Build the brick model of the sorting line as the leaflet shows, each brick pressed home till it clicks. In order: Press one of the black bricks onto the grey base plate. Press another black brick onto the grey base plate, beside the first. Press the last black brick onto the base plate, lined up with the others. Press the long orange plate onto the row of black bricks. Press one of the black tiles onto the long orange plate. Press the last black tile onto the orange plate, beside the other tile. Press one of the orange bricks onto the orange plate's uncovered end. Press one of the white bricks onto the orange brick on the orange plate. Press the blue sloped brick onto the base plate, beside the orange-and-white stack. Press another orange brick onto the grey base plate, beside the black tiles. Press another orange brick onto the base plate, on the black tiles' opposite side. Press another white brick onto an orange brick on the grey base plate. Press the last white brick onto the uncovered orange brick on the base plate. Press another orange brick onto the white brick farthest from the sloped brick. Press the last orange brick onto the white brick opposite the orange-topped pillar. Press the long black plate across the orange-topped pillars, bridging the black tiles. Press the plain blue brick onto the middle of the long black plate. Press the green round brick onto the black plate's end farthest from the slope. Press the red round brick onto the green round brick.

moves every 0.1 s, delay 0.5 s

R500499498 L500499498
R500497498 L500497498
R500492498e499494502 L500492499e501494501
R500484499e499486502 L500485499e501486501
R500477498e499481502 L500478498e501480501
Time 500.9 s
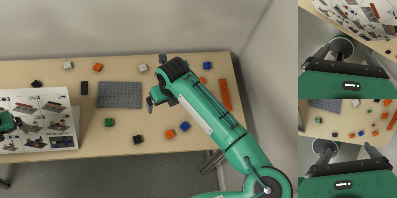C566 R521734351500600501591500541110e570673272 L395736321501600499591500540110e315694274

R500473498e499480502 L500473498e501478501
R500474498e499480502 L500474498e501478501
R500477499e499480502 L500478499e501479501
R500479498e499481502 L500480499e500481501
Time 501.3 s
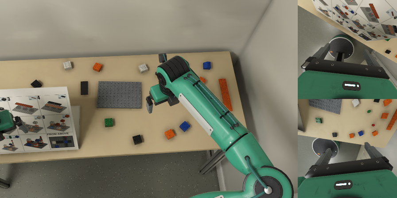C566 R521732351500600501591500541110e570672272 L395734321501600499591500540110e315693274

R500478499e499480502 L500479499e500481501
R500478498e499480502 L500478498e500480501
R500478498e499480502 L500479498e500480501
R500479498e499481502 L500479498e500480501
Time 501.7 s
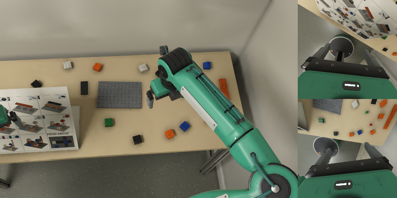C566 R521722351500600501591500541110e570663271 L395724321500600499591500540110e315684274

R500479498e499481503 L500479498e500481501
R500479498e499480503 L499479498e500480501
R500479498e499479503 L499479498e500479501
R500482498e499480503 L500482498e500480501
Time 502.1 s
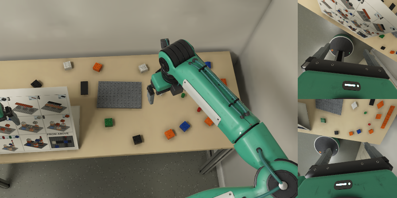C566 R521713351500600500591500541110e570654271 L395715321501600499591500540110e315675274

R500487498e499486503 L500488499e500486502
L500495499
R500498499
hold
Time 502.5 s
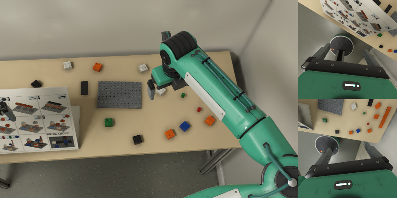C566 R521705351500600501591500541110e570646271 L395707321501600499591500540110e315667274

hold
hold
B500499502
B501495513
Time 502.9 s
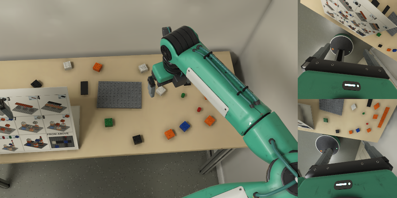C566 R521701351500600500591500541110e570639272 L395703321501600499591500540110e315661274

B502488530
B504481548
B505477559
B506475563
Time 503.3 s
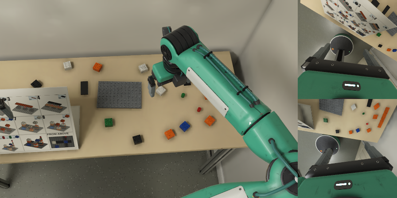C566 R521701351500600501591500541110e570639272 L395703321501600499591500540110e315661274

B505476561
B504480552
B503486537
B502493518
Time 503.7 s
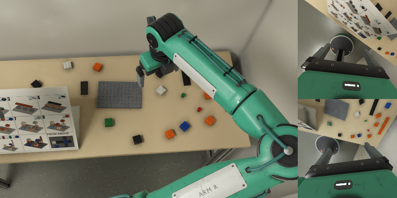C566 R510701363500600501587500550110e568640285 L388703320501600499587500549110e313661268

hold
hold
R501509497500500500460
R501522496500501500460
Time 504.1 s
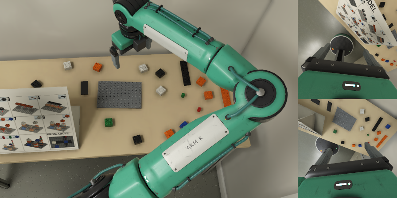C566 R491701379500600500578500563110e559639313 L377703317501600499578500563110e311661252

R502535491500502500460
R503542485500504500461
R504545478500505500500
R505545473500506500500
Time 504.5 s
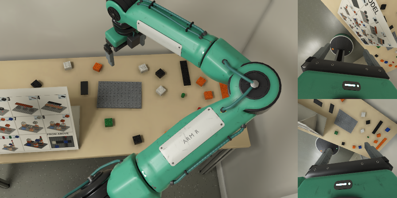C566 R488701380500600501576500564110e557639318 L375703316501600500577500564110e311661249

R506544471501507500500
R507544470501508500500
R507544468500509500500
R507543468499509500500
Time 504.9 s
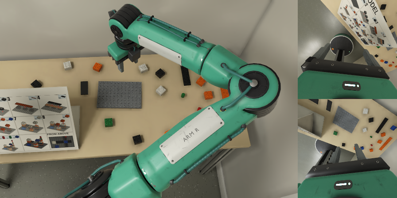C566 R489717377500600500579500561046e559642318 L375703317501600499577500564110e311661250

R507543468500508500500
R507544468500508500500
R506544469500508500500
R506545470500507500500
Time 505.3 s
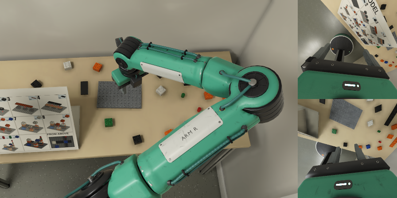C566 R492736365500600501585500553046e559641315 L375703316501600499577500564110e311661249

R505547473500506500500
R505547477500506500500
R504544482500505500500
R503540487500503500500
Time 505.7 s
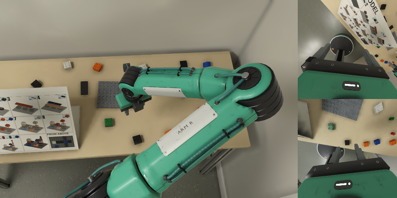C566 R494755353500600500591500542046e559641317 L375703316501600499577500564110e311661250

R502531492
R501523495500501500500
R500514498
R499508498
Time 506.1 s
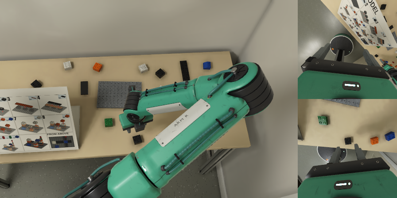C566 R496775343500600500594500533046e558651324 L375703316501600499577500564110e311661250

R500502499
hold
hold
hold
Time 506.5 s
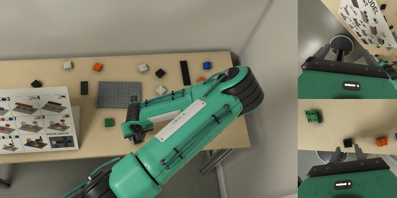C566 R497788340500600500595500531046e558662329 L375703316501600499577500564110e311661250

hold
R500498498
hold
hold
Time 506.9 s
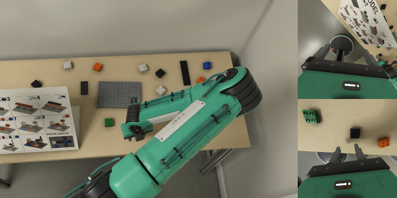C566 R497789340500600500595500531046e558665329 L375703316501600499577500564110e311661249

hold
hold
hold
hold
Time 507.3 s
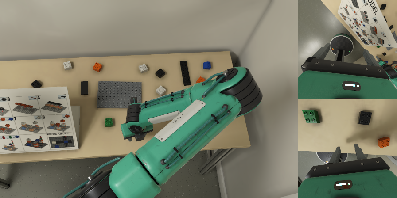C566 R497789340500600500595500531046e558665329 L375703316501600499577500564110e311661250

R500490500
R501482503500501500500
R505479513501505500500
R509483525501509500500
R514490535500512500500
R516498538500513500500
R514506535500512500500
R510511528500510500500
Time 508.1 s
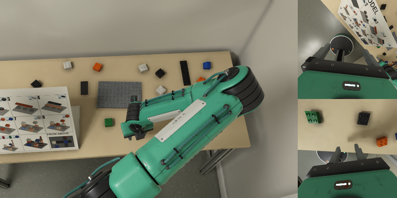C566 R497786341500600500595500530046e558661328 L375703316501600499577500564110e311661250

R507513517500506500500
R503513508501503500500
R502510502
R500507499
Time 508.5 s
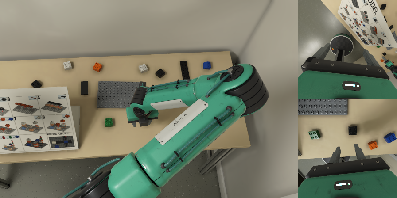C566 R503782356500600500599500513046e558658327 L375703316501600499577500564110e311661250

hold
hold
hold
hold
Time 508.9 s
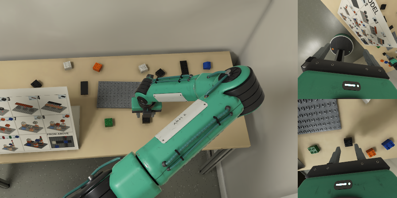C566 R506787363499600500600501505046e558662328 L375703316501600499577500564110e311661249

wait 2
R502506498500501499500
R504513498500502499500
R503518498
R501518498
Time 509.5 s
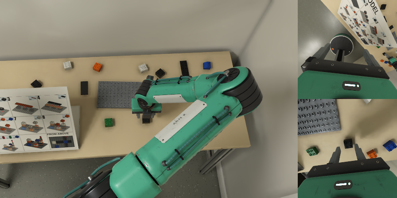C566 R506789363500600500600500505046e558664329 L375703316501600499577500564110e311661249

R500513498500500500500
R500507499
R500502499
hold
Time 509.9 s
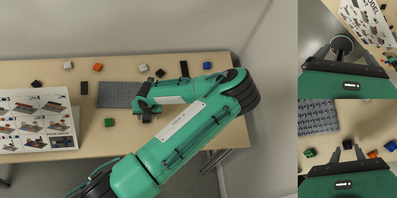C566 R507794363500600500600500503046e558668330 L375703316501600499577500564110e311661249

hold
R499499499500500500460
R499499499500500500460
R500499499500500500460
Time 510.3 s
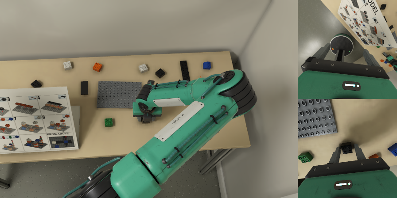C566 R507798363500600500600500503046e557671331 L375703316501600499577500564110e311661249

R500498499500500500490
R500497499500500500490
R498489500500500500490
R494481502
R482479509
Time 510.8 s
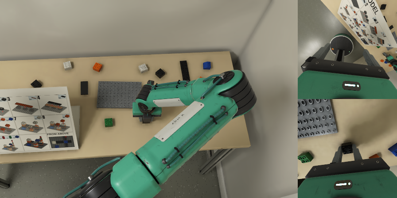C566 R507798363500600500600500503031e557672331 L375703316501600499577500564110e311661249

R470481517501501500500
R461486523
R457491526
R455495527
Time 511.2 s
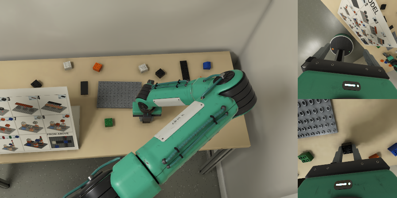C566 R506797363500600499600500503031e557671331 L375703316501600499577500564110e311661249

R455496526
R455498526500501500500
R456500525
R460503523501501500500
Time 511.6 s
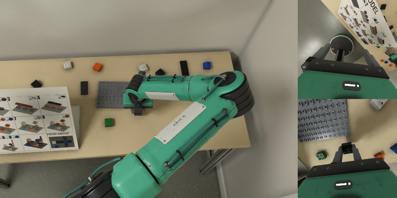C566 R496789370500600500600500502031e557675332 L375703316501600499577500564110e311661249

R466504520e471533513
R475506514
R484507508
R493508503
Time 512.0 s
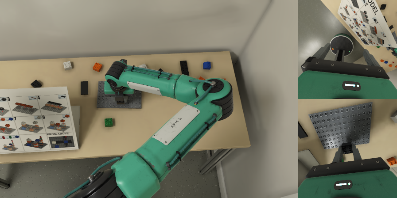C566 R475788383500600499600500501031e547700339 L375703316501600499577500564110e311661249

R497506500
hold
hold
hold
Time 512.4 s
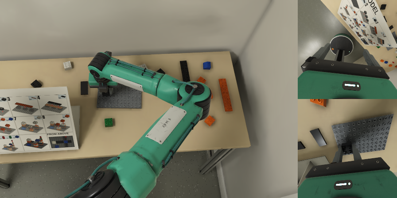C566 R463790390500600500600500501031e539709342 L375703316501600499577500564110e311661249

hold
hold
hold
R502500500500501500500
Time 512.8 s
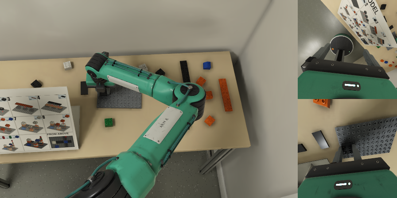C566 R461793391500600500600500501031e537712343 L375703316501600499577500564110e311661249

R503501500
R502502499500501501500
R501502499
R500502499
R500502499
R500502498
R500502498
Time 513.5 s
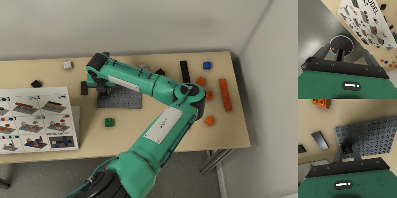C566 R462793392500600500600500500031e537712343 L375703316501600499577500564110e311661249

R500502499
R500502499
R500504499
R500506499
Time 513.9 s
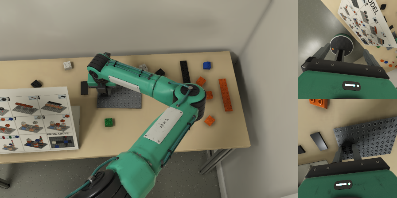C566 R462795392499600500600501500031e537713342 L375703316501600499577500564110e311661249

R500509499
R500511499
hold
hold
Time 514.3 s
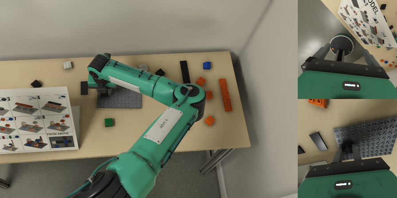C566 R462795392499600500600501500031e537713342 L375703316501600500577500564110e311661250

hold
hold
R500503499
R500500499
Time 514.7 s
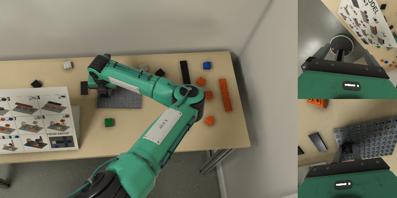C566 R462796392499600500600501500031e537714342 L375703316501600500577500564110e311661250

R500499499
R500499498
hold
hold
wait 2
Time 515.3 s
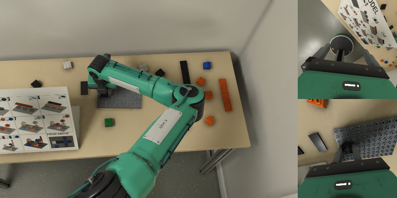C566 R462796392499600500600501500031e537714342 L375703316501600499577500564110e311661250

R500499499500500500515
hold
hold
hold
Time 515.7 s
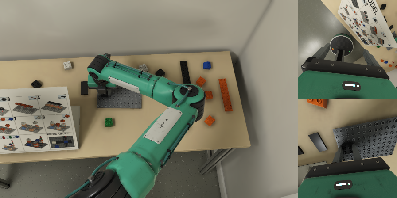C566 R462796392499600500600501500031e537714342 L375703316501600499577500564110e311661249

R500493499
R500482499
R506472502500498500500
R518468507500494500500
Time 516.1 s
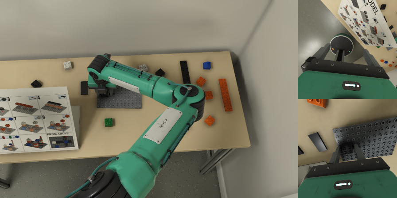C566 R462796392499600500600501500046e537714342 L375703316501600499577500564110e311661249

R532473514500489500500
R543482518500484500500
R550491521500482500500
R553495522501481500500
R553497522501481500500
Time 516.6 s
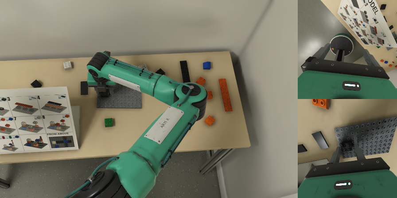C566 R463790392499600500600501501046e538711342 L375703316501600499577500564110e311661249

R552499522500481499500
R551501522500481499500
R552503522501481500500
R550506521501482500500
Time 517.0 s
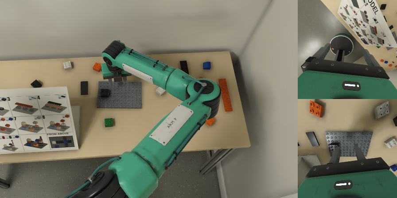C566 R482782400499600499597501524046e548697339 L376703316501600499577500564110e311661249

R545508518501484500500
R534511514500487499500
R523512509500492499500
R511512504501496500500
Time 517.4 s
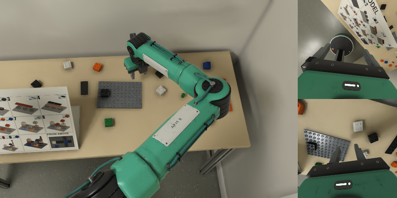C566 R501783409500600499588500547046e551693337 L375703316501600499577500564110e311661249

R504508500501498500500
R501504499
hold
hold
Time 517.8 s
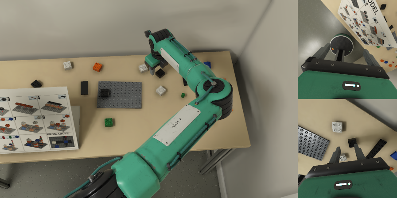C566 R520786416500600500575500566046e551693337 L376703316501600499577500564110e311661249

hold
hold
hold
hold
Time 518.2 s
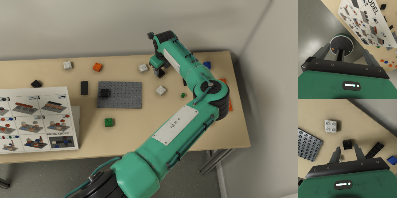C566 R523791418500600500573500569046e550696337 L375703316501600499577500564110e311661249

R500504498500501500500
R500509498
R500512498
R500511499
R500508499
R500505498
R500502498
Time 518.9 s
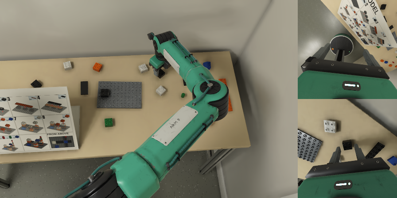C566 R523792418500600500573500568046e550696337 L375703316501600499577500564110e311661249

hold
hold
hold
R500498499500500499460
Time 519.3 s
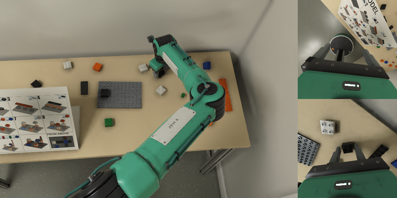C566 R523797418500600500573500568046e548700338 L375703316501600499577500564110e311661249

R500498499500500499460
R500498499500500500462
hold
R499493497500501500500
R495484495500503500500
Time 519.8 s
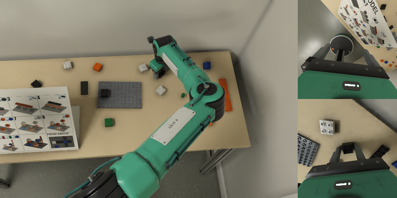C566 R523797418500600500573500568046e548700338 L375703316501600499577500564110e311661249

R486478490501507500500
R474480483501512500500
R464485477500517500500
R460489475500519500500
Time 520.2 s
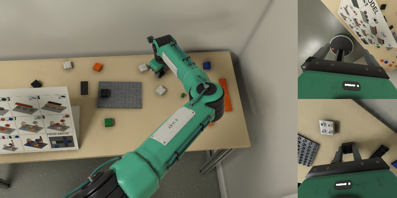C566 R523797418500600500573500568031e548701338 L375703316501600499577500564110e311661249

R459493475500519501500
R459496474500520501500
R459498474499520501500e494505505
R459499474500520500500e493508505
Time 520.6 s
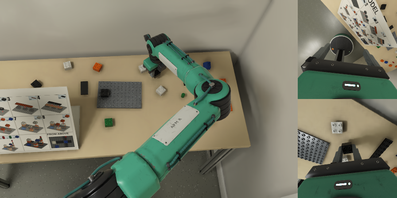C566 R515790413501600501581499558031e551695337 L375703316501600499577500564110e311661249

R461500476500519500500e492515504
R464503476500517500500e491518504
R471505481500514500500
R479508486500510501500
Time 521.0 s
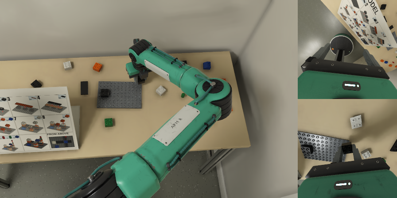C566 R496788402500600500596500529031e551693337 L375703316501600499577500564110e311661249

R488508491500506501500
R495507495
R499504498500501500500
hold
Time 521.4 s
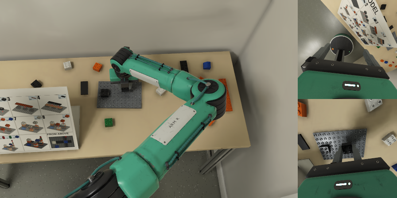C566 R482789394500600501600499508031e549697338 L375703316501600499577500564110e311660249

hold
hold
hold
hold
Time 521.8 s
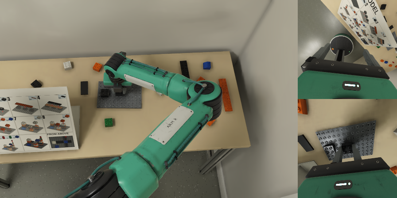C566 R478792392500600500600500500031e547701339 L375703316501600499577500564110e311661249

hold
R500500498
R500502498
R500503498
R500503499
R500502499
R500502499
R500501499
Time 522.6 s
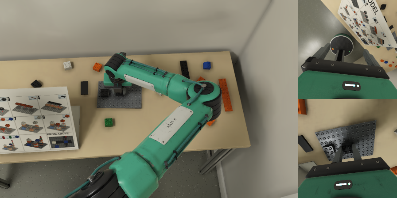C566 R478793391500600500600500500031e546702339 L375703316501600499577500564110e311661249

R500501499
R500503499
R500506499
R500508499
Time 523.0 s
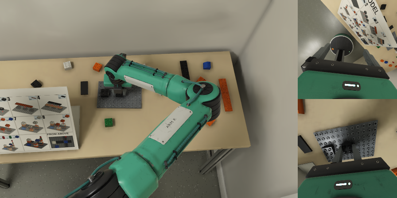C566 R478795391500600500600500500031e546703339 L375703316501600499577500564110e311661249

R500509499
R500507498
hold
hold
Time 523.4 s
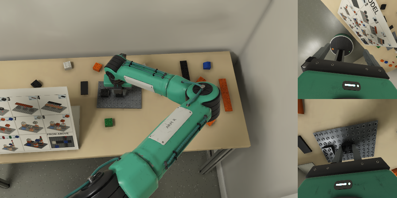C566 R478795391500600500600500500031e546703339 L375703316501600500577500564110e311661250

hold
R500503498
R500500498
hold
R500499498
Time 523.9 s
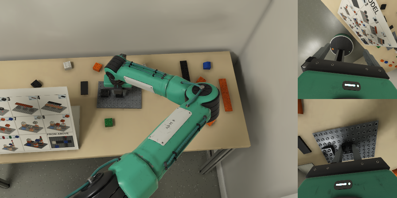C566 R478796392500600500600500500031e546704339 L375703316501600500577500564110e311661250

hold
hold
R500499499500500500515
hold
hold
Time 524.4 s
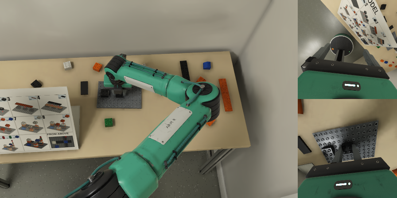C566 R478796392500600500600500500031e546703339 L375703316501600499577500564110e311661250

hold
R500497499
R500490499
R500482499
R500477499
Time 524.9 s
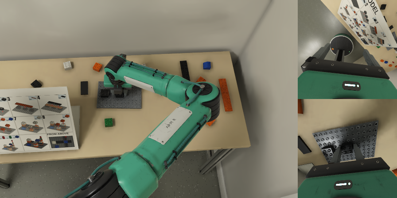C566 R478796391500600500600500500046e546703339 L375703316501600499577500564110e311661249

R500477498
R500482498
R500487499
R500493499
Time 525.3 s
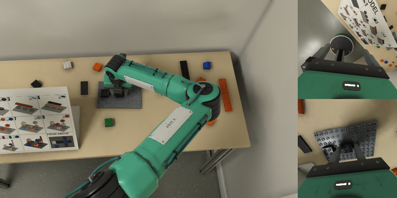C566 R478794392500600500600500500046e546703339 L375703316501600499577500564110e311661249

hold
hold
hold
Re497498503
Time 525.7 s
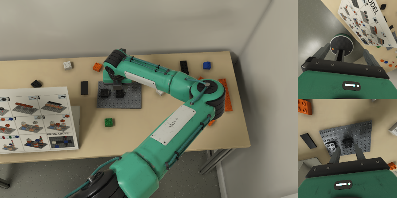C566 R478786391500600500600500500046e548698339 L375703316501600499577500564110e311661249

Re496494505
R500498499e496493505
Re496493505
hold
Re496493505
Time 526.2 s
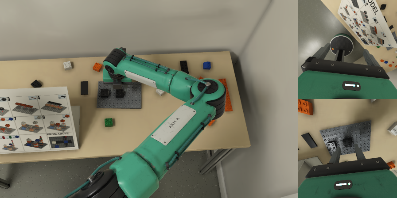C566 R478785391500600500600500500046e548697339 L375703316501600499577500564110e311661249

hold
Re495494505
hold
Re495494505
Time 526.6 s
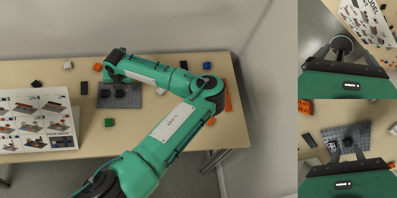C566 R478785392500600500600500500046e547694340 L375703316501600499577500564110e311660249

hold
Re496492505
hold
Re495494505
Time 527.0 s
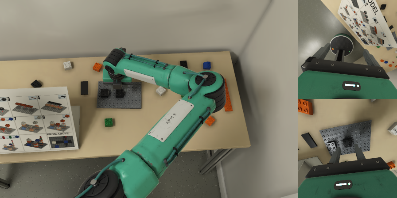C566 R478785391500600500600500500046e547691341 L375703316501600499577500564110e311661249

hold
Re494493506
hold
Re494492506
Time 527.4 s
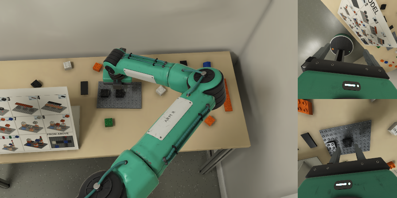C566 R478785391500600500600500500046e546688342 L375703316501600499577500564110e311661249

hold
Re493493506
R501499498e496496505
hold
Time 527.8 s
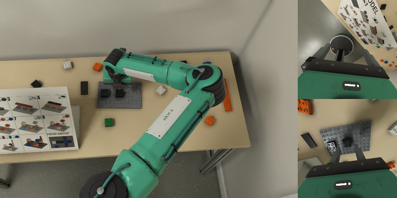C566 R478785391500600500600500500046e545686343 L375703316501600499577500564110e311660249

hold
hold
hold
hold
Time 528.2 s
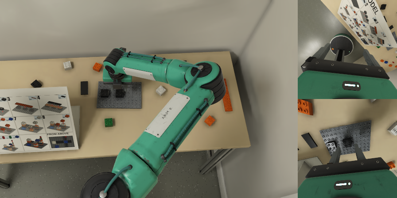C566 R478785391500600500600500499046e544683344 L375703316501600499577500564110e311660249

R499498497 B501498501
R498498495 B502496501
R497499493 B503495500
R497500492 B503493499
R496499489 B504491500
R496498488 B505490500
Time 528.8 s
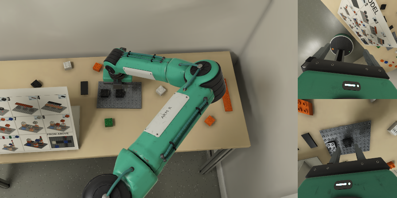C566 R478785391500600500600500500046e544682345 L375703316501600499577500564110e311660249

R496499487 B506489500
R494499485 B507487500
R494499484 B507486500
R494499484 B507486500
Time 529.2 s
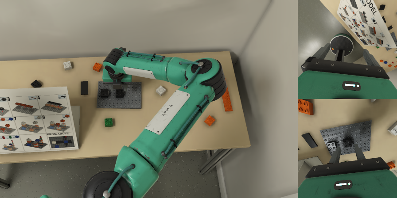C566 R478785391500600500600500500046e545682347 L376703319501600499577500564110e313660253

R494498483 B507485500
R494498483 B508485500
R494499483 B508485500
R494499484 B508486500
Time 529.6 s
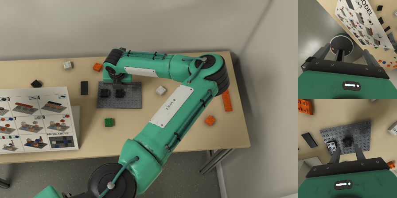C566 R477785391500600500600500500046e548682352 L378703324501600500577500564110e315660258

R494498484 B507486500
R494499484 B506487500
R495499485 B506487500
R495499487 B506489500
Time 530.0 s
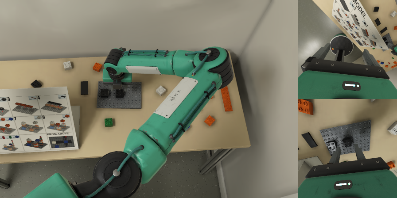C566 R478785391500600500600500500046e551682357 L381703329501600499577500564110e317660263

R496498489 B505490500
R496498491 B504492500
R497498492 B503494500
R498499494 B502496500
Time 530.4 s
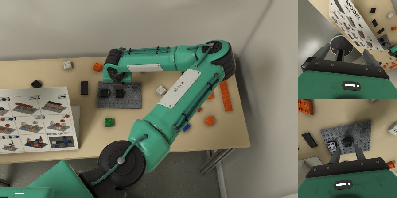C566 R478785391500600500600500500046e553683362 L383703335501600499577500564110e319660269

R499499495 B501497500
hold
hold
hold
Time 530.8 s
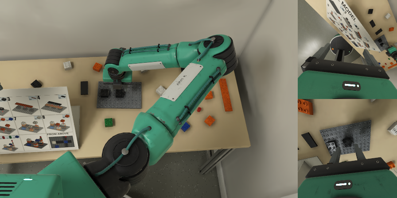C566 R478785391500600500600500500046e555683368 L385703340501600499577500564110e321660273

R496490502500501500500
R490483506500502500500
R476482514500505500500
R463487520500509500500
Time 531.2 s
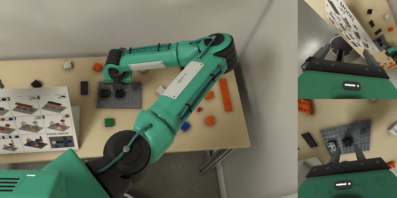C566 R478785391500600500600500500046e555683368 L386703341501600499577500564110e322660274

R452492521500511500500
R448495517500512499500e451499529
R446496512501512500500e449499526
R445496507501512500500e447501523
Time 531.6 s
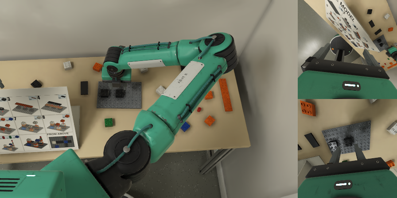C566 R476782392500600500600500498046e555683369 L386703341501600499577500564110e322660274

R445498501501512500500e448504519
R444499498500513500500e447506516
R444500495500513501500e447504513
R444502494501512500500
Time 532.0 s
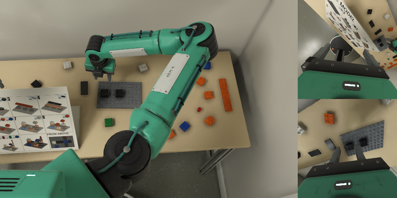C566 R458778401500600500599500484046e539683379 L386703341501600499577500564110e322661274

R444503493501512500500
R444503492501512500500
R445506492500512501500e446511500
R447508493500512501500e446511497
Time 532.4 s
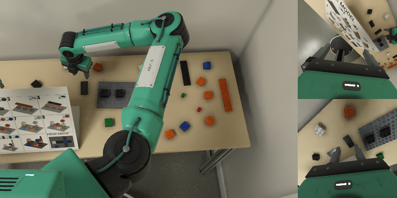C566 R432777403500600500593500464046e513684389 L386703341501600499577500564110e322660274

R451511496501511500500e450513494
R459514498501509500500e455515493
R471515499501506500500e468514492
R484514500501504501500e480512494
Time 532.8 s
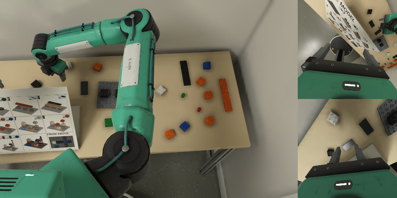C566 R412779401501600500587500450046e496686391 L386703341501600499577500564110e322660274

R494511499e489509496
R499508499e494507498
hold
hold
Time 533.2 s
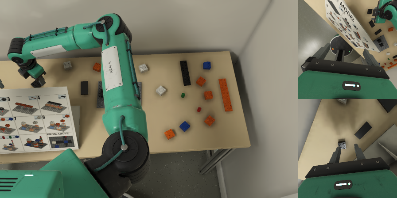C566 R391784400501600500578499437046e476691389 L386703341501600499577500564110e322660274

hold
hold
hold
hold
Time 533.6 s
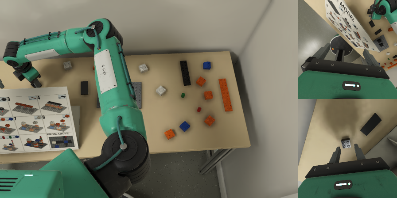C566 R387789400500600500575500434046e471694388 L386703341501600499577500564110e322660274

hold
R501499499
hold
hold
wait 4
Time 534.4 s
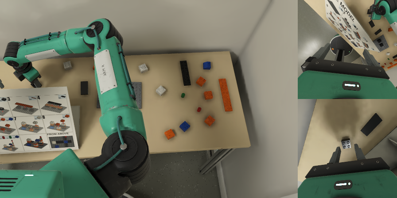C566 R387789400500600501575501434046e471694388 L386703341501600499577500564110e322660274

R499506500
R498512502
R499515501499500499500
R499513500
R500511499500500500500
R500507499
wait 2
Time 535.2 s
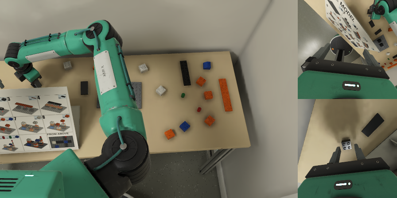C566 R387792401500600500575500434046e470696387 L386703341501600499577500564110e322660274

hold
R501499499500500500460
R501499499500500500460
R500499498500500500460
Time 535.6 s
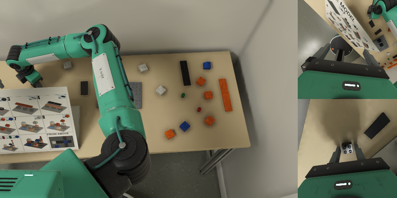C566 R387797401500600500575499434046e468700386 L386703341501600499577500564110e322660274

R500498498501500500490
R502493498501500500490
R506483499500499500490
R517477498500497500500
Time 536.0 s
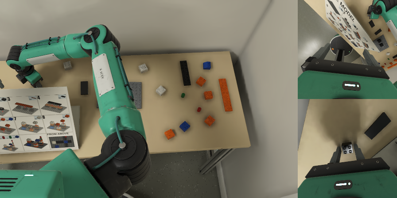C566 R387797401500600500575499434032e468700386 L386703341501600499577500564110e322660274

R535477497500494500500e532480510
R550482497500491500500
R556485498499489500500
R558489498499489500500
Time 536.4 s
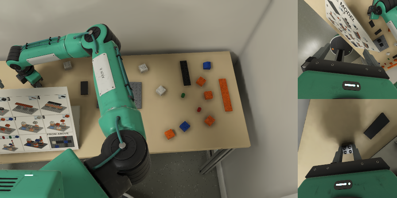C566 R387796401500600500575500434031e469699386 L386703341501600499577500564110e322660274

R558492499499489499500
R558493499500489499500e550490497
R558494498500489500500e550489494
R558495498500489500500
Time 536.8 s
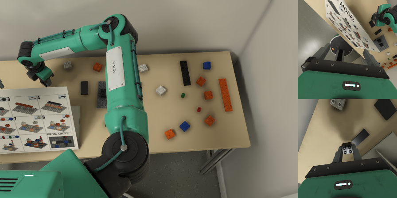C566 R402787400500600501582501442031e483692390 L386703341501600499577500564110e322661274

R559497498499489499500
R558497497500489499500
R558498496500489500500
R558498495500489500500
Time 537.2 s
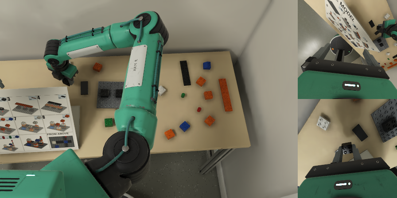C566 R429784400500600501591501458031e511686389 L386703341501600499577500564110e322661274

R558499493500489500500e547495475
R558500491500489500500
R557501489500489500500
R555503488500490499500
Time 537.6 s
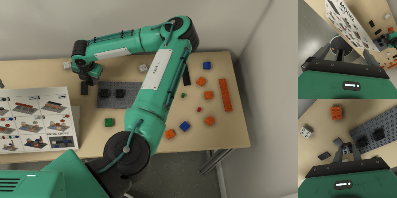C566 R451784399500600500596500471031e528685384 L386703341501600499577500564110e322661274

R549504487500491499500
R536509489500493499500
R519515493500496500500
R506516497
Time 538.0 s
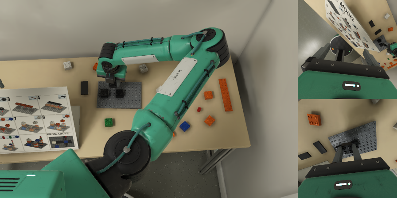C566 R475784396499600500599501487031e550683373 L386703341501600499577500564110e322660274

R501511499
R500505499
hold
hold
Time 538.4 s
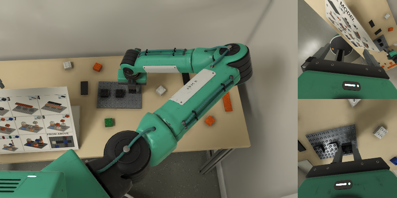C566 R493788391500600500600500499031e565683360 L386703341501600500577500564110e322661274

hold
hold
hold
hold
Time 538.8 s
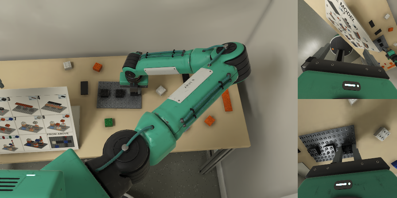C566 R494792392500600500600500499031e564683361 L386703341501600499577500564110e322661274

R499499499
hold
hold
hold
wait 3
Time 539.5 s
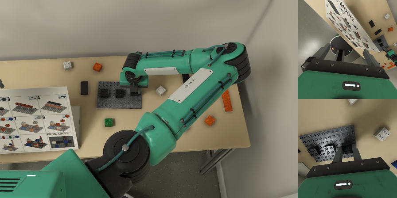C566 R493792392500600500600500499031e563683361 L386703341501600499577500564110e322661274

R500503498
R501507497500499500500
R501507497
R501504498
R500503499
R500502499
R500501499
R500502498
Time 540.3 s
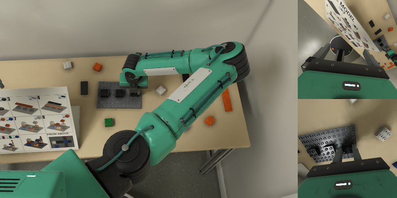C566 R494794391500600500600500500031e562684362 L386703341501600499577500564110e322661274

R500503498
R500506498
R500508498
R500508498
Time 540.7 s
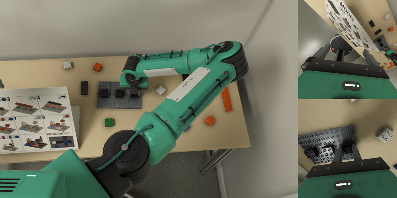C566 R494795391500600500600500500031e562684362 L386703341501600499577500564110e322661274

R500507498500500500500
hold
hold
hold
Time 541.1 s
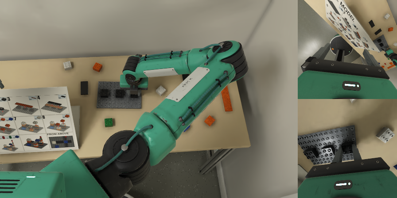C566 R494796391500600501600500500031e562684363 L386703341501600500577500564110e322661274

R500503498
R500500498
hold
R500499498
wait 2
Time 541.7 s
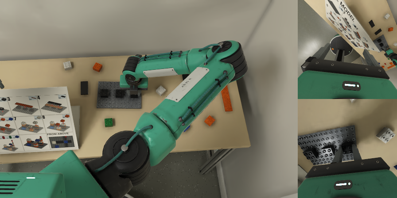C566 R494796391500600501600500500031e561684363 L386703341501600500577500564110e322661274

hold
hold
hold
R500500498
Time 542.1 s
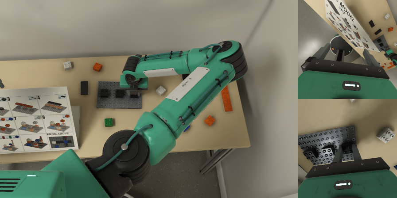C566 R494796391500600501600500500031e562684363 L386703341501600499577500564110e322661274

hold
hold
R501500499500500500515
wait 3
R499492498
R499481498
R507473499
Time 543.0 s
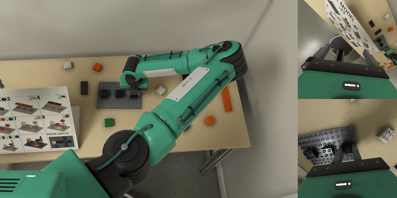C566 R494796391500600501600500500031e562684363 L386703341501600499577500564110e322661274

R521471500
R536475501500499500500
R548484501500498500500
R554491501
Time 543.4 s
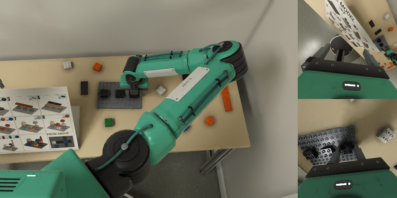C566 R494796391500600500600500500046e562684362 L386703341501600499577500564110e322661274

R556495501500499500500
R556496501500498499500
R556497501e517495468
R557498501500499500500e514496470
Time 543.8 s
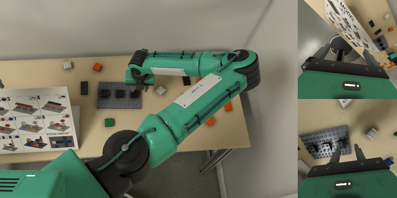C566 R502785391500600501600500500046e571682352 L386703341501600499577500564110e322661274

R557499501500499500500e512497472
R557500501
R556500501501498499500
R556501501
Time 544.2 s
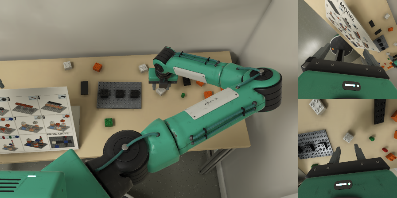C566 R527783392500600500600500503046e583678333 L386703341501600499577500564110e322661274

R556502501500498500500e504503488
R556503501e503505491
R557505501500499500500e502505494
R554507501e501506497
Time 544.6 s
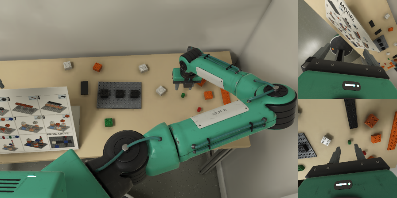C566 R548783392500600500600500504046e586677324 L386703341501600499577500564110e322661274

R548508501501499499500e501509499
R537510500501498499500
R525512499
R514511499
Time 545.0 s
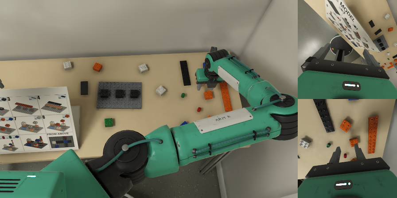C566 R572784393500600500600500507046e589677317 L386703341501600499577500564110e322661274

R505508500
R500504499
hold
R500499499
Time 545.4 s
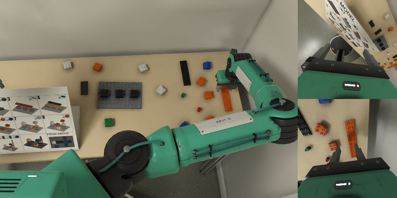C566 R592788394500600501600500509046e589680316 L386703341501600499577500564110e322661274

hold
R500499499
hold
hold
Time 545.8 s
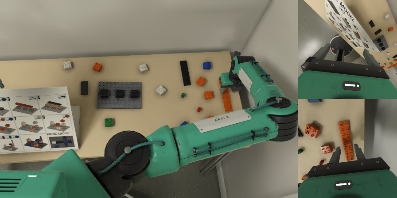C566 R595792394500600501600500509046e588682318 L386703341501600499577500564110e322661274

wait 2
R500504497500501500500
R500510496
R499515497
R499515499
R500511499
R500505499
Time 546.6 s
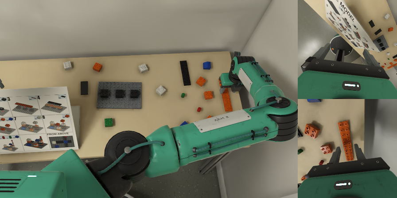C566 R595793393500600501600500509046e588682318 L386703341501600499577500564110e322661274

R500501498
hold
R500499498
hold
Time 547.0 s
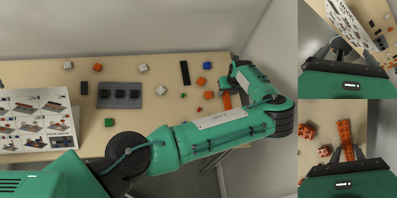C566 R595799393500600500600500508046e587684321 L386703341501600499577500564110e322661274

R500499499500500500460
R500499499500500500460
R500499499500500500466
hold
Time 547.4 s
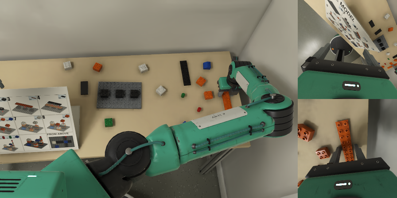C566 R595800393500600501600500508046e587684322 L386703341501600499577500564110e322661274

R500497499
R500488499
R497478498
R482475497500494500500
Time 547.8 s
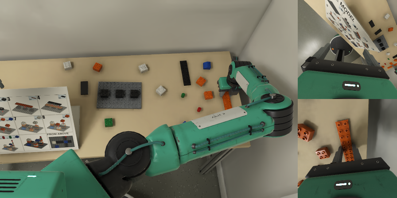C566 R595800393500600500600500509031e587684322 L386703341501600499577500564110e322661274

R466477498500488500500
R454482498500484500500e500491498
R450487498499482501500e499495502
R448492498499481501500e498497506
R448494497500481501500e497498510
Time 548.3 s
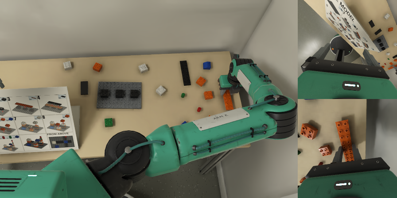C566 R594794393500600500600500509031e588682320 L386703341501600499577500564110e322661274

R448495497500481500500e496499512
R448495497500481500500
R448496497500481500500
R448496497500482501500
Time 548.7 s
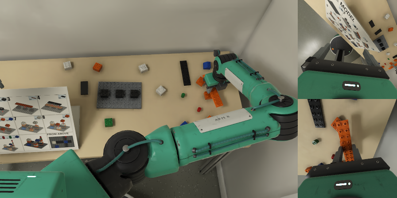C566 R576788393500600500595500532031e588678318 L386703341501600499577500564110e322661274

R448497497500481501500
R449497497500481500500
R449498497500481500500
R448498498500482501500
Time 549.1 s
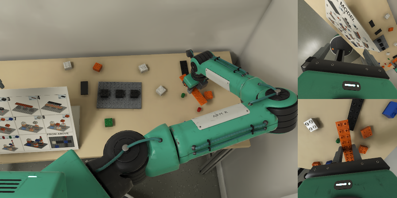C566 R554786392500600500582500557031e587677322 L386703341501600499577500564110e322661274

R448499497500482501500
R448499497500481500500
R449499497500481500500
R448500497500481500500
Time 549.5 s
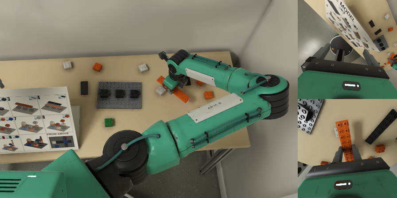C566 R532785392500600500564499577031e583677332 L386703341501600499577500564110e322661274

R448501497500481501500
R449502498500482500500
R454502497500484500500e468506535
R460503497500485500500
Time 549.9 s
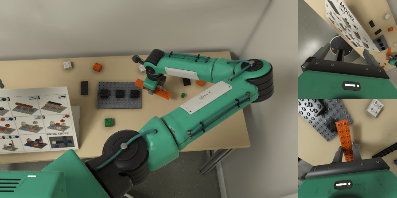C566 R511785392500600500541500591031e576679345 L386703341501600499577500564110e322661274

R469504499501488501500
R480507498500492500500
R490506498
R497505498
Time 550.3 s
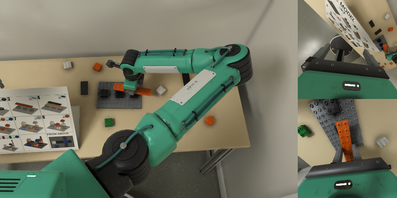C566 R490786391500600500516500599031e565683359 L386703341501600499577500564110e322661274

hold
R500500499
hold
hold
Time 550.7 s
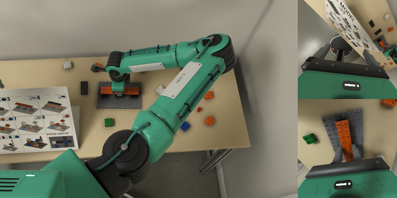C566 R478789391500600500500500600031e555685369 L386703341501600499577500564110e322661274

hold
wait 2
R500500498501500501500
R500502498
R500503498
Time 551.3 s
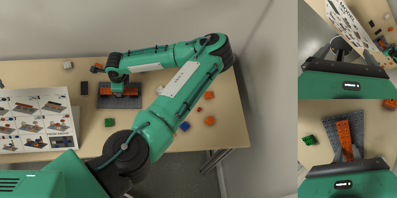C566 R478790391500600500500500600031e553685370 L386703341501600499577500564110e322660274

R500503499
R500502499
R500502499
R500502498
hold
R500502499
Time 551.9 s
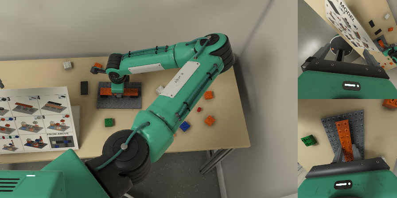C566 R478791391499600501501499600031e553685370 L386703341501600499577500564110e322660274

R500503499
hold
hold
hold
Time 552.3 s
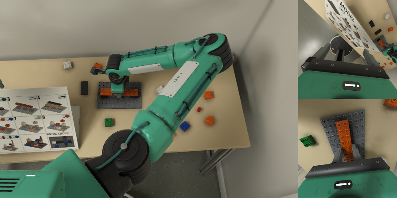C566 R478792391500600501500499600031e553686370 L386703341501600499577500564110e322660274

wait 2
R500505499
R500508498
R500510498
R501512498
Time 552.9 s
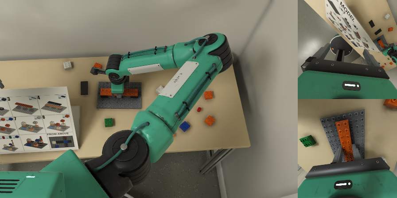C566 R478792391500600501500499600031e552686370 L386703341501600499577500564110e322661274

R501514498
R501515498
R501517498
R501519498
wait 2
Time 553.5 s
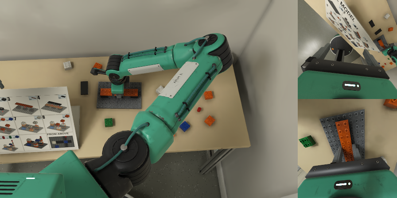C566 R477793391499600501501499600031e552686371 L386703341501600500577500564110e322661274

hold
hold
hold
R501503499
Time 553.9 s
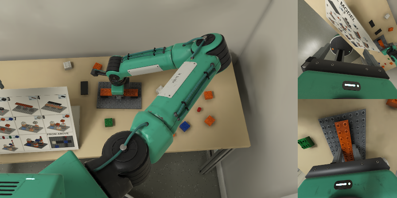C566 R477796391499600501501499600031e551687371 L386703341501600500577500564110e322661274

R501500499
hold
hold
hold
hold
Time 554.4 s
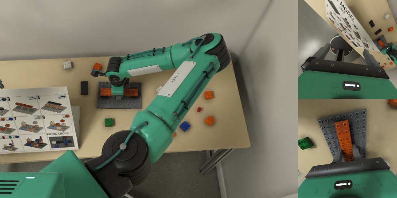C566 R477796391499600501500499600031e551687372 L386703341501600500577500564110e322661274

R501500498500500500515
hold
hold
hold
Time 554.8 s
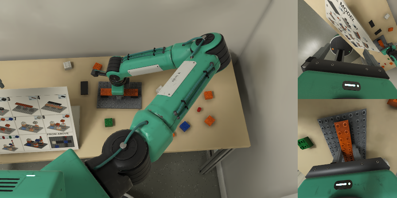C566 R477796391499600501500499600031e551687371 L386703341501600499577500564110e322660274

R499498499
R499493499
R500488499
R501485498
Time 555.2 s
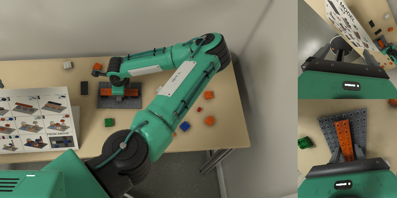C566 R478797391499600501500499600046e551687371 L386703341501600499577500564110e322660274

R500485498
R500485499
R500486499
R500491499
hold
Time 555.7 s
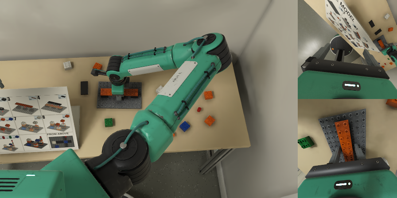C566 R478794391499600501500499600046e552686371 L386703341501600499577500564110e322660274

hold
R500499499500500499467
hold
R500499499501500500500
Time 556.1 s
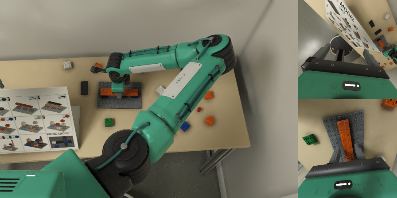C566 R478789391499600501500499600046e555685369 L386703341501600499577500564110e322660274

hold
hold
R500501499
R499503499
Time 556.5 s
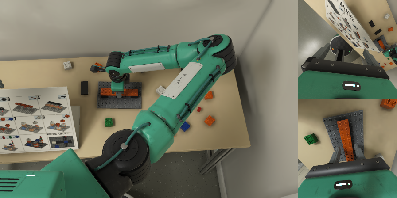C566 R478788391500600501500499600034e555685369 L386703341501600499577500564110e322660274

R499504499
R500504498
R501504498
R500505498
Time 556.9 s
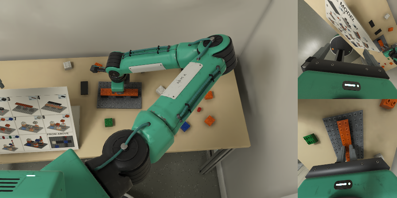C566 R478788391499600501500499600013e555685369 L386703341501600499577500564110e322660274

R500508498
R500511498
R500514498
R501517498e491501507
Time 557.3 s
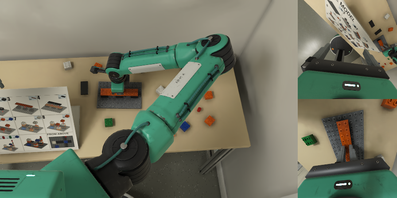C566 R478790391500600501500499600013e554685369 L386703341501600499577500564110e322660274

R501517498e490502507
R501520498
R501523498
R501526498
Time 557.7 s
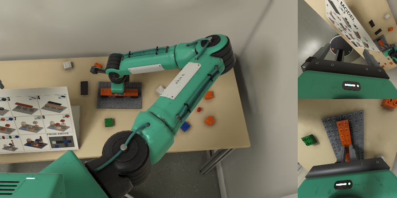C566 R478790391500600502500498600013e554685370 L386703340501600500577500564110e322660274

hold
R500501502 L500501503
hold
hold
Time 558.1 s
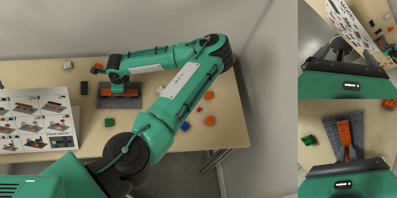C566 R478791391500600502500498600013e553685370 L386703340501600500577500564110e322661275

hold
hold
hold
R501500498
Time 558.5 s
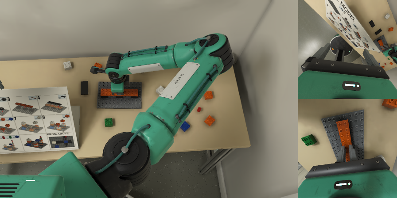C566 R478790392500600501500499600013e553685370 L386704341501600499577500564110e322661274

R501499499
R500498499
R500498499500500500533
R498492499
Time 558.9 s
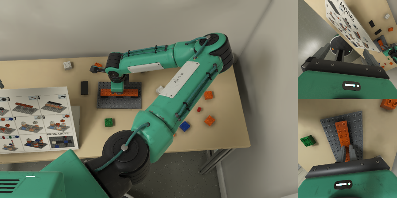C566 R477791392500600502500498600013e553685370 L386703341501600500577500564110e322661274

R494484499
R480481499
R465484499
R453489501500499499500
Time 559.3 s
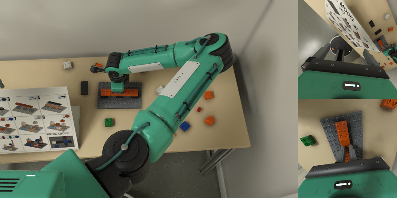C566 R478790392500600501500499600013e553685370 L386703341501600499577500564110e322661274

R448493501e455501527
R447496501500499500500e449502526
R447498500e449501523
R447500500501499500500e448504520
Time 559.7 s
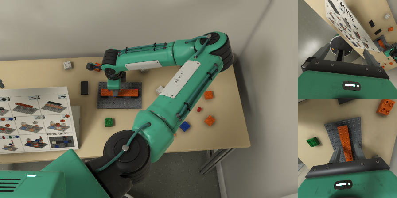C566 R472785392499600501500499600046e552684371 L386703341501600500577500564110e322661274

R447501500
R448503500500499500500 L500499498
R448505500
R452508500500499500500
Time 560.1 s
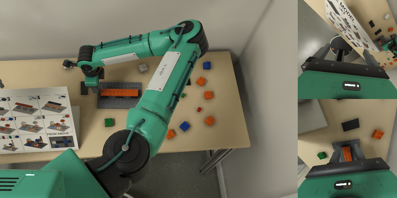C566 R451783393500600501499499600046e535685381 L386703341501600499577500564110e322660274

R458510500
R470512500
R481513499
R491511499e484505500
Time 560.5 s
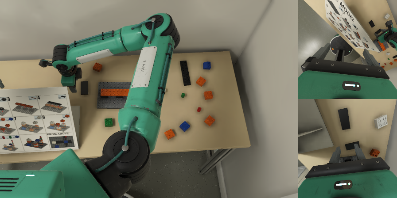C566 R429784394501600501498499600046e515687388 L386703341501600499577500564110e322660274

R497508499e490502500
R499503499e495501500
Re499504499
hold
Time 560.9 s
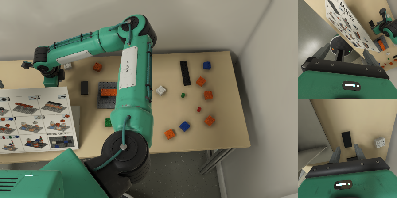C566 R413788395501600501497499600046e497692390 L386703341501600499577500564110e322660274

hold
hold
R500499499
hold
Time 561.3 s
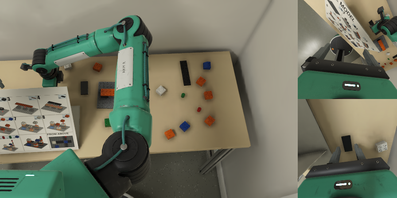C566 R412792395501600501497499600046e493693390 L386703341501600499577500564110e322660274

hold
hold
hold
R501499499
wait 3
R499504499
R499510499
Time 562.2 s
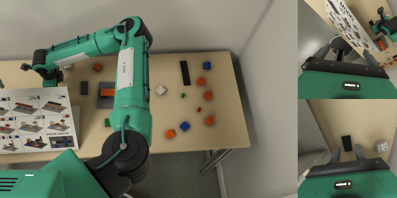C566 R412792395500600501497499600046e494694390 L386703341501600499577500564110e322660274

R500515499
R500515499
R500511499
R500505499
R500502498
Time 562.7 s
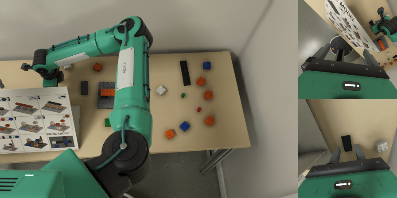C566 R412792395500600501497499600046e494694390 L386703341501600499577500564110e322660274

hold
hold
R500499499500500500460
R500499499500500500460
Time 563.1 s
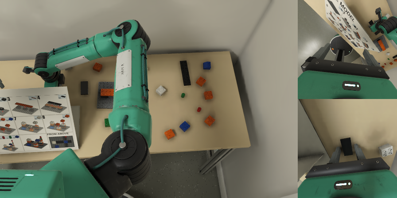C566 R412798395501600501497499600046e492697389 L386703341501600499577500564110e322660274

R500499499500500501461
hold
R501498499
R502490499
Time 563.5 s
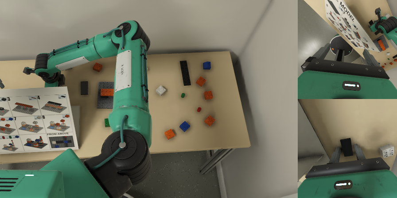C566 R412799395500600501497499600046e492698389 L386703341501600499577500564110e322660274

R505480499e506489502
R516473498e516482503
R530472497e531483501
R542477496500501499500e542486498
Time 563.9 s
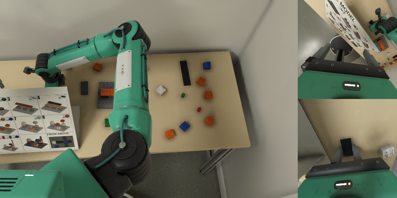C566 R412799395500600501497499600031e492698389 L386703341501600499577500564110e322660274

R548482496e544488495
R551488496e547491492
R551491496500501500500e547493489
R551494496e547494486
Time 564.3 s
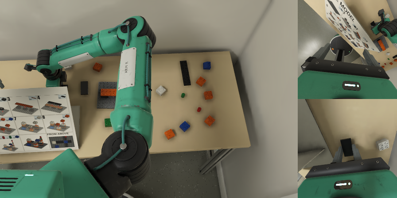C566 R416791395500600501497499600031e497693390 L386703341501600499577500564110e322660274

R551495496e544495484
R551498496500501499500e544495482
R551500496e542496480
R546502497
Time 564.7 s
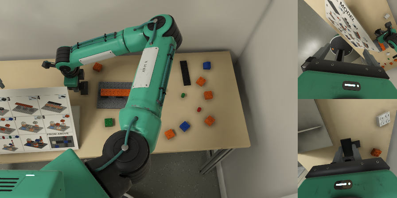C566 R439785393500600501498499600031e521687386 L386703341501600499577500564110e322661274

R539503497500501500500
R528506497
R519508497
R510507498
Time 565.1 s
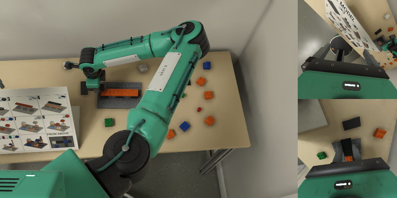C566 R457784392500600501500499600031e536685381 L386703341501600499577500564110e322661274

R503505499
hold
hold
R500499499
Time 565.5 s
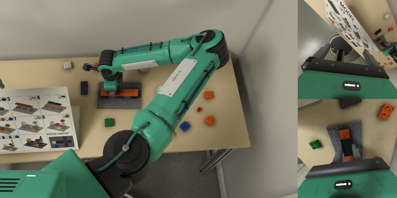C566 R472786391500600501500499600031e550684372 L386703341501600499577500564110e322661274

hold
hold
hold
hold
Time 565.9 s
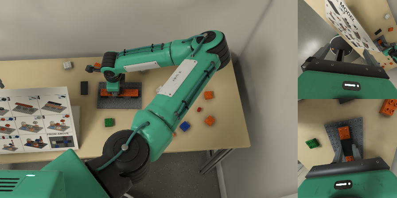C566 R474788391500600501500499600031e551685372 L386703341501600499577500564110e322661274

hold
R501501498
R501502497500500499500
R501503497
R500503498
R500503499
R500502499
R500501499
R500502499
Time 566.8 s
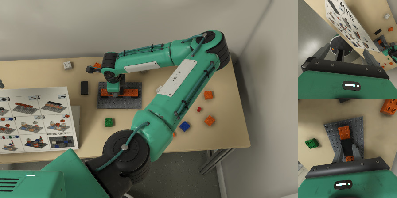C566 R474789391501600501500499600031e550685372 L386703341501600499577500564110e322661274

hold
R500503499
hold
hold
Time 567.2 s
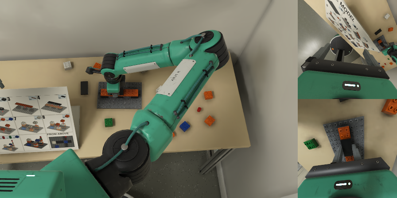C566 R474791391501600501500499600031e550685372 L386703341501600499577500564110e322661274

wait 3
R500505499
R500508499
R500510499
R500512499
hold
R500510498
hold
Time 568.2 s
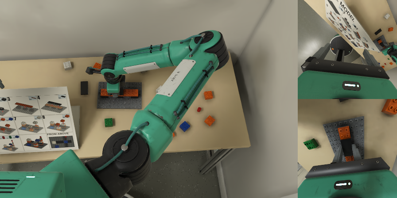C566 R474791391501600501500499600031e550686373 L386703341501600500577500564110e322661274

hold
hold
R500507499
R500505499
R500502499
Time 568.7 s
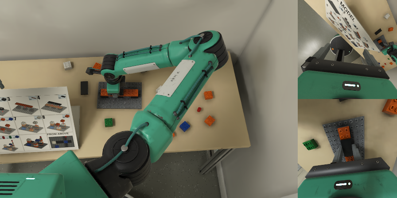C566 R474792391501600502500498600031e549686373 L386703341501600500577500564110e322661274

R500500499
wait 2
R500499498
hold
R500499498500500500515
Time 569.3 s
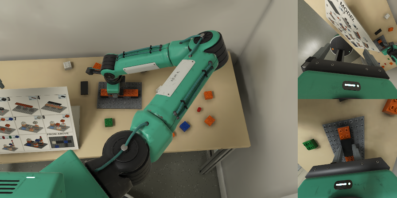C566 R474792391501600501500499600031e549686373 L386703341501600499577500564110e322661274

hold
hold
hold
R499498499
R497490500500503500500
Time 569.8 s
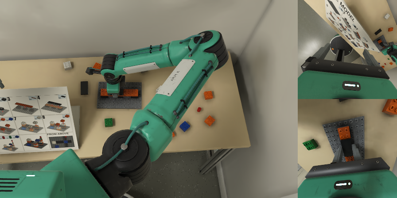C566 R474792391501600501500499600031e549686373 L386703341501600499577500564110e322661274

R494482501500507500500
R487482503500516500500
R480486506500525500500
R475491509501530500500e478500514
R474494510501532500500e476498515
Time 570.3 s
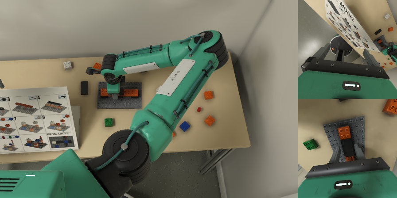C566 R474792391501600501501499600046e549686373 L386703341501600499577500564110e322660274

R474496511501532500500
R475498510500533500500
R475500509500533501500
R474501508501532501500
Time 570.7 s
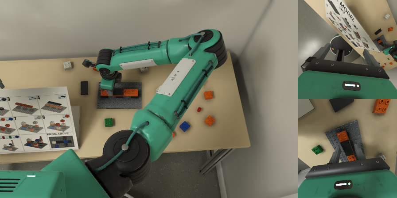C566 R469785393501600501522499598046e548685374 L386703341501600499577500564110e322661274

R473502505501532500500
R473504502500532500500
R475506498500530500500e474506509
R477508496501526501500e475504508
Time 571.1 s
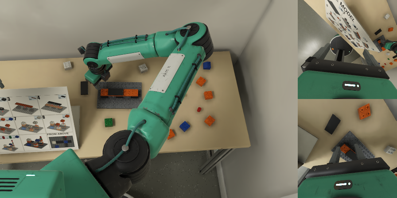C566 R458784398501600501564498577046e538685380 L386703341501600499577500564110e322661274

R482511494501519501500e479506506
R489513495500512500500e484508504
R495510496500506500500e490507502
R498506498e494505501
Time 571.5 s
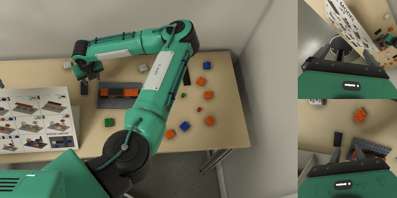C566 R446786401501600500594499535046e526689385 L386703341501600499577500564110e322660274

R500502499e498504500
Re499502500
hold
hold
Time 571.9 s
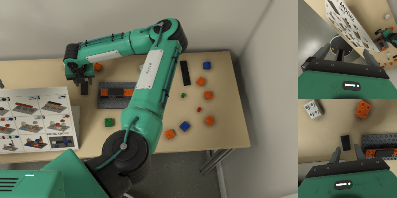C566 R440790399501600500599499512046e520691386 L386703341501600499577500564110e322661274

hold
hold
hold
R499505499
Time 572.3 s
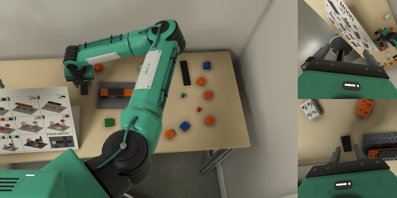C566 R439792399501600501599499510046e519692386 L386703341501600499577500564110e322660274

R498511499501501500500
R498515498
R499514498
R500510499
R500505499
R500502499
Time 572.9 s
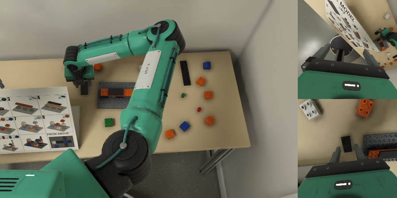C566 R439794399500600501599499510046e519692386 L386703341501600499577500564110e322660274

hold
hold
hold
R501499499500500500460
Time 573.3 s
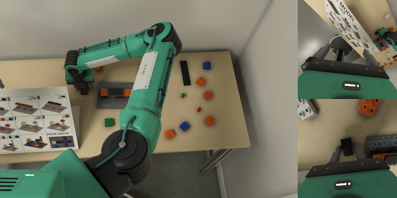C566 R438799399500600501600499510046e517695387 L386703341501600499577500564110e322660274

R501499499500500500460
R500499498500500500466
R500499498
R500494498
R500485499
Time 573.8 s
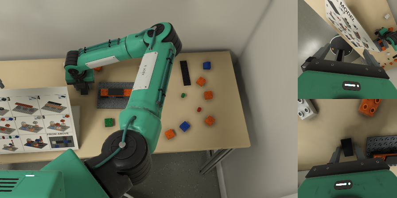C566 R438799399500600501600500510046e517695387 L386703341501600499577500564110e322660274

R505475499500496500500
R515470497500487500500
R526473495500479500500e526482494
R533480494500474500500e530485491
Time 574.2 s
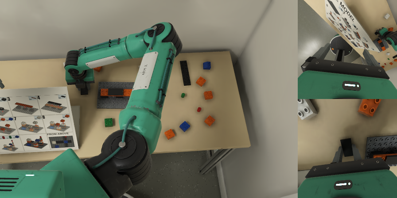C566 R439799399500600501600500510031e517695387 L386703341501600499577500564110e322660274

R536486494500471499500
R536491493500470499500
R536493494500470500500
R536495493500470500500
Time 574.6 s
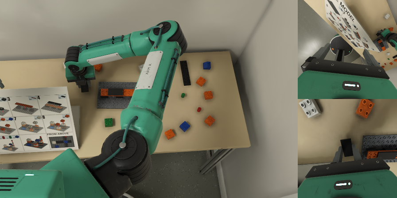C566 R441791399500600501598500518031e522692386 L386703341501600499577500564110e322660274

R536496493500470499500
R536498493500470499500
R536499494500470499500
R536500494500470499500
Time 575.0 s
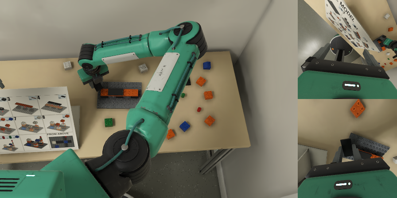C566 R456785397500600502584499555031e537686380 L386703341501600499577500564110e322660274

R534501494500472500500
R531503494500475500500
R524505495500480499500
R518507496500485499500
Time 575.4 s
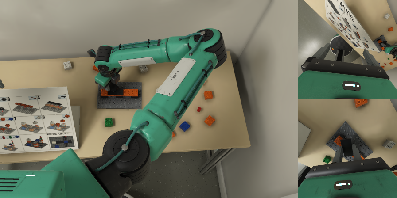C566 R471784394500600502553499585031e550685372 L386703341501600499577500564110e322661274

R510507498500491500500
R505506498
R501504498
hold
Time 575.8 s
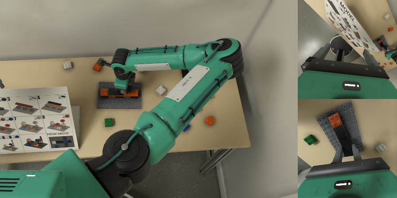C566 R485785392500600501516499599031e561683364 L386703341501600499577500564110e322661274

hold
hold
hold
hold
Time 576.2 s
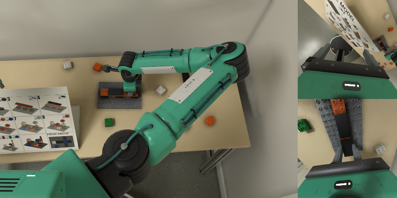C566 R490788391500600501501499600031e563683361 L386703341501600499577500564110e322661274

hold
R500500499500499500500
R500502499
R500503498
R500503498500500499500
R500502499
R500502499
R500502499
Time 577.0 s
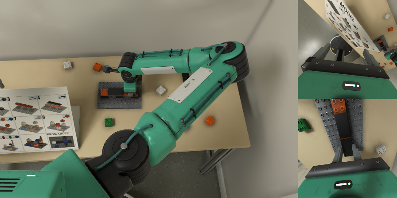C566 R490789391500600501500499600031e563683362 L386703341501600499577500564110e322661274

R500502499500500500500
R500502499
hold
R500503499
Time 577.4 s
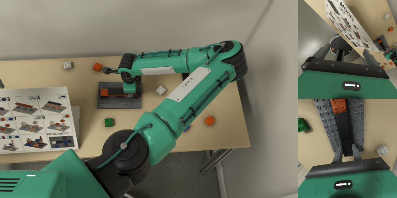C566 R490790391501600501500499600031e562684363 L386703341501600499577500564110e322661274

hold
hold
hold
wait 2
R500505499
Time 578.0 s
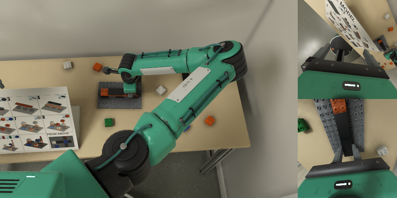C566 R490791391501600501500499600031e562684363 L386703341501600500577500564110e322661274

R500507499
R500510499
R500512499
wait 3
R500507499
R500505499
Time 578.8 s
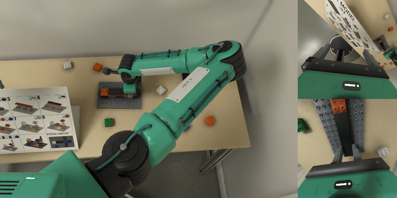C566 R490792391501600501500499600031e561684363 L386703341501600500577500564110e322661274

R500502499
R500500499
hold
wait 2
R500500498500500500515
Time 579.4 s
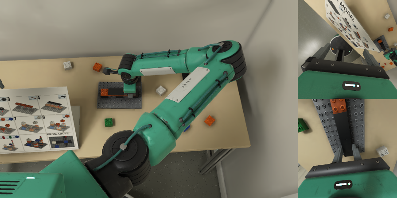C566 R490792391501600501500499600031e561684363 L386703341501600499577500564110e322661274

hold
hold
hold
R500493498
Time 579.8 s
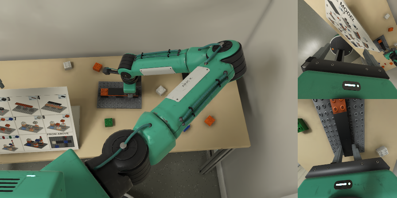C566 R490792391501600501500499600031e561684363 L386703341501600499577500564110e322661274

R500483498
R509477499
R525477500500499500500
R540483499500498500500
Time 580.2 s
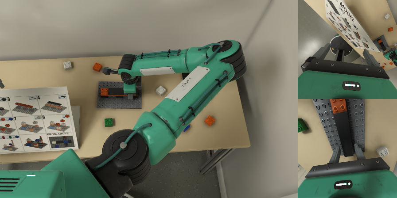C566 R490792391501600501500499600046e561684363 L386703341501600499577500564110e322661274

R549489499500497500500e530496462 Le501500501
R553493500500497500500
R553495500500497500500
R554497500500497500500
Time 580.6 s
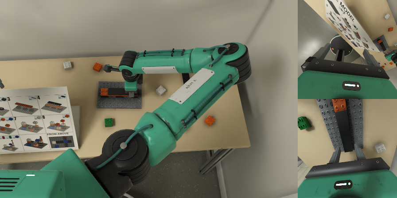C566 R494784391501600501499499600046e567682357 L386703341501600499577500564110e322661274

R553498500500497500500e518496467
R553500500501497500500e515498468
R553500499501497500500
R554501500500497500500
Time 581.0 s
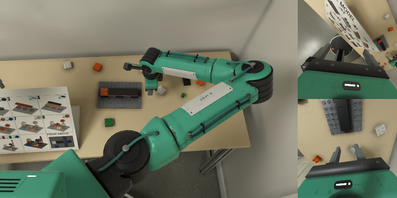C566 R513781391501600501496499600046e577681345 L386703341501600499577500564110e322660274

R553502500500497499500
R553504500500497499500e506499483
R553506499500497500500e505502484
R549508500501498500500e503502490
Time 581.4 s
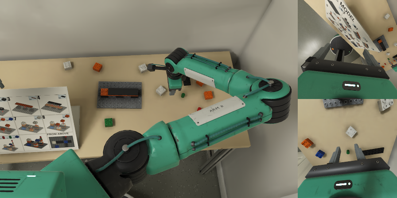C566 R535781391500600501491499600046e584678330 L386703341501600499577500564110e322660274

R544510499501498499500e502504494
R534511500
R522513499500499500500
R511512499500499500500
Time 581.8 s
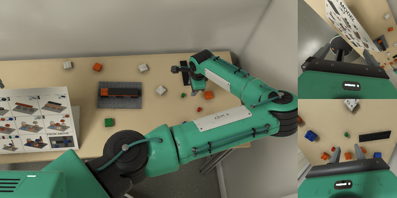C566 R560783391500600501486499599046e588677318 L386703341501600499577500564110e322660274

R504508499
R500504499
hold
hold
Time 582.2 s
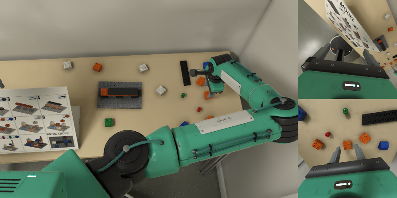C566 R574788391500600501484499599046e589678316 L386703341501600499577500564110e322660274

hold
hold
hold
hold
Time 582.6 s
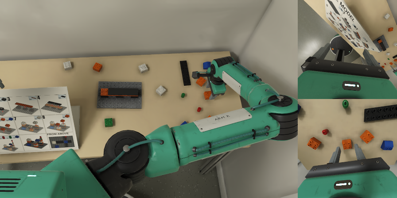C566 R576791391500600501484499599046e588679318 L386703341501600499577500564110e322660274

R499504499
R499510498
R500512499
R500510499
R500508499
R500506498
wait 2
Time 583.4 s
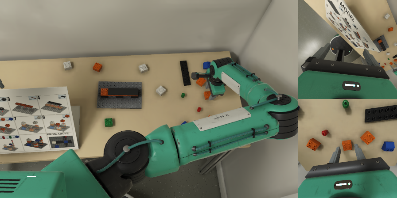C566 R575794391500600501484499599046e588679319 L386703341501600499577500564110e322660274

hold
R500499499500500500460
R500499499500500500460
R500499499500500500464
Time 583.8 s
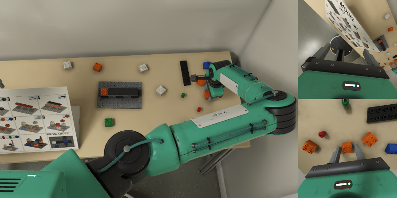C566 R576798391500600501484499599046e587680322 L386703341501600499577500564110e322660274

hold
R498493498
R496484498
R486477498500501500500e504497491
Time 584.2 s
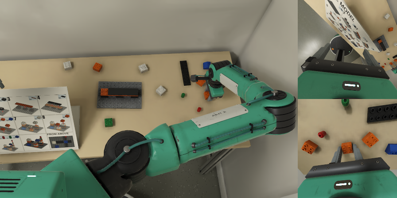C566 R576798391500600501484499599031e587680322 L386703341501600499577500564110e322660274

R470476499500502500500
R456479499
R449484498500502500500
R446488498500502500500e495500515
R446490498500502500500e493503519
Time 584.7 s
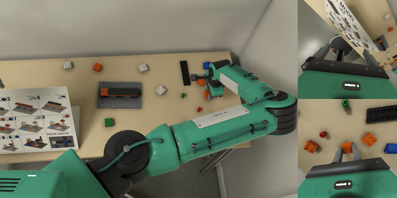C566 R575794391500600501484499599031e588679319 L386703341501600499577500564110e322660274

R446491498500502501500e493504520
R446493498500502501500e490505525
R445494498500502500500e487505530
R445495498500502500500e485505533
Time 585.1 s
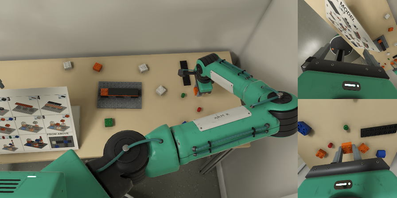C566 R556787391501600501487499599031e587677322 L386703341501600499577500564110e322660274

R445496498500503501500e482505535
R445497498e478505537
R445497498500502500500e475505539
R445497498500502500500
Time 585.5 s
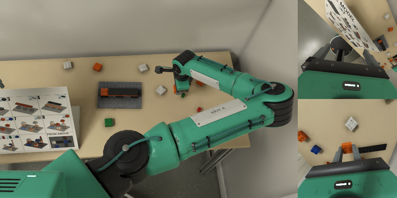C566 R537784391500600501489499599031e585678328 L386703341501600499577500564110e322660274

R446499498500502500500
R445499498500502501500
R446500497500502500500
R446501497500503500500
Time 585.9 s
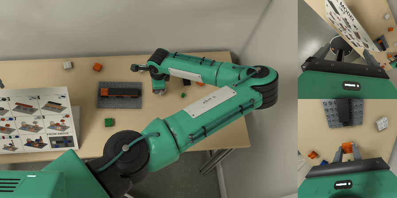C566 R511782391500600501493499600031e575681346 L386703341501600499577500564110e322660274

R448502498
R453502499500502501500e459504530
R463504498e463503524
R473505498501501500500
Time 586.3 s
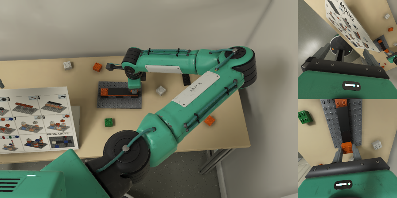C566 R491782392500600501496499600031e566682359 L386703341501600499577500564110e322660274

R485506498
R494506498
R499504499
hold
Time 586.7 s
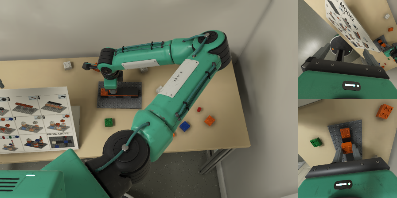C566 R470783391501600501499499600031e549684373 L386703341501600499577500564110e322660274

hold
hold
hold
hold
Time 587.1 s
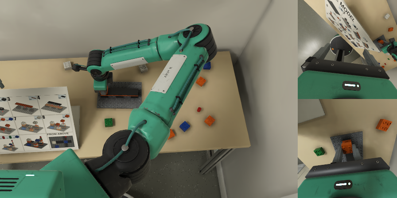C566 R462786391501600501500499600031e541685378 L386703341501600499577500564110e322660274

hold
R500500499499501501500
R501502499
R501503499
R500503498
R500503498
R500502498
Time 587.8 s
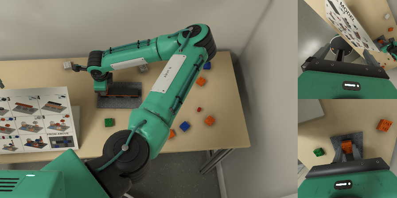C566 R462787391501600502500498600031e541685378 L386703341501600499577500564110e322660274

R500501499
R500502499
R500504499
R500506498
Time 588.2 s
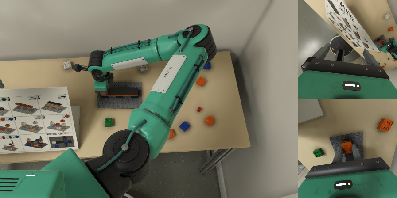C566 R462788392500600501501499600031e541686378 L386703341501600499577500564110e322660274

R500508498
R500508499
hold
hold
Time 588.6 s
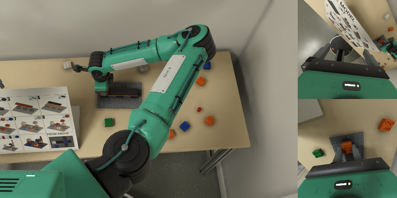C566 R462789391500600501501499600031e541686378 L386703341501600500577500564110e322660274

hold
R500504499
R500501499
R500500499
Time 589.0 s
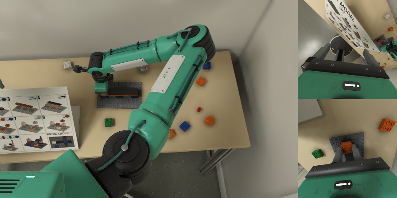C566 R462790391500600501501499600031e540687378 L386703341501600500577500564110e322660274

hold
hold
R500500498500500500515
hold
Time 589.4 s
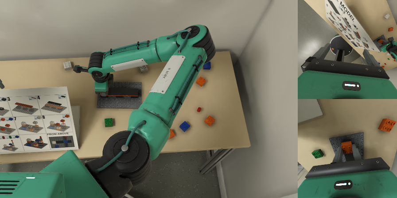C566 R462790391500600501501499600031e540687378 L386703341501600499577500564110e322660274

hold
hold
R500492499
R500482499
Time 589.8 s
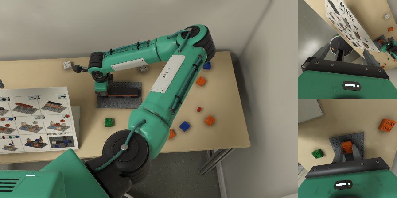C566 R462790391500600501501499600031e541687378 L386703341501600499577500564110e322660274

R506473500500502500500
R519469501500506500500
R534473502500511500500
R546483503500516500500
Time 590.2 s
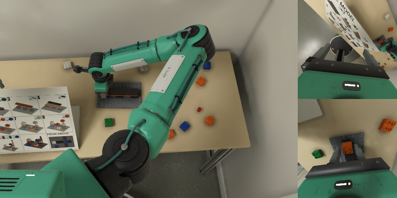C566 R462790391500600501501499600046e541686378 L386703341501600499577500564110e322660274

R553492503500519500500
R555497504500520499500
R555500504500520499500
R554503504500519499500
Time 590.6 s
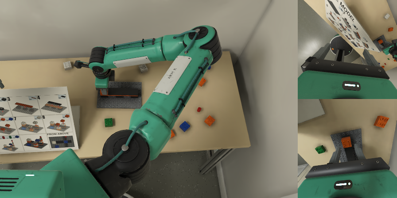C566 R465781392500600501504499600046e547684374 L386703341501600499577500564110e322660274

R555507504500519500500e526499467
R555510504501519500500e523501469 Le501502502
R550514503501518500500
R543517503500515499500
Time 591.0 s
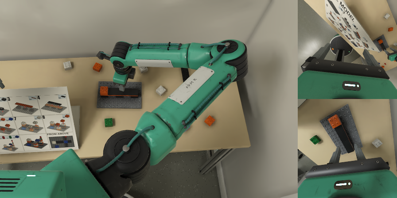C566 R486776393500600501530499596046e564682360 L386703341501600499577500564110e322660274

R532521501500511499500
R518520500500506500500
R508516499500503500500
R503510499
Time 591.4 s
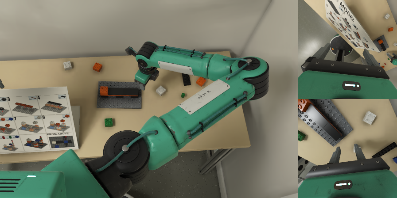C566 R512780395500600501557499582046e577681343 L386703341501600499577500564110e322660274

R501505499
hold
R499499499
hold
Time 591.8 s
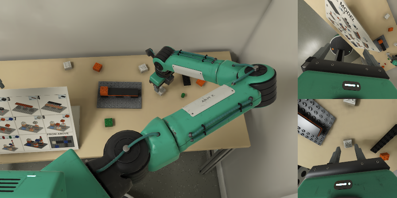C566 R523789396500600500568500573046e578680343 L386703341501600499577500564110e322661274

hold
hold
hold
hold
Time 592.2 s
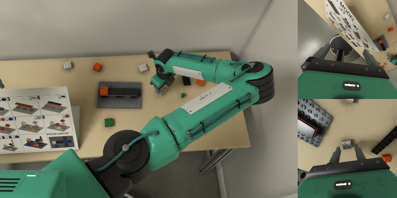C566 R523791396500600500569500573046e577680344 L386703341501600499577500564110e322661274

hold
R500504498501500500500
R499510498
R499512498
R500511498500501500500
R500509498
R500506499
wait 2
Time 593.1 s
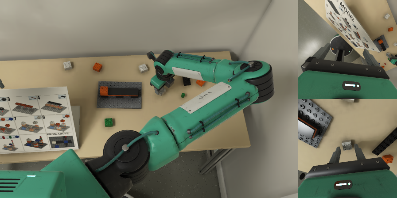C566 R523793396500600501569499573046e576680345 L386703341501600499577500564110e322661274

hold
R500499498500500500460
R500499498500500500460
R500499499500500500466
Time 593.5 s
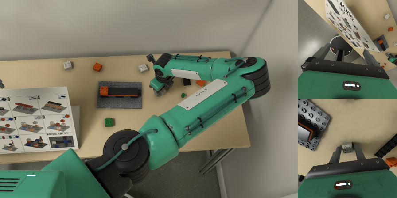C566 R523798396500600501569499572046e574681348 L386703341501600499577500564110e322661274

hold
R499493499
R498482498
R490472498501503500500
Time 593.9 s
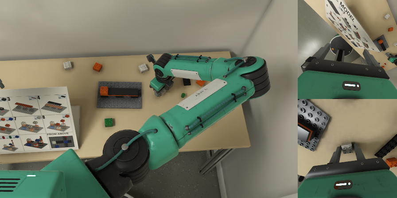C566 R523798396500600501569499572031e574681348 L386703341501600499577500564110e322661274

R478466497501509500500
R465468496500514500500
R455474495499517500500
R450481495500518500500
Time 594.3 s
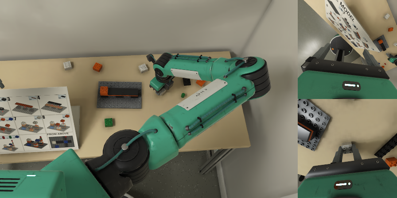C566 R523796396500600501569499572031e574681348 L386703341501600499577500564110e322661274

R449485495500519500500
R449489494500519500500
R449492494500519501500
R450495494500519501500
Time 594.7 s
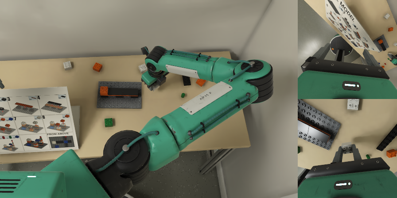C566 R510783395500600501581499559031e575680347 L386703341501600499577500564110e322661274

R450497494500519500500
R452500494500518500500
R457502495500517500500
R465504496500514501500e468504522
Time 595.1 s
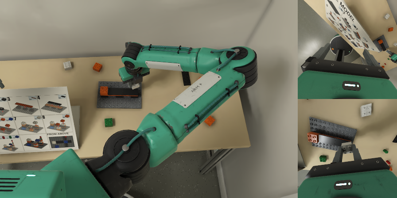C566 R491778394501600501592499538031e568681356 L386703341501600499577500564110e322661274

R475507496500510501500e474501517
R485507497500505500500e482503511
R494506498500502500500e490502506
R499504498e494502503
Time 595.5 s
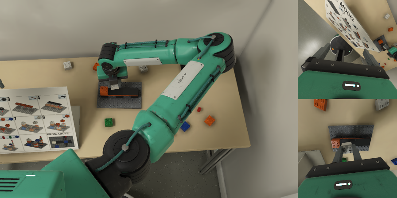C566 R471778392501600501599499512031e554683369 L386703341501600499577500564110e322661274

R500501499
hold
hold
hold
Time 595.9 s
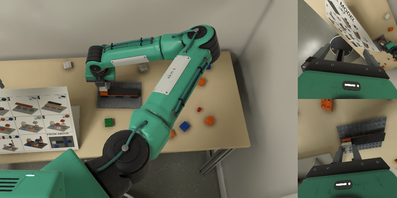C566 R462781391501600500600499500031e544685376 L386703341501600499577500564110e322661274

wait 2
R500500498
R500502498
R500503498
R500503499
R500502499
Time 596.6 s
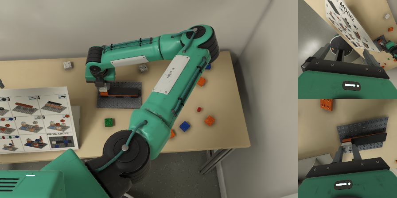C566 R462782391500600500600500500031e543685377 L386703341501600499577500564110e322661274

R500502499
R500502499501501501500
R501502499
R501504499500500500500
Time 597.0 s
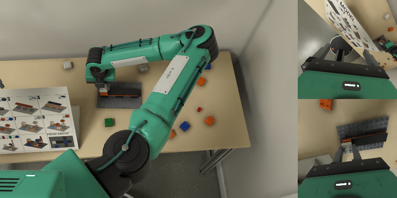C566 R462783391500600500600500500031e543685377 L386703341501600499577500564110e322661274

R501506499
R501508499
R501508498
hold
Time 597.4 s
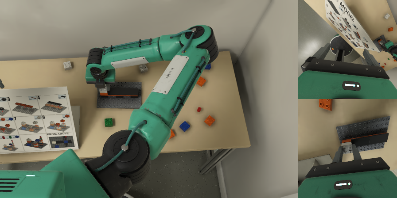C566 R462784391499600501600501499031e543686377 L386703341501600500577500564110e322661274

hold
R501508499
hold
hold
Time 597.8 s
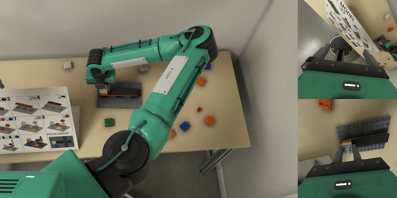C566 R462785391500600501600500499031e542686377 L386703341501600500577500564110e322661274

R501504499
R501501499
R501500498
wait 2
R501500498500500500515
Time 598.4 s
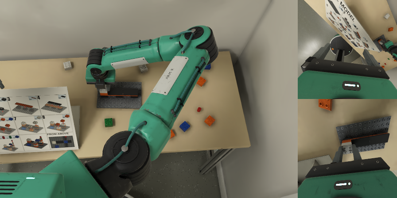C566 R462785391500600501600500499031e542686377 L386703341501600500577500564110e322661274

hold
hold
hold
R499493499
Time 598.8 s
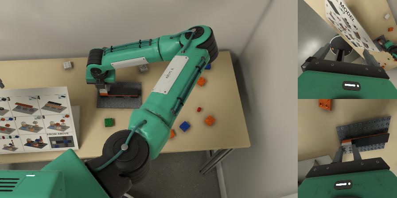C566 R462785391500600501600500499031e543686377 L386703341501600499577500564110e322661274

R499481499
R502469500500501500500
R507460501500503500500
R519464506500508500500
R535477511500514500500
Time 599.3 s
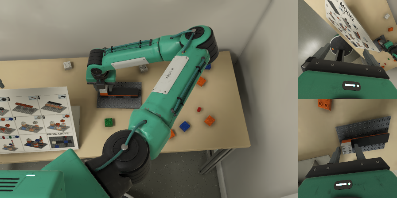C566 R462785391500600500600500499046e543686377 L386703341501600499577500564110e322661274

R547491515500518500500
R550497516500520500500
R549499516500520499500
R549499516500520499500
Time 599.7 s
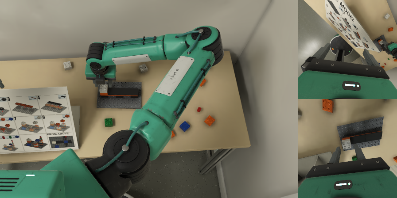C566 R463774392500600500600500497046e548683374 L386703341501600499577500564110e322661274

R549500516500520500500
R550501516500520500500
R551502516500520499500e516500478
R550502516501519499500e515502480 Le501502502
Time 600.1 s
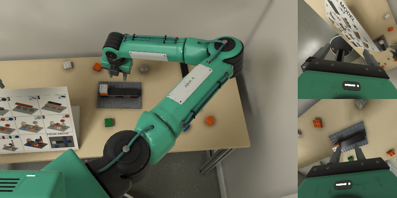C566 R480768397499600500597501474046e561682363 L386703341501600499577500564110e322661274

R549503516501519500500
R549503516501520500500
R550505516500520499500
R549505516500520499500
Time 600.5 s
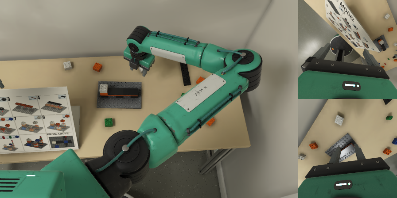C566 R501769404499600500585500448046e571681352 L386703341501600499577500564110e322661274

R549506516500520500500e502502495
R550507516500520500500e502503496
R549508516501519500500e500502500
R550509516501519499500e497501504
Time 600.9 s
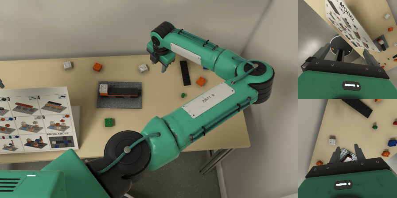C566 R522770411499600500567501426046e577681344 L386703341501600499577500564110e322661274

R550511516500520499500e495500508
R549514516500520499500e491501513
R546518514500518499500
R541520513501516500500
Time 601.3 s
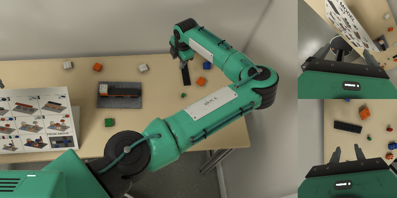C566 R542774418499600500543500410046e579681341 L386703341501600499577500564110e322661274

R531521509501512500500
R519520505501508499500
R508516502
R503510500
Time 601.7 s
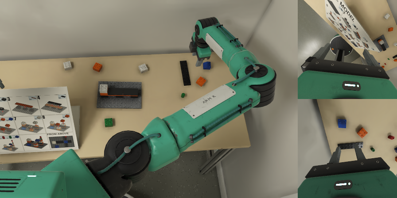C566 R563779425500600499516499401046e577681343 L386703341501600499577500564110e322661274

R500504499500500500500
hold
hold
hold
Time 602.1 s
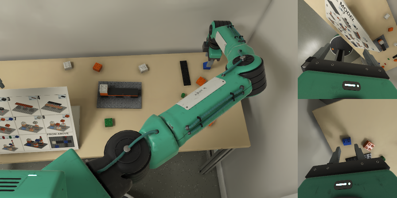C566 R577788429499600500498500400046e572682351 L386703341501600499577500564110e322661274

hold
hold
R499498498
hold
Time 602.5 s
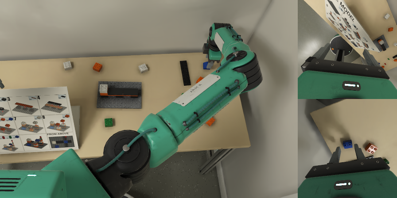C566 R578791430500600500497500400046e570682354 L386703341501600499577500564110e322661274

R499498498
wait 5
R499503497501501500500
R499508497501502500500
R500511497
R500510499
R500508499
R499505498
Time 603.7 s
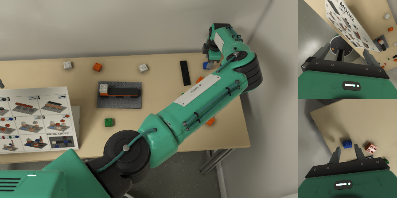C566 R577791430500600500497500400046e570682354 L386703341501600499577500564110e322661274

hold
R499499498
hold
hold
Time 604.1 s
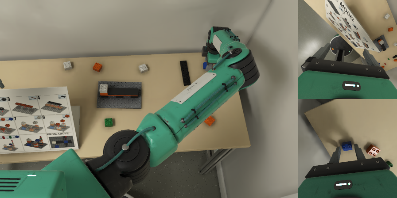C566 R577797430500600500495500400046e567683357 L386703341501600499577500564110e322661274

R500499498500500499460
R500498498501500500460
R500498498501500500464
hold
R499497499
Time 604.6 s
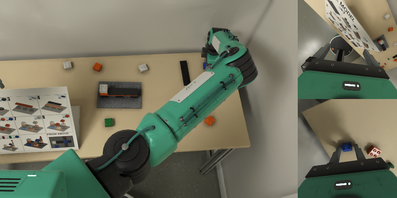C566 R577798429500600500495500400046e567683357 L386703341501600499577500564110e322661274

R499487499
R497476498500499500500
R491464494500497500500
R483458490500493500500
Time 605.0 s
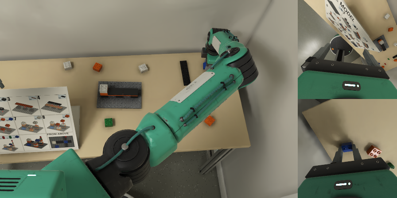C566 R577798429500600501495501400031e567683357 L386703341501600499577500564110e322661274

R473457486500489500500
R465461483499486500500
R459467481499483500500
R456474479499482501500
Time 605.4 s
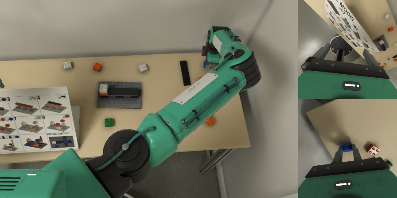C566 R577793429500600501496501400031e570682354 L386703341501600499577500564110e322661274

R454479477499481501500
R453482477499481501500
R453485477499480500500
R454487477499481500500
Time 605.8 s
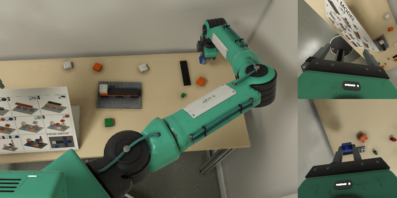C566 R567777425501600501510501400031e579680341 L386703341501600499577500564110e322661274

R454490477500481500500
R454491477500481501500
R454493477499481501500
R454494478499481501500e493504514
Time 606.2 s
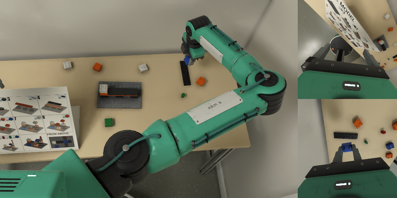C566 R548767417500600501536501407031e582678335 L386703341501600499577500564110e322661274

R454496478500481500500e491505516
R455497478500481500500e489504518
R455499477499481500500
R455500477499481500500
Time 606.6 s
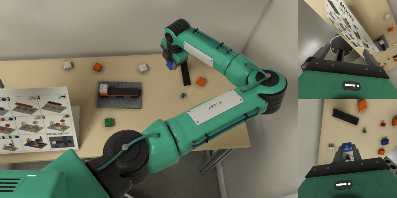C566 R529763408501600501560500420031e581677336 L386703341501600499577500564110e322661274

R455501477500481500500
R455503478500481501500
R455506478499481501500
R455508478500481500500
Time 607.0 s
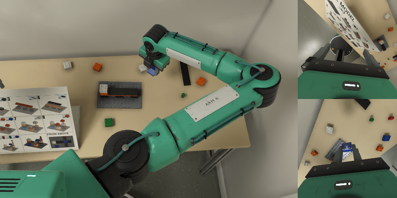C566 R510762399500600501579500439031e578679342 L386703341501600499577500564110e322661274

R455512477500481500500
R457517478500482500500
R465528482499485501500e464510530
R475539486500490501500
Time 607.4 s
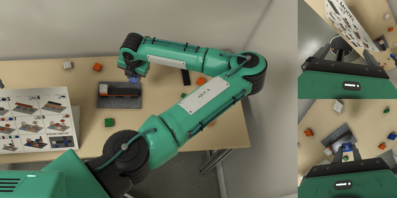C566 R491763391500600500593500463031e571680352 L386703341501600499577500564110e322661274

R487542493500495501500
R496540496500498500500
R501532498
R501524498
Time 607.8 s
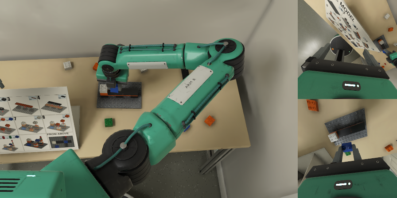C566 R473768382501600500599499490031e559684365 L386703341501600499577500564110e322661274

R500514499
R500508499
hold
hold
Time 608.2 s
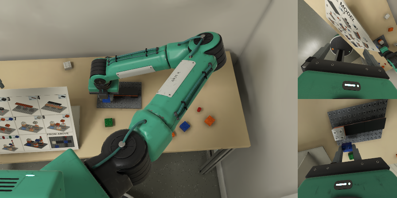C566 R466785379501600499600499500031e548689373 L386703341501600499577500564110e322661274

hold
hold
hold
R500499499
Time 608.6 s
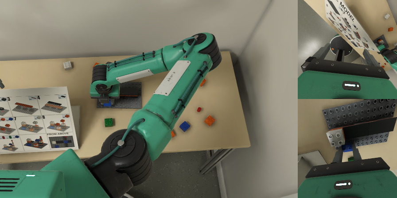C566 R466793379501600500600499500031e546691375 L386703341501600499577500564110e322661274

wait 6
R500501499501500501500
R500503499
R500504499
R500503499501500500500
R499503499
R499502499
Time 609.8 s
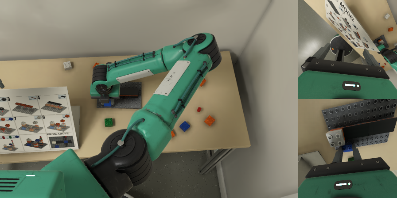C566 R466793379500600500600500500031e546691375 L386703341501600499577500564110e322661274

R500501499
R500502498
R500504498
R500506498
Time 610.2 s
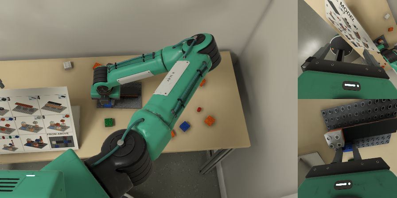C566 R466795380500600501600500500031e546692375 L386703341501600499577500564110e322661274

R500508498
R500508498
hold
hold
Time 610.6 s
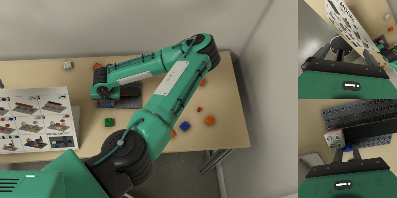C566 R466796380500600501600500500031e545692375 L386703341501600500577500564110e322661274

hold
R501504498
R500501498
R500500498
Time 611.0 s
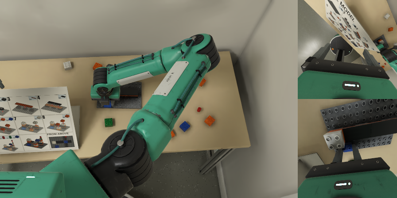C566 R466796380500600502600500500031e545693375 L386703341501600500577500564110e322661274

hold
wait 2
R500500498500500500515
hold
R500500499
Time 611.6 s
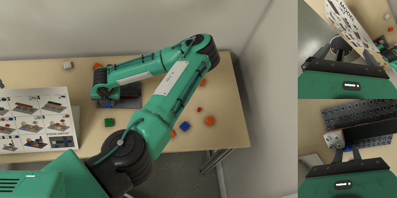C566 R466796380500600501600500500031e545693375 L386703341501600499577500564110e322661274

hold
R500497499
R500489499
R502480498e506490498
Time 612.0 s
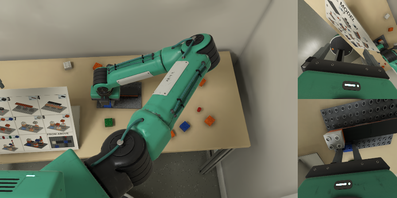C566 R466796379500600501600500499046e545693375 L386703341501600499577500564110e322661274

R514476492500497500500
R528478485500494500500
R540485479500491500500
R545490476500490500500
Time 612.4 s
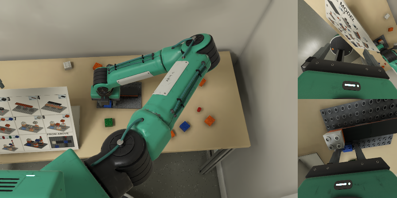C566 R466796380500600501600500500046e545693375 L386703341501600499577500564110e322661274

R547494475500490499500
R547495476499489499500
R546497476499489500500
R546498476500490500500
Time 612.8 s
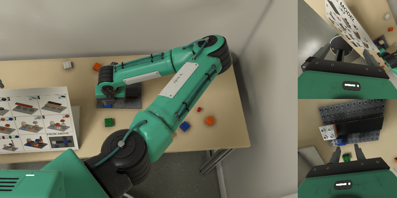C566 R473787376499600501600501505046e553688370 L386703341501600499577500564110e322661274

R547499475500490500500
R547500476500490499500e524480459
R547501476500489499500
R545502477500490500500
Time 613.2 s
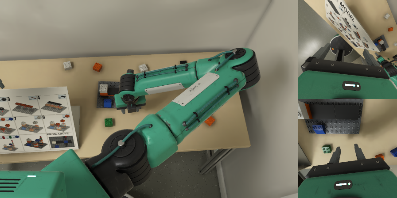C566 R493785366500600501598500521046e569682355 L386703341501600499577500564110e322661274

R542503478499491500500
R536505481500492500500e507483476
R526507486500494499500
R517508491500496499500
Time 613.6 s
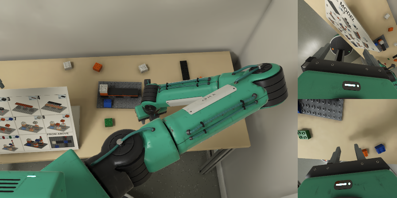C566 R514786355500600501593500537046e582670333 L386703341501600499577500564110e322661274

R508508494
R503506497
R500503499
hold
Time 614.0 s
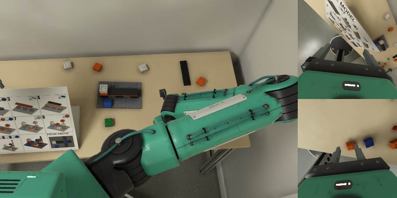C566 R528788348500600501588500547046e585663324 L386703341501600499577500564110e322661274

hold
hold
hold
hold
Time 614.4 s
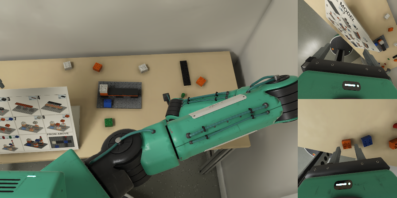C566 R532791346501600500587499549046e585663324 L386703341501600499577500564110e322661274

hold
R499505499500500501500
R499512499
R499514499
R499512499
R500508499
R500505498
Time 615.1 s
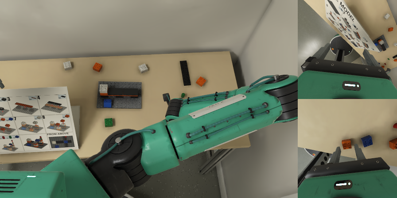C566 R532791346501600500587499549046e585663324 L386703341501600499577500564110e322661274

R500502498
hold
hold
R500500499501501500460
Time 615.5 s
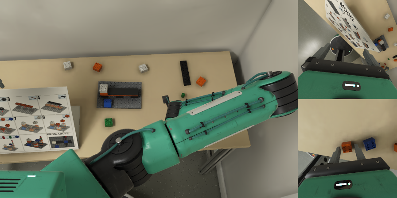C566 R531797346500600500587500549046e584667329 L386703341501600499577500564110e322661274

R500499499501501500460
R500499499500500500466
hold
R499498499
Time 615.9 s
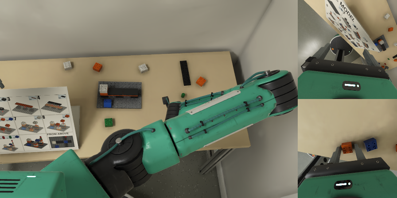C566 R531798346500600500587500549046e583668330 L386703341501600499577500564110e322661274

R498488500
R496477503500501500500e505491484
R488471514500504500500
R479471525500507500500
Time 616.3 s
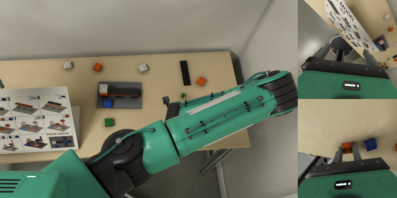C566 R531798346500600500587500548031e583668330 L386703341501600499577500564110e322661274

R470475535500509500500
R466481540500511500500
R464487543500511500500e490522529
R464490542500511500500
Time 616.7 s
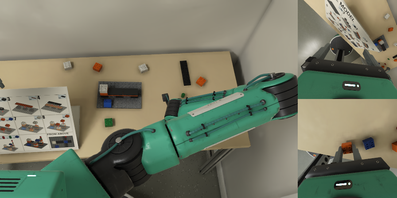C566 R530792348500600500588500547031e584665327 L386703341501600499577500564110e322661274

R465492543501511500500
R464495543501511500500
R464497543501511499500
R464498543501512499500
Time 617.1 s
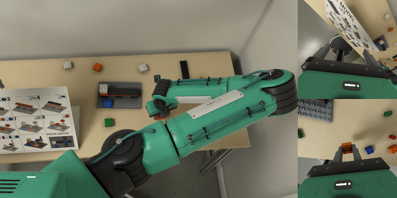C566 R518783363500600500594500535031e583667330 L386703341501600499577500564110e322661274

R464501543501512500500
R465505541500511500500
R473513532500508500500
R482521521501506500500
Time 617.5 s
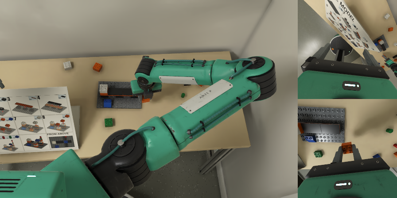C566 R503780381500600500598500519031e576676345 L386703341501600500577500564110e322661274

R492525509
R498522501
R501515498
R500508498
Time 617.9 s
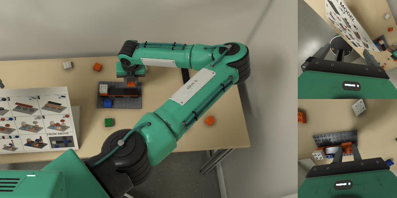C566 R488783401500600499600500502031e561684363 L386703341501600499577500564110e322661274

hold
hold
hold
hold
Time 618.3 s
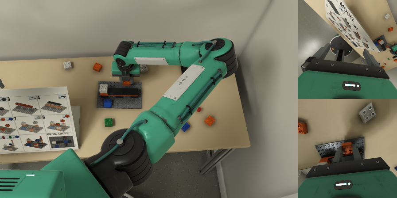C566 R486792403500600500600500499031e557687367 L386703341501600499577500564110e322661274

hold
R500499499
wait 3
R501500499
R501502499
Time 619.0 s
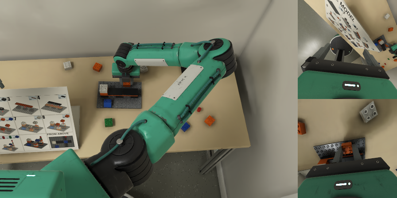C566 R486793403500600500600500499031e556688368 L386703341501600499577500564110e322661274

R501503499
R500503499
R500502499
R500502499
R500501499
R500502499
R500504499e497499503
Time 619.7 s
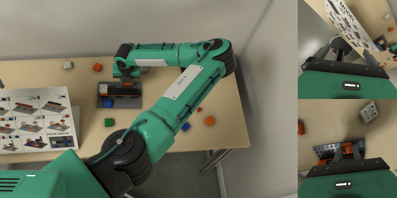C566 R486794403500600500600500499031e555689368 L386703341501600499577500564110e322661274

R500506499e495500504
R500508499
R500508499
R500508499
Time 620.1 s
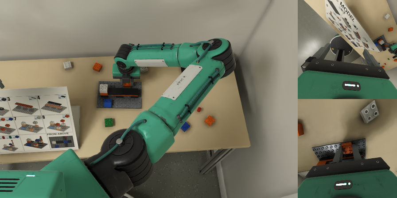C566 R486795403500600500600500499031e555689368 L386703341501600499577500564110e322661274

R500508499500500500500
hold
hold
hold
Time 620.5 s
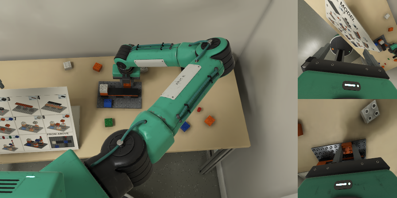C566 R486796403500600500600500499031e554688369 L386703341501600500577500564110e322661274

R500504499
R500501499
R500500499
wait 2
R500500498500500500515
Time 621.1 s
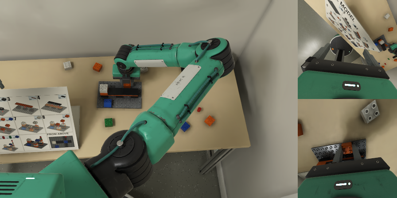C566 R486796403500600501600500499031e554689369 L386703341501600500577500564110e322661275

hold
hold
hold
R500493499
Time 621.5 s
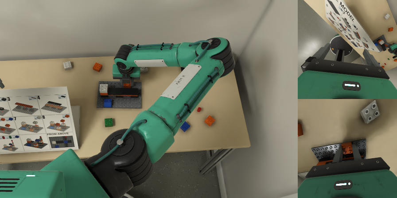C566 R486796404500600501600500499031e555688369 L386703341501600499577500564110e322661274

R500483499
R505474500500502500500
R516469500500504500500
R531474501500507500500
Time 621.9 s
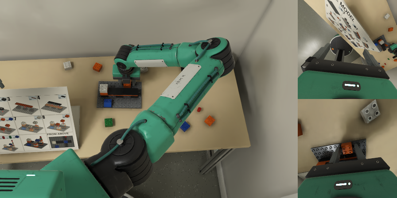C566 R486796403500600500600500499046e554689369 L386703341501600499577500564110e322661274

R543482502500510500500
R551490502500512500500
R553494503500512500500
R553496503500512500500e521490476
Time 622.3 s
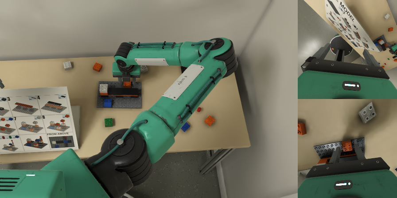C566 R486791404500600500600500498046e557687367 L386703341501600499577500564110e322661274

R553498503500513500500e518493477
R553499502500513500500e516492477
R553499503500512499500e513494481
R554500503500512499500
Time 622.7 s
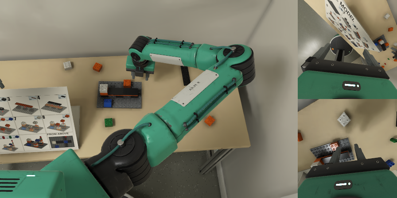C566 R506783405500600500599500483046e570679354 L386703341501600499577500564110e322661274

R554501503500513500500
R554503502500513500500
R553504502500512499500
R549506502501511499500
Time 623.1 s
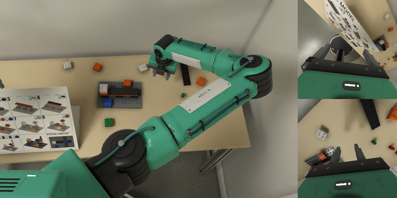C566 R528782406500600500594500466046e577676343 L386703341501600499577500564110e322661274

R544508502501510500500
R534510502500508500500
R523512500500506499500
R512511500
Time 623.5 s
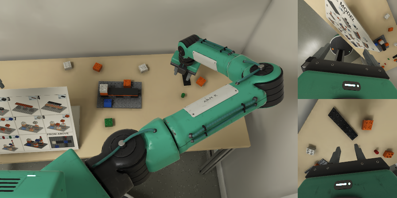C566 R548783407500600500587500451046e580674338 L386703341501600499577500564110e322661274

R505508499
R501504499500500500500
hold
hold
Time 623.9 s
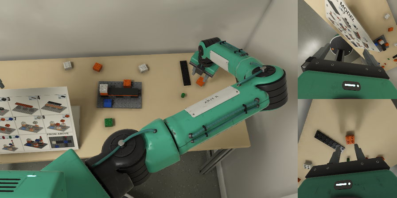C566 R566787408500600500579500439046e581673337 L386703341501600500577500564110e322661274

hold
hold
hold
hold
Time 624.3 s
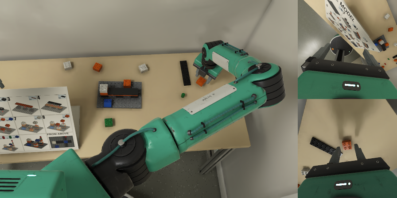C566 R569791408500600500578500437046e580674339 L386703341501600499577500564110e322661274

hold
R499504498501501500500
R498510498
R498512498
R499510498
R500508499
R500505499
R500502498
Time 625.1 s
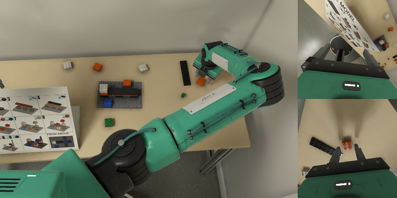C566 R569793408500600500577500436046e579674339 L386703341501600499577500564110e322661274

R500500498
hold
hold
R500498499501500500460
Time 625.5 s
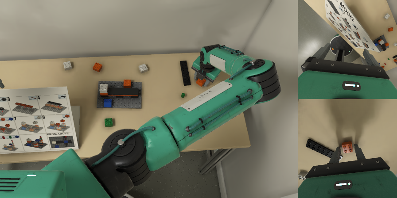C566 R568797408500600500577500436046e578676342 L386703341501600499577500564110e322661274

R500498499501500500460
R500498499500500500460
hold
R499497499e501503499
R497488498
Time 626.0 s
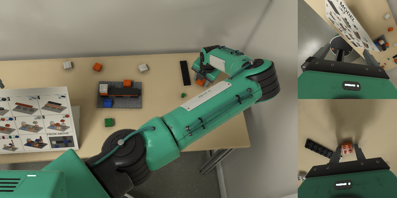C566 R568798408500600500577500436046e577676343 L386703341501600499577500564110e322661274

R493477496500499500500
R480471491500495500500
R465472486500491500500
R453477482500489500500
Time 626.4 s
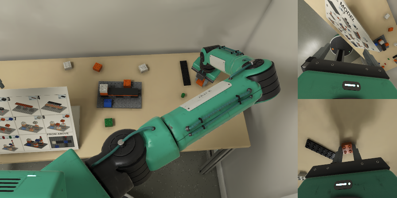C566 R569798408500600501577500436031e578676343 L386703341501600499577500564110e322661274

R448482480500488500500
R447487480500488501500e500502500
R447490480499487501500
R446492479499487500500
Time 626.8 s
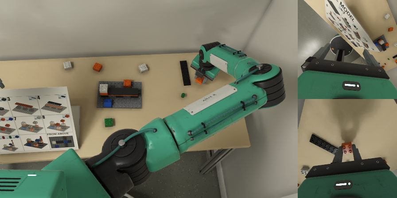C566 R565790407500600501579500439031e580674337 L386703341501600499577500564110e322661274

R445494478499487500500
R445495479500487500500
R445497479500487500500
R445498479500487501500
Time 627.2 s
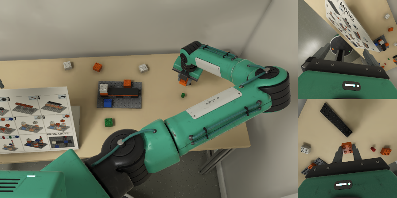C566 R544783400501600501588500453031e582672334 L386703341501600499577500564110e322661274

R445499479499487501500
R446501479499487500500
R448505479500488500500
R458513483500490500500
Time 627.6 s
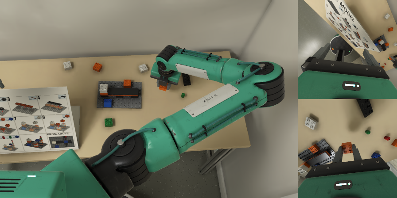C566 R522780392501600501595500470031e579673340 L386703341501600499577500564110e322661274

R471521488500493500500
R486524493
R496522496500499501500
R501515499
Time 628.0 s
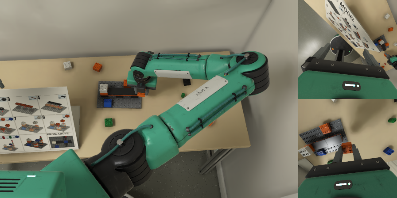C566 R499780384500600500599500488031e572678351 L386703341501600499577500564110e322661274

R501508499
R500502499
hold
R500499499
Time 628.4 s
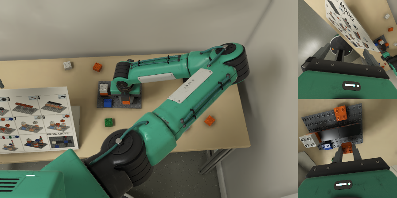C566 R486788379501600500600499499031e563685362 L386703341501600499577500564110e322661274

hold
hold
hold
hold
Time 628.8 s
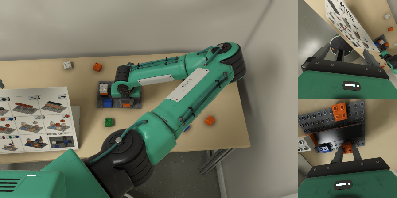C566 R486793379500600500600500499031e561686363 L386703341501600499577500564110e322661274

hold
R500501499
R500503499501500500500
R500504499
R500503499
R500502499
R500502498
R499502498
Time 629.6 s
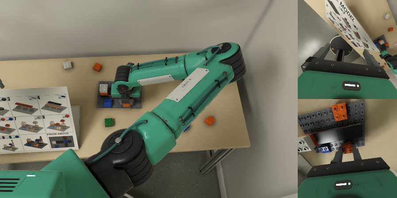C566 R486793379500600500600500499031e561686363 L386703341501600499577500564110e322661274

R500502498
R500504498
R500506498
R500508498
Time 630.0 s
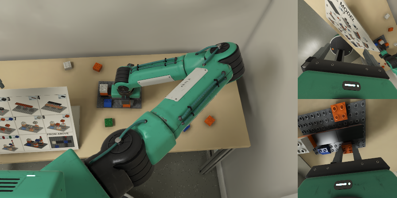C566 R486795380500600501600500499031e561687364 L386703341501600499577500564110e322661274

R500508498
hold
hold
hold
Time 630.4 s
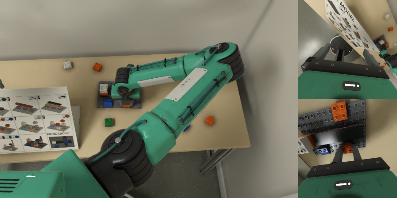C566 R486796380500600501600500499031e560687364 L386703341501600500577500564110e322661274

R500506498
R500504498
R500502499
R500500499
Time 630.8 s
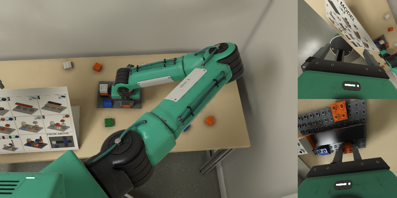C566 R486796380500600501600500499031e560688364 L386703341501600500577500564110e322661274

hold
hold
R500500498500500500515
hold
hold
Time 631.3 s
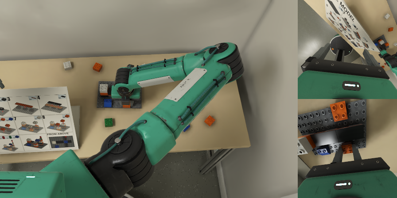C566 R486796380500600501600500499031e560688364 L386703341501600499577500564110e322661275

hold
R499493499
R499483499
R501474504500498500500
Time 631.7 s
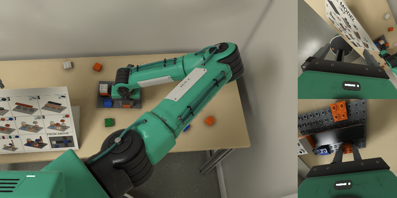C566 R486796380500600501600500499040e560687364 L386703341501600499577500564110e322661274

R506468513500496500500
R510472525500492500500
R515481538500489499500
R518491546500486499500
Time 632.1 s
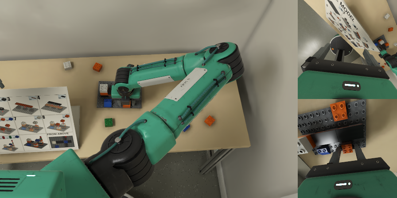C566 R486795380500600501600500499046e560687364 L386703341501600499577500564110e322661274

R519497549500486500500
R519500549500485500500
R519503548500485500500
R518506545500487500500
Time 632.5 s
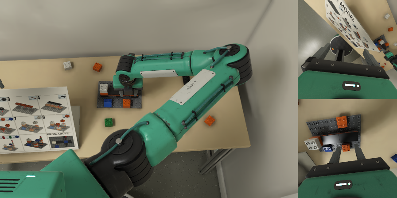C566 R489784387500600501600500508046e565683360 L386703341501600500577500564110e322661274

R516509539500488500500e486506514
R512512530501491499500e485506514
R507513519501494499500e487506511
R504512508e491504508
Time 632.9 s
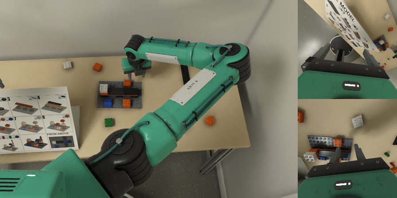C566 R497783408500600500596500528046e564683360 L386703341501600499577500564110e322661274

R501508502501499500500
R500504499
hold
R500499499500500500500
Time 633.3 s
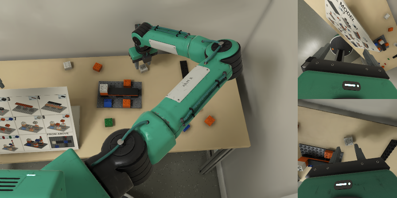C566 R503788424501600500590499543046e559686365 L386703341501600499577500564110e322661274

hold
R500499499
hold
hold
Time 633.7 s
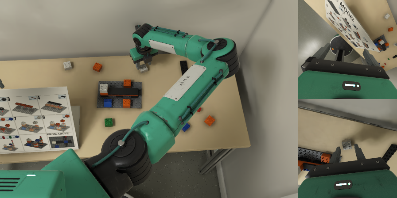C566 R504791424501600500590499544046e557686366 L386703341501600499577500564110e322661274

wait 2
R499504498
R499509498500501501500
R499511498
R500510498
R499508498
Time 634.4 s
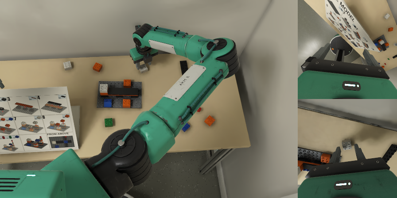C566 R504791424501600500590499544046e557686367 L386703341501600499577500564110e322661274

R500506499
hold
hold
hold
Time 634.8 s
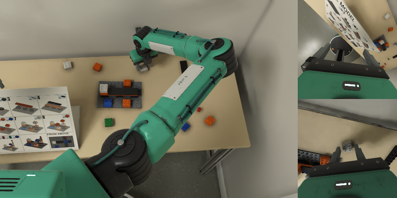C566 R503795424500600500590500543046e556687367 L386703341501600499577500564110e322661274

R500499498501500500460
R500499498501500500460
R500499498500500500460
R500498499500500500490
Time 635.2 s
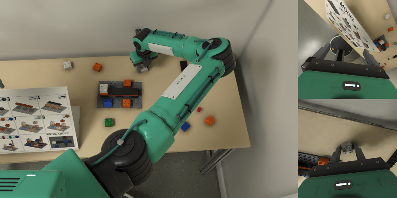C566 R503798424500600500590500543046e555688368 L386703341501600499577500564110e322661274

R500496499500500500490
R499487498500501500490
R497476495500502500500
R489469486500508500500
R481469476500514500500
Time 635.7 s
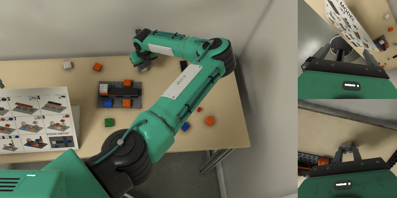C566 R503798424500600500590500543031e555688368 L386703341501600499577500564110e322661274

R475477470500518499500
R474487468500519499500
R475495469500519500500
R478501473499517500500
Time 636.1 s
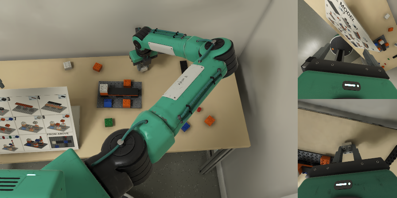C566 R503793423500600500591500542031e557687367 L386703341501600499577500564110e322661274

R483506479499512500500
R489510485500508500500
R495509491
R498506496
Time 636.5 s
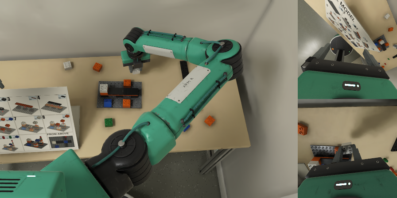C566 R494784413501600500598499519031e560685364 L386703341501600499577500564110e322661274

hold
hold
hold
hold
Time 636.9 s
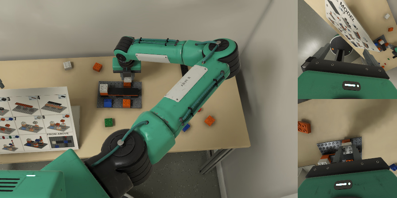C566 R486786404501600500600499501031e558686366 L386703341501600499577500564110e322661274

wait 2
R500501499
R500503499500501501500
R500504499
R501503499
R500502499
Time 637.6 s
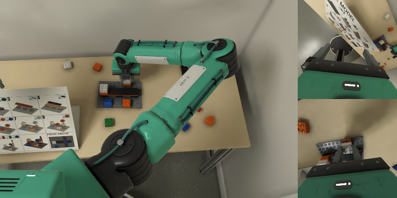C566 R486788404501600500600499500031e557687366 L386703341501600499577500564110e322661274

R500502499
R500501498
R500501498
R500503498
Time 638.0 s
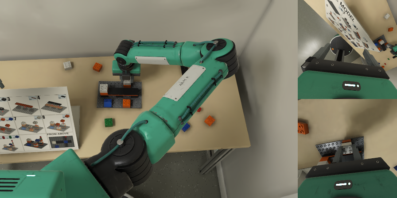C566 R486790404500600500600500499031e557687367 L386703341501600499577500564110e322661274

R500506499
R500508499
R500508498
R500508498
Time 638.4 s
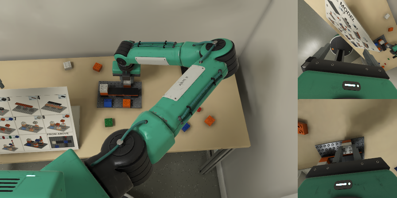C566 R486791404500600500600500499031e557687367 L386703341501600499577500564110e322661274

hold
hold
R500504498
R500501498
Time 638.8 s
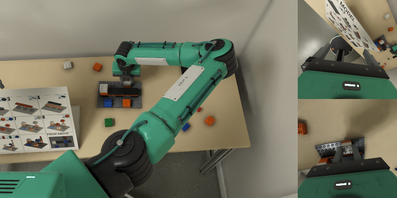C566 R486791404500600500600500499031e556688367 L386703341501600500577500564110e322661274

R500500498
hold
hold
R500500498500500500515
hold
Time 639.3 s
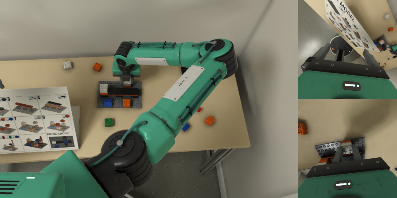C566 R486791404500600500600500499031e556688367 L386703341501600499577500564110e322661275

hold
hold
R500492499
R500481499
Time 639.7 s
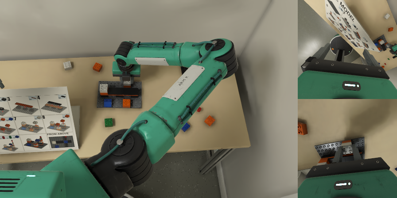C566 R486791404500600500600500499033e557688367 L386703341501600499577500564110e322661274

R497468500
R492458502500499500500
R480461506500497500500
R462474511500494500500e476502520
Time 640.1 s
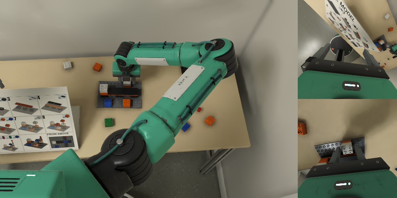C566 R486792404500600500600500499046e556688367 L386703341501600499577500564110e322661274

R449488515500493499500
R444495517500492499500
R444499516500492500500
R445501515501492500500
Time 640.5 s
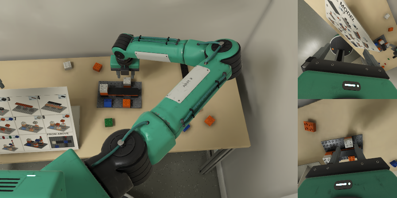C566 R484778405500600500600500500046e559685365 L386703341501600499577500564110e322661274

R446503515501492500500e447508524
R445506516501492500500
R445509517501493500500
R446513515500493500500
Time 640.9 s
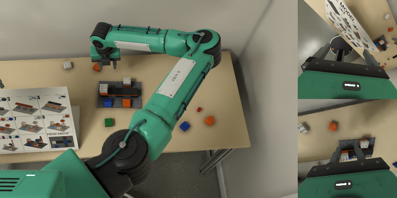C566 R463773411500600500599500510046e546687375 L386703341501600499577500564110e322661274

R451518514500493501500
R458522512501494501500
R471524508501496500500
R484523503501498500500e472512500
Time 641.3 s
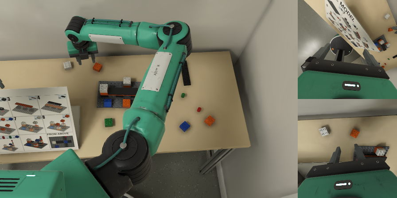C566 R441775419501600500598499521046e525691385 L386703341501600499577500564110e322661274

R494518501
R498511500
R500506498
hold
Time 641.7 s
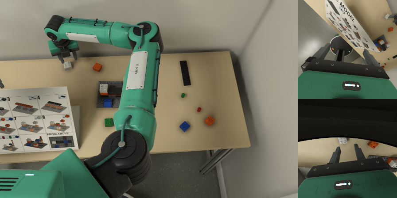C566 R421784425501600500595500530046e504698389 L386703341501600499577500564110e322661274

hold
hold
hold
R500498499500499500500
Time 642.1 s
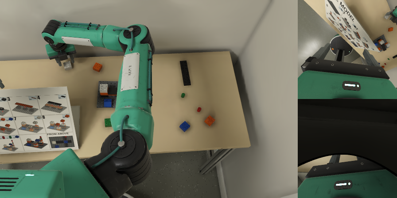C566 R418791426501600500595499531046e497701389 L386703341501600499577500564110e322661274

hold
R500499499500500500500
R500499499
hold
R500499499
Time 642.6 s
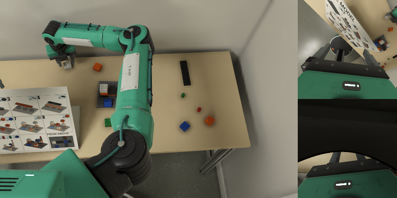C566 R418791426501600500595499531046e497702388 L386703341501600499577500564110e322661274

R500503499
R500508499501501501500
R500511498
R500510498500501500500
R500508498
R500505499
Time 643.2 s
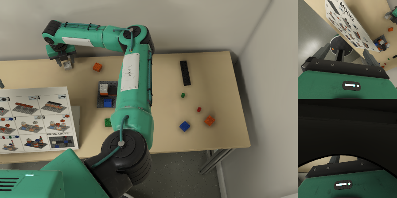C566 R418791426501600500595499532046e497702388 L386703341501600499577500564110e322661274

R500502499
hold
hold
R500499499500500500460
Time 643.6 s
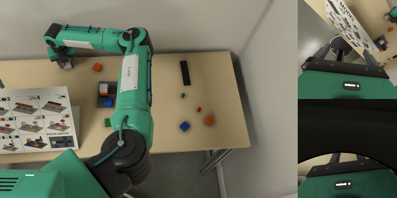C566 R418795426500600500595500531046e496704388 L386703341501600499577500564110e322661274

R500499499500500500460
R500499498501500500460
R500498498501500500490
R500496498500500500490
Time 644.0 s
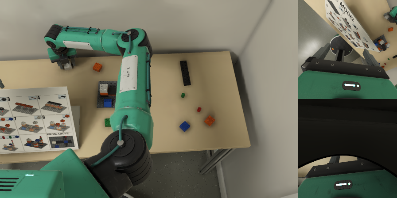C566 R418797426500600500595500530046e495705388 L386703341501600499577500564110e322661274

R501487499500500500490
R503476497
R512466491500502500500
R524462483500503500500e532479502
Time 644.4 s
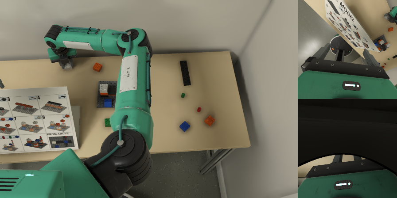C566 R418797426500600501595500530031e495705388 L386703341501600499577500564110e322661274

R534465476500505500500e541479499
R541471471499506500500e546481495
R545479468499506500500
R547483468499506499500
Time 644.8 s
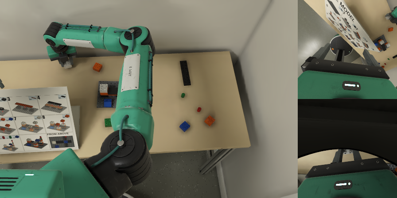C566 R419791425500600501595500530031e497703388 L386703341501600499577500564110e322661274

R547487467499506499500
R548490467499506499500
R548494466499506500500
R548495466499507500500
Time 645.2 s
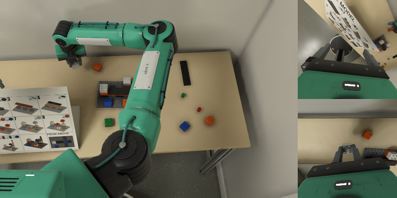C566 R433778416499600501597500523031e515694387 L386703341501600499577500564110e322661274

R548498466499507499500
R548500466499506499500
R548503466500506500500
R545507468500506500500
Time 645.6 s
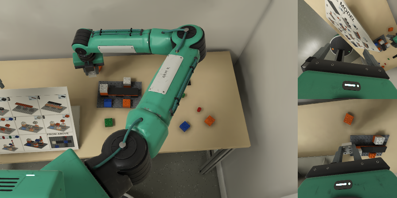C566 R453773402500600501599500515031e536690380 L386703341501600499577500564110e322661274

R535518475500505499500
R523527484499503499500
R510528492
R503523497
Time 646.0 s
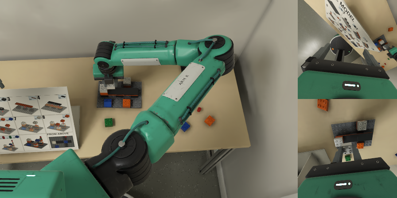C566 R475774387500600500600500505031e559685365 L386703341501600499577500564110e322661274

R500515498
R500508498
hold
hold
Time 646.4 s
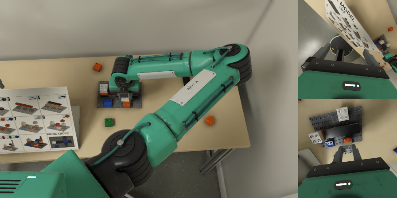C566 R486782380501600500600499500031e565683360 L386703341501600500577500564110e322661274

hold
hold
hold
hold
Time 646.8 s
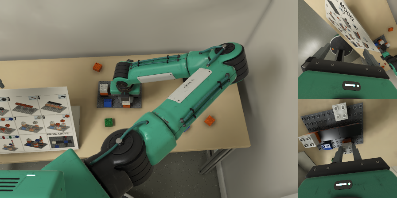C566 R486788380501600500600499500031e563685362 L386703341501600499577500564110e322661274

R500502500501501501500
R500504500
R500505500
R500503499
R500503498
R500502498
R500502499
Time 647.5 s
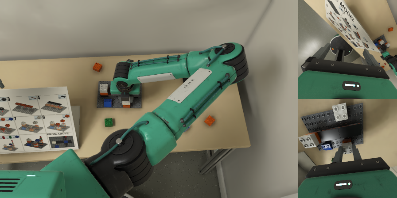C566 R486788380500600500600500499031e563685362 L386703341501600499577500564110e322661274

R500503499
R500505499
R500507498
R500509498
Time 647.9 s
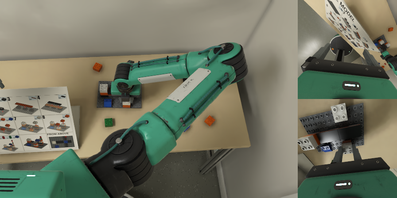C566 R486790380500600500600500499031e562685362 L386703341501600499577500564110e322661274

R500509499
hold
hold
hold
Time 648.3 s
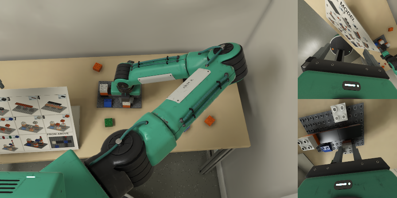C566 R486791380500600500600500499031e562686362 L386703341501600500577500564110e322661274

R500504499
R500500499
hold
hold
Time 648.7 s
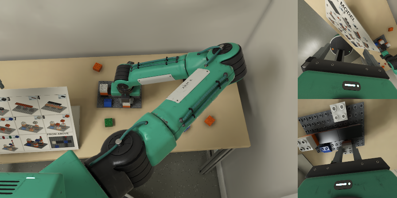C566 R486792380500600501600500499031e561686363 L386703341501600500577500564110e322661274

hold
hold
R500500498500500500515
hold
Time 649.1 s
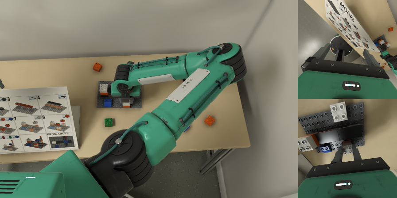C566 R486792380500600501600500499031e562686363 L386703341501600499577500564110e322661275

hold
hold
R499497499
R499488499
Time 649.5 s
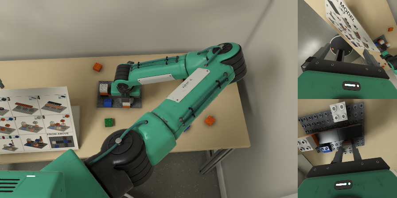C566 R486792380500600501600500499031e562686363 L386703341501600499577500564110e322661274

R501477499
R509469497500502500500
R520466495500505500500
R534471492500508500500e530483465 Le501501502
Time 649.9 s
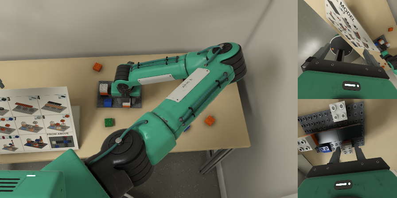C566 R486792380500600500600500499046e562686363 L386703341501600499577500564110e322661274

R546481490500510500500
R551489488500512500500
R553493488500513499500
R553495489500513500500
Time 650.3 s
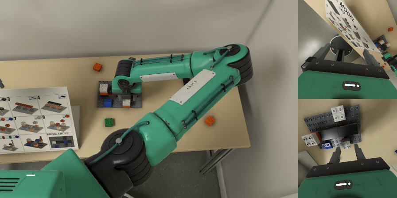C566 R488782380500600500600500497046e565683359 L386703341501600499577500564110e322661274

R553496489500513500500
R553498488500513500500
R553500488500512499500e512486460
R554502488500512499500e509488463
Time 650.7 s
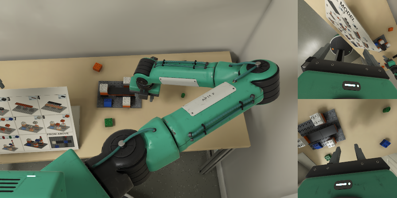C566 R510775375500600501598500480046e581673337 L386703341501600499577500564110e322661274

R553503489500513500500e506489467
R553505489500513500500e505489470
R552508489500512500500e503494476
R551511489500512499500e503497479
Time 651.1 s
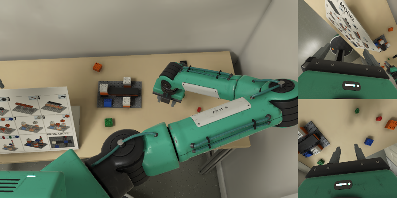C566 R532775371500600500593500462046e587665319 L386703341501600499577500564110e322661274

R549514489500512499500
R544517490500511499500
R535520492500508500500
R522520495500505500500
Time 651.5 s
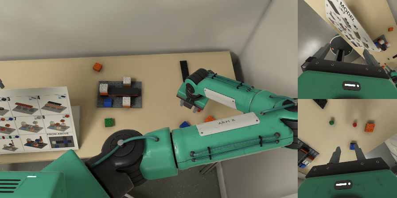C566 R551777367500600500585500448046e589662308 L386703341501600499577500564110e322661274

R511518497e501511507
R504513497500501499500e501509505
R501507498e500506506
R500502499
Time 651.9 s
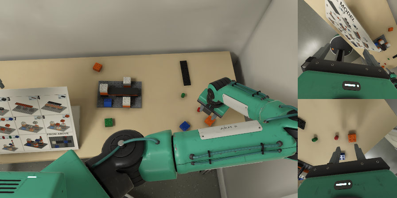C566 R570784363500600500576500435046e590661301 L386703341501600499577500564110e322661274

hold
hold
hold
hold
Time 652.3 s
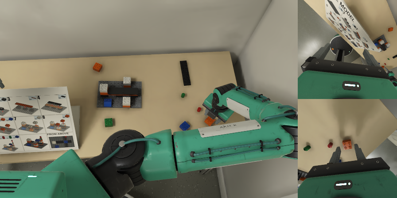C566 R575791362500600500573500432046e590665302 L386703341501600499577500564110e322661274

hold
R498506498501500501500
R498512497501501501500
R498513498
R499511498
R499508499
R500506498
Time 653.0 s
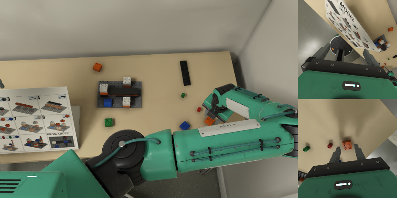C566 R575791362501600500573499432046e590665303 L386703341501600499577500564110e322661274

hold
hold
R500499499
hold
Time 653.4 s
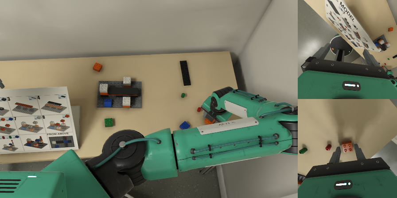C566 R574796361500600500573500431046e590668306 L386703341501600499577500564110e322661274

R500499499500500500460
R500499499500500500460
R500499499500500500460
R500499499501500500490
R500497499501500500490
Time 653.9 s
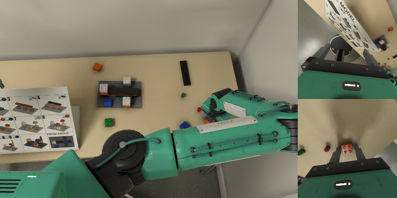C566 R574798361500600500573500431046e590668307 L386703341501600499577500564110e322661274

R499489499500500500490
R495479501500499500500e500493492
R483473506500496500500e500491493
R471472512500493500500e499494501
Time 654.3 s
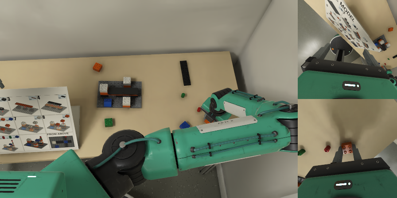C566 R574798361500600501573501432031e590668307 L386703341501600499577500564110e322661274

R461476517500490500500e497497514
R455482520500489500500e496501523
R452486522500489500500e495507528
R452488522500489500500e494508531
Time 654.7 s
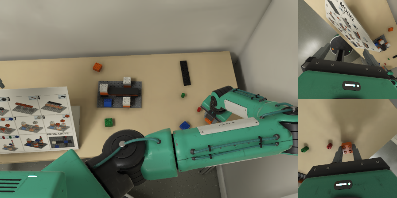C566 R573793362500600501574501432031e590666305 L386703341501600499577500564110e322661274

R452491521500488500500e493511533
R452492520500488500500e491513535
R451494521500488500500e488513539
R451495522500488500500e486515540
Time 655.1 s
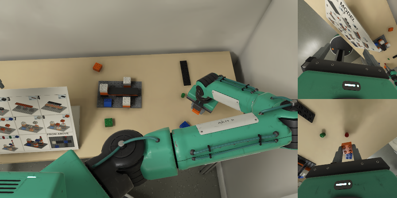C566 R556784370500600501582500443031e589665308 L386703341501600499577500564110e322661274

R451496522500489501500
R452496522500489501500
R452498521500488500500
R451499521501488500500
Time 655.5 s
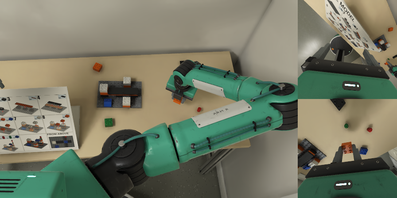C566 R537780379500600500591500458031e587669321 L386703341501600499577500564110e322661274

R451500521501488500500
R453500521500489500500
R456502519500489500500
R463503516500491500500
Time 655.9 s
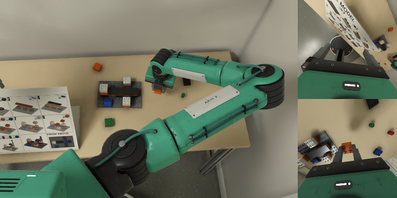C566 R514779390500600500597500476031e578676342 L386703341501600499577500564110e322661274

R472505511501493500500
R481506507501496500500
R491506503
R497505500500499500500
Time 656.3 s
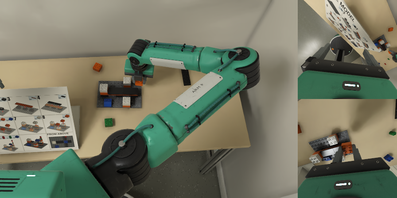C566 R497779399500600500600500490031e569680355 L386703341501600499577500564110e322661274

R500503499
hold
hold
hold
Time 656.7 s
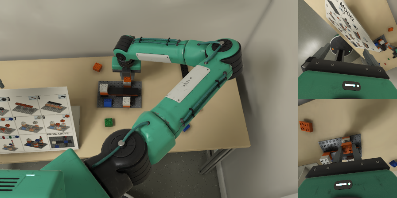C566 R486782404501600500600499499031e560684364 L386703341501600499577500564110e322661274

hold
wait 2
R500500498500500501500
R500501498
R500502498
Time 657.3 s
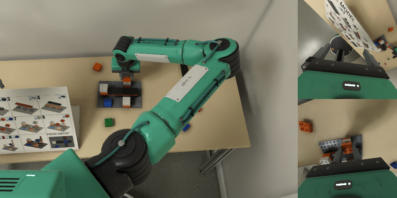C566 R486784404501600500600499500031e558685366 L386703341501600499577500564110e322661274

R500503498
R500503499
R500502499
R500501499
R500501498
R500503498
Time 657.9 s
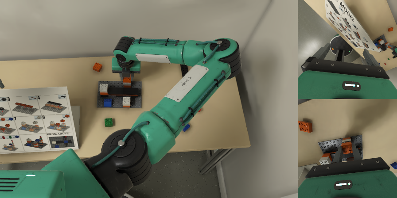C566 R486784404500600500600500500031e559685365 L386703341501600499577500564110e322661274

R500505498
R500507498
R500509498
R500507498
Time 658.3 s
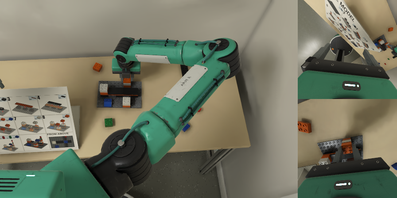C566 R486786404500600500600500499031e558685366 L386703341501600499577500564110e322661274

hold
hold
R500503498
R500501498
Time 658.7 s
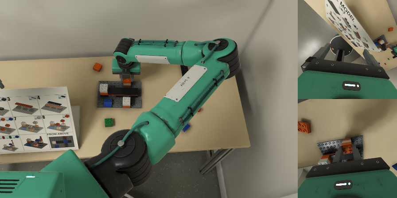C566 R486787404500600500600500499031e558686366 L386703341501600500577500564110e322661274

R500500498
hold
hold
R500500498500500500515
hold
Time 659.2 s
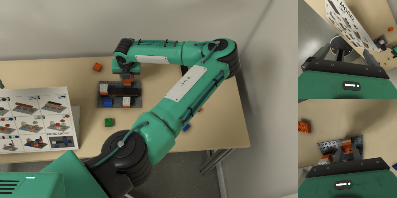C566 R486786404500600500600500499031e558686366 L386703341501600500577500564110e322661275

hold
hold
R500492498
R500482498
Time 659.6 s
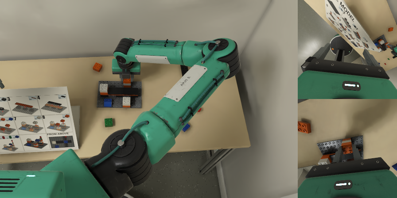C566 R486786404500600500600500499031e558686366 L386703341501600499577500564110e322661274

R498469500
R496459502500501500500
R485461508500505500500
R470476517500511500500
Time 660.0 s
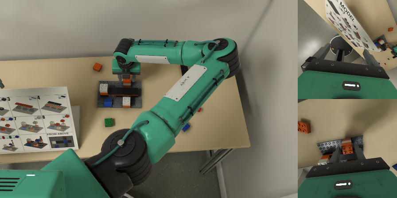C566 R486787404500600500600500499046e558686366 L386703341501600499577500564110e322661274

R456493525500515500500e462507531
R452505528500516499500e453509534
R454513527500516499500e450508532
R457521523500515500500e451512527
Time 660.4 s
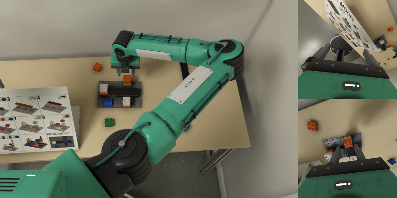C566 R485773404500600500600500498046e561683364 L386703341501600499577500564110e322661274

R464526520501513500500
R472532515501510500500
R482531510501507500500
R491527504
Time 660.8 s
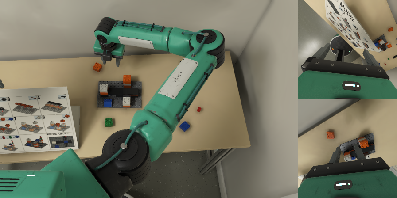C566 R467772415500600500597500477046e548686373 L386703341501600499577500564110e322661274

R498519501
R500512498
R500505498500501500500
R500501498
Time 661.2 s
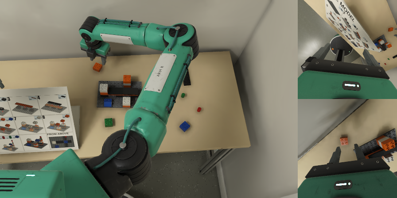C566 R453783424501600499592499461046e531691383 L386703341501600499577500564110e322661274

hold
hold
hold
hold
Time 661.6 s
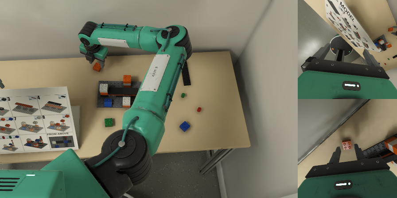C566 R452791425500600500591500459046e526695384 L386703341501600499577500564110e322661274

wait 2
R500504499501500501500
R499509499
R500511499
R500510499
R500508499
R500506499
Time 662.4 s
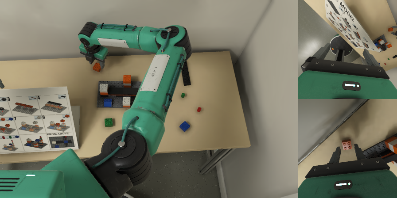C566 R452791425500600500591500459046e525695384 L386703341501600499577500564110e322661274

R500502499
hold
hold
R500498499501500500460
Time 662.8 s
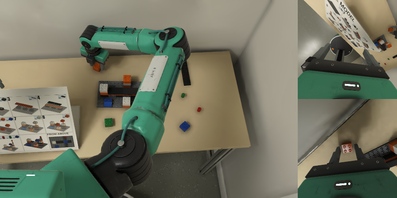C566 R452796425500600500591500459046e524697384 L386703341501600499577500564110e322661274

R500499499501500500460
R500499498500500500462
R500499498
R500493498
R500483498
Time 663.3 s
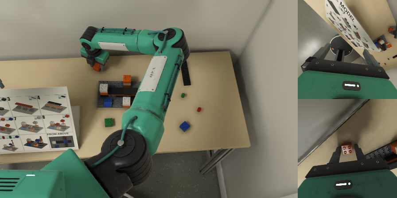C566 R452797425500600500591500459046e524698384 L386703341501600499577500564110e322661274

R504471494500499500500e509487499
R509462487500497500500e518482496
R517460478500494500500e529481491
R523465469500492500500e534484487
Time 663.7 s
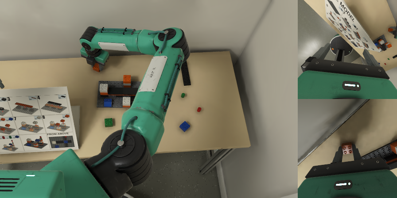C566 R452797425500600501591501459031e524698384 L386703341501600499577500564110e322661274

R528473462499490499500
R531479458499489499500
R533486456499489499500
R533490456499488500500
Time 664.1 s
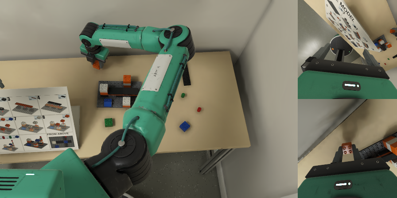C566 R454787423500600501592501460031e529693383 L386703341501600499577500564110e322661274

R533495456499488500500
R534499455499488500500
R531505458499489499500
R527512464499491499500
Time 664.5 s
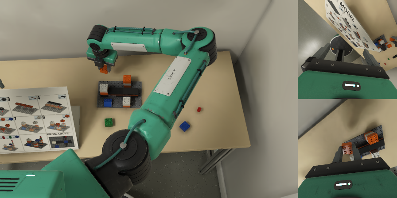C566 R464775408500600501596500473031e545687375 L386703341501600499577500564110e322661274

R518517475500494500500
R508519488500497500500
R502516496
R500511499
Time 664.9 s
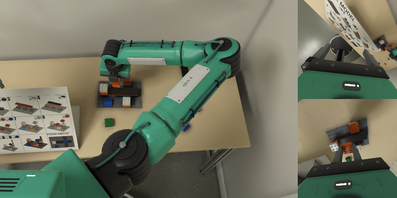C566 R478773390500600500599500490031e560684364 L386703341501600499577500564110e322661274

R500505499
hold
hold
hold
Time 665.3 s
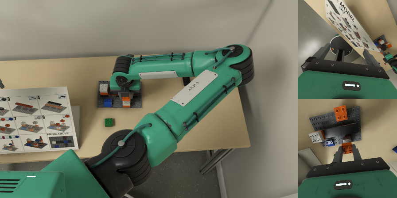C566 R486780380500600500600500499031e565682359 L386703341501600499577500564110e322661274

hold
hold
hold
hold
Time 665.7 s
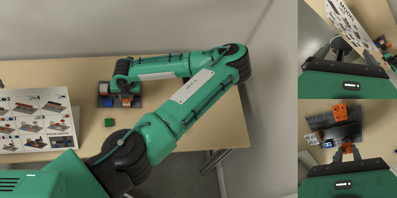C566 R486783380501600500600499499031e564683360 L386703341501600499577500564110e322661274

R500501499
R500503500501500501500
R500504500
R500504499
R499503498
R500502498
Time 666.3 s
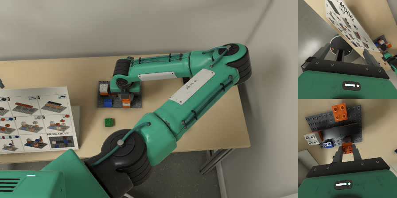C566 R486783380501600500600499499031e564683360 L386703341501600499577500564110e322661274

R500502498
R500503498
R500505498
R500507498
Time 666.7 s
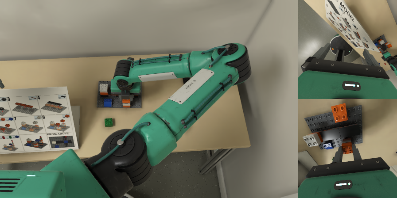C566 R486785380500600501600500499031e564684360 L386703341501600499577500564110e322661274

R500510498
R500510499
R500508499
hold
hold
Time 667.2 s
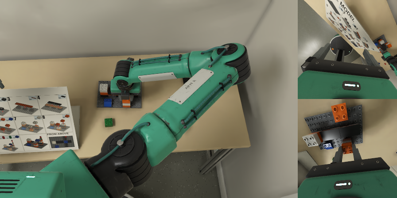C566 R486786380500600501600500499031e564684361 L386703341501600500577500564110e322661274

R500506499
R500504499
R500502499
R500500499
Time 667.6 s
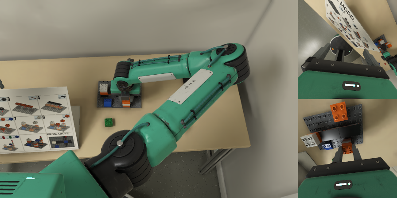C566 R486787380500600501600500499031e563684361 L386703341501600500577500564110e322661275

hold
hold
R500500499500500500515
hold
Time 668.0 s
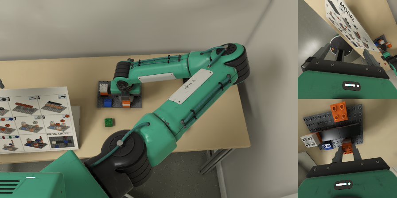C566 R486787380500600501600500499031e563684361 L386703341501600499577500564110e322661275

hold
hold
R500492498
R500482498
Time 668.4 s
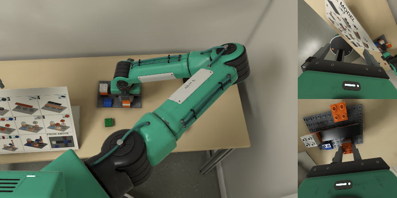C566 R486787380500600501600500499031e563684361 L386703341501600499577500564110e322661274

R501470500
R504460502
R515462509500499500500
R531476518500498500500e521492476
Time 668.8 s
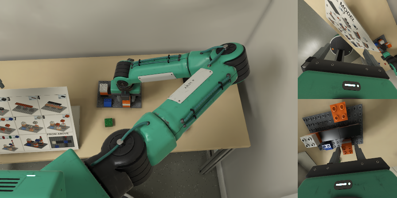C566 R486787380500600500600500499046e563684361 L386703341501600499577500564110e322661274

R543490526500498499500e521494476
R547497529500498499500e516495478
R547500529500498500500e512495482
R547504528500497500500e510496485
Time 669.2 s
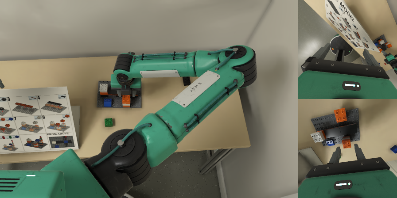C566 R487774381500600501600500499046e567681357 L386703341501600499577500564110e322661274

R547505528e507499489
R547506527500498499500
R547508528500498499500
R546511528501498499500
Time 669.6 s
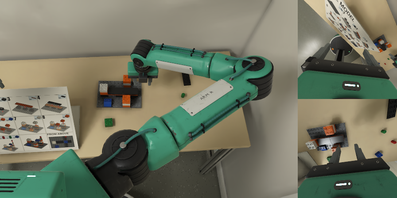C566 R505770392500600500600500503046e575678346 L386703341501600499577500564110e322661274

R546514527501498500500
R544517526500498500500
R540521523500498499500
R533525519501498499500
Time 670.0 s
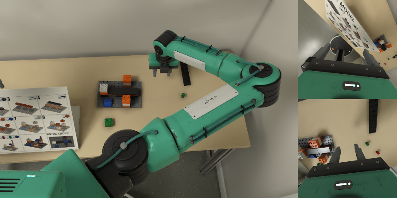C566 R524773404500600500600500506046e579677340 L386703341501600500577500564110e322661274

R523525513
R513522506
R505517502
R501510500
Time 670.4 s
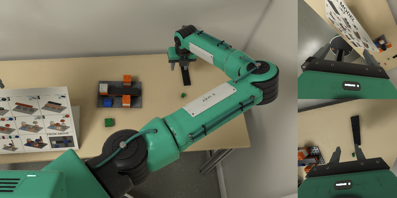C566 R545781416500600499600500509046e577677344 L386703341501600500577500564110e322661274

R500504499
R500501498
R500499498
hold
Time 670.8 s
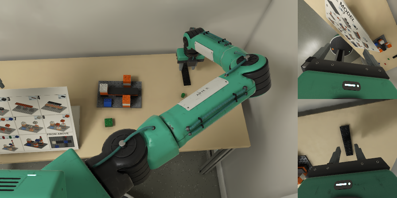C566 R552791420500600500599500510046e573679349 L386703341501600499577500564110e321661274

hold
hold
hold
hold
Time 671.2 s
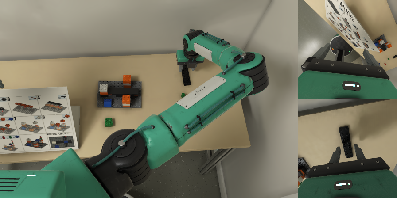C566 R552792420501600500599499510046e573679350 L386703341501600499577500564110e321661274

R499504498
R499510498
R499515498500500501500
R499514499
R500511499
R500505498
R500501498
hold
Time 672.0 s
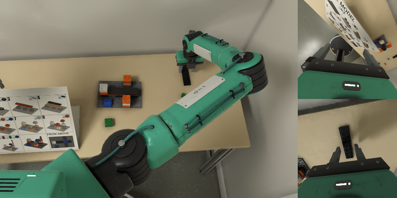C566 R552794420501600500599499510046e572679351 L386703341501600499577500564110e322661274

hold
hold
R499499499500500500460
R500499499500500500460
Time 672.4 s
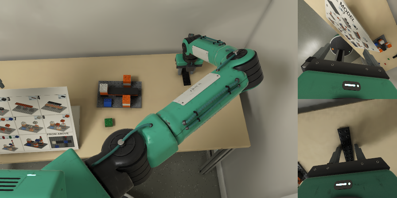C566 R552799420500600500599500510046e570681354 L386703341501600499577500564110e322661274

R499499499500500500464
hold
R499493498
R499483498
R493473496
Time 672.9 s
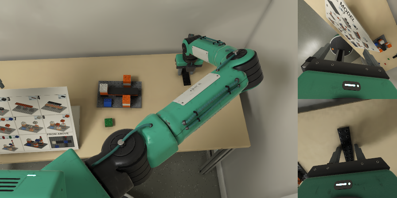C566 R552800420500600500599500510036e570681354 L386703341501600499577500564110e322661274

R483466491500501500500e513495484
R471466486e512498485
R462470483500502500500
R456477480500502500500
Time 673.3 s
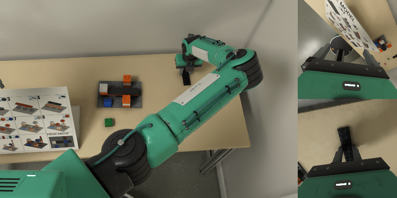C566 R551798420500600500599500510031e571680352 L386703341501600499577500564110e322661274

R454482479500502500500
R453486478500502500500
R452489477499502500500
R451491477499502500500
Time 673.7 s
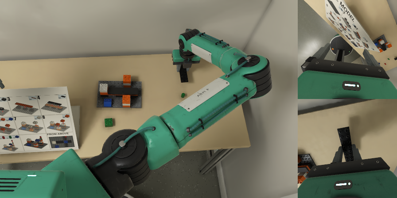C566 R545787417500600500600500509031e575678347 L386703341501600499577500564110e322661274

R451493477500502500500
R451495477500502500500
R452498477500502501500
R455500479500502501500
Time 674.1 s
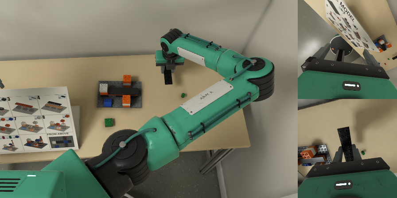C566 R526779410501600500600499506031e576677345 L386703341501600499577500564110e322661274

R460501481500502500500
R468503484500502500500
R476506488
R486507493
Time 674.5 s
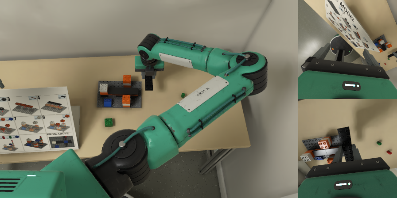C566 R506776401501600500600499503031e572679351 L386703341501600499577500564110e322661274

R494506496
R499504498
hold
hold
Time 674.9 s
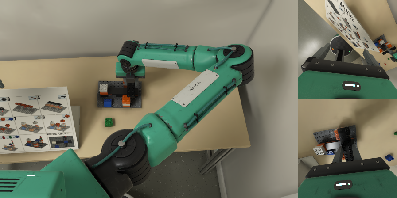C566 R489777394501600500600499500031e565682359 L386703341501600499577500564110e322661274

hold
hold
hold
hold
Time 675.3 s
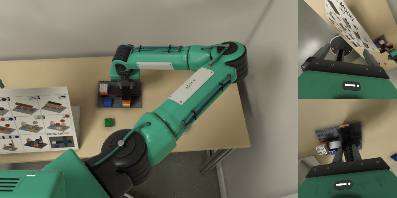C566 R485780392500600500600500500031e563683362 L386703341501600499577500564110e322661274

R501501499
R501503499
R500503498
R500503498
R500503499
R500502499
R500501499
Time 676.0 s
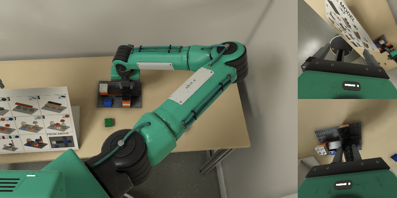C566 R486781392500600500600500500031e563683362 L386703341501600499577500564110e322661274

R500502498
hold
R500503498
hold
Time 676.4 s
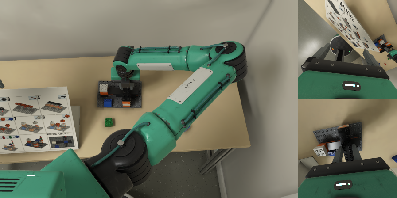C566 R486783392500600500600500500031e562684362 L386703341501600499577500564110e322661274

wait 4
R500505498
R500508498
R500510498
R500512498
R500510498
hold
hold
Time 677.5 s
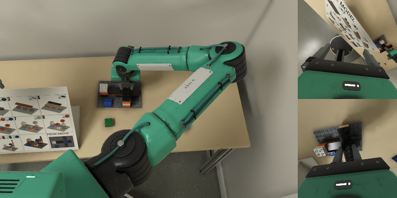C566 R486783392500600500600500500031e562684362 L386703341501600500577500564110e322661274

R500507498
R500504498
R500502498
R500500498
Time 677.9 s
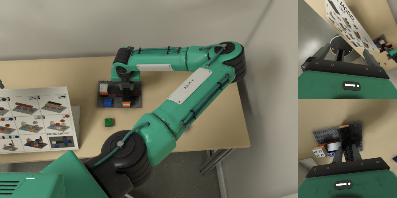C566 R486784392500600501600500500031e562684363 L386703341501600500577500564110e322661275

hold
hold
R500500498499500500515
hold
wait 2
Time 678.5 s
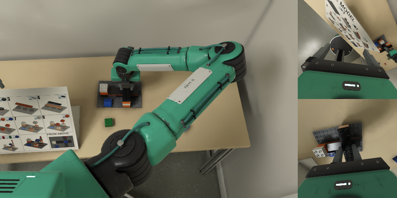C566 R486784392500600501600500500031e562684362 L386703341501600499577500564110e322661275

R500492499
R499482499
R506473495501498500500
R517470489501495500500
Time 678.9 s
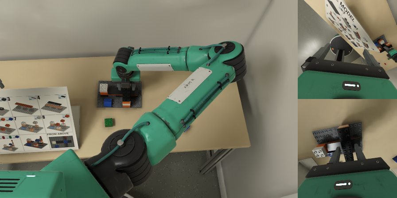C566 R486784392500600500600500500046e562684363 L386703341501600499577500564110e322661274

R530475481500490500500e528489469 Le501501502
R540484475500486500500
R546493472500484500500
R549499470499483500500
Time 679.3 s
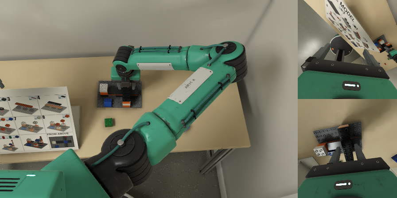C566 R486781392500600499600500500046e563684362 L386703341501600499577500564110e322661274

R549501470499483500500e525486452
R548503470500483500500e521486452
R548506471500483500500e517482455
R548508471500483500500e512479459
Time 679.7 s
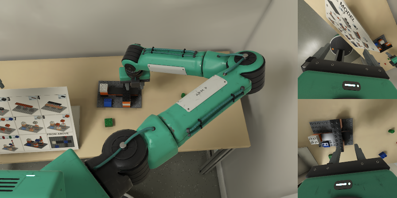C566 R499771384500600501599500515046e577677344 L386703341501600499577500564110e322661274

R548512471500484500500e508480463
R546515472500484500500e506483467
R541520475500486499500e503489479
R534524479500488499500e501494491
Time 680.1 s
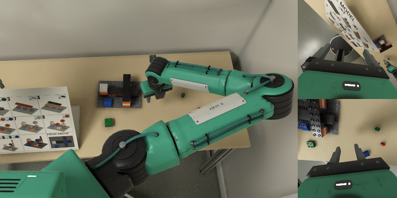C566 R517772373500600500593500536046e585672328 L386703341501600499577500564110e322662274

R525525484500491500500
R514523490500495500500
R506517495
R501511498
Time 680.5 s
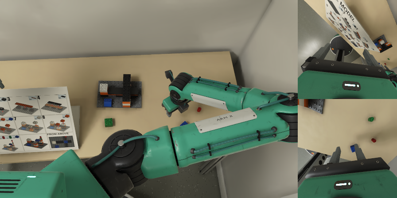C566 R537778362500600500582500557046e589664311 L386703341501600499577500564110e322662274

R500505499
hold
hold
hold
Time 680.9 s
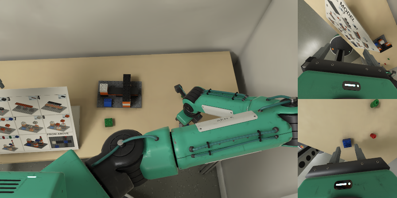C566 R547788355500600500573500568046e589663310 L386703341501600499577500564110e322662274

hold
hold
hold
R499506498
R498512498501499501500
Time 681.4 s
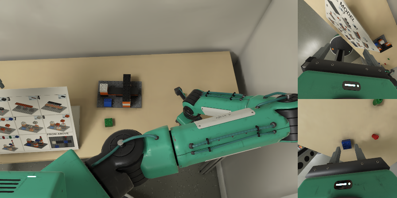C566 R548791355501600500573500568046e589664312 L386703341501600499577500564110e322661274

R498513499e499510509
R500511499500500500500e499509508
R500508499e499508507
R500506498
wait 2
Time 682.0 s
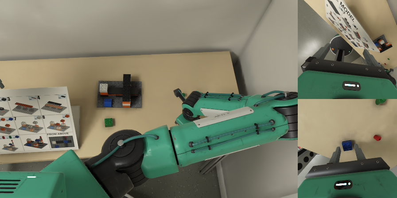C566 R547795355500600501573500568046e588665314 L386703341501600499577500564110e322661274

R500499499
hold
R500499499500500500460
R500499499500500500460
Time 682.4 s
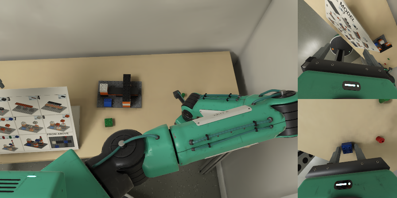C566 R547798355500600500573500568046e588668316 L386703341501600499577500564110e322661274

R500499499500500500460
hold
R500498499
R499489499
R497478500501501500500
R488469505500504500500
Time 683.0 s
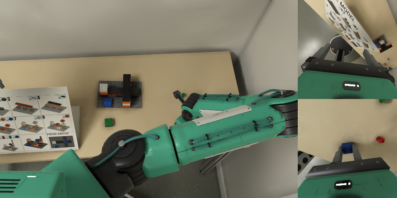C566 R547798355500600500573500568031e588668317 L386703341501600499577500564110e322661274

R479466511500507500500e501497492
R468469518500511500500e500505503
R462473522500513500500e498511514
R457479524500514500500e495516526
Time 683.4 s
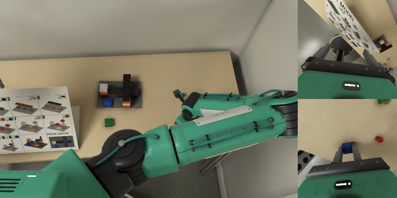C566 R547796355500600500573500568031e588668316 L386703341501600499577500564110e322661274

R456483525500515500500e492519533
R455486525500516500500
R455488525500516500500
R454491526500516500500
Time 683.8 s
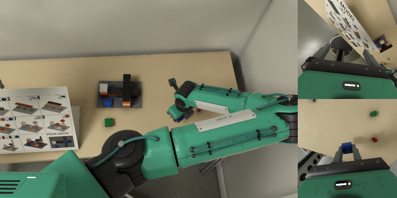C566 R535781362500600500582500557031e589667314 L386703341501600499577500564110e322661274

R454493526500516500500
R455496526501516500500
R455497525501515500500
R459499523501514500500
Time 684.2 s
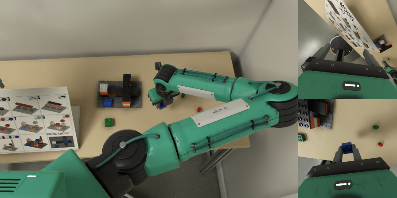C566 R519776372500600500592500539031e586672324 L386703341501600499577500564110e322661274

R464501519500512500500
R474504514500509500500
R482506509500506500500
R492507503
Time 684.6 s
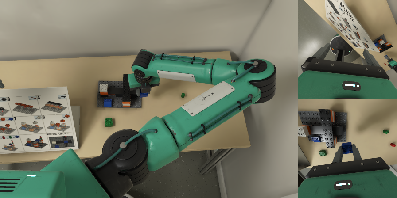C566 R501774383500600500599500517031e577678344 L386703341501600499577500564110e322661274

R497505500501501501500
hold
R501500498
hold
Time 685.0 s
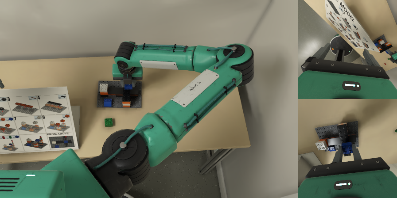C566 R487775391501600499600499501031e566682358 L386703341501600499577500564110e322661274

R500499499
hold
hold
R500499498500500499500
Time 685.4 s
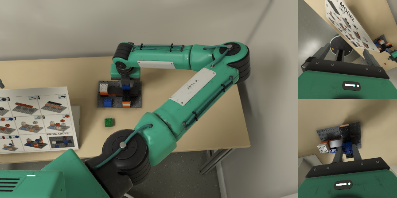C566 R486777392500600500600500500031e564682360 L386703341501600499577500564110e322661274

hold
hold
hold
R500500499
R500502499
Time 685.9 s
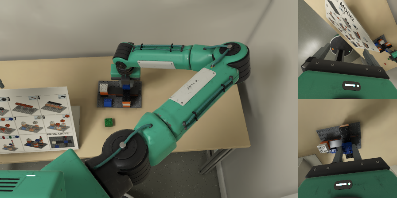C566 R486777392500600500600500500031e564682360 L386703341501600499577500564110e322661274

R500503498
R500503498
R500503499
R500502499
R500501499
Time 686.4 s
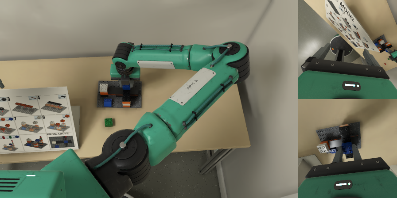C566 R486777392501600500600499500031e564682361 L386703341501600499577500564110e322661274

R500502498
R500504498
R500506498
R500508499
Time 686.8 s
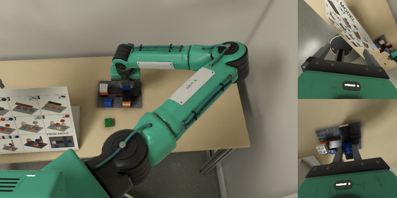C566 R486779392501600500600499500031e563683361 L386703341501600499577500564110e322661274

R500508498
hold
hold
hold
hold
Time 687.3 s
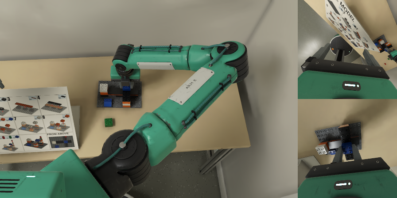C566 R486780392501600500600499500031e563683362 L386703341501600500577500564110e322661274

R500504498
R500501498
R500500498
hold
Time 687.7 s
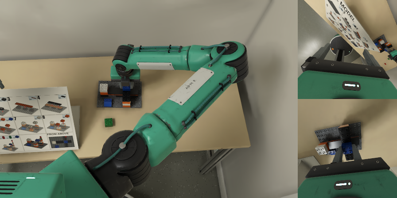C566 R486780392501600501600499500031e563683362 L386703341501600500577500564110e322661275

hold
R500500498500500500515
hold
R500499499
hold
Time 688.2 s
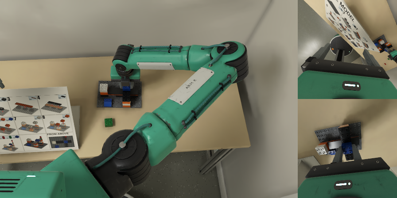C566 R486780392501600500600499500031e563683362 L386703341501600499577500564110e322661275

R500493499
R500483499
R504473499
R512466499500501500500
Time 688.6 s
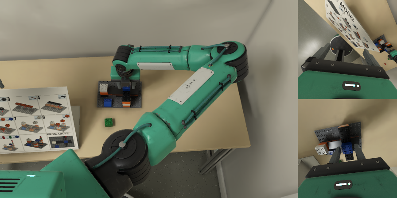C566 R486780392501600500600499500046e563683362 L386703341501600499577500564110e322661274

R526469499
R540479498500502500500e527495466 Le501500501
R550491498500502500500e528497462
R553498498500502500500e525497462
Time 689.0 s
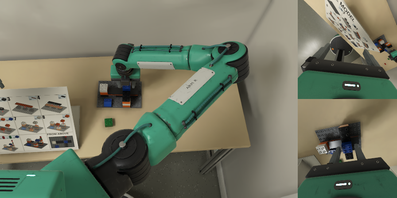C566 R486778392501600500600499500046e564683361 L386703341501600499577500564110e322661274

R553503499500503500500e521495465
R552507499500503500500
R551511499500502500500
R551515498500502500500
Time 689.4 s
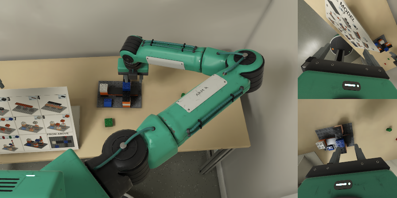C566 R496766392501600500600499498046e573679350 L386703341501600499577500564110e322661274

R549519498500502500500
R547524498500502499500e505500487
R540528499500502499500
R530530499
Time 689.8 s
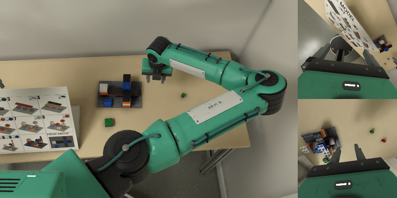C566 R520768392500600500600500494046e584677331 L386703341501600499577500564110e322661274

R519528499
R510524498
R504517498
R501510498
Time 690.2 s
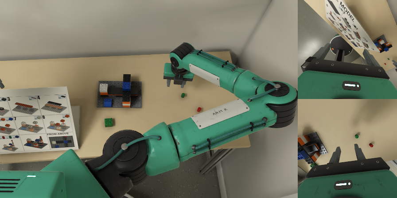C566 R538776391500600500600500492046e586675325 L386703341501600500577500564110e322661274

R500504499
hold
hold
hold
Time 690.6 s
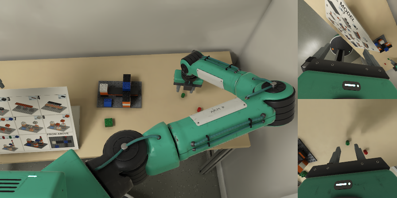C566 R548788391500600499600500491046e585676327 L386703341501600499577500564110e322661274

hold
hold
hold
R499505498501501501500
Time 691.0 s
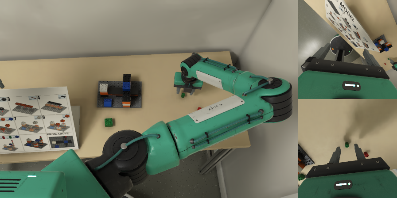C566 R548791391501600499600499491046e584676329 L386703341501600499577500564110e322661274

R498511498
R498513498
R499511498e497505508
R500508498
R500505499
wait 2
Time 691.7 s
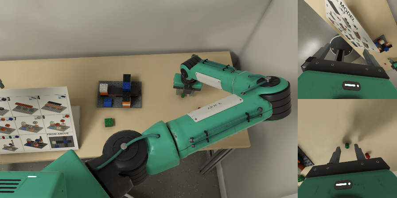C566 R547794391500600500599500490046e584677331 L386703341501600499577500564110e322661274

hold
R499499498501500500460
R500499498501500500460
R500499499500500500460
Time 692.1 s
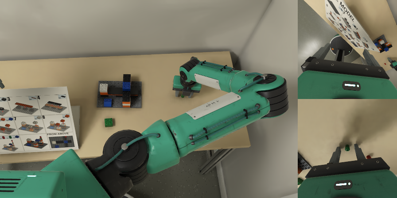C566 R547798391500600500599500490046e583678333 L386703341501600499577500564110e322661274

R500498500500500500479
hold
hold
R500493498
R499483499
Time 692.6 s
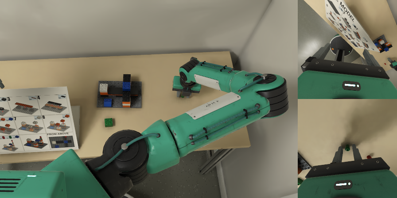C566 R547798391500600501599500490021e583678333 L386703341501600499577500564110e322661274

R492473500
R482465503
R471464506500499500500e499501501
R461469509499498500500e496505510
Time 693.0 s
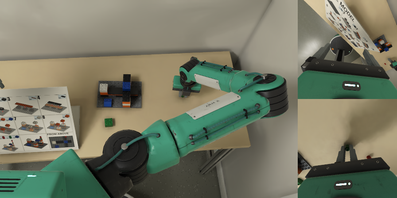C566 R547798391500600501599500490014e583678333 L386703341501600499577500564110e322661274

R454475510499497500500
R450480511500497500500
R449485511500497500500
R448488511500498500500
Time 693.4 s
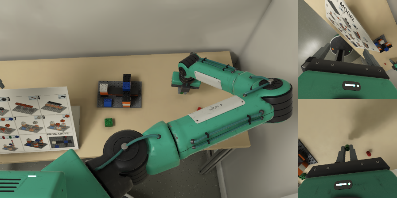C566 R544788392500600501599501490014e585676329 L386703341501600499577500564110e322661274

R448491511500498500500
R448493511500497500500
R450496511500497500500
R455499510
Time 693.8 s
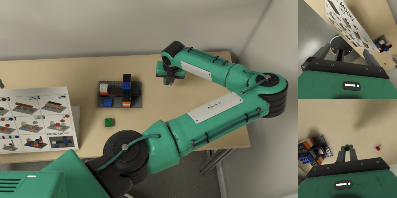C566 R526777396500600500600500493014e582678335 L386703341501600499577500564110e322661274

R464503507500499500500
R475506504
R486507502501499500500
R495506500
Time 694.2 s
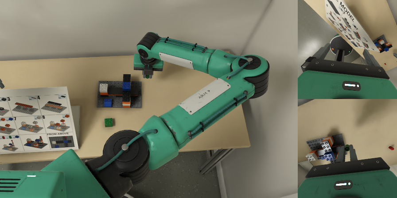C566 R505773402500600500600500497014e573680350 L386703341501600499577500564110e322661274

R499504499
hold
hold
hold
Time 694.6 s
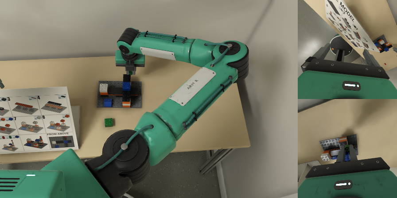C566 R489775406501600499600499499014e563682362 L386703341501600499577500564110e322661274

hold
hold
hold
R500500498
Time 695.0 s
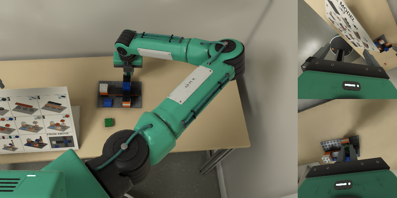C566 R488777406501600500600499499014e561683363 L386703341501600499577500564110e322661274

R500502497500500501500
R500503497
R500503498
R500502498
R500502498
R500501499
R500502499
R500504499
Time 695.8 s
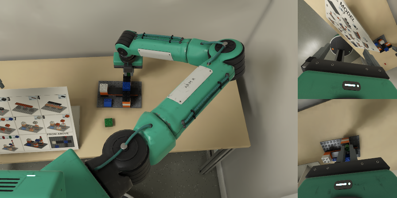C566 R488778406500600500600500499014e561683363 L386703341501600499577500564110e322661274

R500507499
hold
R500507499
hold
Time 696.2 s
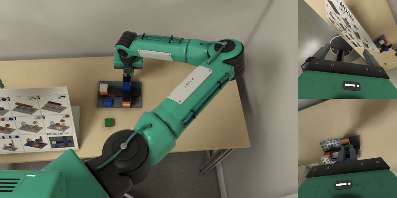C566 R488779406500600500600500499014e561683364 L386703341501600499577500564110e322661274

hold
R500500499
R500498499
hold
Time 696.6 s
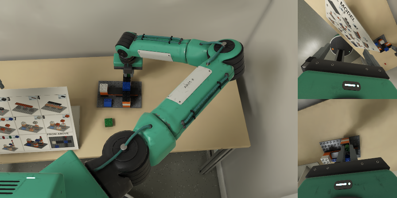C566 R488779405500600501600500499015e561683364 L386703341501600500577500564110e322661274

hold
hold
hold
R501498500
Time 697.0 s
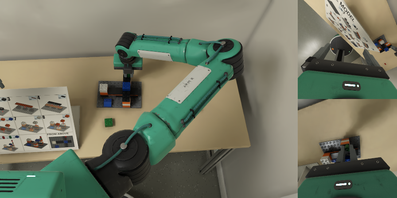C566 R488780406500600500600500499014e560684364 L386703341501600499577500564110e322661274

R501498502
hold
R500499500
hold
R500500498
R500503498
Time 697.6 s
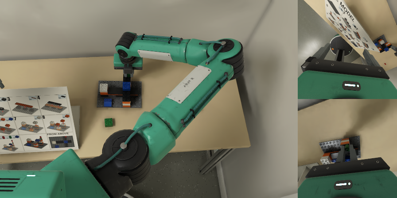C566 R488780406500600500600500499014e560683364 L386703341501600499577500564110e322661274

R500505498
R500506498
hold
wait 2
R500503498
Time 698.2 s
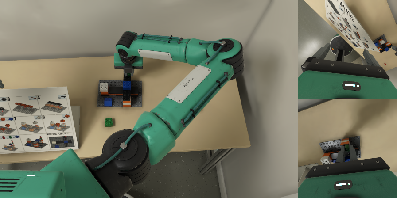C566 R488780407500600500600500499014e560683364 L386703341501600499577500564110e322661274

R500502497
R500501497
hold
hold
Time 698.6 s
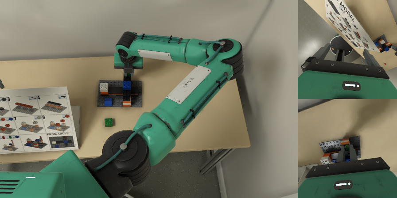C566 R488780407500600500600500499015e560684364 L386703341501600500577500564110e322661274

R500500498
hold
R500499498
hold
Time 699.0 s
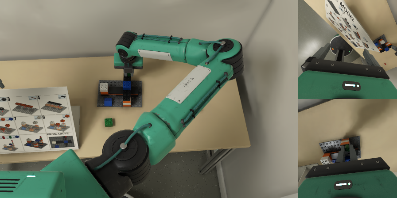C566 R488780407500600500600500499014e560684364 L386703341501600499577500564110e322661274

hold
R500499498500500500531
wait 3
R500497499
R500488499
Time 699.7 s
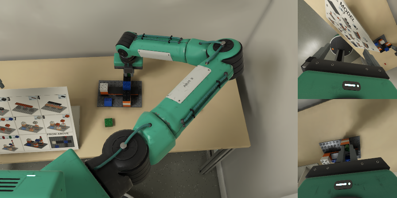C566 R488780406500600500600500499014e560684364 L386703341501600499577500564110e322661274

R501478498
R511472494
R524472489
R539481483500501500500
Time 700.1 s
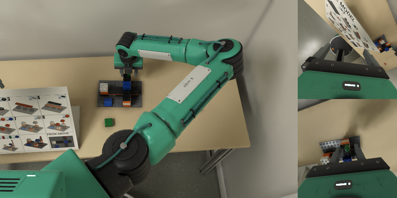C566 R488781406500600500600500499045e560684364 L386703341501600499577500564110e322661274

R547490479500502500500e531496461 Le501501502
R551498478e530499458
R551501478500502500500
R552504478
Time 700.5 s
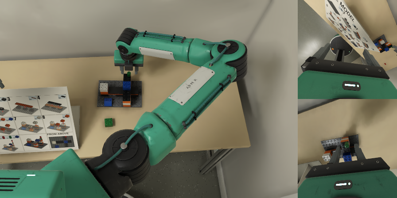C566 R490773406500600500600500499045e564682361 L386703341501600499577500564110e322661274

R551504478500502499500
R551506478500502499500e518493459
R551507478500502500500e515496459
R551510478500502500500e512496462
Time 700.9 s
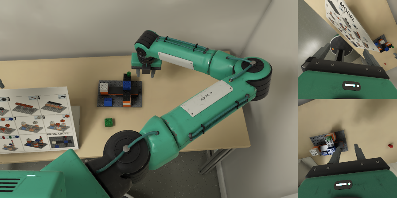C566 R508768398499600501600501498045e577680344 L386703341501600499577500564110e322661274

R551512478e509494466
R549515479500502499500e507495470
R547519480
R540523482500502500500
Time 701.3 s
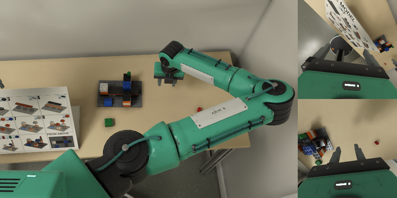C566 R529771389500600500600500495045e586677326 L386703341501600499577500564110e322661274

R532525486
R520524491
R510520495e499508507
R503513497e499506507
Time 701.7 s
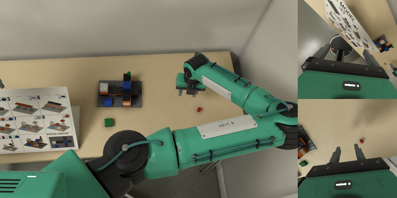C566 R552778379500600500600500492045e591675308 L386703341501600499577500564110e322662274

R501507498e499503506
Re499503504
hold
hold
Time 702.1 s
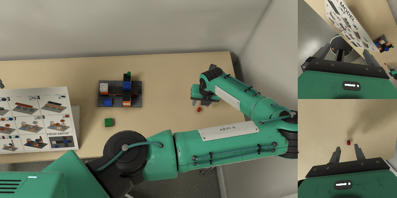C566 R564787375500600500600500491045e591675306 L386703341501600499577500564110e322662274

hold
hold
hold
hold
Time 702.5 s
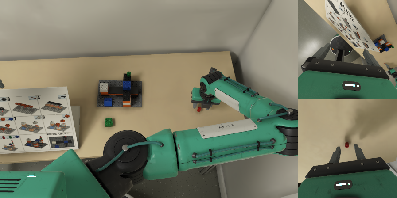C566 R565791374500600500600500491045e591676307 L386703341501600499577500564110e322662274

R499505498
R498511498
R498513498
R499510499
R500507499
R500505499
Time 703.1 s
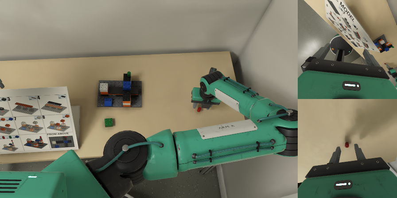C566 R565791374500600500600500491045e591676307 L386703341501600499577500564110e322662274

R500503498
hold
hold
hold
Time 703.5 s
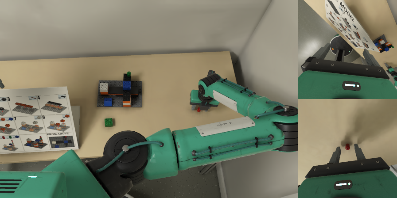C566 R564796374500600500600500491045e590678310 L386703341501600499577500564110e322662274

R500498499500501500460
R500498499500501500460
R500499499500500500460
R500499499501500500477
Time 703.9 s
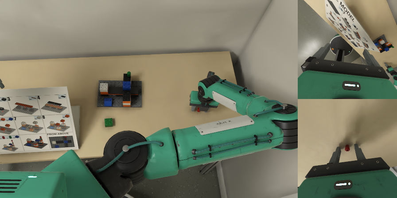C566 R564798374500600500600500491045e590678312 L386703341501600499577500564110e322662274

hold
R500499499500500500500
R499494499e501501497
R498484500e502498492 Le501499502
R492474502e502494491 Le501499501
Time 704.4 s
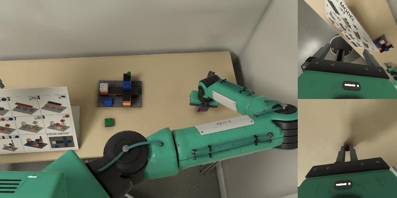C566 R564798374500600500600500490015e590678311 L386703341501600499577500564110e322662274

R483467505500499500500e500493497
R471466510e499495504
R462469515500499500500e497499514
R457475517500498500500e495501523
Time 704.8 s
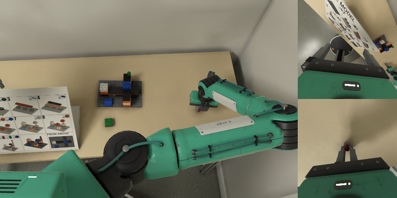C566 R564797374500600500599500490014e590678311 L386703341501600499577500564110e322662274

R454479518e493504529
R453482518500498500500e491506533
R452485518500498500500e489507536
R452486519500498500500e486508540
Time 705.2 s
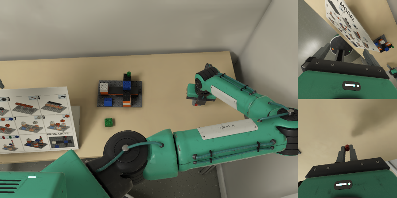C566 R557785377500600500600500491014e590676308 L386703341501600500577500564110e322661274

R452488519500498500500
R452490519500498500500
R451492519500498501500
R451492519500498501500
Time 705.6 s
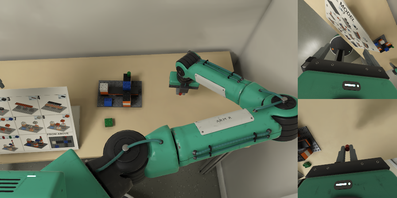C566 R539776385500600500600500493014e588677319 L386703341501600499577500564110e322661274

R451494519
R454496518501498500500
R458498516
R467500512500499500500
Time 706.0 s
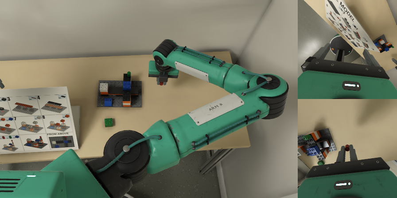C566 R519771393501600500600499496014e582679335 L386703341501600499577500564110e322661274

R477503508500499500500
R486505504
R494506501
R499504499
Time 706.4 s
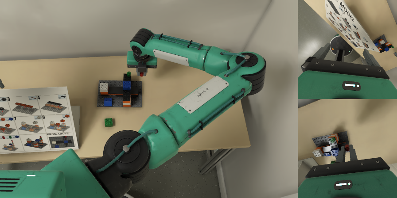C566 R499769402500600500600500499014e571681353 L386703341501600499577500564110e322661274

hold
R500499499
hold
hold
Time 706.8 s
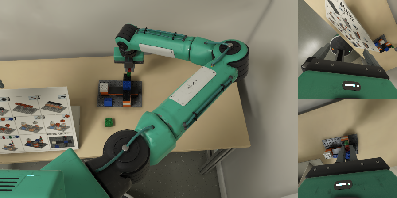C566 R488771407501600500600499500014e563682362 L386703341501600499577500564110e322661274

hold
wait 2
R500500498
R500502498
R500503498
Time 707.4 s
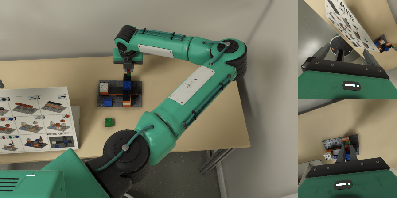C566 R488772407500600500600500500014e562682363 L386703341501600499577500564110e322661274

R500503499
R500502499
R500502498
R500501498
R500503498
R500505498
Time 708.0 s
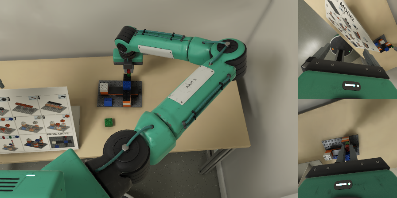C566 R488774407500600500600500500014e562682363 L386703341501600499577500564110e322661274

R501507498
R501508498
hold
hold
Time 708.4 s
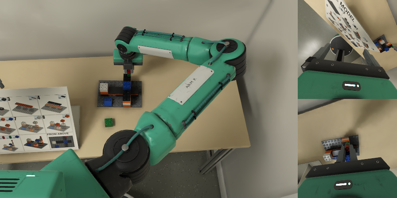C566 R488774407500600500600500500014e561682363 L386703341501600500577500564110e322661274

hold
R500501498
R500499498
hold
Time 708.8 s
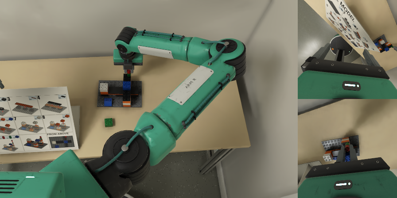C566 R488774407500600500600500500015e561682363 L386703341501600500577500564110e322661274

hold
hold
R500499498504500501500
R500499498508500501500
R500500498
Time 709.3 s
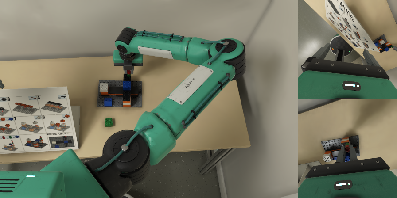C566 R488775407500600500600500500014e561682363 L386703341501600499577500564110e322661274

R500501498
R500502499
R500504499
hold
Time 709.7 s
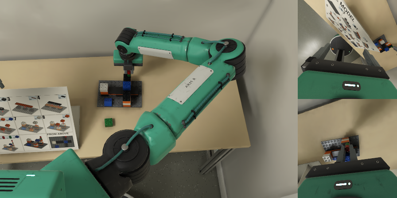C566 R488775407500600502600500500014e562682363 L386703341501600499577500564110e322661274

R500504498500500500500
hold
hold
hold
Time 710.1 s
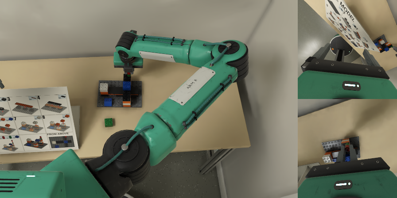C566 R488775407500600507600500500014e563682362 L386703341501600500577500564110e322661274

hold
hold
hold
R500504498500500500531
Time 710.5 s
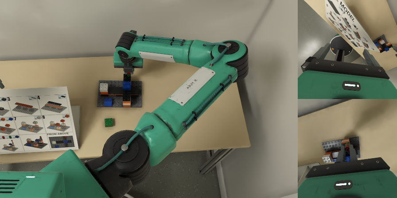C566 R488775407500600508600500500014e563682362 L386703341501600499577500564110e322661274

hold
hold
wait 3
R500492499
R500482500
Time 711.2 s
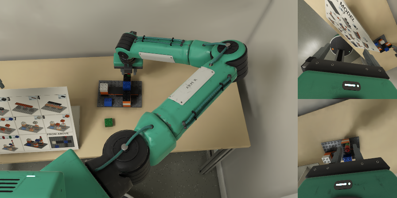C566 R488777407500600508600500500045e562682362 L386703341501600499577500564110e322661274

R500470494
R501460484
R503461470
R504470457e518500478
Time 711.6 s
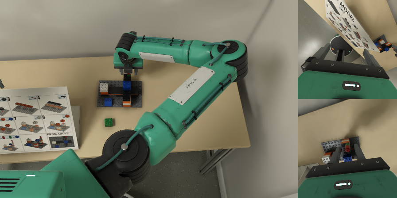C566 R488776406500600508600500500045e562682362 L386703341501600500577500564110e322661274

R504481452e516502479
R504489454e514503481 Le501502502
R503494464
R501498474
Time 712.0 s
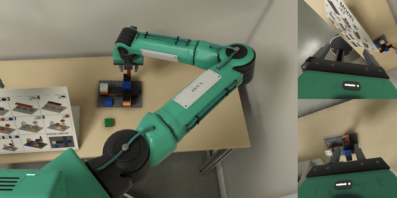C566 R489762401500600508600500500045e569680355 L386703341501600499577500564110e322661274

R501500484
R500499492
hold
hold
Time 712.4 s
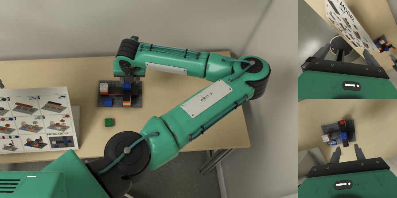C566 R490757384500600508600500500045e574681348 L386703341501600499577500564110e322661274

hold
hold
hold
hold
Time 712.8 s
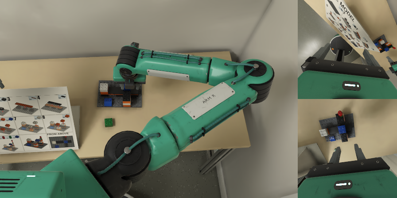C566 R490757379500600508600500500045e576681345 L386703341501600499577500564110e322661274

hold
hold
hold
hold
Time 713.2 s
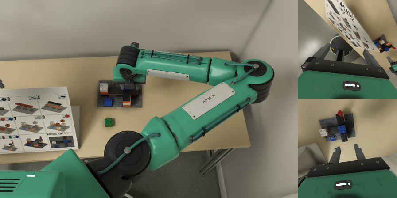C566 R490757379500600508600500500045e576681345 L386703341501600499577500564110e322661274

hold
hold
hold
hold
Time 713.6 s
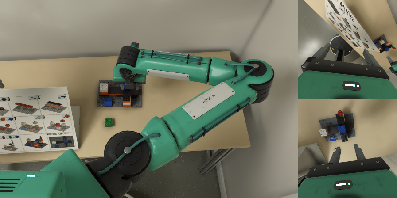C566 R490757379500600508600500500045e576681345 L386703341501600499577500564110e322661274

done
